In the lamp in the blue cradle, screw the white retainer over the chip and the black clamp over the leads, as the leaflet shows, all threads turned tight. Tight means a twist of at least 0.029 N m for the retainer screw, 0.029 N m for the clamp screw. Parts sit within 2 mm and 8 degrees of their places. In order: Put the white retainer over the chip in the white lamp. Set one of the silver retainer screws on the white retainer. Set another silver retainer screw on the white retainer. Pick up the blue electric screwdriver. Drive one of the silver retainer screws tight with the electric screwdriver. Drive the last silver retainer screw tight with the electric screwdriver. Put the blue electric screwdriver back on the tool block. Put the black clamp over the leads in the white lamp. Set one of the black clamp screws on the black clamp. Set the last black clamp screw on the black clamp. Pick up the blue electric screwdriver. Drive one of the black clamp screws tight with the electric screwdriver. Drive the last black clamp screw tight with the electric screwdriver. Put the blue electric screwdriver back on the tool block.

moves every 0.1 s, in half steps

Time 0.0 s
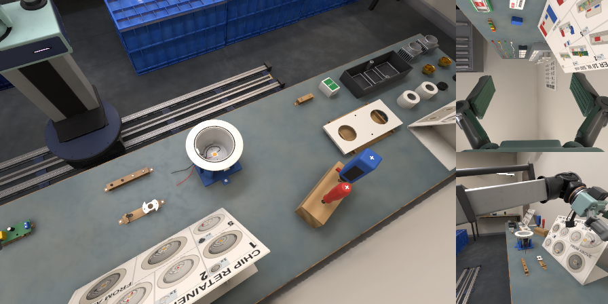C564 R380602238433557452559501419096e404575285

R500500500500500500460
R510506507
R527518519
R557536537504502495500
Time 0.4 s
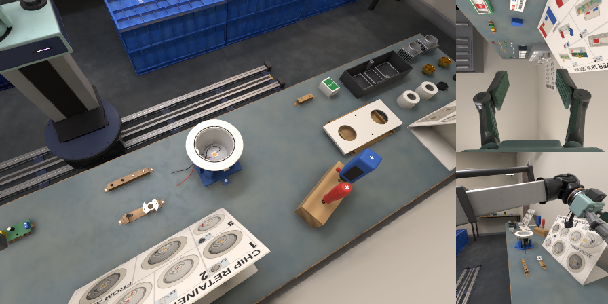C564 R382603239433557452559501419056e405576286

R584554556507502490500
R608568571511504481500
R624578582513506475500
R630584587515508471500
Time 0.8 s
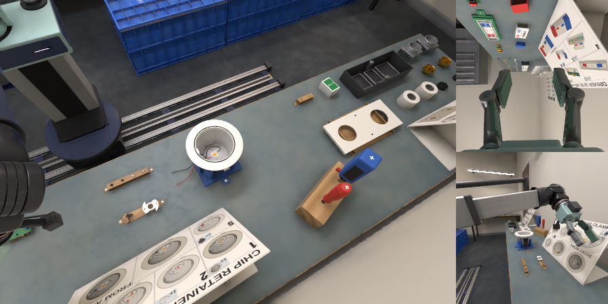C564 R398614251438566457557500418056e416580293

R634586589517508469500
R635586590518508468500
R635584590520508467500
R635586590520510467500
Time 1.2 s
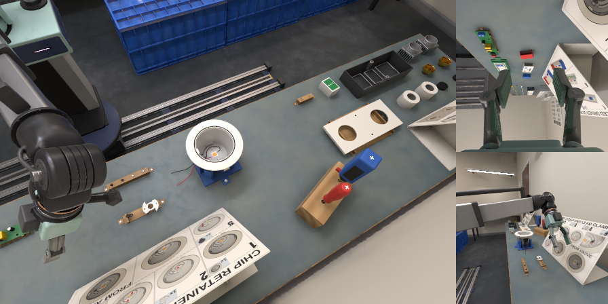C564 R420628265449579467553498415056e430586301

R635584590521510469500
R634584589520510470500
R631582588518508474500
R619576580514506479500
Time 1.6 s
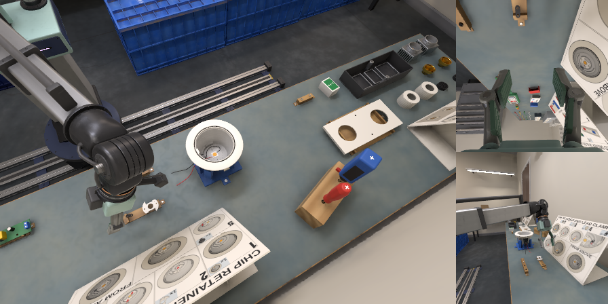C564 R441641279460589478548499412056e443592307

R603564567
R579548553
R557536537
R534522524
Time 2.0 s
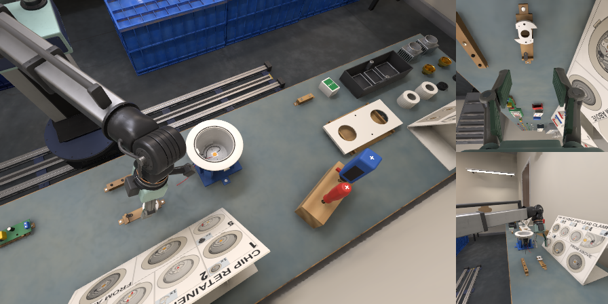C564 R454649288464591480547500412056e454599314

R517510512
hold
hold
hold
R500504500502500499486
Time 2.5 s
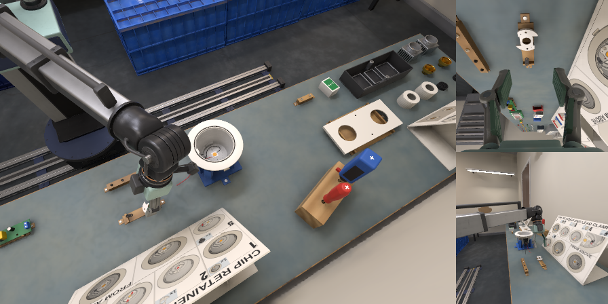C564 R455650289464591481547500412056e456600315

R494520499
R488538501
R482560503
R481572505
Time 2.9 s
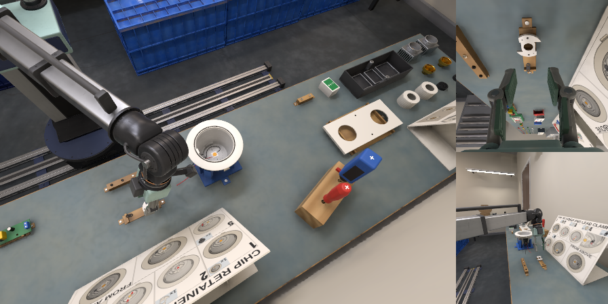C564 R453656289464591481547500412042e454604315

R484568502
R490556500
R496542501
R498532501
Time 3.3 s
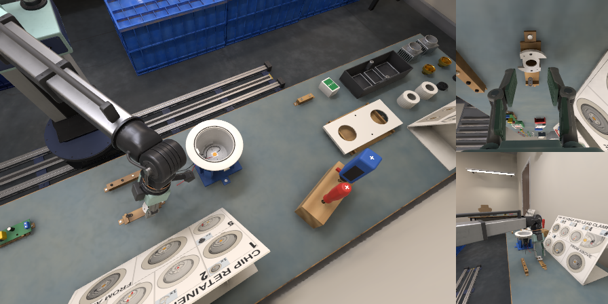C564 R452665289464591481547500412042e452612315

hold
R500512500
hold
hold
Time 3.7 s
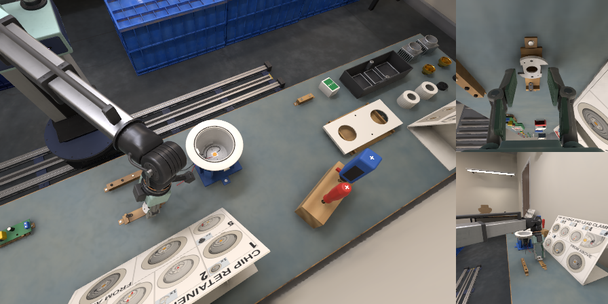C564 R451667289464591481547500412042e452615315

hold
R500500500500500500476
hold
hold
hold
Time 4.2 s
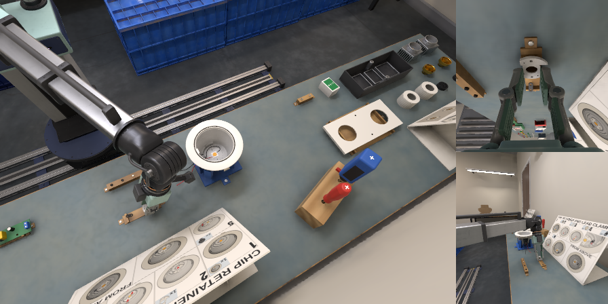C564 R451667289464591481547500412022e452615315

hold
hold
R500500500500500500495
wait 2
R501478502
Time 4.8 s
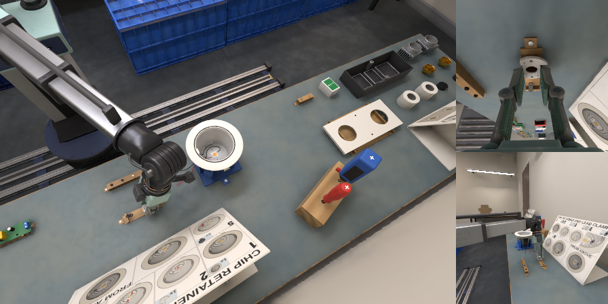C564 R451667289464591481547500412022e452615315

R508454507500498500500
R522424526503486498500
R540406545506470495500
R554402560510448493500
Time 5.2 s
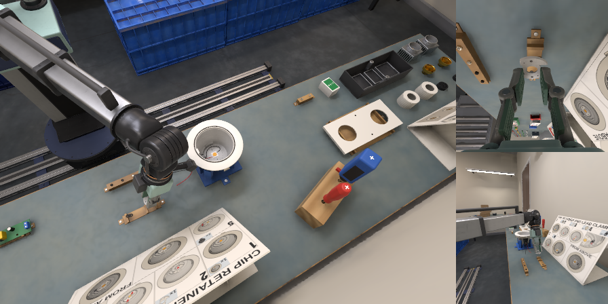C564 R455656294468592480555501417022e453606319

R558408566513430490500
R561416566513418490500
R563420568511412491500
R567426567507410492500
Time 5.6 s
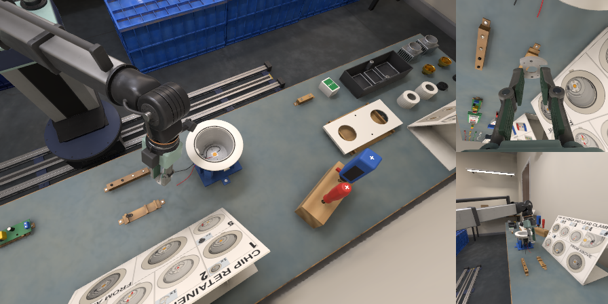C564 R465642304482595475586502448022e454592331

R571432569502410493500
R578446569500410493500
R584456569495410494500
R591468569491410495500
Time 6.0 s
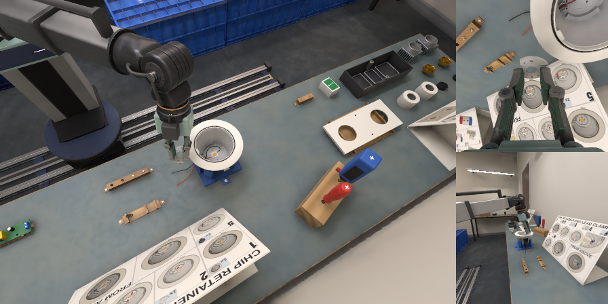C564 R477633315500595470600499496022e456583343

R595480571486412495500
R591490579485418497500
R582500586484428499500
R554510582489448499500
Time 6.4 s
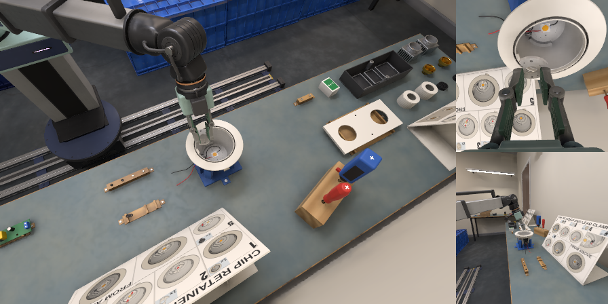C564 R491631328515593465592500539022e460583356

R524514570492470499500
R505514546
R498508524
R499504508500498500500
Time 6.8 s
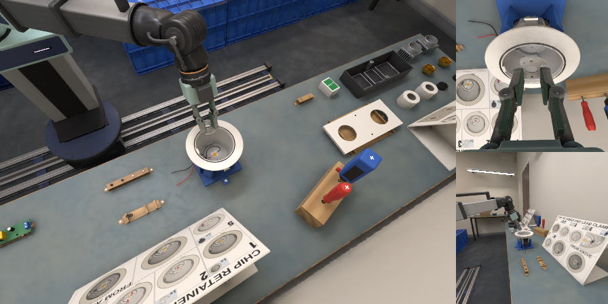C564 R493633336519592464588500547022e460585365

hold
hold
R500500500
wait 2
R509506485
R517514469
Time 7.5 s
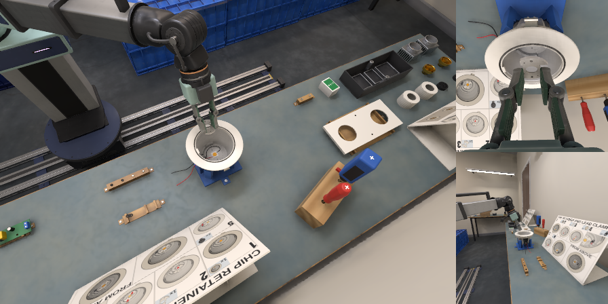C564 R493633335519592465588500548022e460585365

R526530452
R528548448
R521566459
R513578475
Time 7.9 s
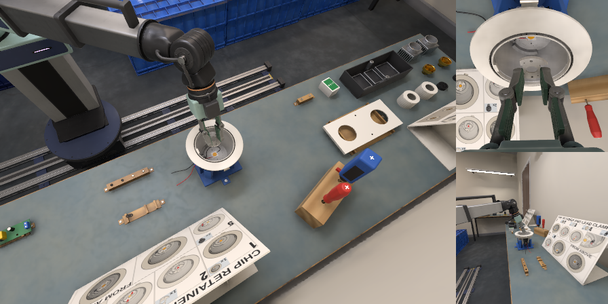C564 R497640328519592465588500548022e464591358

R504586489
R502582496
R500570500
R500552500
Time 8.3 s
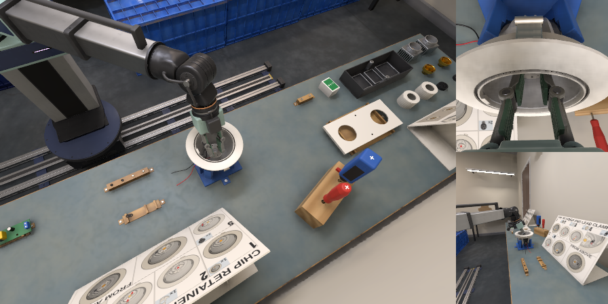C564 R498653326519592465588500548022e465602357

R498532501
hold
hold
hold
hold
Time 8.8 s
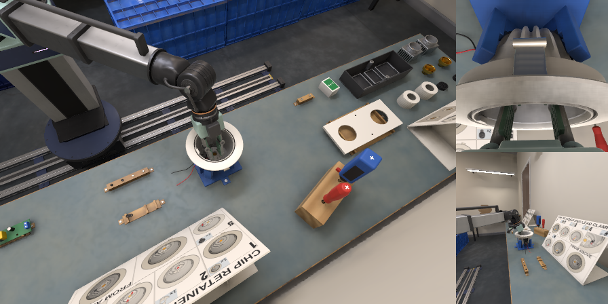C564 R498657327519592465588500548022e464606357

R500502500504500502500
R500502500507500502500
R500504500
R500506500
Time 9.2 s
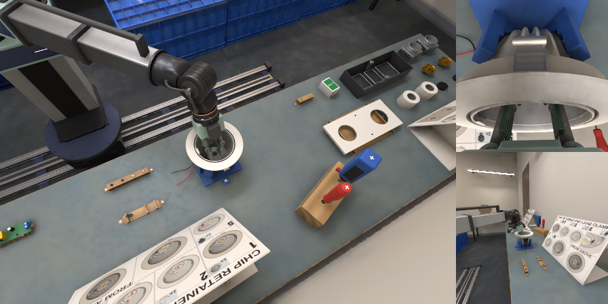C564 R498657327518593467588500548022e465606356

R500506500
R500508500
hold
hold
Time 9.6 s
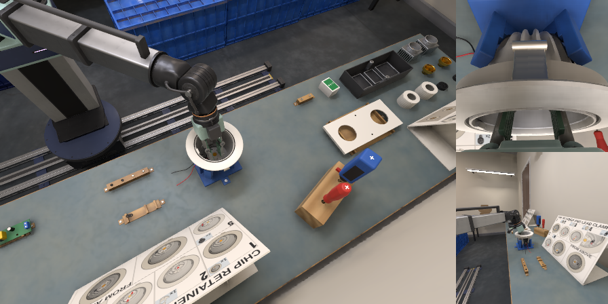C564 R498658327518593467588500548022e465606356

hold
R500502500500500500510
R500502500500500500505
hold
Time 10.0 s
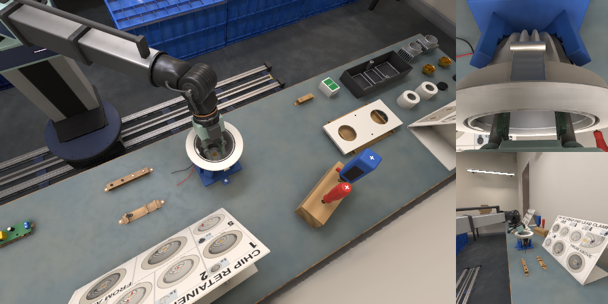C564 R498658327518593467588500548032e465606356

hold
hold
hold
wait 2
R500482500
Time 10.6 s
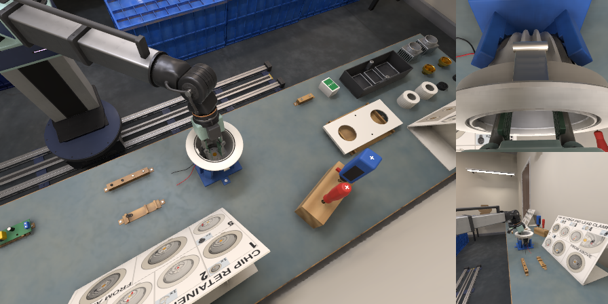C564 R498658327518593467588500548027e465606356

R500460500500500500487
R500424500
R497396500
R490386497
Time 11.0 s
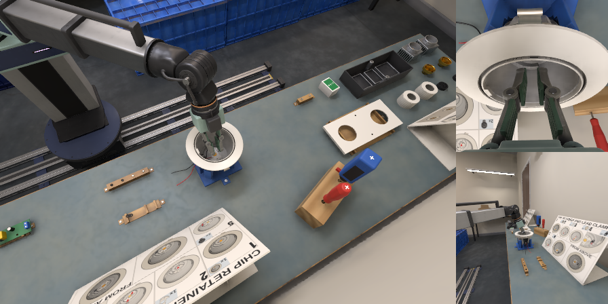C564 R498647327518593467588500548014e465598356

R475394494503502500500
R441424485507506502500
R404456478514512502500
R371490471521520504500
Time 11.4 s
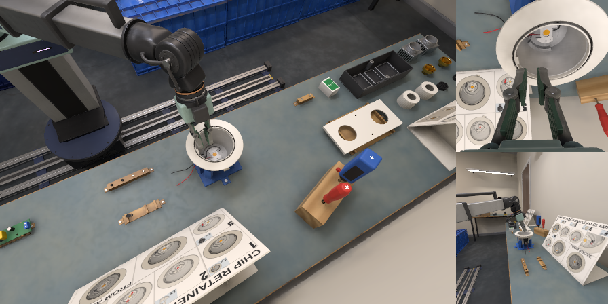C564 R488635324516594471590499544014e459585353

R353516467528528506500
R350542466532532508500
R353562467536534510500
R360582469534534512500
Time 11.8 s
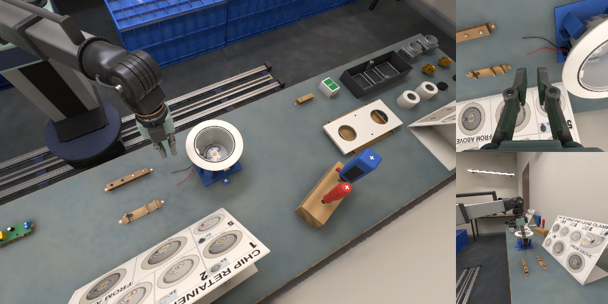C564 R464641319508599486596496528014e441588342

R370596472533532513500
R389600477526526510500
R410596481517520509500
R439582486510512507500
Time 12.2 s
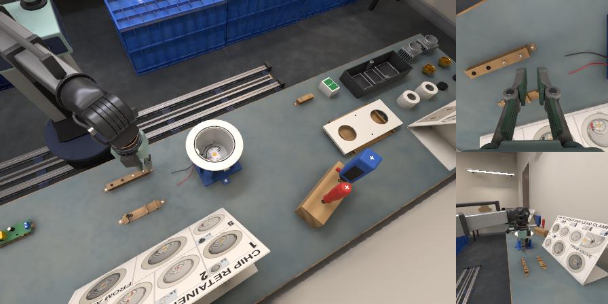C564 R447657315501600499599499513014e428600332

R464564492
R485540497
hold
hold
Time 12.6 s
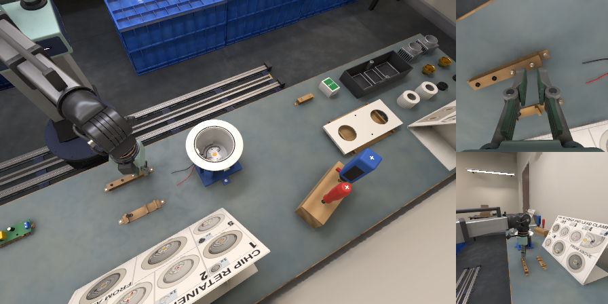C564 R444663314500600500599500512014e425607330

hold
hold
R500512500
R500522500
R500526500
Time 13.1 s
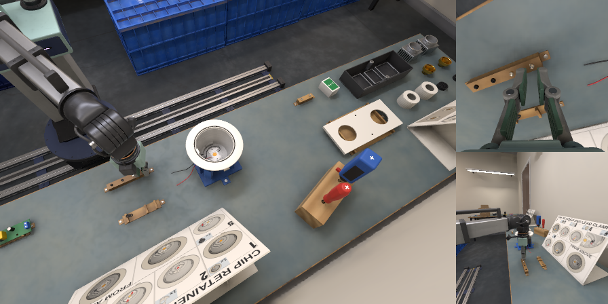C564 R444665314500600500599500512014e425608330

R500522500
R500514500
hold
R500504500
R500504500500500500493
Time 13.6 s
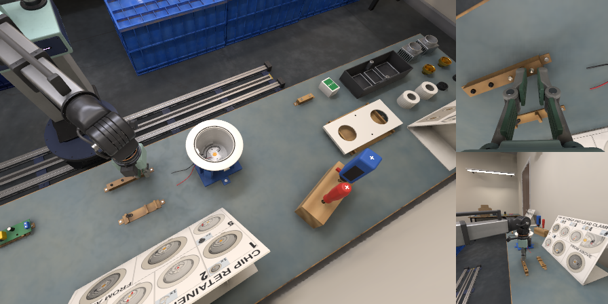C564 R444667314500600500599500512014e425611330

hold
hold
hold
R500504500500500500497
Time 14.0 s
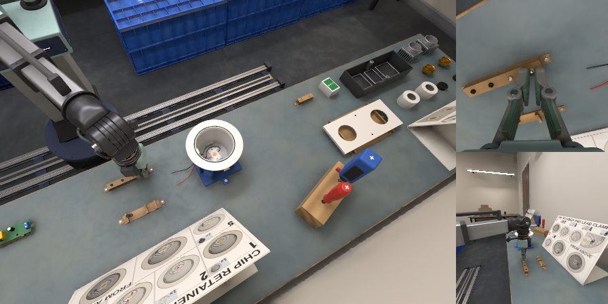C564 R444667314500600500599500512006e425611330

hold
hold
hold
R500486500
R504464502
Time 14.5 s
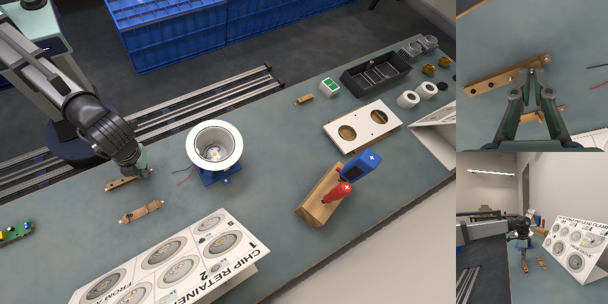C564 R444667314500600500599500512006e424611330

R519432505
R540406512500498500500
R573392519500494500500
R599384527500490500500
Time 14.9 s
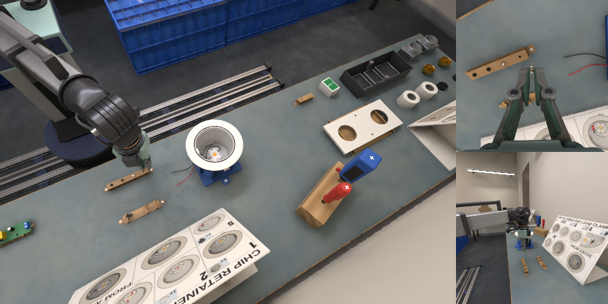C564 R451652316500600500599500514006e429600331

R618386532500488500500
R634394536500486500500
R645414537500486500500
R656436539500486500500
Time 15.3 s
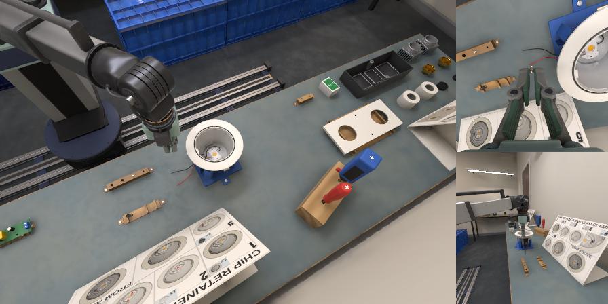C564 R472636322500600500598500521006e448584335

R656468539502488499500
R644496536502490499500
R607534531502492499500
R570564525
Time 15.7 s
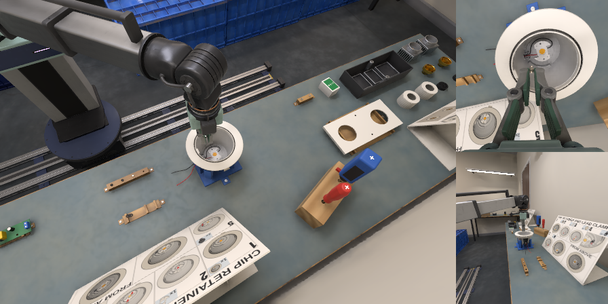C564 R493636328500600500596500526006e470582339

R532576516500498500500
R513570510
R502546506
hold
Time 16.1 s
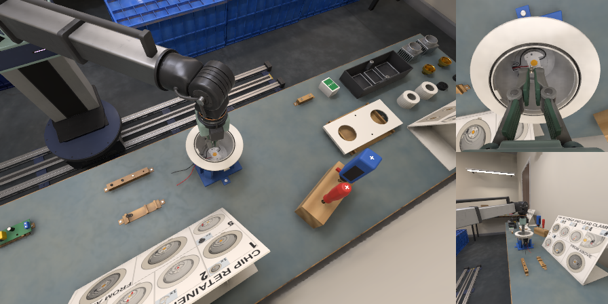C564 R496646329500600500596500527006e474592341

hold
hold
hold
R500520500499502498500
R500540500497504500500
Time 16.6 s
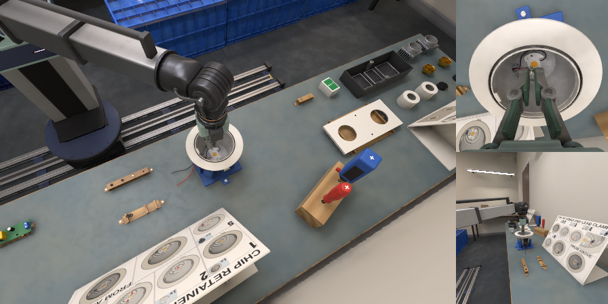C564 R496647329500600500596500527006e474593341

R500554500497504500500
R502552499497504500500
R500536500
hold
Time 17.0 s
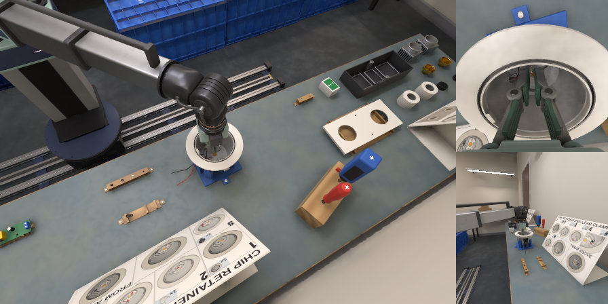C564 R496655329500600499597500525006e474600342

hold
hold
hold
R500502500500494500500
R500504500500490500500
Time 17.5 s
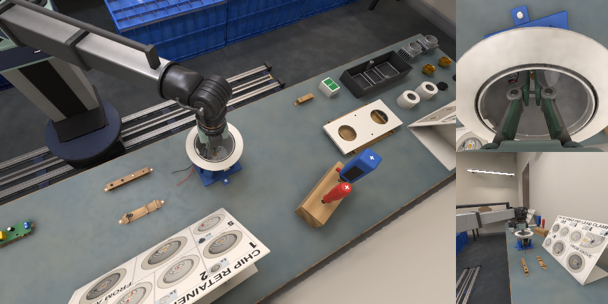C564 R496656329500600498597500525006e474601342

R500506500500490500500
R500506500
R500508500
R500508500
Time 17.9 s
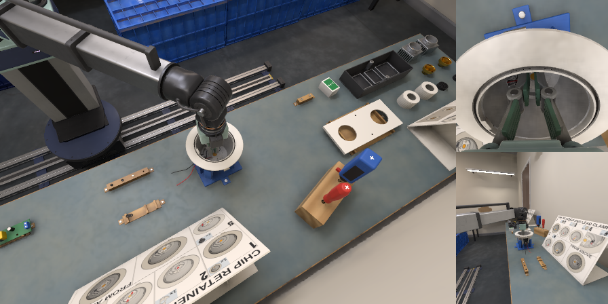C564 R496657329501600498596500529006e474601342

R500508500
R500506500
hold
hold
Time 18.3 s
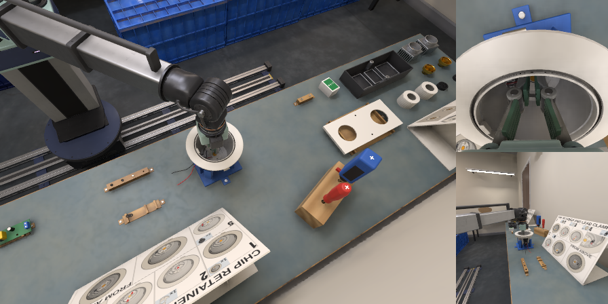C564 R496658329501600498596500529006e474602342

R500502500500500500507
hold
hold
hold
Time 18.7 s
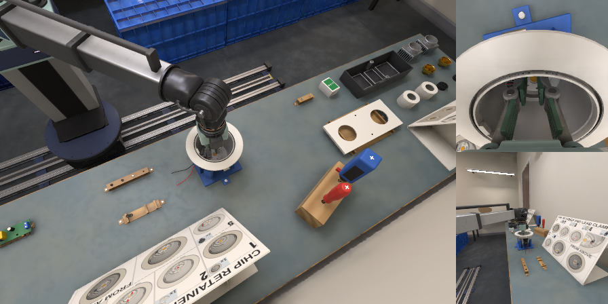C564 R496658329501600498596500529013e474603342

hold
hold
R502480499
R500454497
R502418496
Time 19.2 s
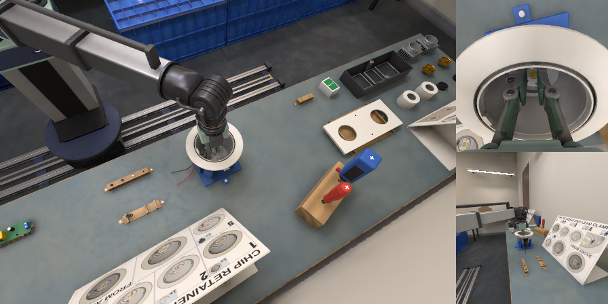C564 R496654329501600498596500529013e474600342

R499392496
R487386493500502500500
R465398487500508500500
R431432480500528500500
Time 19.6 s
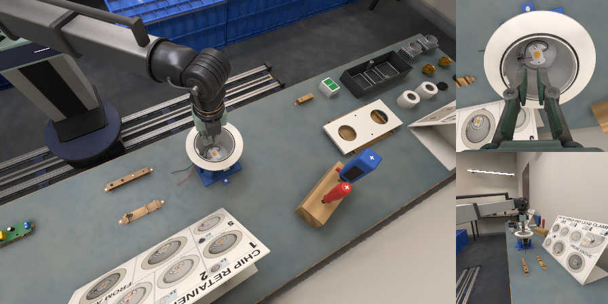C564 R493637328501600498596500527013e472585341

R404464473500548500500
R388494473502570499500
R387510471502582499500
R391522473502588499500
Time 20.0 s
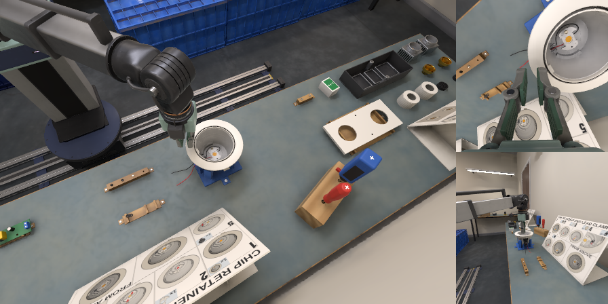C564 R476635323501600499599499490013e457582337

R395530472502590499500
R399538474503592500500
R400544476501592502500
R403550476501592502500
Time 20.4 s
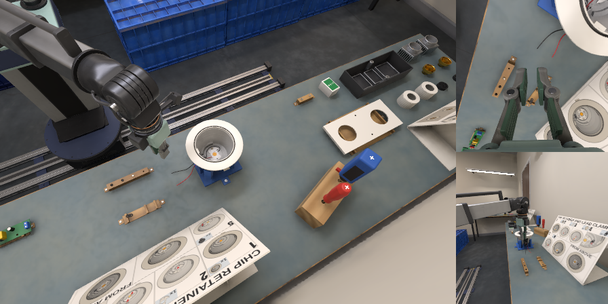C564 R460641319501600499582499443013e441587334

R405556475500592500500
R405558475500592500500
R405560475500590500500
R406568476501578502500
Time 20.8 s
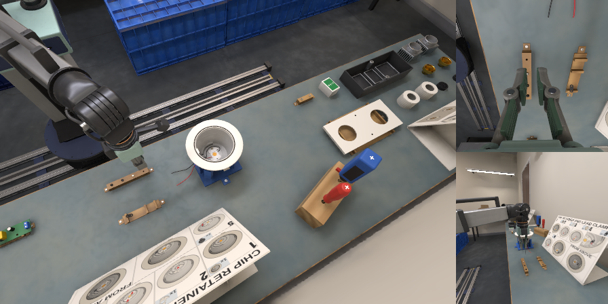C564 R445651315500600500544499410013e427595331

R412574477500564500500
R434572483500542500500
R457562490
R482540496
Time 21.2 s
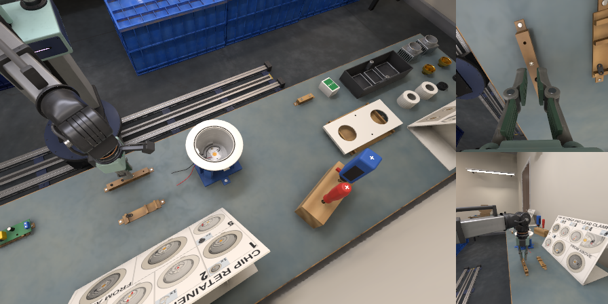C564 R435662312500600500523500403013e416605329

hold
hold
hold
hold
R500512500
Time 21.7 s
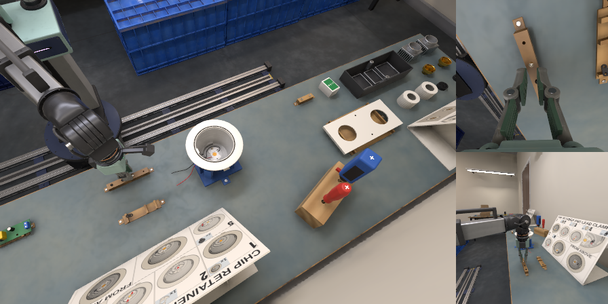C564 R434663312500600500522500402013e416607329

R498520501
R498526501
R498522501
R500514500
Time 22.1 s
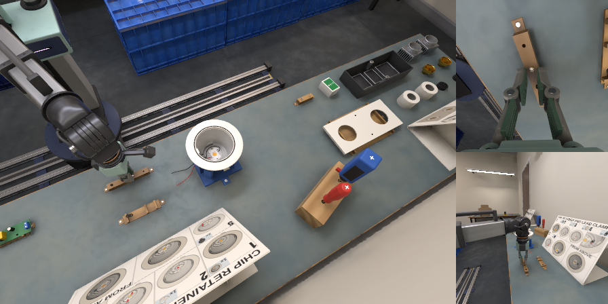C564 R434667312500600500522500403013e415610329

hold
hold
R502504499500500500494
hold
hold
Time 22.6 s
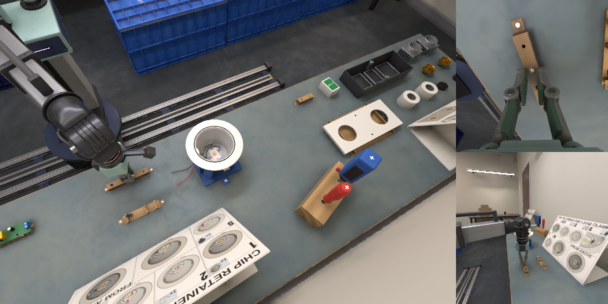C564 R434667312500600499522499403008e415611329

hold
R500502500500500500497
hold
hold
R500486500
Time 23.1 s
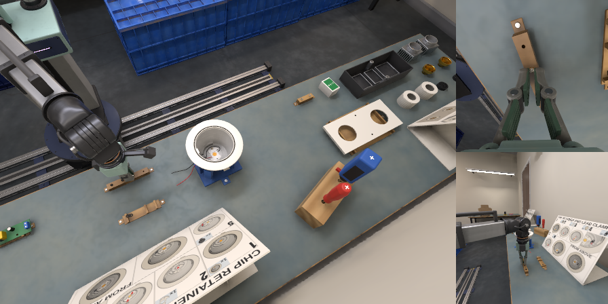C564 R434667312500600500522500403006e415611329

R504468502
R518440504500502500500
R539420508500508500500
R572410515500524500500
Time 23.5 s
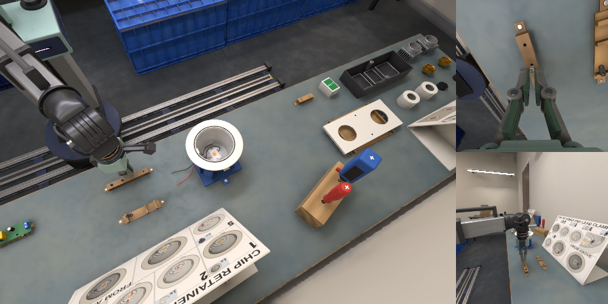C564 R436660312500600500521499402006e417605329

R603406522500544500500
R624406526500560500500
R632408527503572500500
R639412529502578499500
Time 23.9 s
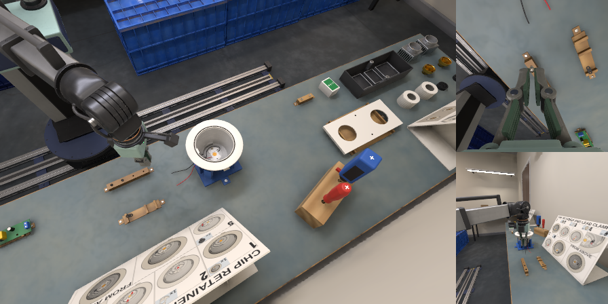C564 R454645316500600499493499400006e434591331

R644424533502580499500
R649440536500580500500
R652458537500578500500
R646476536500568500500
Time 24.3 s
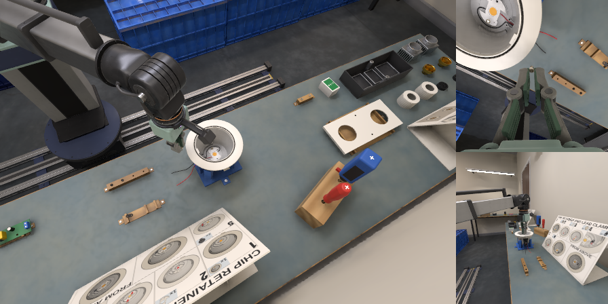C564 R477634322500600500451500413006e456582335

R633490531500554500500
R601508520502536499500
R570520509502520499500
R537520502
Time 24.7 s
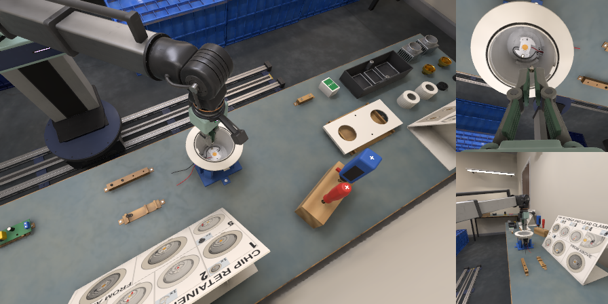C564 R495634326499600500431500427006e474581338

hold
hold
hold
hold
R502524499499504498500
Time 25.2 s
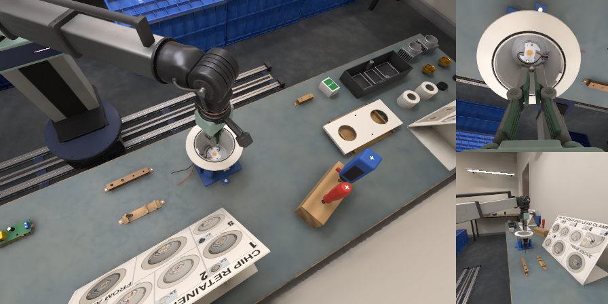C564 R497636326500600500431500428006e476583337

R503550498500508500500
R503582498500514500500
R503596498500518500500
R502592499500516500500
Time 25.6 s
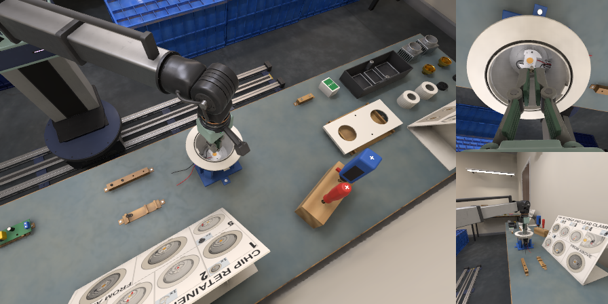C564 R498646326500600500426500432006e476592337

R500576500
R500548500500506500500
R500524500
hold
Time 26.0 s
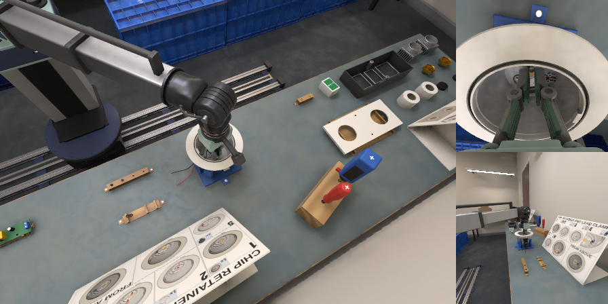C564 R498656325500600500423500436006e476600337

hold
hold
hold
R500502500500496500500
R500502500501494502500
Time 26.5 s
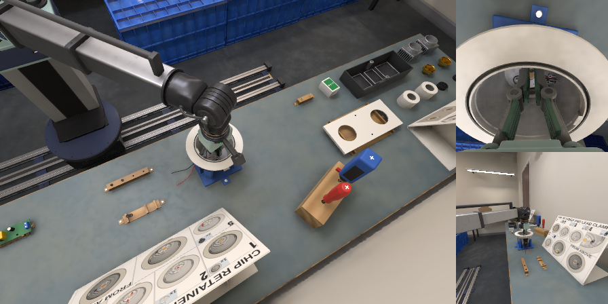C564 R498656325500600500423500436006e476601337

R500506500
R500506500
R500508500
R500508500
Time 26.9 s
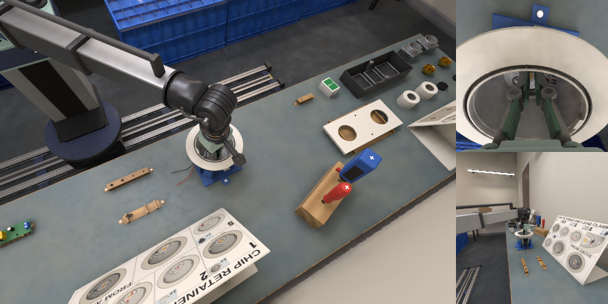C564 R498657325499600501425500434006e476601337

R500508500
R500506500
R500504500
hold
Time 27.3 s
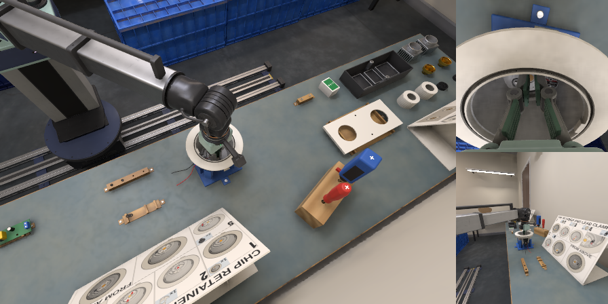C564 R498658325499600501425500434006e476602337

hold
R500502500500500500507
hold
hold
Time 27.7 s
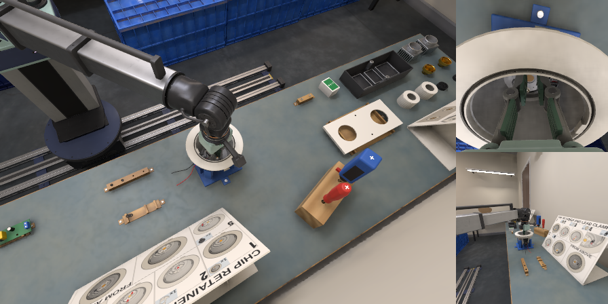C564 R498658325499600501425500434013e476602337

hold
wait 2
R500478500
R500452503
R498412504
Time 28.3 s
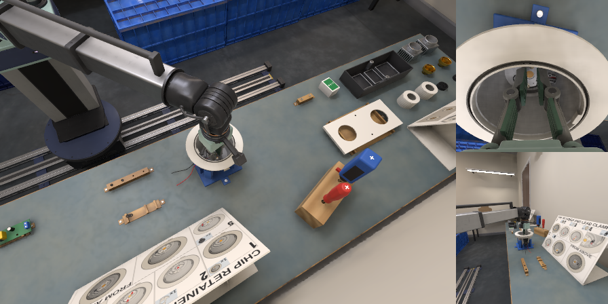C564 R498654325499600501425500434013e476600337

R498380501
R494360482
R487356457499498498540
R478364419496494495540
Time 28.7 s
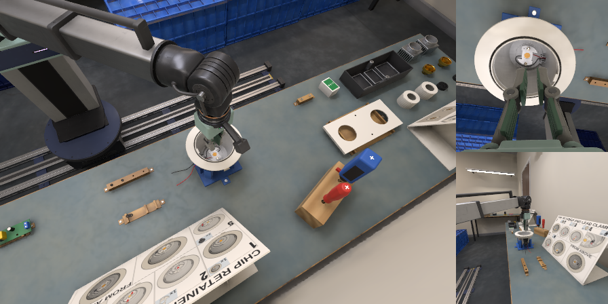C564 R497633322500600500425500434015e476582335

R469376385494490495540
R463392360492490493540
R460410347492488493529
R459434345492490493500
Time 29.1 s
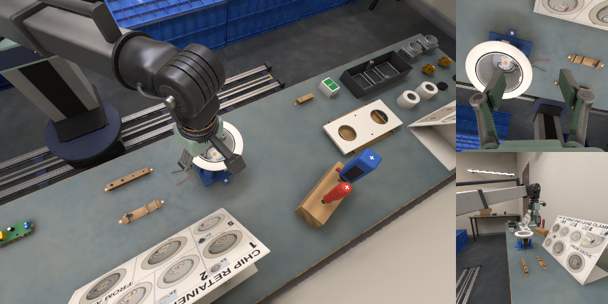C564 R491615301504600497429500430072e470566319

R459460352492492493500
R466480377
R475494408
R486498445
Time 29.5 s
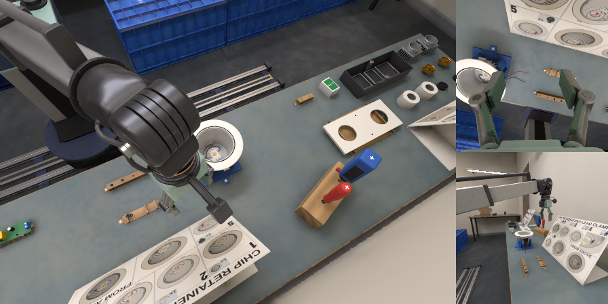C564 R486612281506600494431500428072e464561301

hold
hold
R499500498
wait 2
B500502500
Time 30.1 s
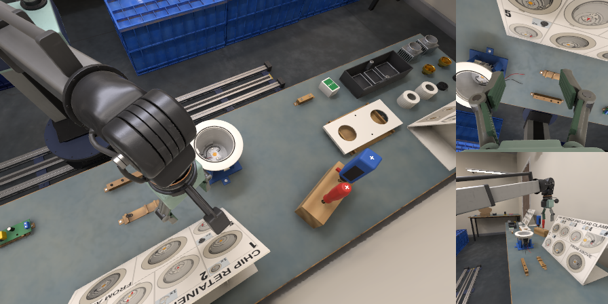C564 R486612279506600494431500428072e463561298

B500508500
B500516500
B500525500
B500534500
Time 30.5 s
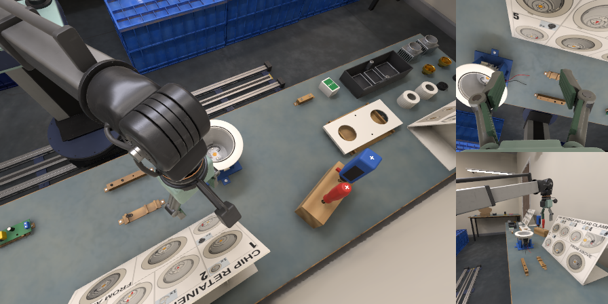C564 R491612282507600494431500428072e468561301

B500542500
B501548500
B501554500
B500560500
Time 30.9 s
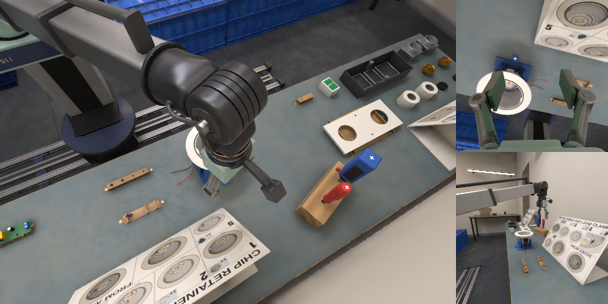C564 R508612291506600494431500428072e486561310

B500565499
B500569499
B500571500
B501573500
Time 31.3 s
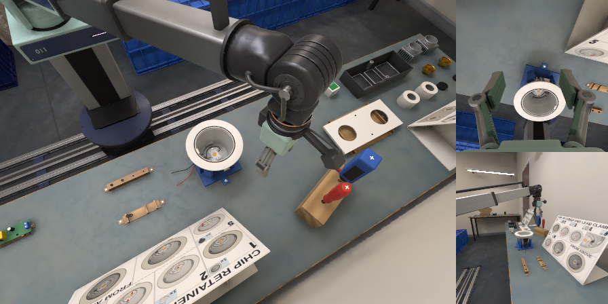C564 R533612304506600494431500428072e511561323

B501573500
B500573500
B500571500
B500569500
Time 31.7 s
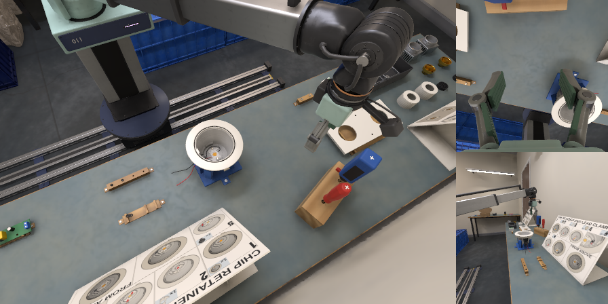C564 R560612318506600494431500428072e538561337

B500565499
B500560500
B500554500
B500548500
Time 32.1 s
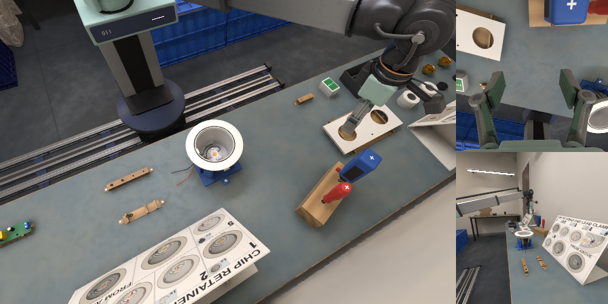C564 R583612330506600494431500428072e561561349

R499500498 B500541499
B500533500
B500525500
B500516500
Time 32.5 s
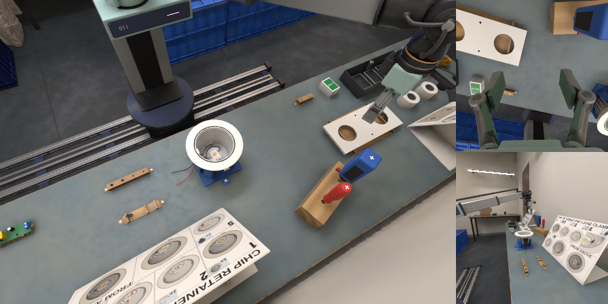C564 R596612337506600494431500428072e574561356

B500507500
hold
hold
R494500479
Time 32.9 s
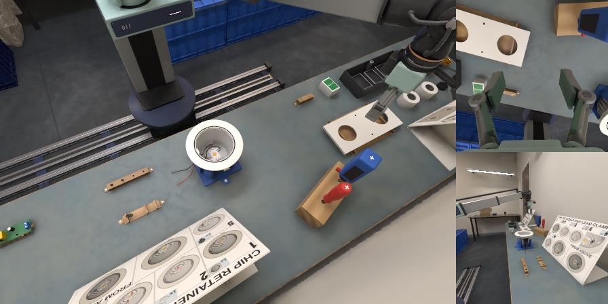C564 R597612337506600494431500428072e575561356

R486500453
R474500414
R464500384
R461500371
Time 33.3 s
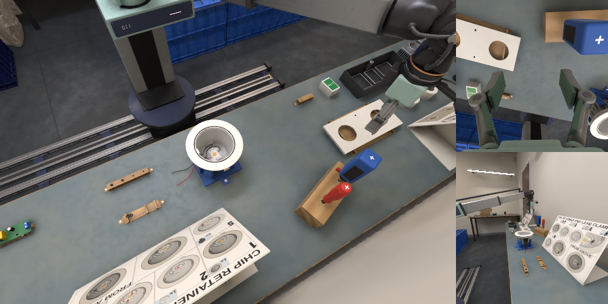C564 R594612327506600494431500428072e573561346

R461500371
R468498393
R475498421
R485498454
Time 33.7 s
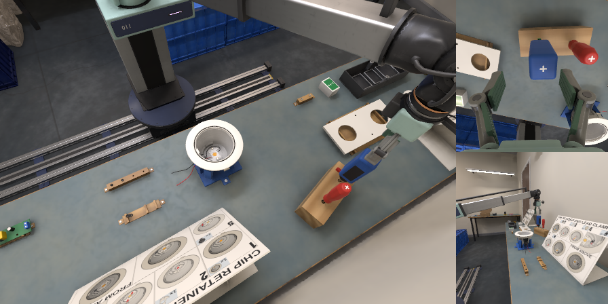C564 R589612308506600494431500428072e568561329

R492500476
hold
hold
R500500500
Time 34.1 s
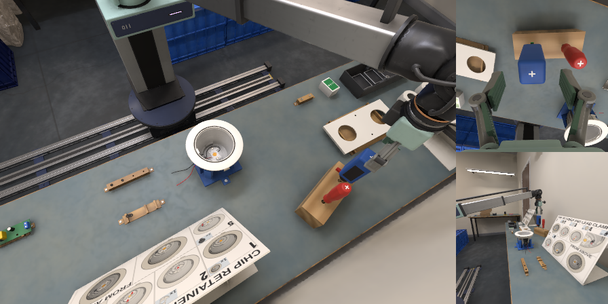C564 R588612305506600494431500428072e568561327

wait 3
R501500502
hold
hold
R500524503
R498550504
R498580504
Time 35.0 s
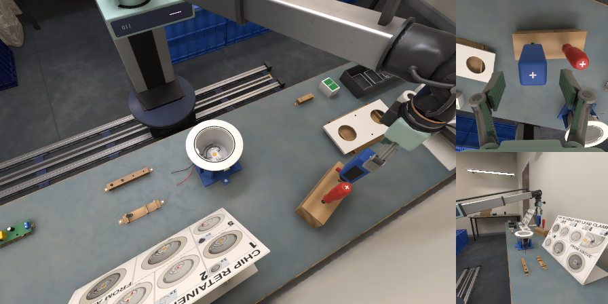C564 R588614306506600494431500428072e568563327

R498596501
R498590501
R500574500
R500546500
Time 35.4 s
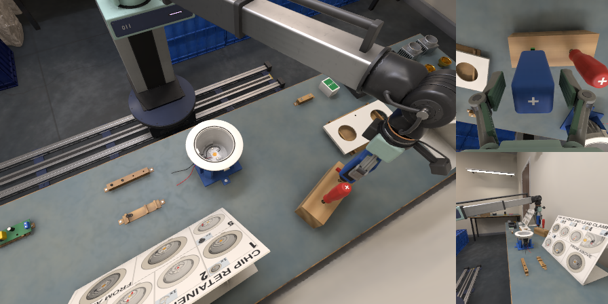C564 R588629306506600494431500428072e567576328

R500524500
hold
R500504500500500500460
R500500500500500500460
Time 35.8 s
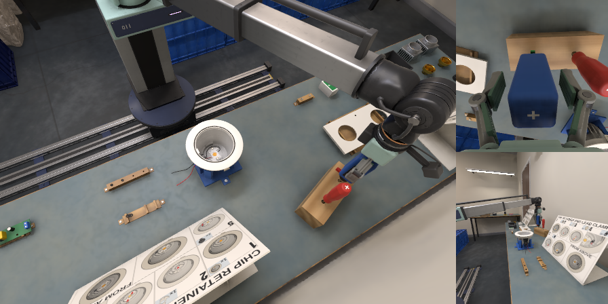C564 R588632306506600494431500428072e567579328

R500500500500500500460
R500500500500500500460
R500500500500500500460
R500500500500500500490
R500500500500500500490
R500500500500500500490
hold
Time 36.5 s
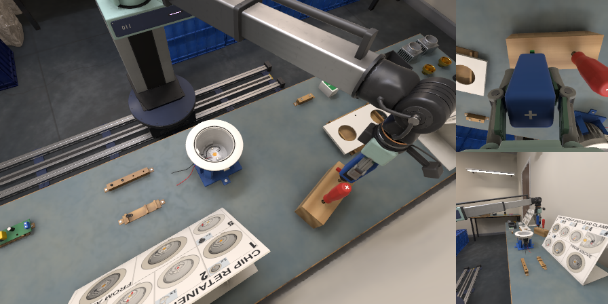C564 R588631306506600494431500428042e567579328

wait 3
R500478500
R500452500
R499412498
R496386498
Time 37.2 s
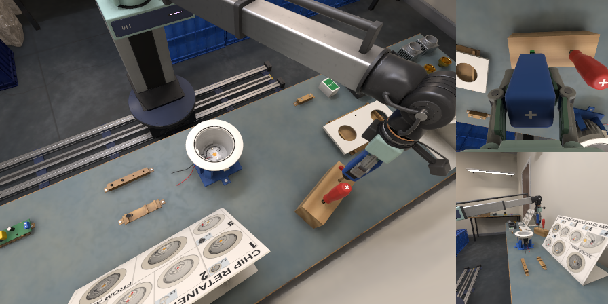C564 R588626306506600494431500428042e567574327

R483376501
R463386508
R430406521
R400428531
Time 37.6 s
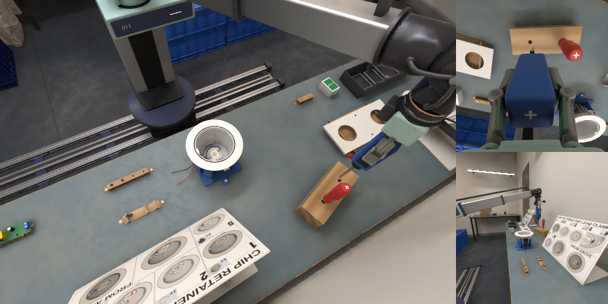C564 R583608307506600494431500428042e563557328

R378446536
R367460537
R363470535
R359478533503500500500
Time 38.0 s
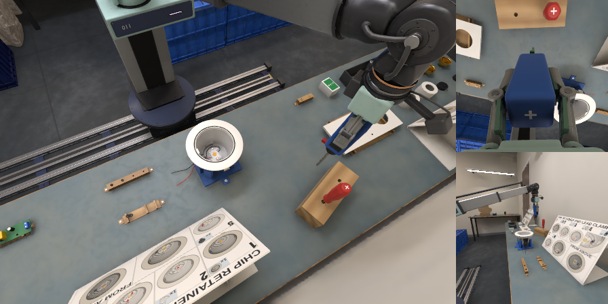C564 R563601312507600494431500428042e544551334

R359482530
R358484529
R358486529
R357486527
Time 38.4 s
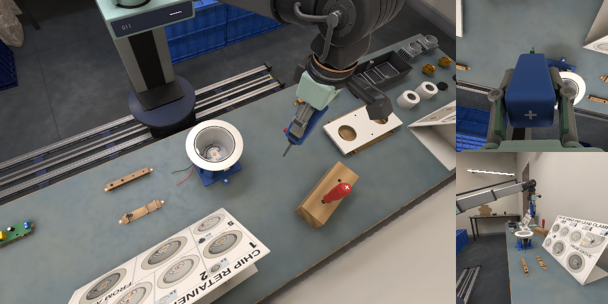C564 R540598317507600495431501428042e523550339

R358484529
R358486529
R358490529
R362496528
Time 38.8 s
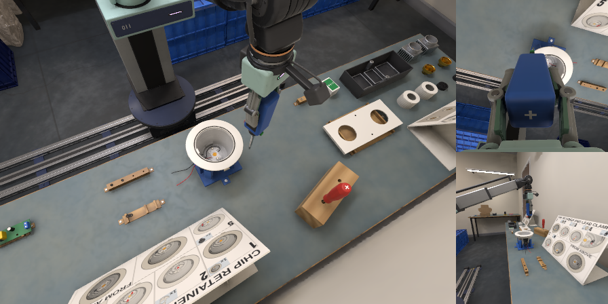C564 R518596321507600495431501428042e502548344

R380516522502500499500
R407542516
R442572510
R471590502
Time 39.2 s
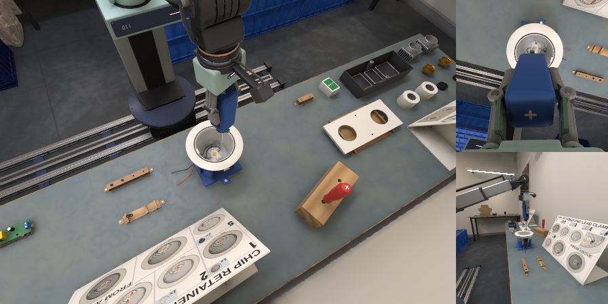C564 R501602324508600496431502428042e486554347

R490586500
R498570497
R499540498
hold
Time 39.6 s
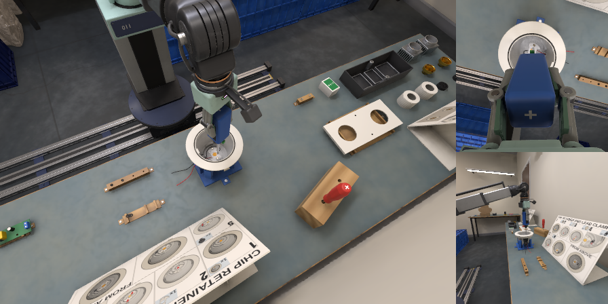C564 R500614324507600496431502428042e485565348

R500504500
hold
hold
R500506500
R500512500
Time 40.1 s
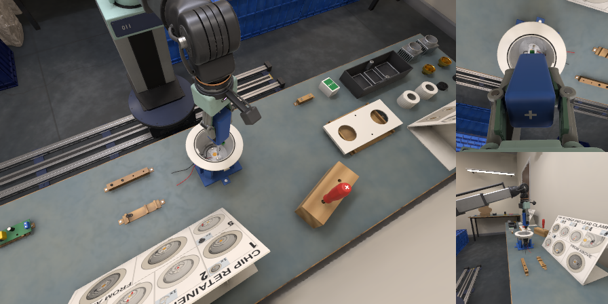C564 R500615324507600496431502428042e485565348

R500516500
R498516501
R498516501
R498516501
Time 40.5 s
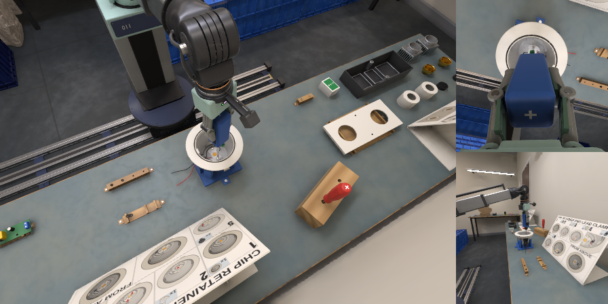C564 R500618324507600496431502428042e485568348

R500516500
R500512500
R500512500
hold
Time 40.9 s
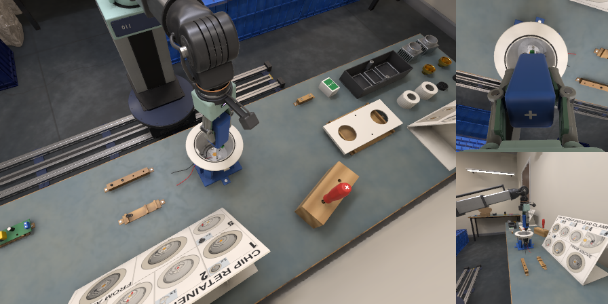C564 R499619324507600495431501428042e485569348

hold
hold
hold
hold
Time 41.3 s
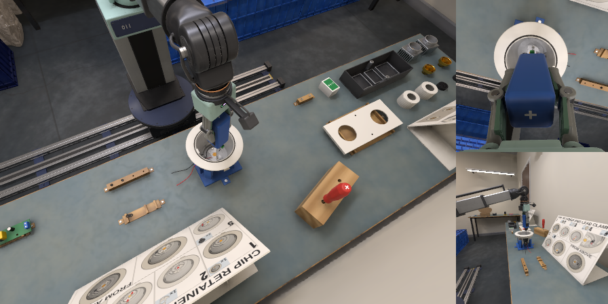C564 R499619324507600495431502428042e485569348

hold
hold
R501512502
hold
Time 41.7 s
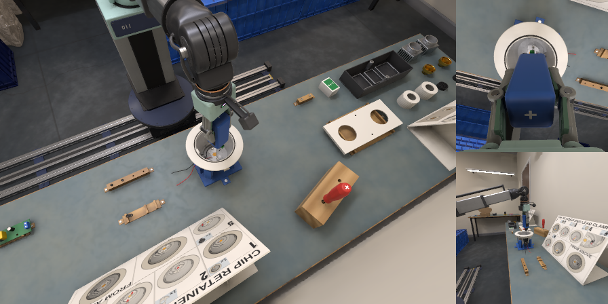C564 R499619324507600495431502428042e485569348

hold
hold
R502512499
hold
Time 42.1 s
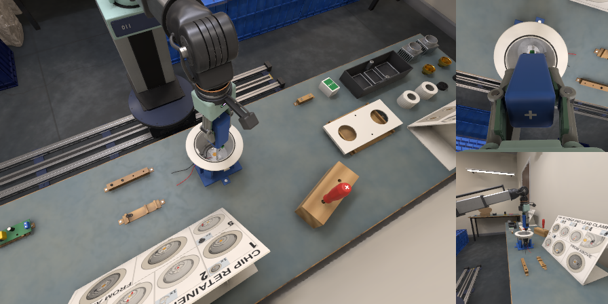C564 R499619324507600495431501428042e485570348

hold
hold
hold
hold
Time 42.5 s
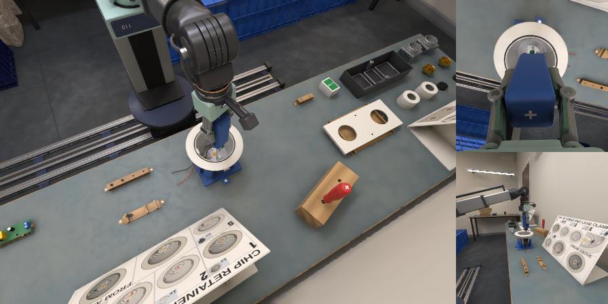C564 R499620324507600495431501428042e485570348

hold
R500512500
hold
hold
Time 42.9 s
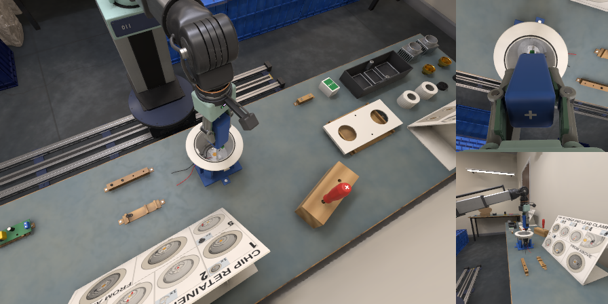C564 R499620324507600495431501428042e485570348

hold
hold
hold
hold
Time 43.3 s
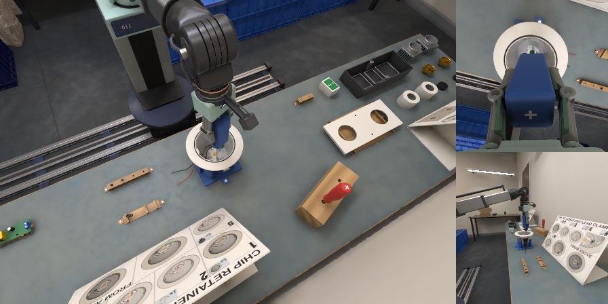C564 R499620324507600495431501428042e485570348

hold
hold
hold
hold
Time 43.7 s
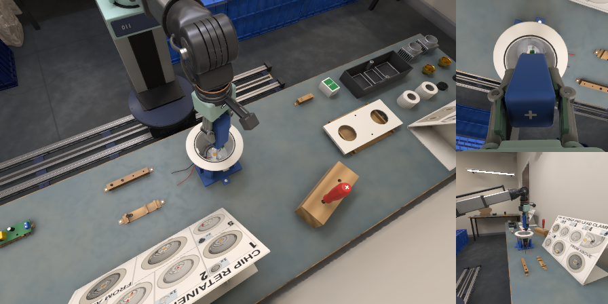C564 R499620324507600495432501427042e485570348

hold
hold
hold
hold
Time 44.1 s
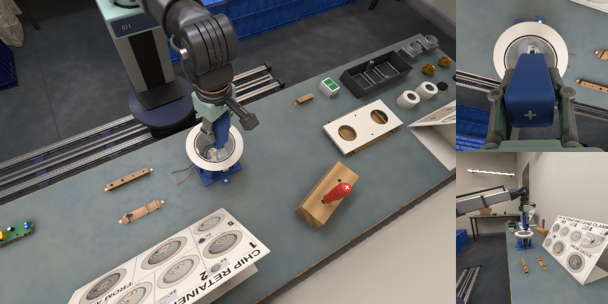C564 R499620324507600495431502427042e485570348

hold
hold
R501504502501490502500
R501496502501480502500
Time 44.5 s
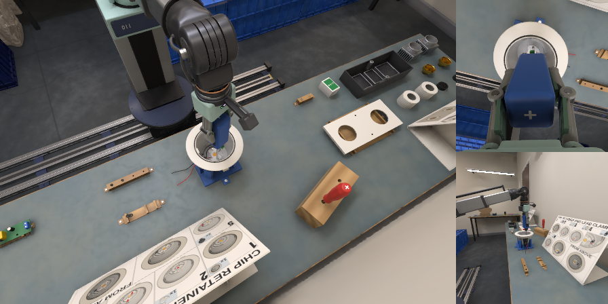C564 R499620324507600495431501427042e485570348

R501486502501480502500
R500474503
R493466513502500499500
R485466527500510500500
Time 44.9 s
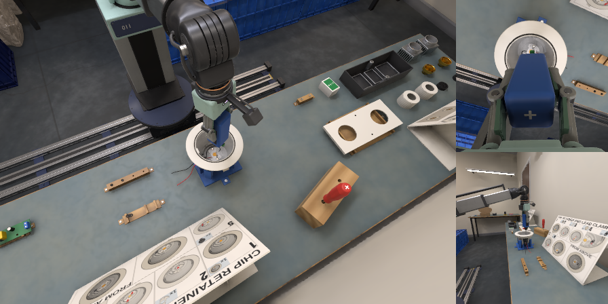C564 R499617324507600496438502422042e485567348

R478478540500516500500
R477488546500516500500
R481494535500512500500
R490498520
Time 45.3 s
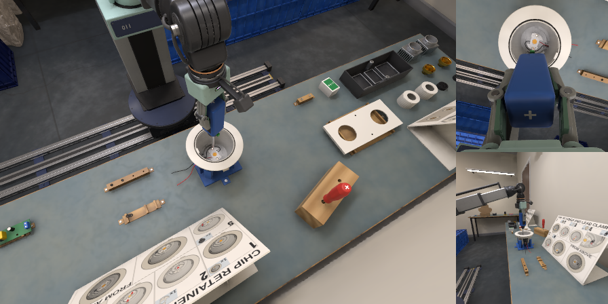C564 R496615330507600496431502427042e481565354

hold
hold
hold
hold
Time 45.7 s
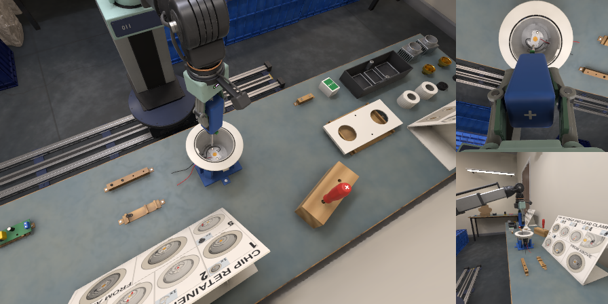C564 R496615331507600496431502428042e481565355

hold
hold
hold
hold
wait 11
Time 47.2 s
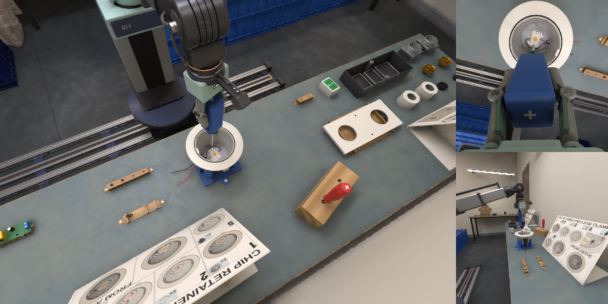C564 R496615331507600496431502428042e481566355

hold
hold
hold
hold
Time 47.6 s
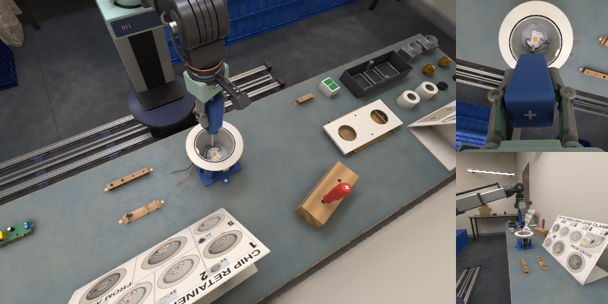C564 R496615331507600496431502428042e481566355

hold
hold
hold
hold
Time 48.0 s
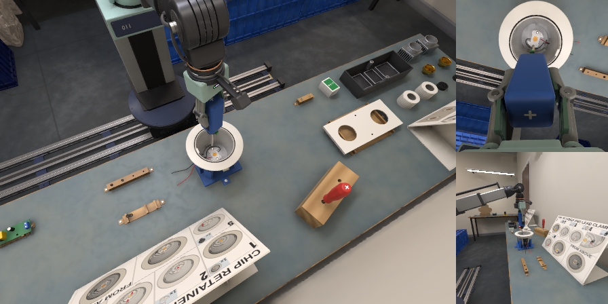C564 R496615331507600496431502428042e481566355

hold
hold
hold
R501506502
R503512500
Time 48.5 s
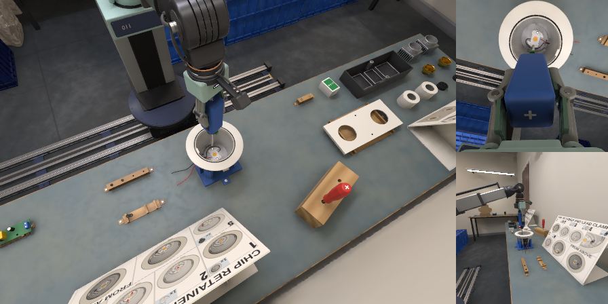C564 R496615331507600496431502428042e481566355

R503518500
R503516500
R501516502
R500516500
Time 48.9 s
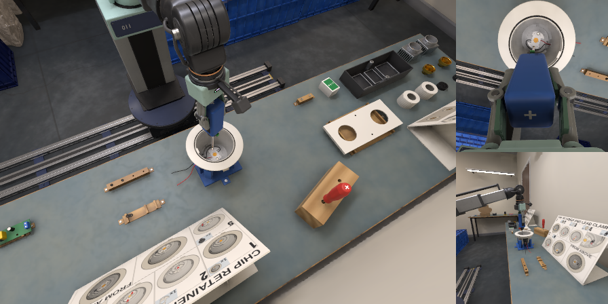C564 R496618331507600496431502428042e481568355

R500516500
R500512500
R501510502
hold
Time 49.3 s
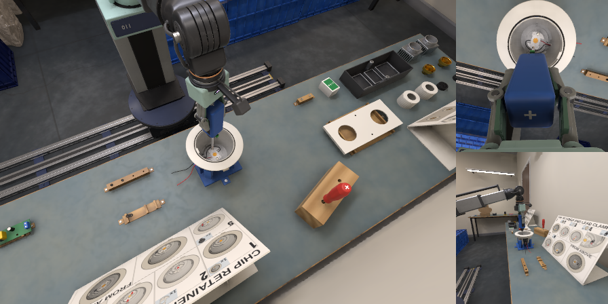C564 R496619331506600495431501428042e482570355

R500510500
hold
hold
hold
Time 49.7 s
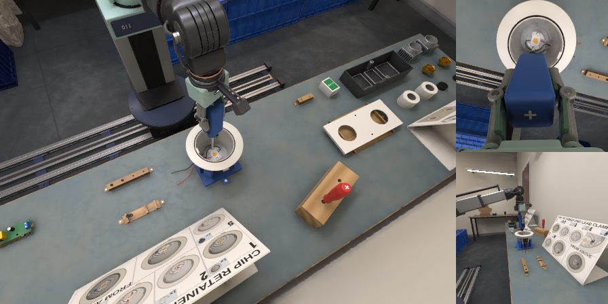C564 R496619331506600495431501428042e481570355

hold
R500510500
hold
hold
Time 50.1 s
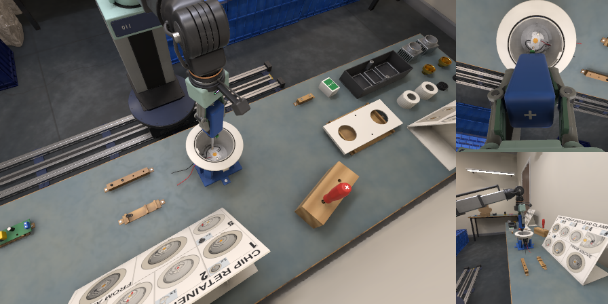C564 R496619331507600495431501428042e481570355

R500512500
hold
hold
hold
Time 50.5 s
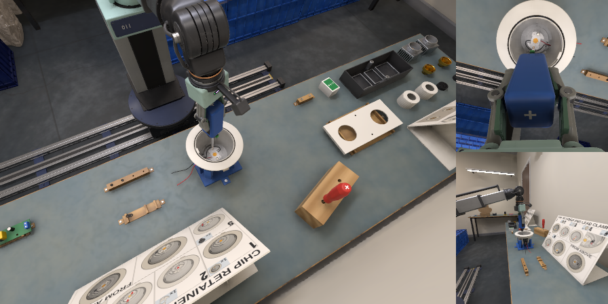C564 R496620331507600495431501428042e481570355

hold
hold
hold
hold
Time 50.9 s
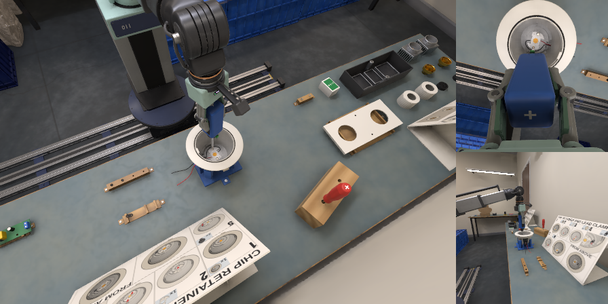C564 R496620331507600495431501428042e481570355

R502512499
hold
hold
hold
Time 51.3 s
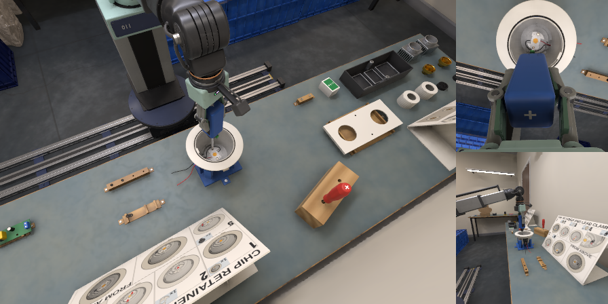C564 R496620331506600496431501428042e482570355

hold
hold
hold
hold
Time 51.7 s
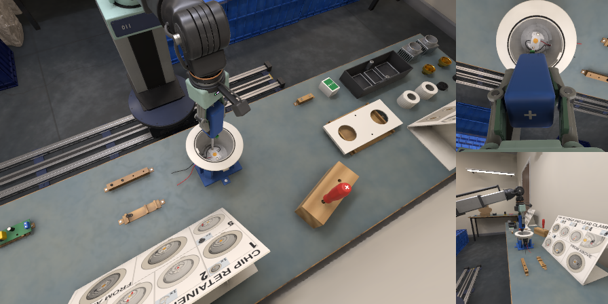C564 R496620331506600496431501428042e482570355

R501510502
hold
hold
hold
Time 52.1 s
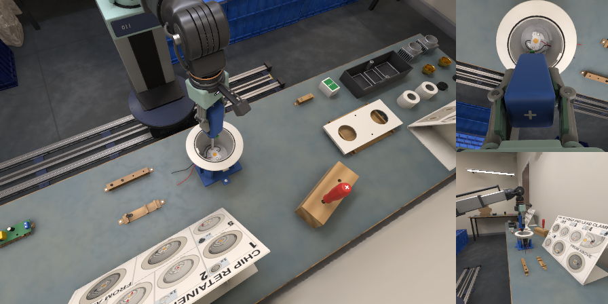C564 R496620331507600496432501427042e481570355

hold
hold
hold
R500504500502494499500
R500496500502484499500
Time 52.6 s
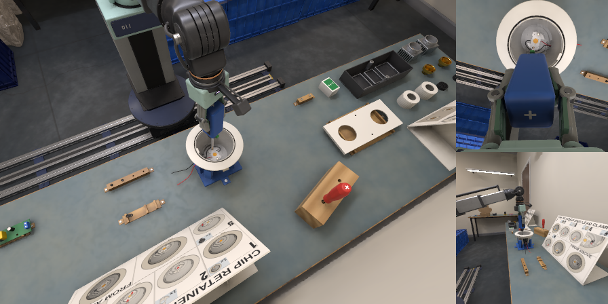C564 R496620331507600495432501426042e482570355

R500486500502482499500
R501470502
R500438500
R502412496
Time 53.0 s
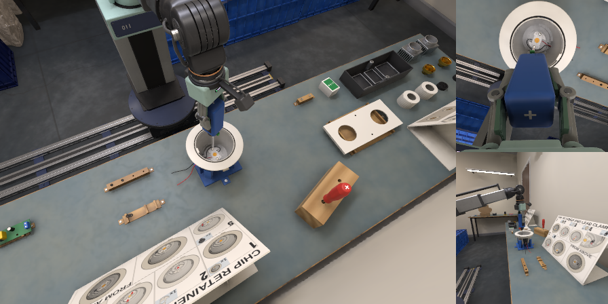C564 R496616332507600497438502421042e481567355

R508392494
R520388493
R552408485
R584438475500502500500
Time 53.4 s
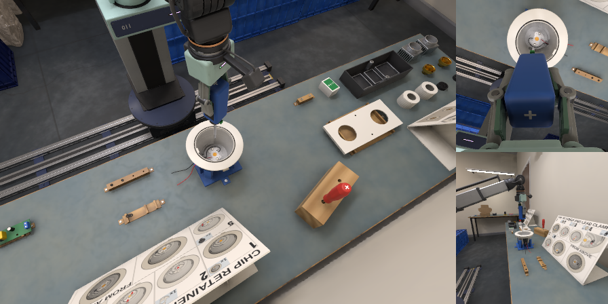C564 R499600330507600497438502421042e484552353

R617470468
R635492462500504500500
R642504461500504500500
R645508462500506500500
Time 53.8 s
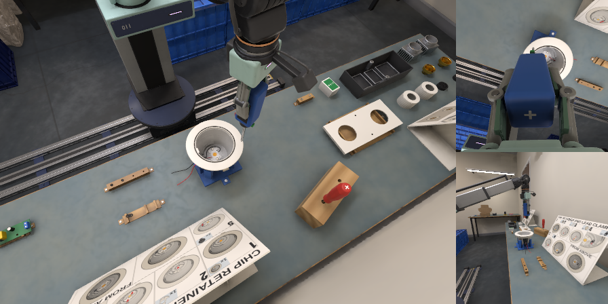C564 R518597325507600497437502422042e502549347

R646510463500506500500
R646508463499506498500
R646510460499506498500
R646510460499506498500
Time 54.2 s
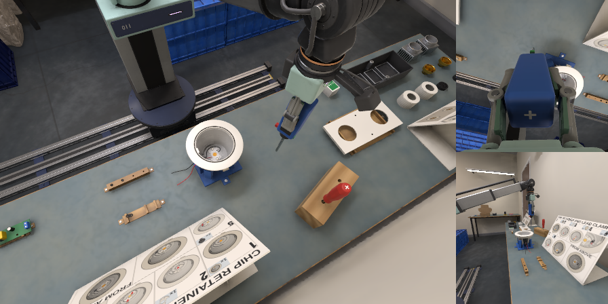C564 R542598319507600496434502425042e524550340

R645510462499506498500
R645514462500506500500
R643522460500506500500
R639530458
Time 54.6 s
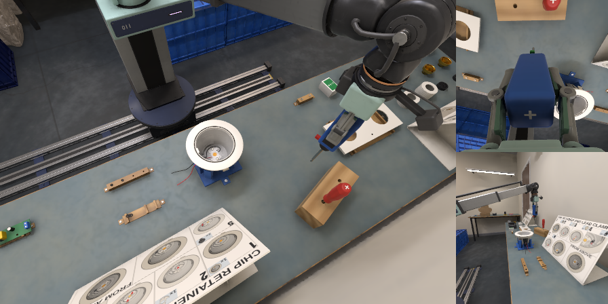C564 R565601313506600496432501427042e546551333

R632540459499504498500
R618546462
R586550471
R553546484
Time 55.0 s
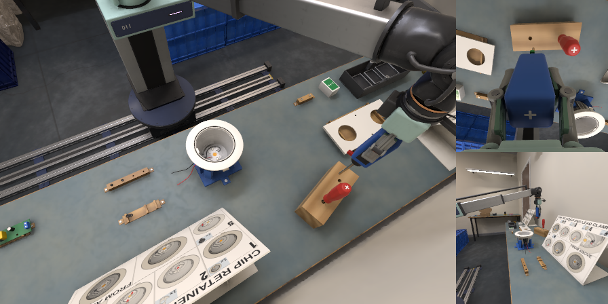C564 R585608307507600496431501428042e564557327

R524534492
hold
hold
hold
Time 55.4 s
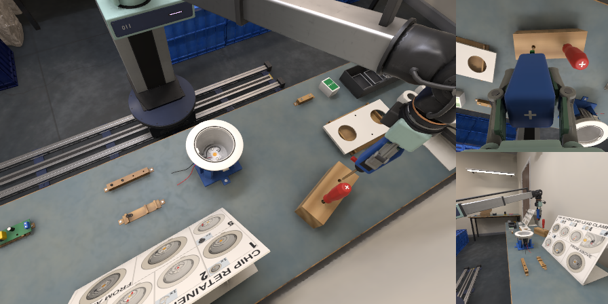C564 R588613306507600495431502428042e567561326

hold
R498512501
R500526503
R500546503
R501560502
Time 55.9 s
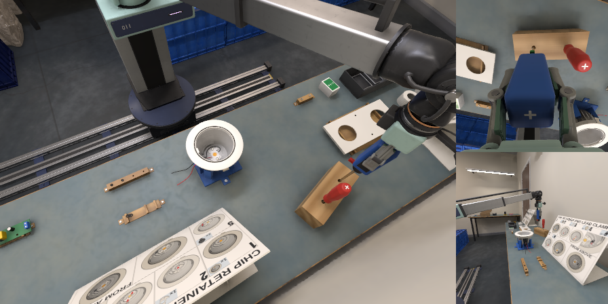C564 R588616306507600495431502428042e567565326

R500570500
R500574500
R498564501
R500550500
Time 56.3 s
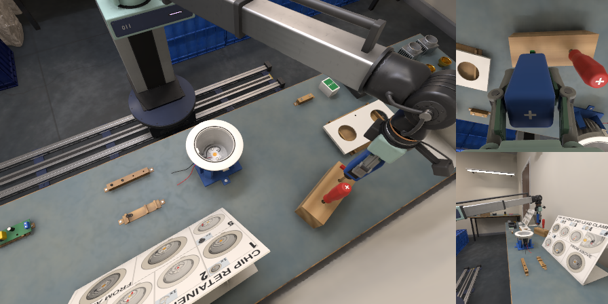C564 R588628306507600495431501428042e567575326

R498526501
R500512500
hold
hold
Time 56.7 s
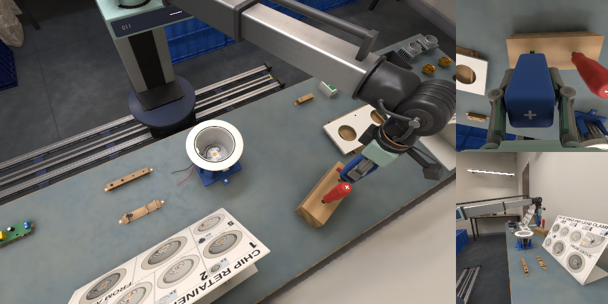C564 R588631306507600495431501428042e567578326

hold
R501500502500500500524
hold
hold
hold
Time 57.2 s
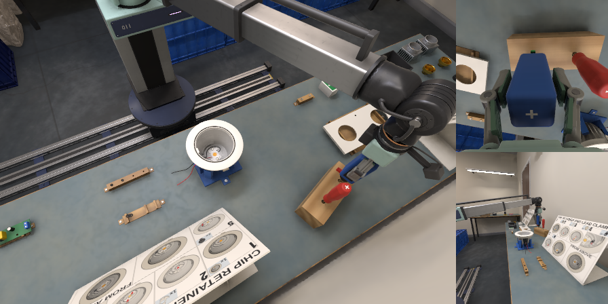C564 R588631306507600495431501428064e567578327

hold
hold
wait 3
R500476500
R500448500
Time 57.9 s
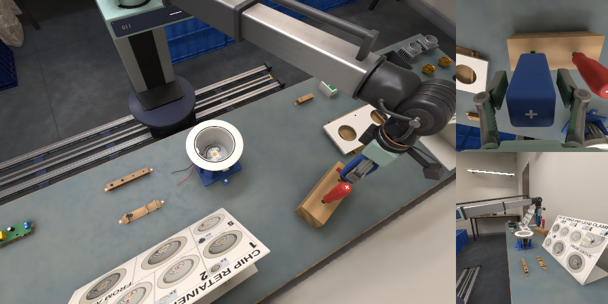C564 R588631306507600495431501428066e567578327

R500406500
R497380500
R485376497
R464394495499500498460
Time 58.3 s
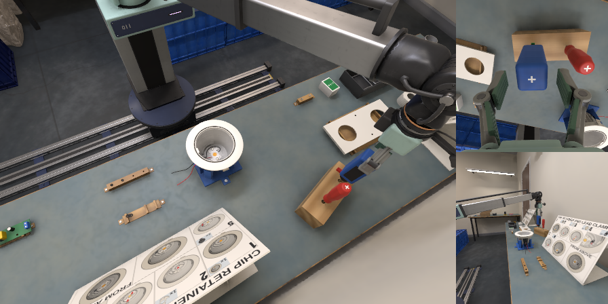C564 R588615306507600495431501428066e567563326

R423428489491504492460
R383458482479508483460
R355486476459518466460
R346504474441530450470
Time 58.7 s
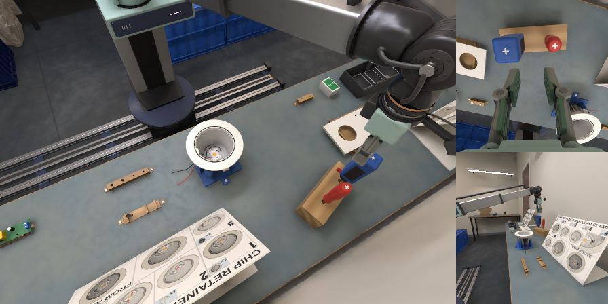C564 R572605303514598486428500431026e549556330

R351516474430540435500
R352520475429550428500
R346524474443556430500
R336528475464560434500
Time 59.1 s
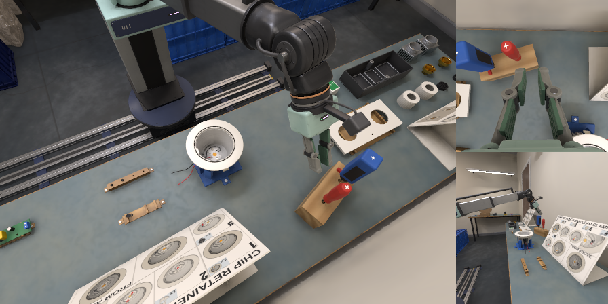C564 R549609299538576447414507450016e513571348

R326534475487562444500
R322538476505562451500
R320540477517562457500
R320542477521560459500
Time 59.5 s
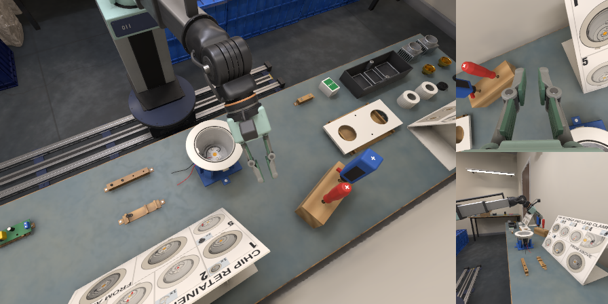C564 R521614294537563432408533480016e488583354

R322546476521560459500
R322552476521560459500
R325558476521562459500
R328564476522562460500
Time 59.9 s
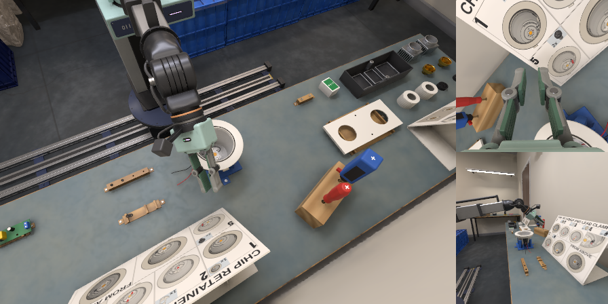C564 R492622290529564429417554515016e467589353

R336576480538564468500
R345584483557562476500
R361588486580558489500
R373590489593554499500
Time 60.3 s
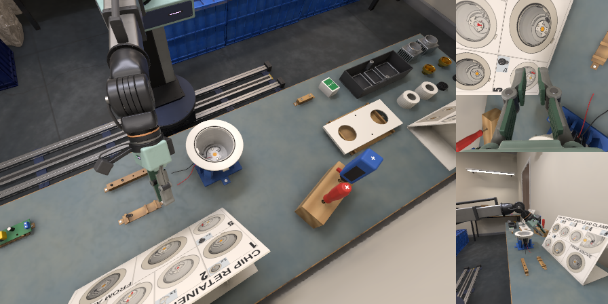C564 R467635287517578440438556555016e451593345

R380596492603548509500
R382600495602540515500
R392606495584528514500
R410606494559516510500
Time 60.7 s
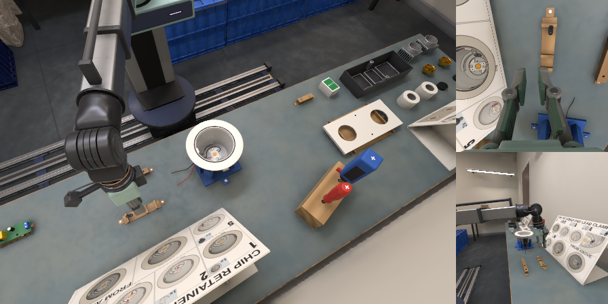C564 R448651285503599486454514587016e442597318

R439594496533508507500
R468574497
R487548500
hold
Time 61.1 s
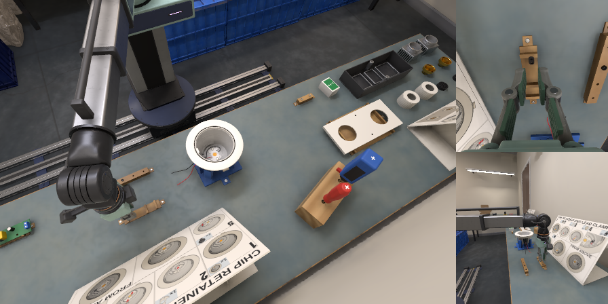C564 R440664285500600500457500590016e437608309

hold
hold
hold
R502508499
R500518497
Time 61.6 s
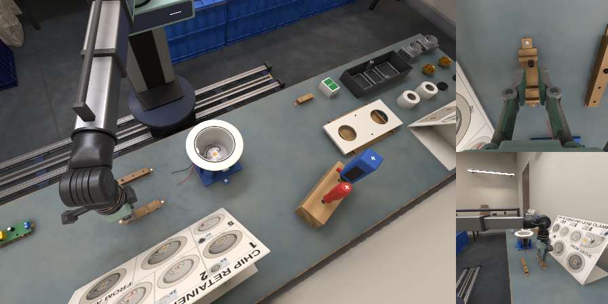C564 R440665285500600500457500590016e437609309

R500524497
R499522498
R500514500
R500508500
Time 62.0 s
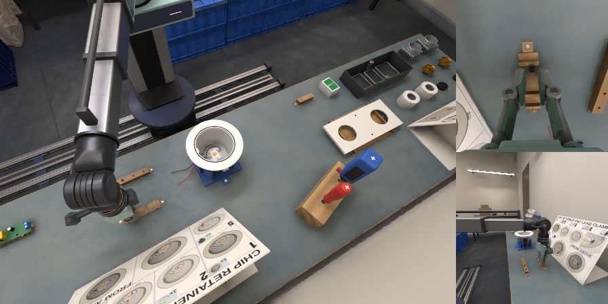C564 R440669284500600500456500590016e437612309

hold
hold
hold
R500500500500500500491
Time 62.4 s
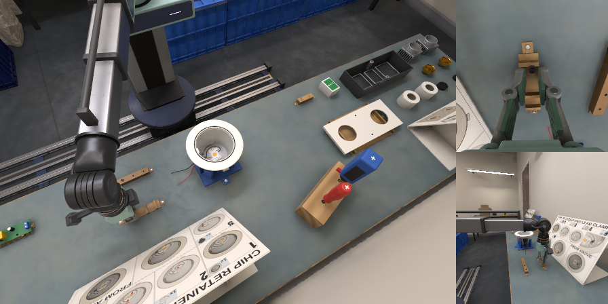C564 R440669284500600500456500590016e437612309

hold
hold
hold
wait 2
R500486500505500491500
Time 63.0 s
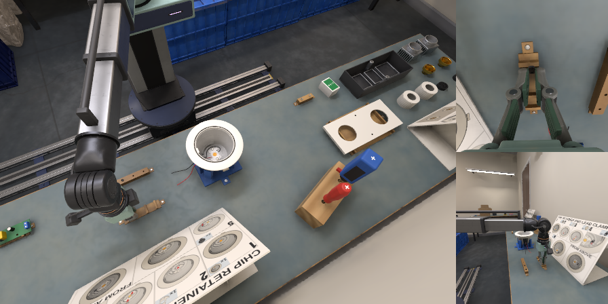C564 R440669284500600500456500590008e437612309

R500474500510498480500
R495470496519498460500
R490476493528498445500
R486484488534496433500
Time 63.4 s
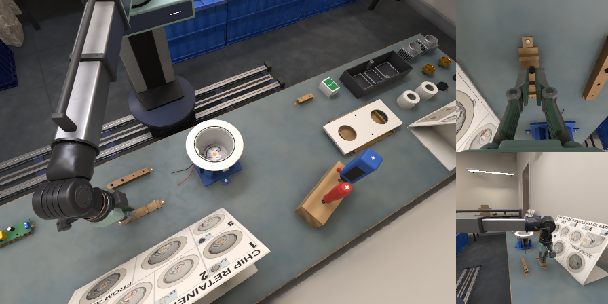C564 R440665284521597511456499590008e429610304

R483492485536496429500
R483502488529496440500
R484512489521498456500
R490514493512500473500
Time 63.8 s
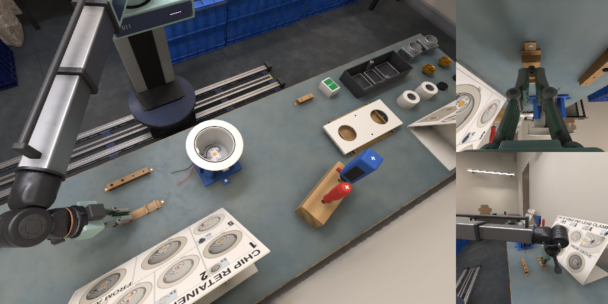C564 R437665282549583526454499589008e411617293

hold
hold
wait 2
R500502500
R500504500
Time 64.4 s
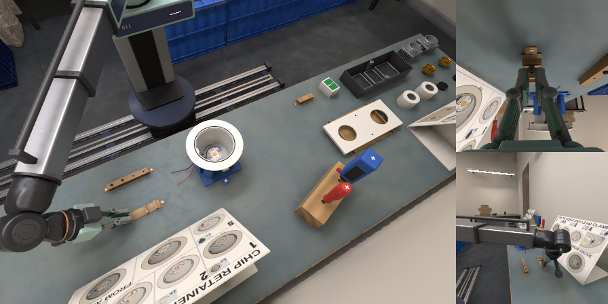C564 R437666282552581527454500589008e408619291

R501506502
R498508501
hold
hold
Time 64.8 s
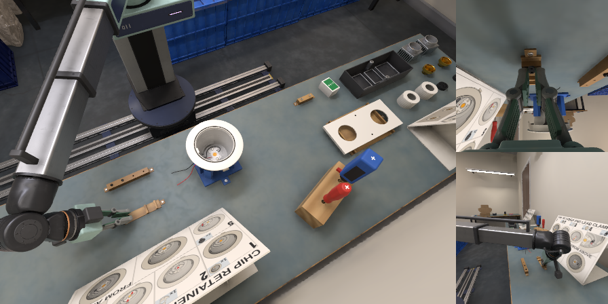C564 R437667282552581527454500589008e408620291

R500500500
hold
hold
R500500500500500500507
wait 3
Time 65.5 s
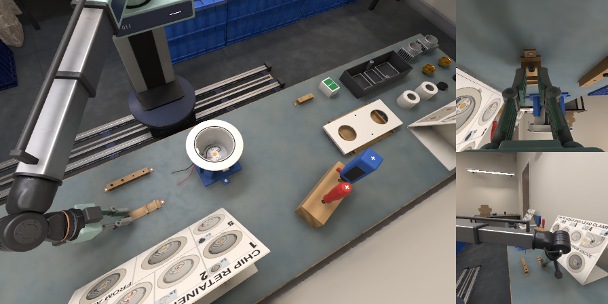C564 R437667282552581527454500589015e408620291

hold
hold
R501494502491488502500
R501490504480474503512
R499488506465452507500
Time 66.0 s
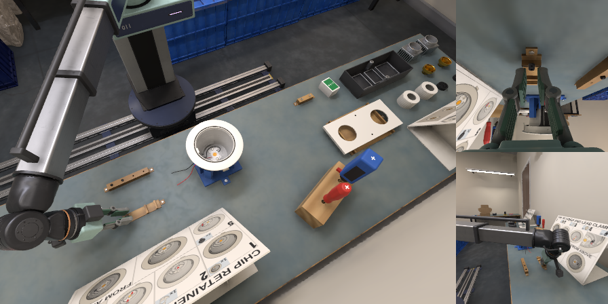C564 R437666282549583526447504585016e409619292

R499492506453438508500
R498496504450426511500
R497498502451422512500
R497498502455420514500
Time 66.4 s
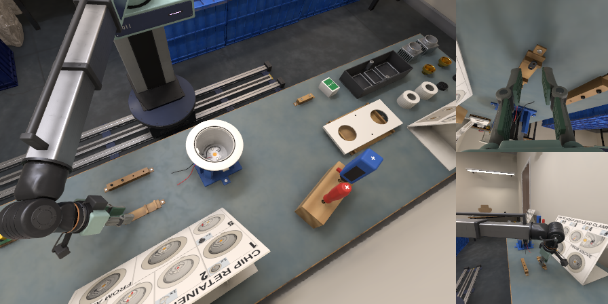C564 R436666283535592520418520554027e415614296

R498500501457420516500
R500500503461418518500
R497500502463418518500
R498500504469416522500
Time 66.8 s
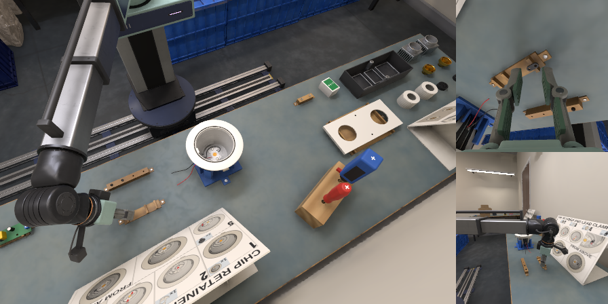C564 R436666283520597511402519509027e423611301

R497500502470414523500
R498500504474414525500
R499498506478418524500
R501498504485442519500
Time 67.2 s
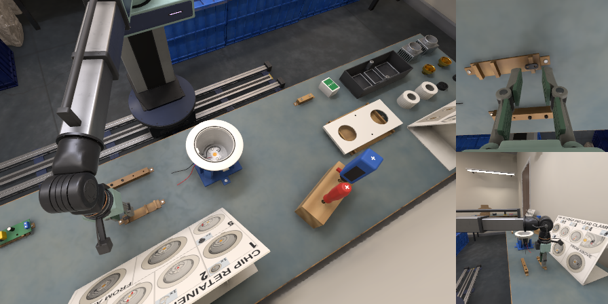C564 R436666284504600502408504462027e430609307

R500500503
R500500500496488505500
hold
hold
hold
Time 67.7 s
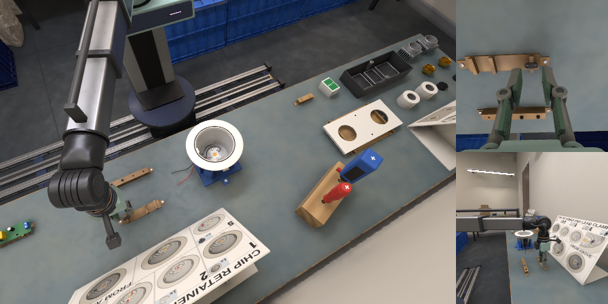C564 R436666284500600500411500454027e433609309

R501508502
R501514502
R501518502
R500516500
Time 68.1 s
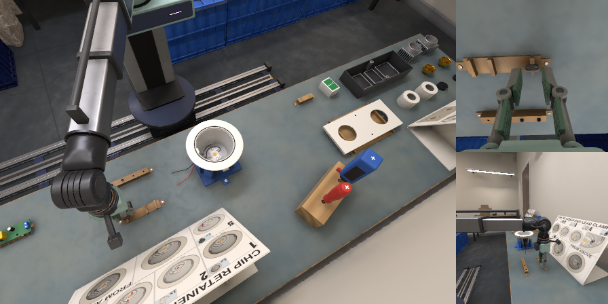C564 R436668284500600500411500454027e433611309

R500512500
R500506500
hold
hold
R500500500500500500490
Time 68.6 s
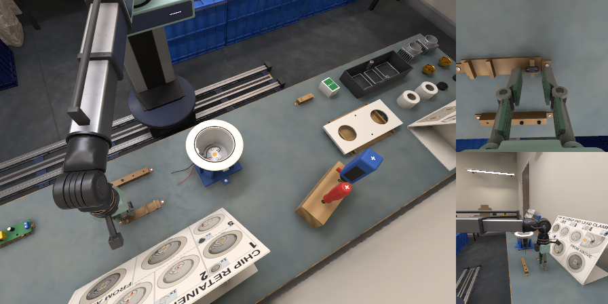C564 R436669284500600500411500454027e433612309

hold
hold
hold
R500500500500500500497
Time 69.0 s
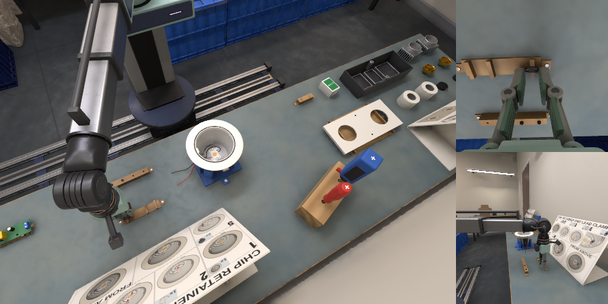C564 R436669284500600500411500454018e433612309

hold
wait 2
R505478504
R515456509500502500500
R539430528500516500500
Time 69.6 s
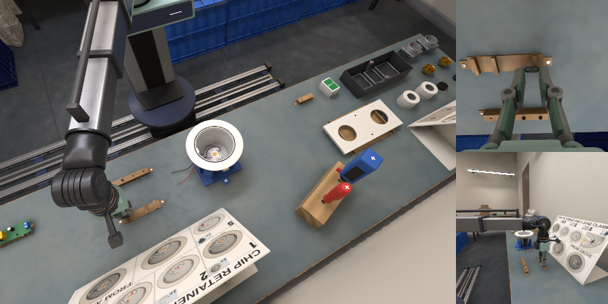C564 R437665285500600500411500454018e434610310

R565418546500532500500
R585420561500556500500
R593424565500574500500
R593432568502586499500
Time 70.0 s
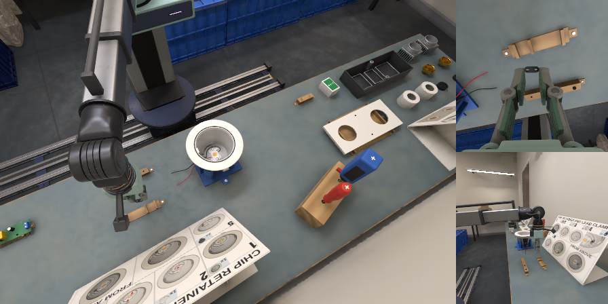C564 R450652294500600499401499483018e444599318

R593436565502592499500
R591438566502594499500
R593440565500594500500
R594444566500594500500
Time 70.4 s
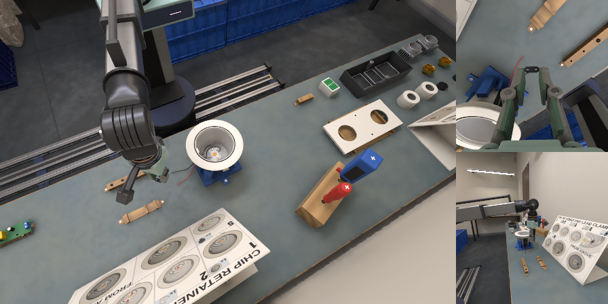C564 R464642305500600500406500534018e456590327

R597450567500594500500
R599458570502594499500
R603468572502592499500
R609480575502582499500
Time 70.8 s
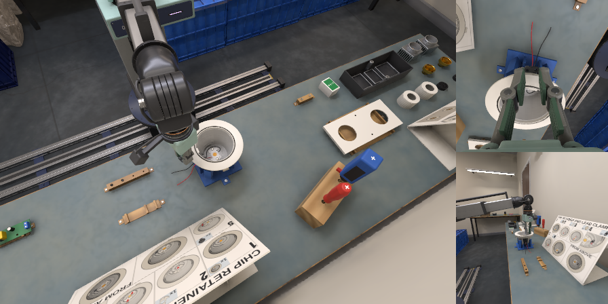C564 R480635316500600500434500576018e470583337

R607494574500568500500
R586522560500544500500
R557548542500524500500
R525564519
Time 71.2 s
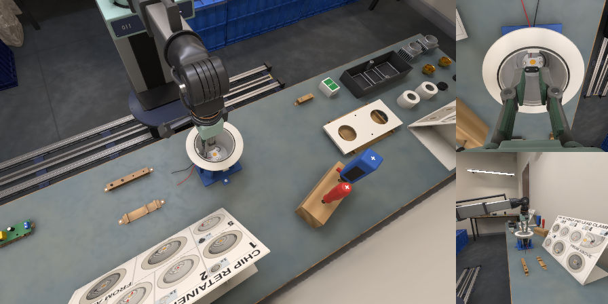C564 R493639325499600500455499589018e482585347

R505562506
R494542499
hold
R497508500
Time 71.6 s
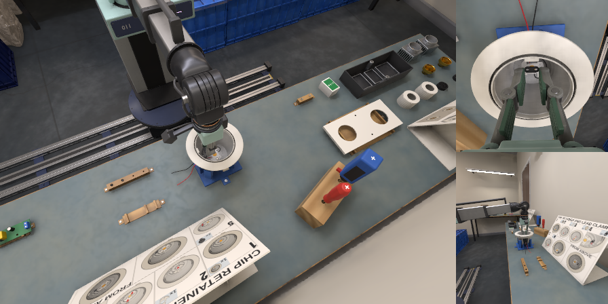C564 R493646325500600500456499590018e482592347

R500502500
hold
hold
R500524500498502501500
R500548500497502502500
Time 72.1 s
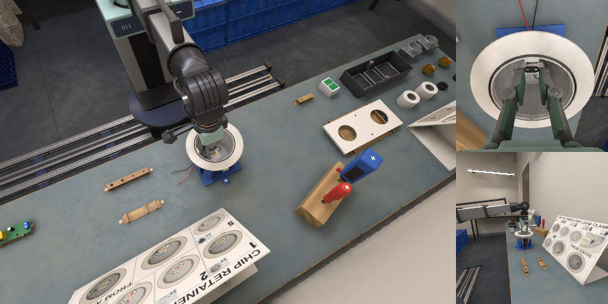C564 R493646325500600500456500590018e483593347

R500566500
R500564500498500504500
R500544500
hold
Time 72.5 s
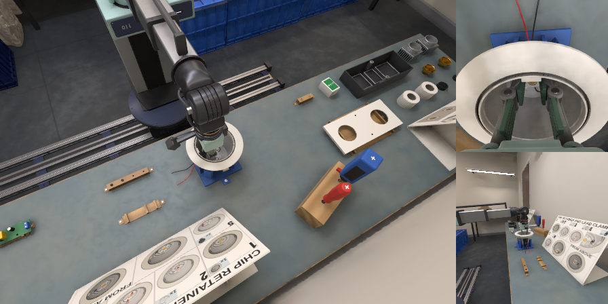C564 R493656325498600499456500590018e483601348

R500508500
hold
hold
hold
R500500500498502501500
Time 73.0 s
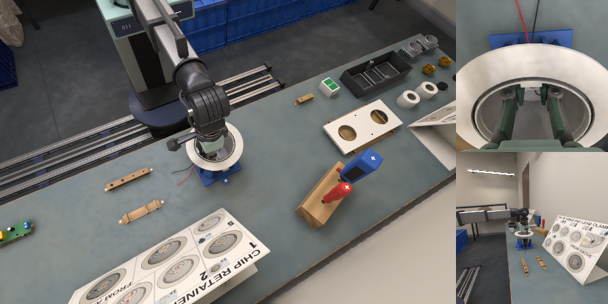C564 R493657325497600499456500590018e484602348

R500500500497502502500
hold
hold
hold
R500500500500500503500
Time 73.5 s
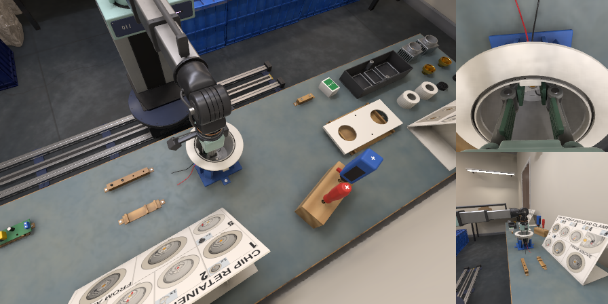C564 R493657325496600498457501590018e484602349

R500500500498500504500
hold
hold
hold
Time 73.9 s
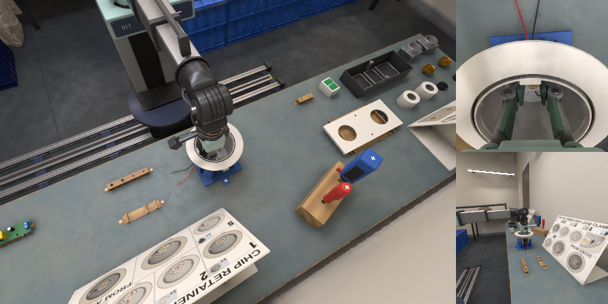C564 R493657325495600497457501590018e485602349

R500500500500500500510
R500500500500500500504
hold
hold
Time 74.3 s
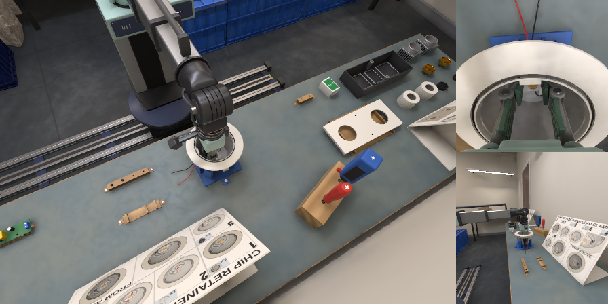C564 R493657325495600497457501590022e485602349

hold
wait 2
R501480502
R504456502500500500492
R507420502
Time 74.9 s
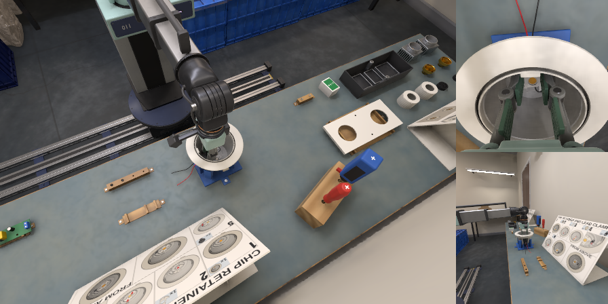C564 R493653325495600497457501590022e485600350

R505394504
R490390500
R465402494500502500500
R423438481500508500500
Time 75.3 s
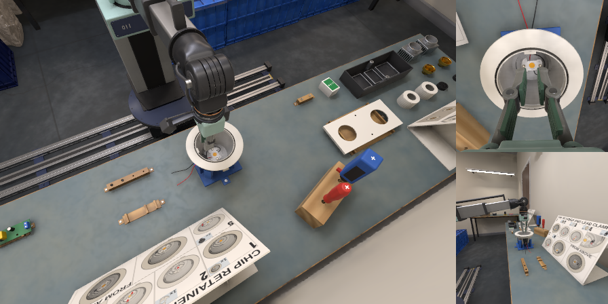C564 R491637325495600497457501590014e484586349

R386474470502514499500
R355508463502522496500
R343532460502528496500
R340554459501532494500
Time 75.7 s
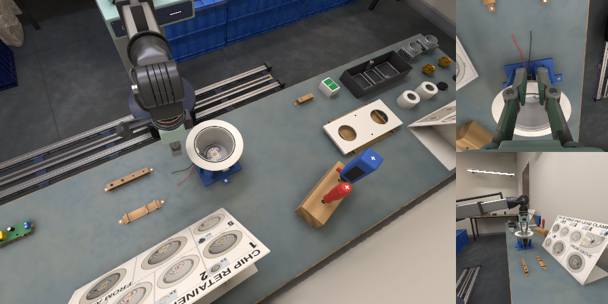C564 R469638319497600498468501595014e466584344

R343568460502534496500
R347578459502534496500
R351582461502532496500
R365584465500526497500
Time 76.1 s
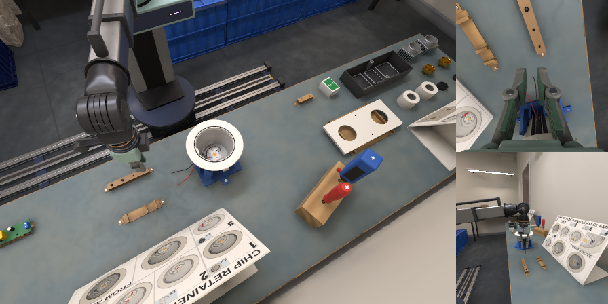C564 R445650312499600500486500599014e444594338

R384584471500520497500
R421576480
R453564488
R479540496
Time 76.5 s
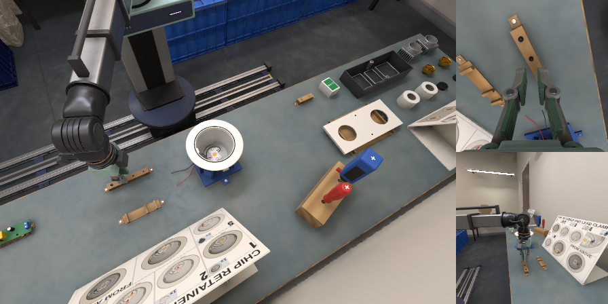C564 R432662309500600500493500600014e430605334

R493520498
hold
R500502500
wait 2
R500512500
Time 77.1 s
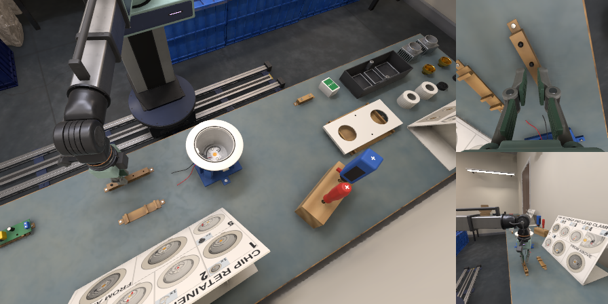C564 R432663309500600500493500600014e429607334

R500520500
R500524500
R500522500
R500514500
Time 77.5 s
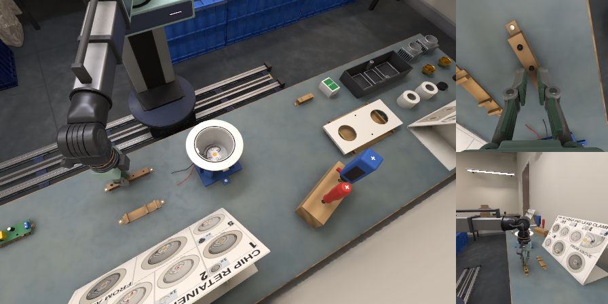C564 R431667309500600500493500600014e429610334

R500508500
hold
R500504500500500500492
hold
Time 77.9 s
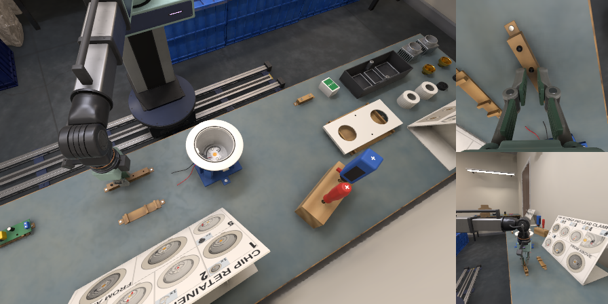C564 R431667309500600500493500600014e429611334

hold
hold
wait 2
R502486499
R504466499
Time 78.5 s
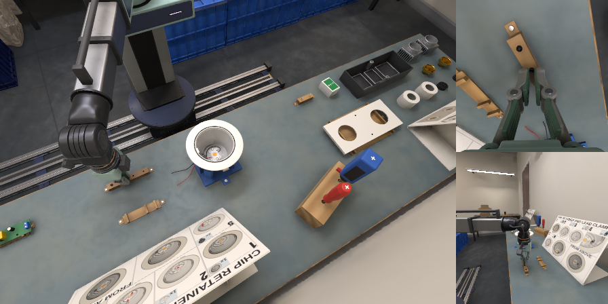C564 R432667309500600500493500600007e429611334

R521438504
R544416511500498500500
R580406519500490500500
R608402525500482500500
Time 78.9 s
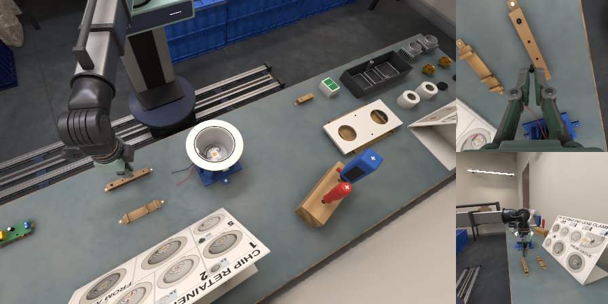C564 R439654311500600500490500600007e434601335

R629404529500474500500
R638408532500470500500
R644414536500468500500
R648422538500468500500
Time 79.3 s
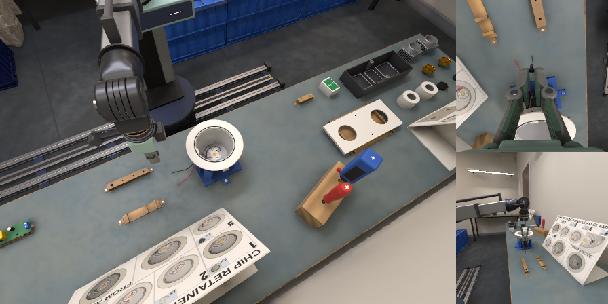C564 R461639316500600499474500597007e452588340

R653438541502470499500
R654454543502470499500
R646478542502476499500
R628502535500482500500
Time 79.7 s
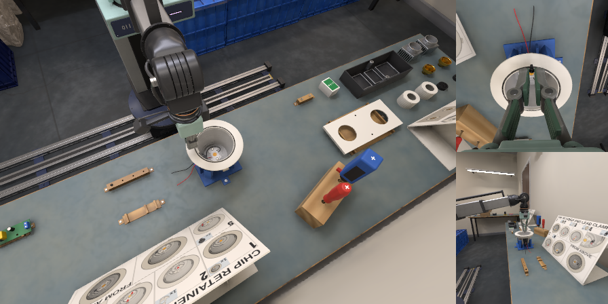C564 R485632323500600500460500592007e473580345

R590534522500490500500
R552560508
R518570497
R501566494
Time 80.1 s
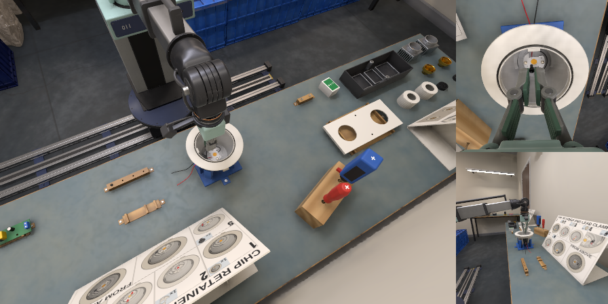C564 R494641325499600500457500590007e483587347

R494544495
hold
hold
hold
hold
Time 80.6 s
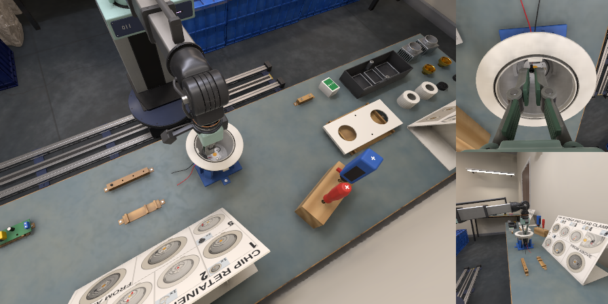C564 R493645324500600500457500590007e483591347

R500520500502492499500
R500538500500486497500
R500552500500484497500
R500552500499488498500
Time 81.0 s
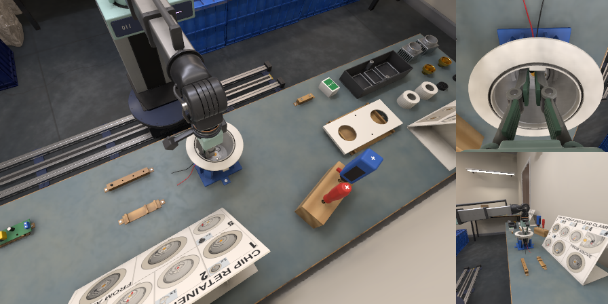C564 R493651324501600500451500587007e482595346

R500536500500492500500
hold
hold
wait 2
R500502500502504499500
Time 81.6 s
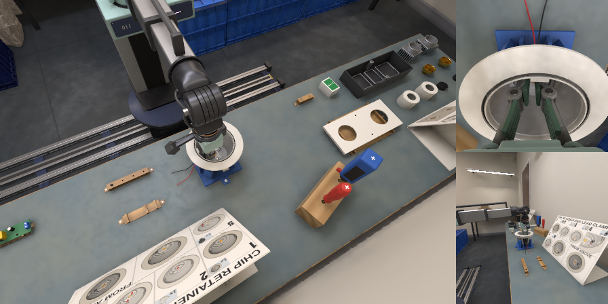C564 R493654324501600500449500586007e482599346

R500502500502508499500
R500504500
R500506500
R500506500
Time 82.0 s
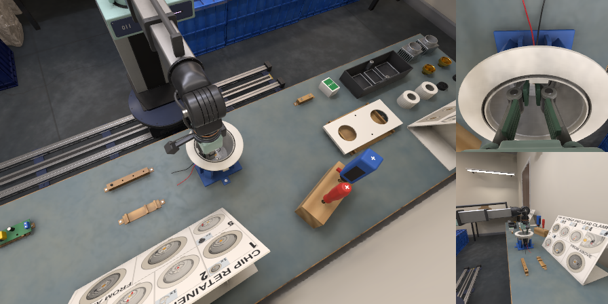C564 R493655324501600501452500588007e482600346

R500506500
R500506500
R500506500
hold
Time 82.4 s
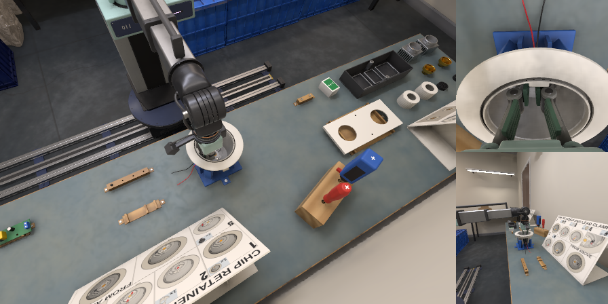C564 R493656324501600501452500588007e482601346

hold
hold
R500502500
R500504500
R500506500
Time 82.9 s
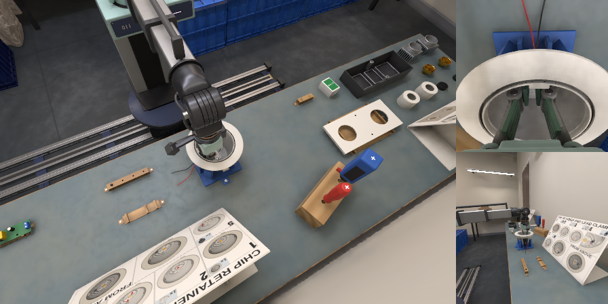C564 R493656324501600501452500588007e482601346

R500506500500500500506
hold
hold
hold
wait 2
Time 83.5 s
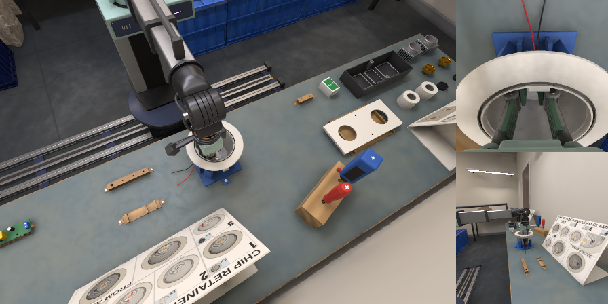C564 R493657324501600501452500588013e482602346

R501482502
R504458502
R506424505
R506400505
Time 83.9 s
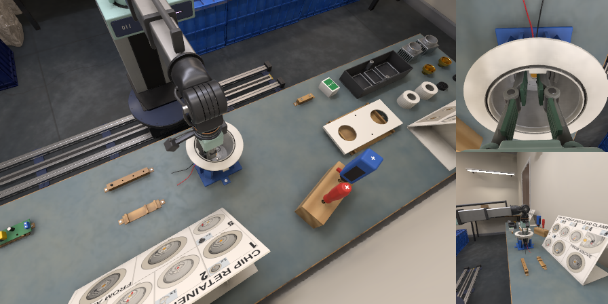C564 R494650324501600501452500588013e482597346

R495394504
R475404497500502500500
R436434486500506500500
R401466473500510500500
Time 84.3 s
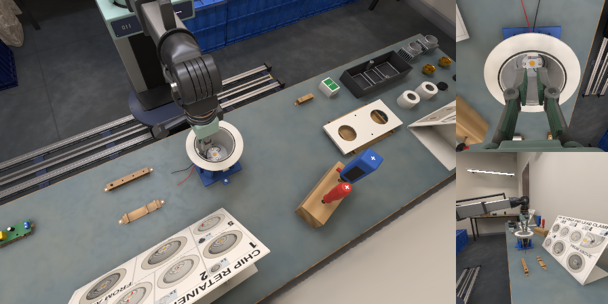C564 R489635324501600500454500589013e480584346

R369498465500518500500
R354520458500524500500
R347538456501530502500
R347550456500532503500
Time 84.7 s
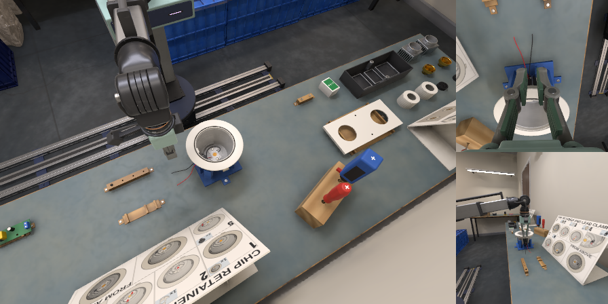C564 R466638317502600501466500594013e461585341

R349560458500534503500
R351564458500532503500
R353568460500532503500
R357570459500530503500
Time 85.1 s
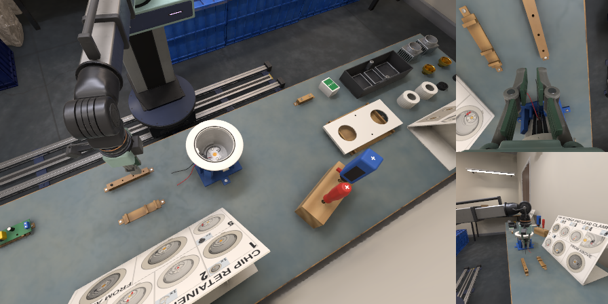C564 R442648310501600501483499599013e441593335

R371572463498526501500
R391572470498518501500
R426568479
R457556490
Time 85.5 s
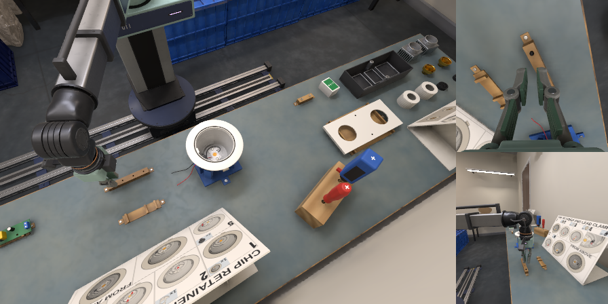C564 R426660305500600500493500600013e425603330

R481538495
hold
hold
hold
hold
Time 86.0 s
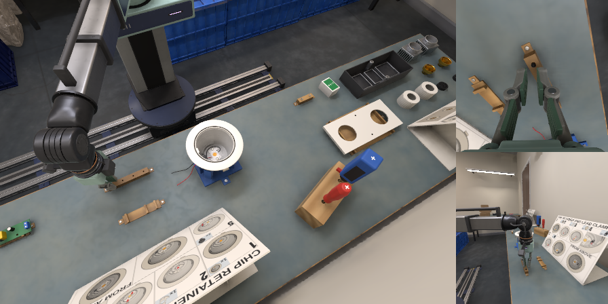C564 R424663305500600500493500600013e423607330

R501512502
R501520504
R501524504
R501522504
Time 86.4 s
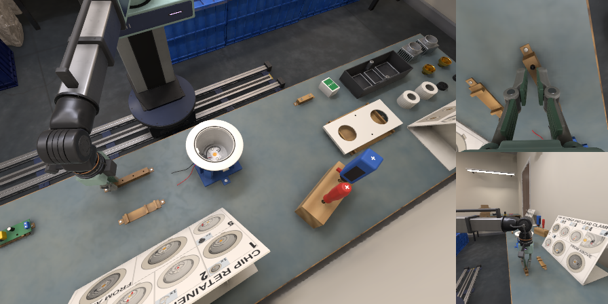C564 R424666305500600500493500600013e423609330

R501514502
hold
hold
R500504500500502500494
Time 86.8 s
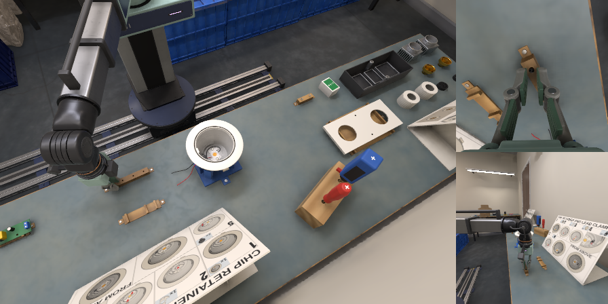C564 R424667305500600500493500600013e423611330

hold
hold
R500502497500500500500
hold
R500502497500500500497
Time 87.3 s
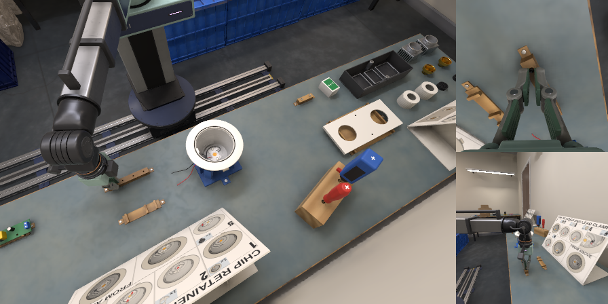C564 R424667305500600500493500600007e423611330

hold
hold
R500484500
R506464501
R527434509500498500500
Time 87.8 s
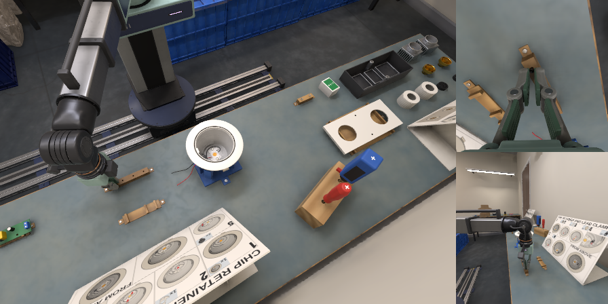C564 R425666305500600500494500600006e423609330

R556416517500496500500
R595408528500488500500
R625408538500482500500
R643410544500474500500
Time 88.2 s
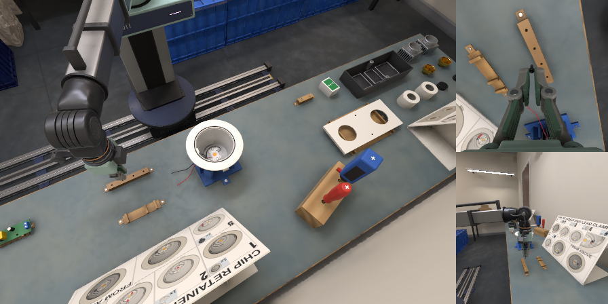C564 R437652309500600500489500599006e434597334

R651414548500472500500
R653418548502470499500
R658424547502470499500
R661436548502470499500
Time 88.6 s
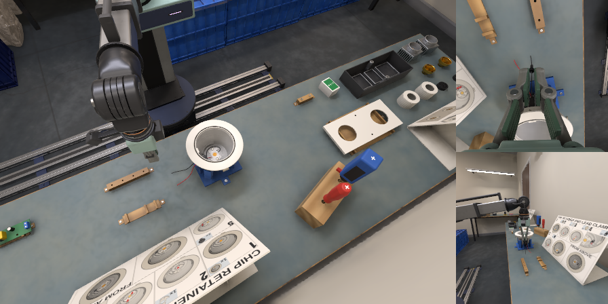C564 R461638317500600500473500596006e455586340

R665450547500470500500
R657472546500474500500
R640496541500480500500
R600530531
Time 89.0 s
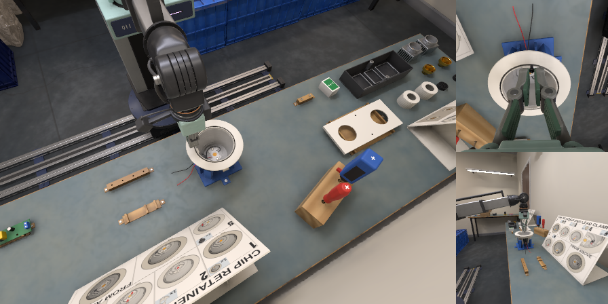C564 R486632324499600500459500591006e477580347

R557558519
R519570508500498497500
R498568501
R493546500
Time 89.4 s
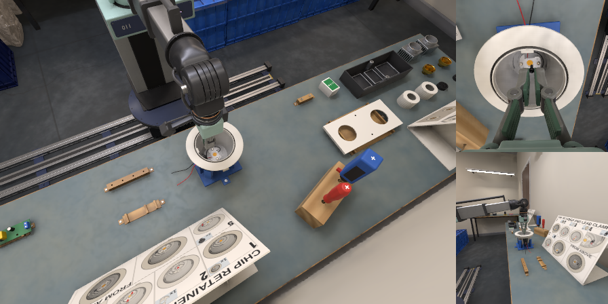C564 R493642327500600500457500590006e482589349

hold
hold
hold
hold
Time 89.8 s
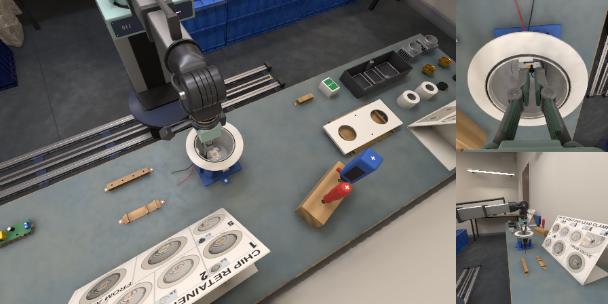C564 R492645327500600500457500590006e481591349

R499520498
R499538498
R499552498
R500552500
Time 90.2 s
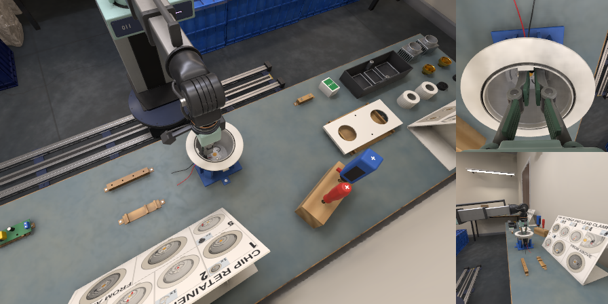C564 R492650326500600500457500590006e481595349

R500536500
hold
hold
R500502500
hold
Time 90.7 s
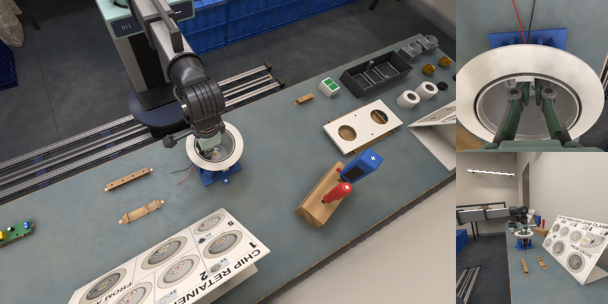C564 R492654326500600500457500590006e481599349

hold
R500502500
R500502500502500499500
R500504500
R500506500
R500506500
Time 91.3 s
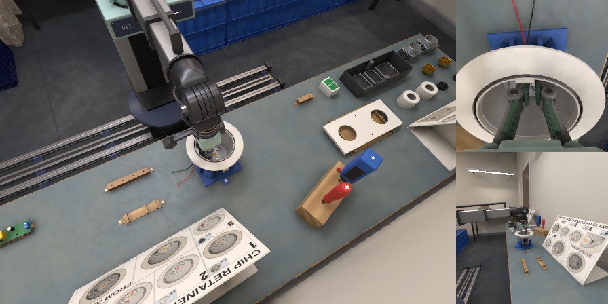C564 R492654326501600501457500590006e481600348

R500506500
R500506500
R500506500
hold
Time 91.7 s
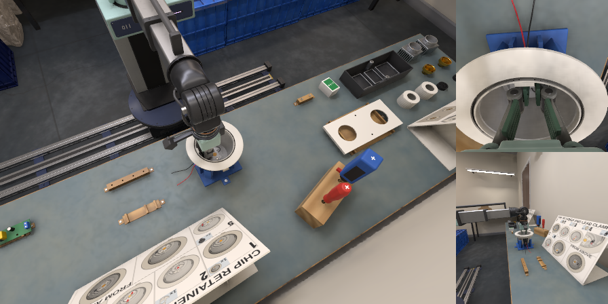C564 R492656326501600501457500590006e481601348

hold
hold
R500500500500500500507
hold
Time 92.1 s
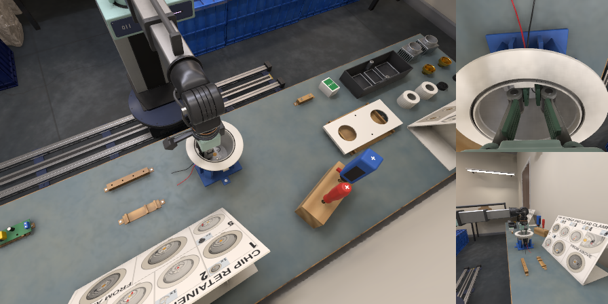C564 R492656326501600501457500590009e481601348

hold
hold
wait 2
R503480500
R506456501
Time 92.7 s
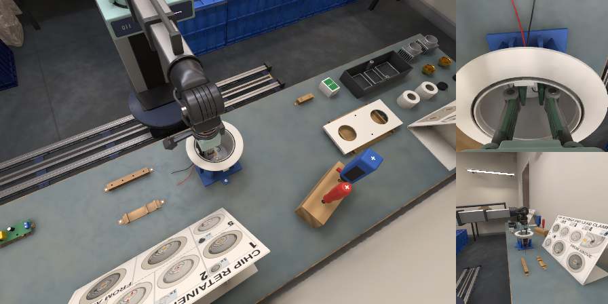C564 R492655326501600501457500590013e481600348

R510418503
R517392502
R539382495500496500500
R567390489500488500540
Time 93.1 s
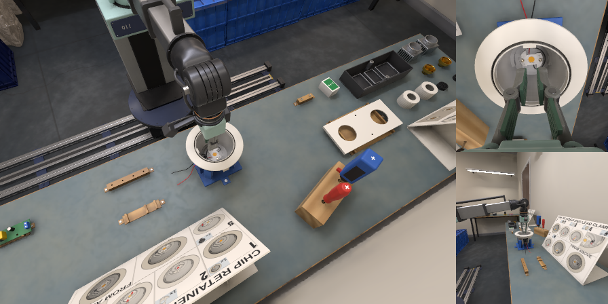C564 R496638326501600500456500590013e483588348

R600412479500468500540
R622432472500446500540
R631450470500426500539
R628458469500414500500
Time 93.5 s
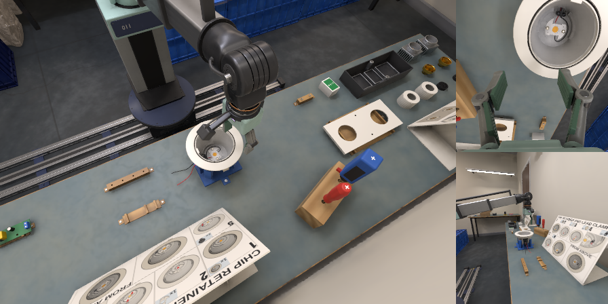C564 R514627322500600500432500573072e499576344

R625462472500410500500
R622464472499408498500
R620466473499408498500
R620466473499408498500
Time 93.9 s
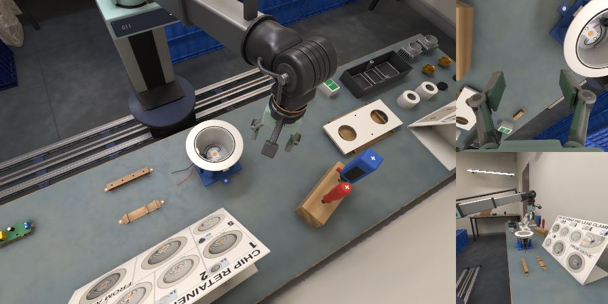C564 R534621318500600500405500530072e518571338

R619464471500408500500
R619464471500406500500
R619464471500406500500
R620466473499406498500
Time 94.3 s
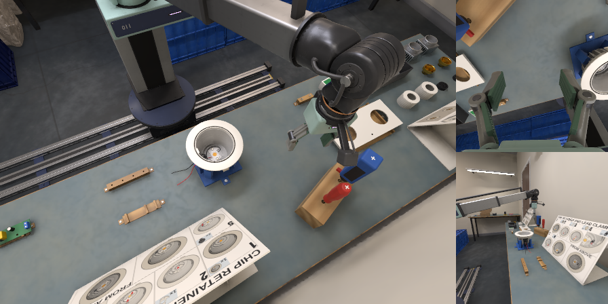C564 R553616313500600500402500479072e536565333

R625472472499408498500
R629476471500410500500
R634484470500422500500
R634490470500440500500
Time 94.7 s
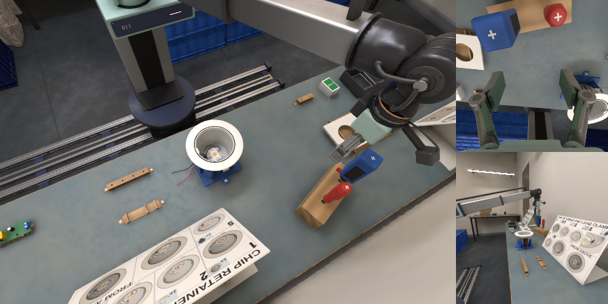C564 R574612309500600500423500437072e555561328

R614496475499462498500
R587500481
R551502488
R525502493500498500500
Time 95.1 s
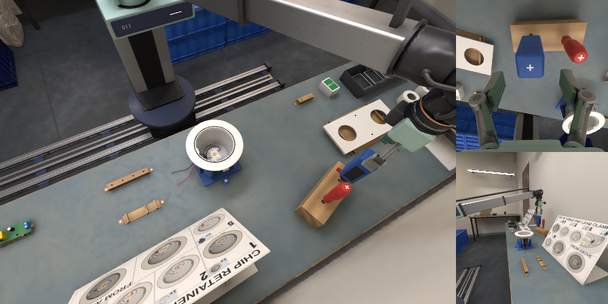C564 R587612306500600500431500428072e570560324

hold
R503500500
hold
hold
R500524500
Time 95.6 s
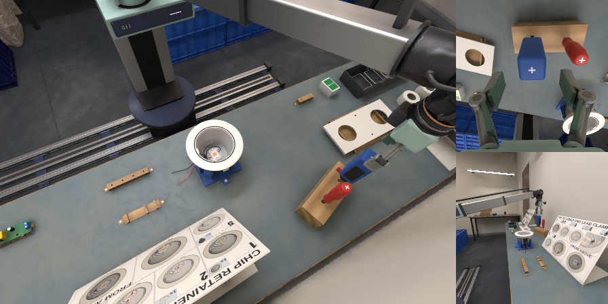C564 R588612306500600500431500428072e571561324

R502550499
R502580499
R502594499
R500588500
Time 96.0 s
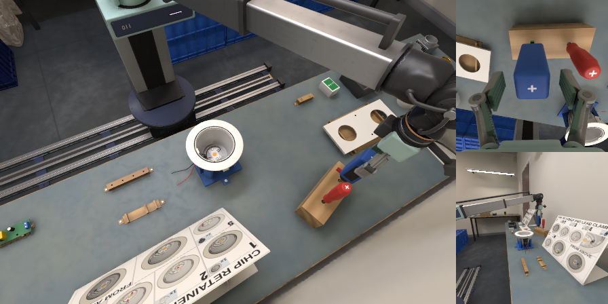C564 R588624306500600500431500428072e571569324

R500574500
R500548500
hold
hold
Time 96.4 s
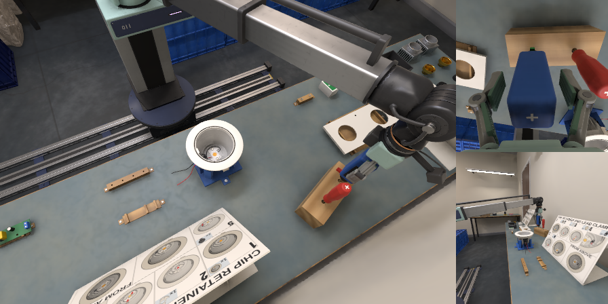C564 R588631306500600500431500428072e571578324

R500502500500500500460
R500500500500500500460
R500500500500500500460
R500500500500500500460
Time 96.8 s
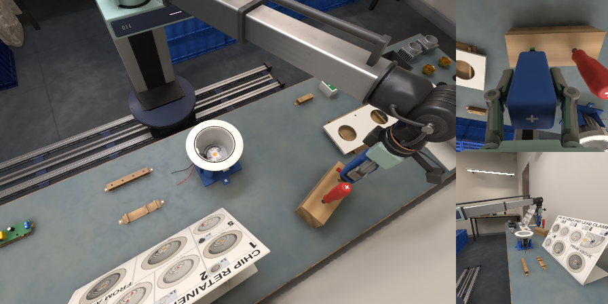C564 R588631306500600500431500428042e571578324

R500500500500500500460
R500500500500500500490
R500500500500500500490
R500500500500500500490
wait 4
R500476500
R498450501
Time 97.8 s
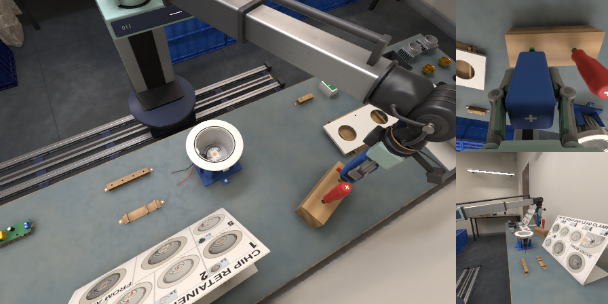C564 R588631306500600500431500428042e571578324

R497408500
R493380500
R475374504
R453384511
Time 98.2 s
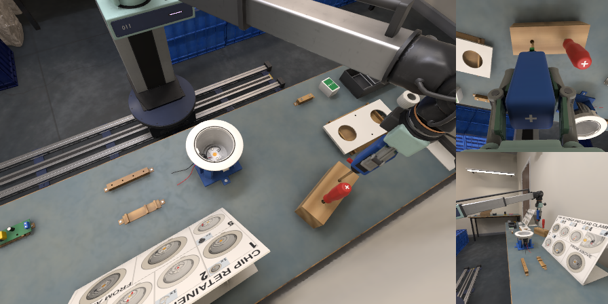C564 R586613306500600500431500428042e570564323

R419408522
R392430533
R370450537
R360462537
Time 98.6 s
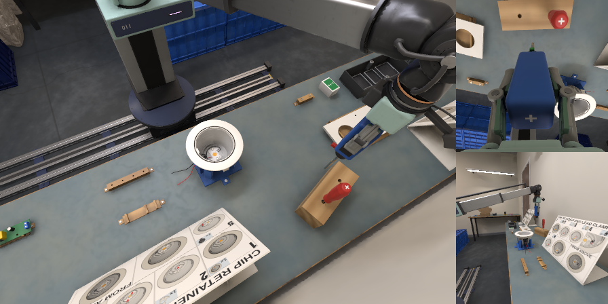C564 R569602311500600500431500428042e556553328

R357472534
R354478530502500499500
R354482527
R353484525
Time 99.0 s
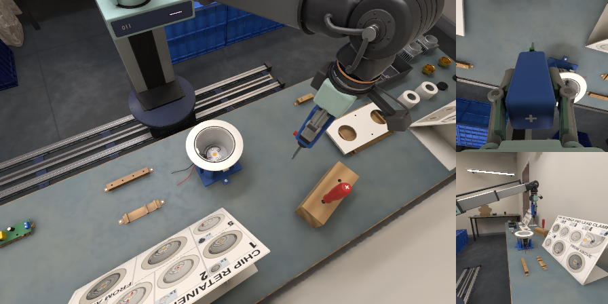C564 R546599315501600501431501428042e534550333

R353488525
R353488525
R350488525
R351486526
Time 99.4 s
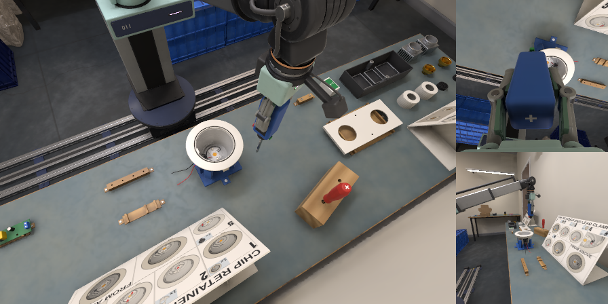C564 R522597319501600501431501428042e512549338

R350488525500500500500
R354492524
R367510521
R387534517
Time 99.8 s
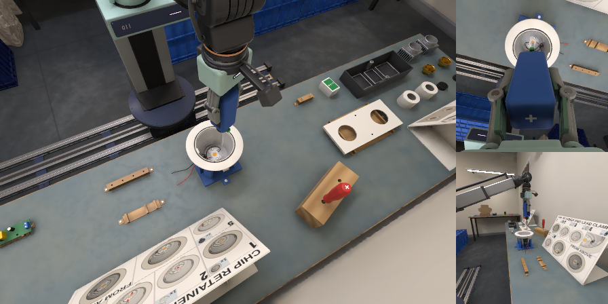C564 R500597322502600501431501428042e490548342

R422566510
R454588503
R479586499
R490570497
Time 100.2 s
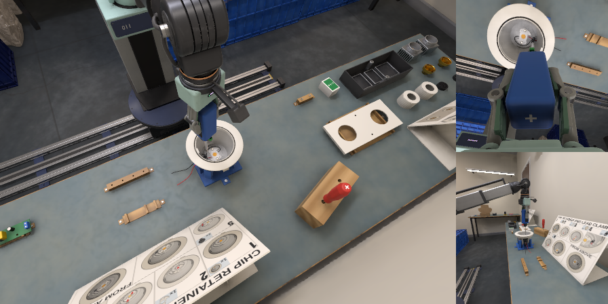C564 R492610323501600501431501428042e481559344

R496540498
R497518500
hold
hold
hold
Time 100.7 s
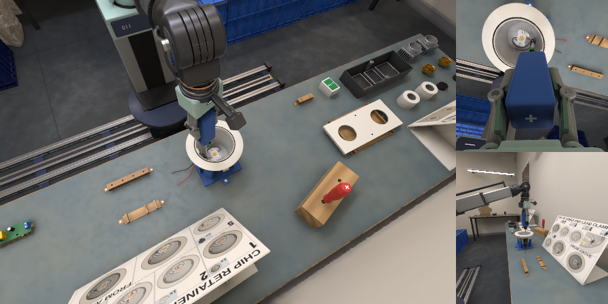C564 R491614323501600501431501428042e481564344

R501506502
R501514502
R501518502
R501518502
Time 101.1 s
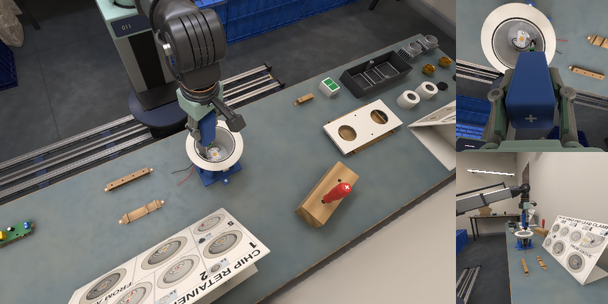C564 R491616323501600501431501428042e481566344

R500516500
R500516500
R500514500
R498512501
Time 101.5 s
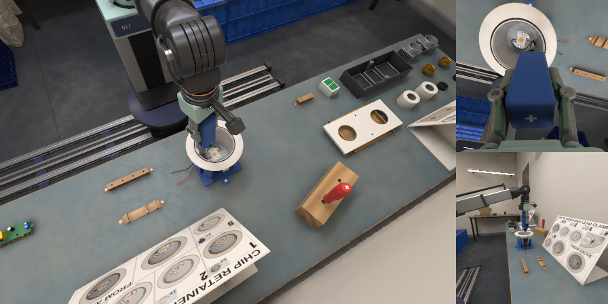C564 R491618323501600501431501428042e481568344

R500512500
hold
hold
hold
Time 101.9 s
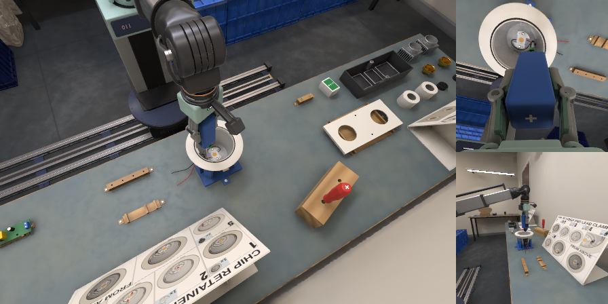C564 R491618323501600500431501428042e481568344

hold
hold
hold
R500512500
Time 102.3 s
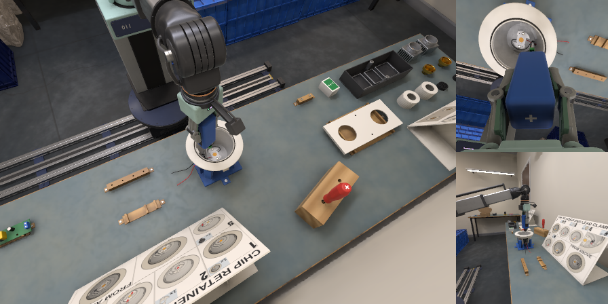C564 R491618323501600501431501428042e481568344

hold
hold
hold
hold
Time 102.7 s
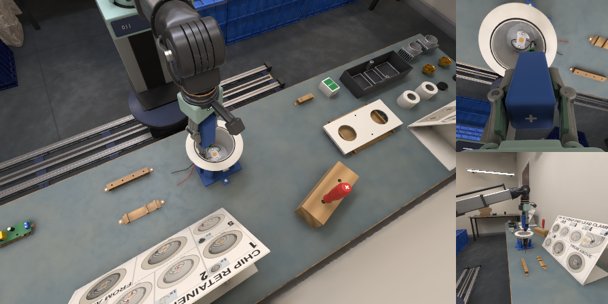C564 R491619323501600500431501428042e481569344

hold
hold
hold
R500512500
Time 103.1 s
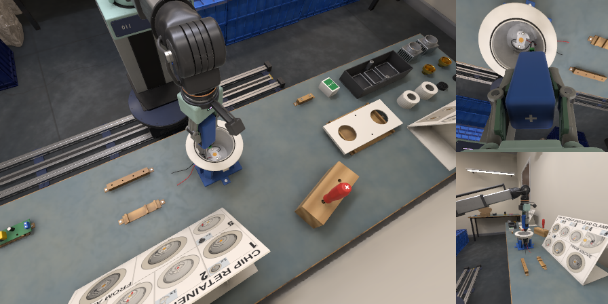C564 R491619323501600500431501428042e481569344

hold
hold
hold
hold
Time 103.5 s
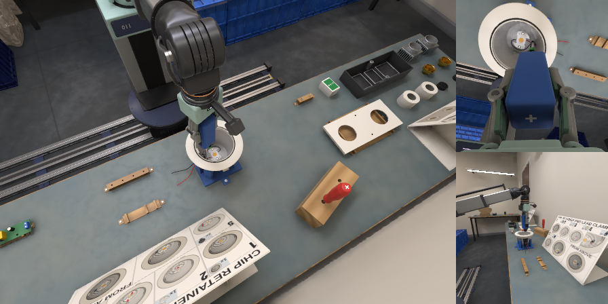C564 R491619323501600500431501428042e481569344

hold
hold
hold
hold
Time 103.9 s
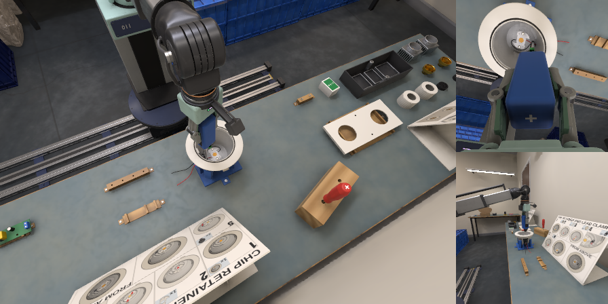C564 R491619323501600500431501427042e481569344

hold
hold
hold
hold
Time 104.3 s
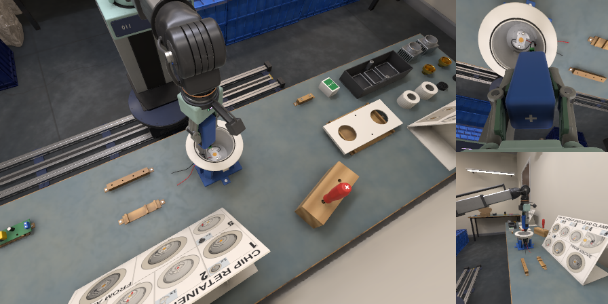C564 R491619323501600500432501427042e481569344

hold
R500510500
hold
hold
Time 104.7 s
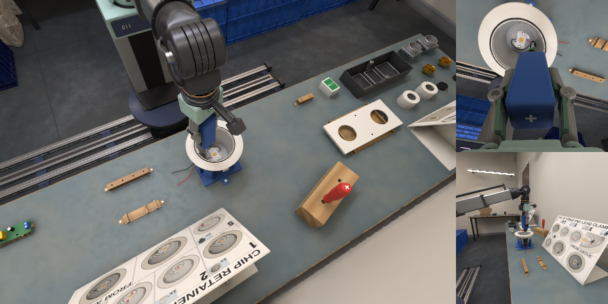C564 R491619323501600501433501426042e481569344

hold
hold
R500504500502494499500
R500496500502484499500
R500484500502482499500
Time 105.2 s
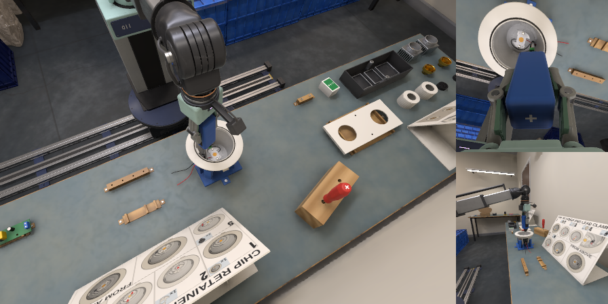C564 R491619323501600501434501425042e481569344

R500474503500488500500
R496466511500506500500
R491470517500520500500
R492480516500520500500
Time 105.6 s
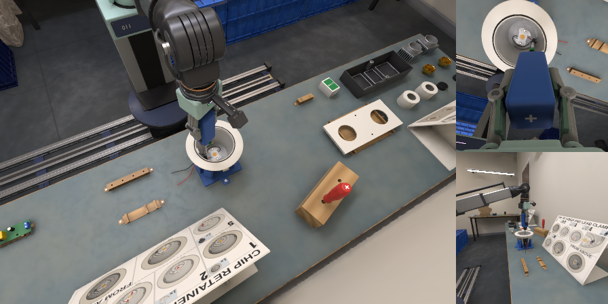C564 R491615324501600501435502424042e480565345

R494488512
hold
hold
hold
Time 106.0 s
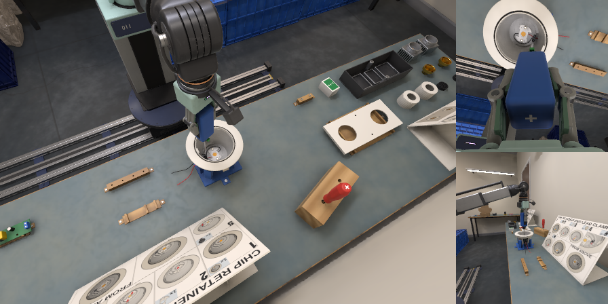C564 R490614325501600501431502428042e480564347

R500506500
R499514498
R499518498
R500518500
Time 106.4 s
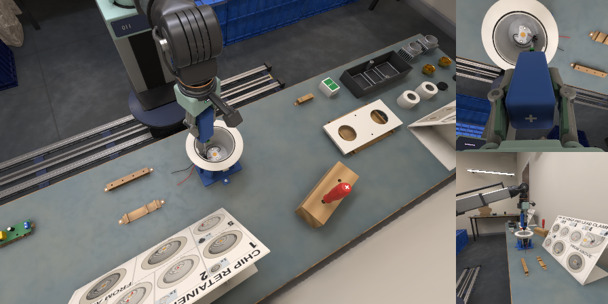C564 R490616325501600501431502428042e479566346

R500516500
R500516500
R500516500
R500514500
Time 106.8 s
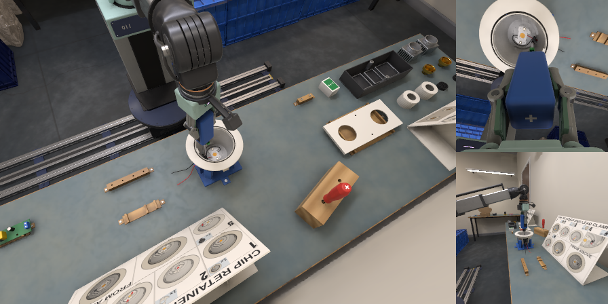C564 R490618325501600501431501428042e479568347

hold
hold
hold
hold
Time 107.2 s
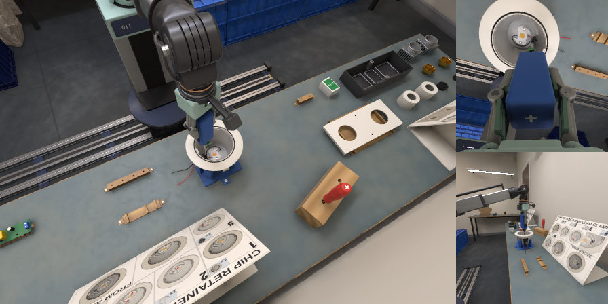C564 R490618325501600501431501428042e480568347

R500510500
hold
hold
R500510500
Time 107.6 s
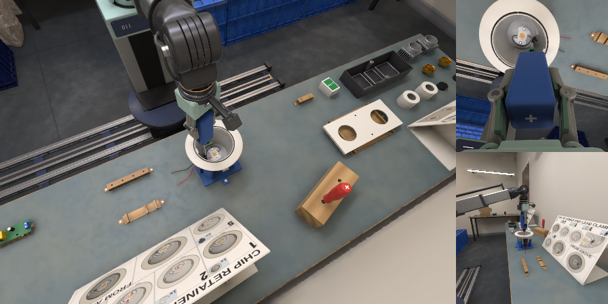C564 R490618325501600501431501428042e480568347

hold
R500512500
hold
hold
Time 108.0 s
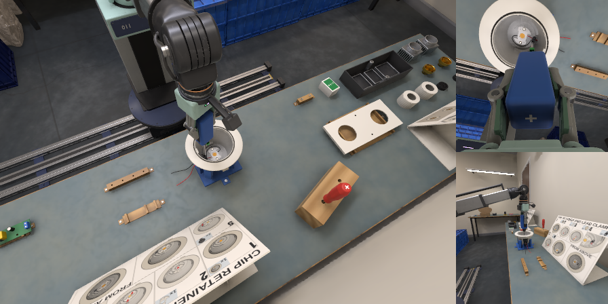C564 R490619325501600501431501428042e479569347

hold
hold
hold
hold
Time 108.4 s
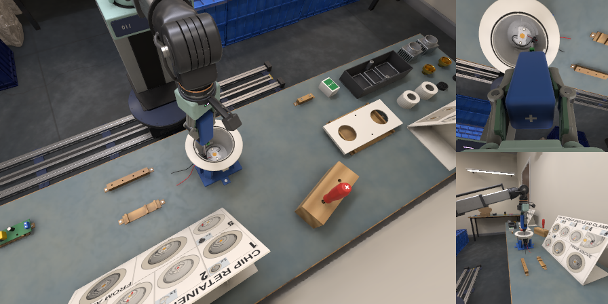C564 R490619325501600501431501428042e479569347

hold
R502512499
hold
hold
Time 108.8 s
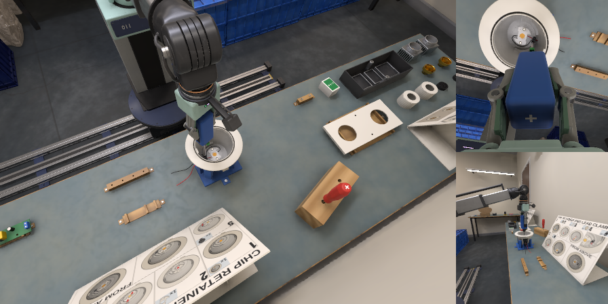C564 R490619325501600501431501428042e480569346

hold
hold
hold
hold
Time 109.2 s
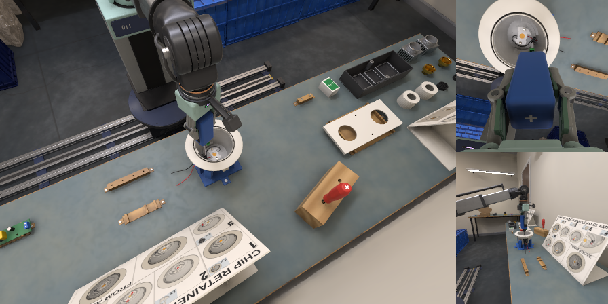C564 R490619325501600501431501428042e480569346

R501510502
hold
hold
hold
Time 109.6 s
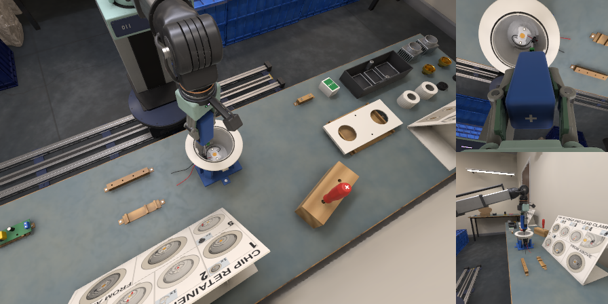C564 R490619325501600501432501426042e480569346

hold
hold
hold
hold
R500510500
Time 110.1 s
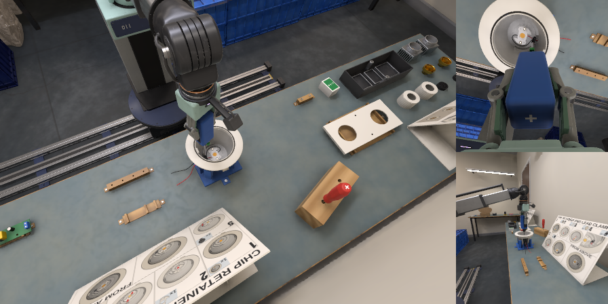C564 R490619325501600501432501426042e480569346

hold
hold
R500504500500492500500
R500496500500482500500
R500484500500482500500
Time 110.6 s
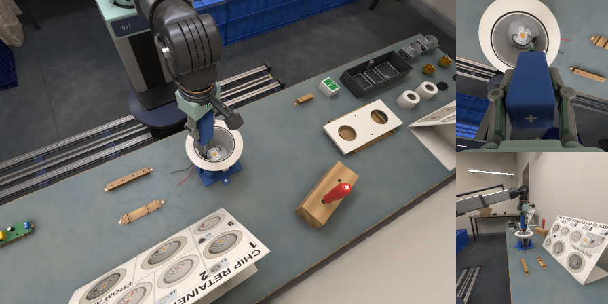C564 R490619325501600501436501423042e480569347

R501468502
R504436502
R507410502500498500500
R516394501
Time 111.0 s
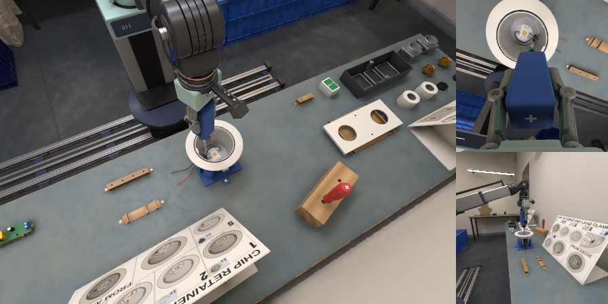C564 R491609325501600501439501421042e480562347

R529392498
R564416491
R599446481500502500500
R628476477
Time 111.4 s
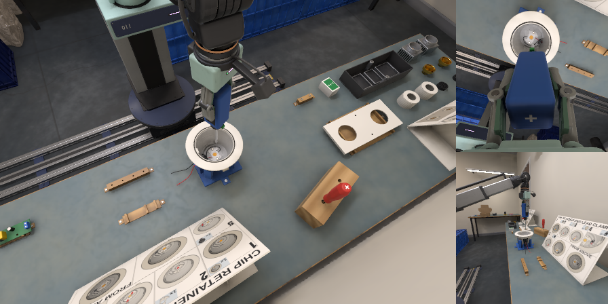C564 R501596324501600501439501421042e488549345

R643496473500504500500
R649504474500506500500
R650508472
R650508472499506498500
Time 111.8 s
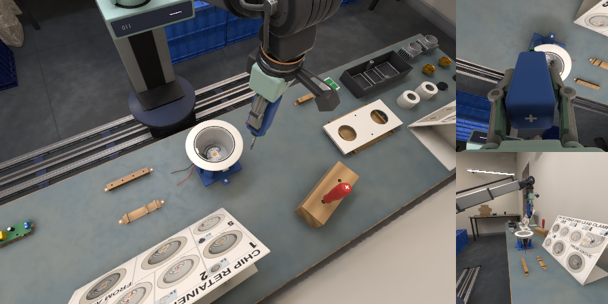C564 R525597320500600501436501423042e509549340

R649510471500506497500
R650510472500506497500
R650510472500506500500
R651510470500506500500
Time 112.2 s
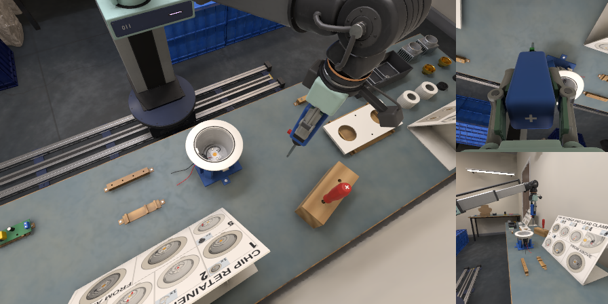C564 R549599315501600501434501425042e531550334

R651514470500506500500
R648522466
R644528464499504498500
R636538463499504498500
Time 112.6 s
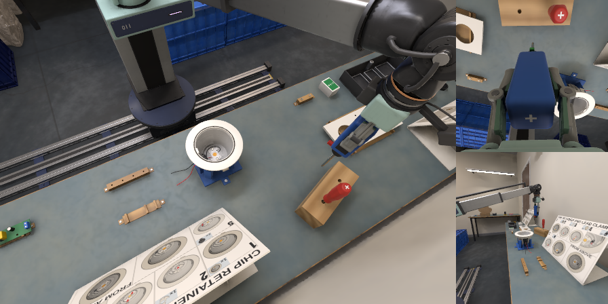C564 R573603310501600501432501427042e554552328

R622548462
R589550472
R557548482
R525534493
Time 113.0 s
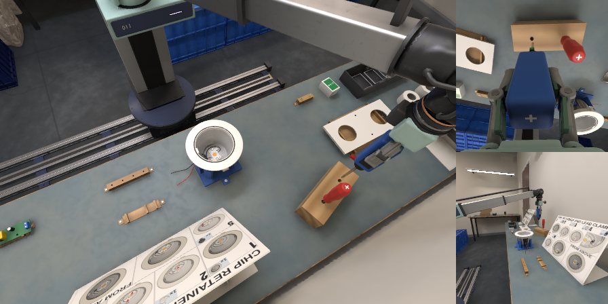C564 R587611306501600501431501428042e569559323

hold
hold
R500500500
hold
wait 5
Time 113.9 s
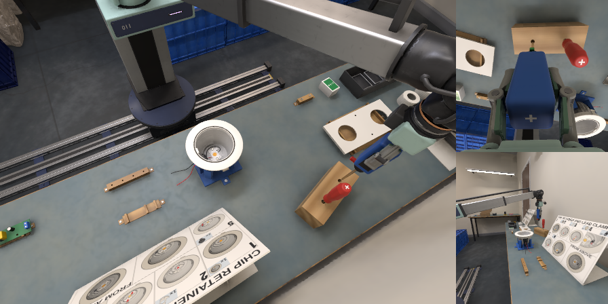C564 R587613305501600501431502427042e570561323

R498510501
R498526501
R498546501
R500560500
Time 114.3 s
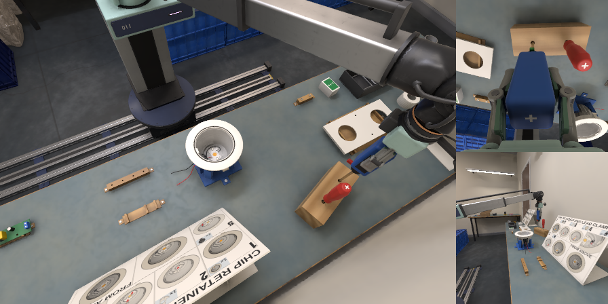C564 R587617305501600501431502427042e570564323

R500570500
R500572500
R501564502
R498548501
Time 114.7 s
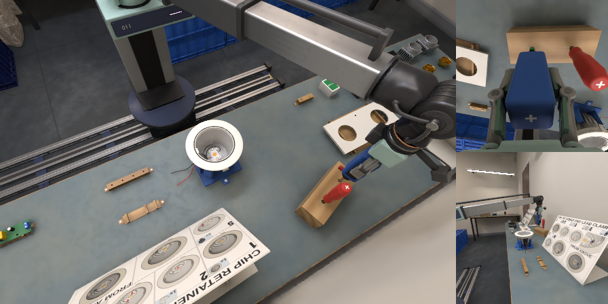C564 R587629305501600501431502427042e570575323

R500526500
R498512501
hold
hold
hold
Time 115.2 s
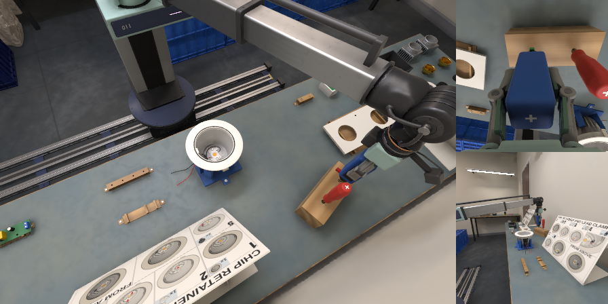C564 R587631306501600501431502427042e570578323

hold
R500500500500500500524
hold
hold
hold
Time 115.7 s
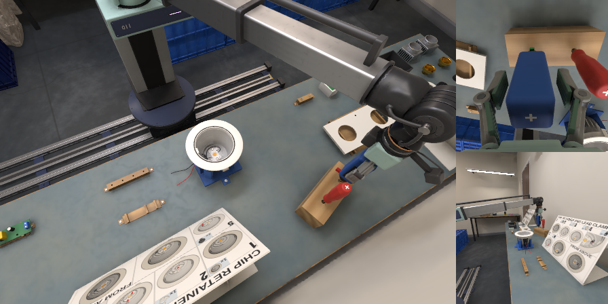C564 R587631306502600501431501427066e570578323

hold
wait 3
R500476500
R500450500
R500414500498500497500
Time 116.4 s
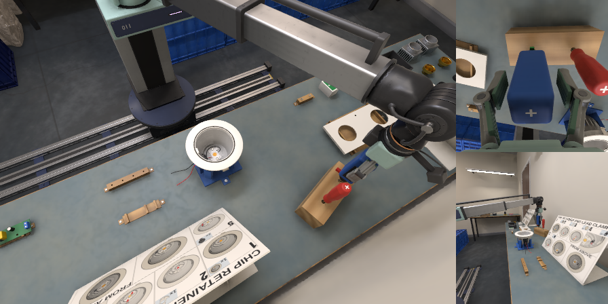C564 R587629306501600501431502427066e570576323

R498394501492500493500
R489394511477500480500
R477410526462500467500
R458438547448500452500
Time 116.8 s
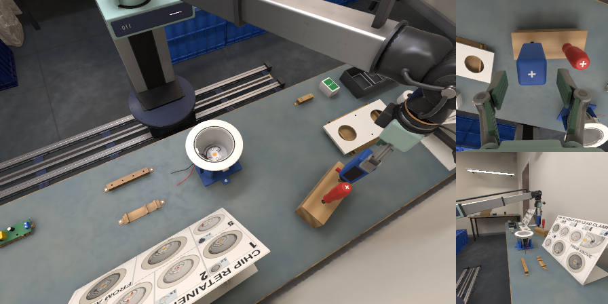C564 R586613307510599491431500427066e564562330

R445462563439500444500
R435478573436500440500
R432486575438500442500
R437490569450500455500
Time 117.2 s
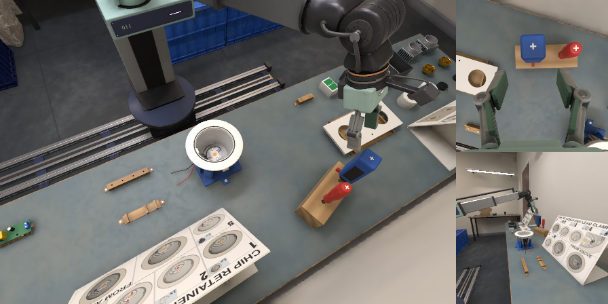C564 R577608317539583461431498428066e538567357

R448492558467500470500
R467496536
R483498518492500493500
hold
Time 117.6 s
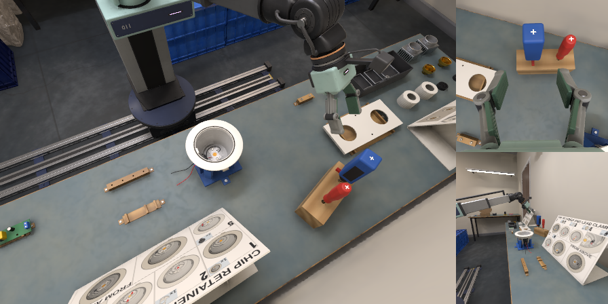C564 R570607324549571449431497428066e526572371

hold
hold
hold
hold
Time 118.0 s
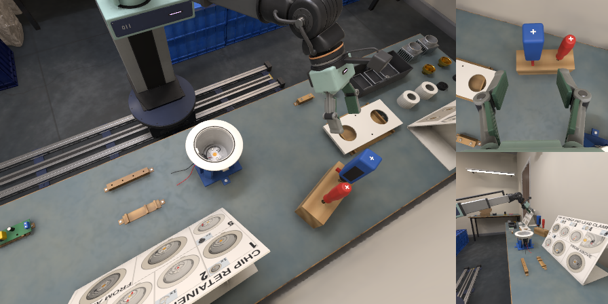C564 R570607324549571449431497428066e525573371

hold
hold
hold
hold
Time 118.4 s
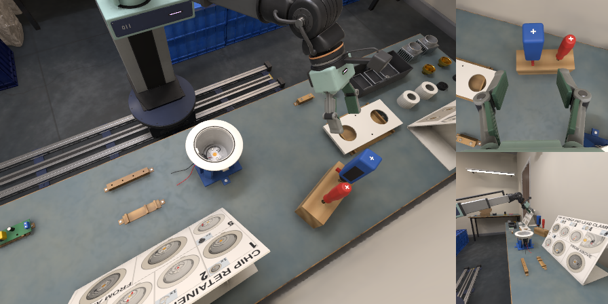C564 R570607324549571449431497428066e525573371

done
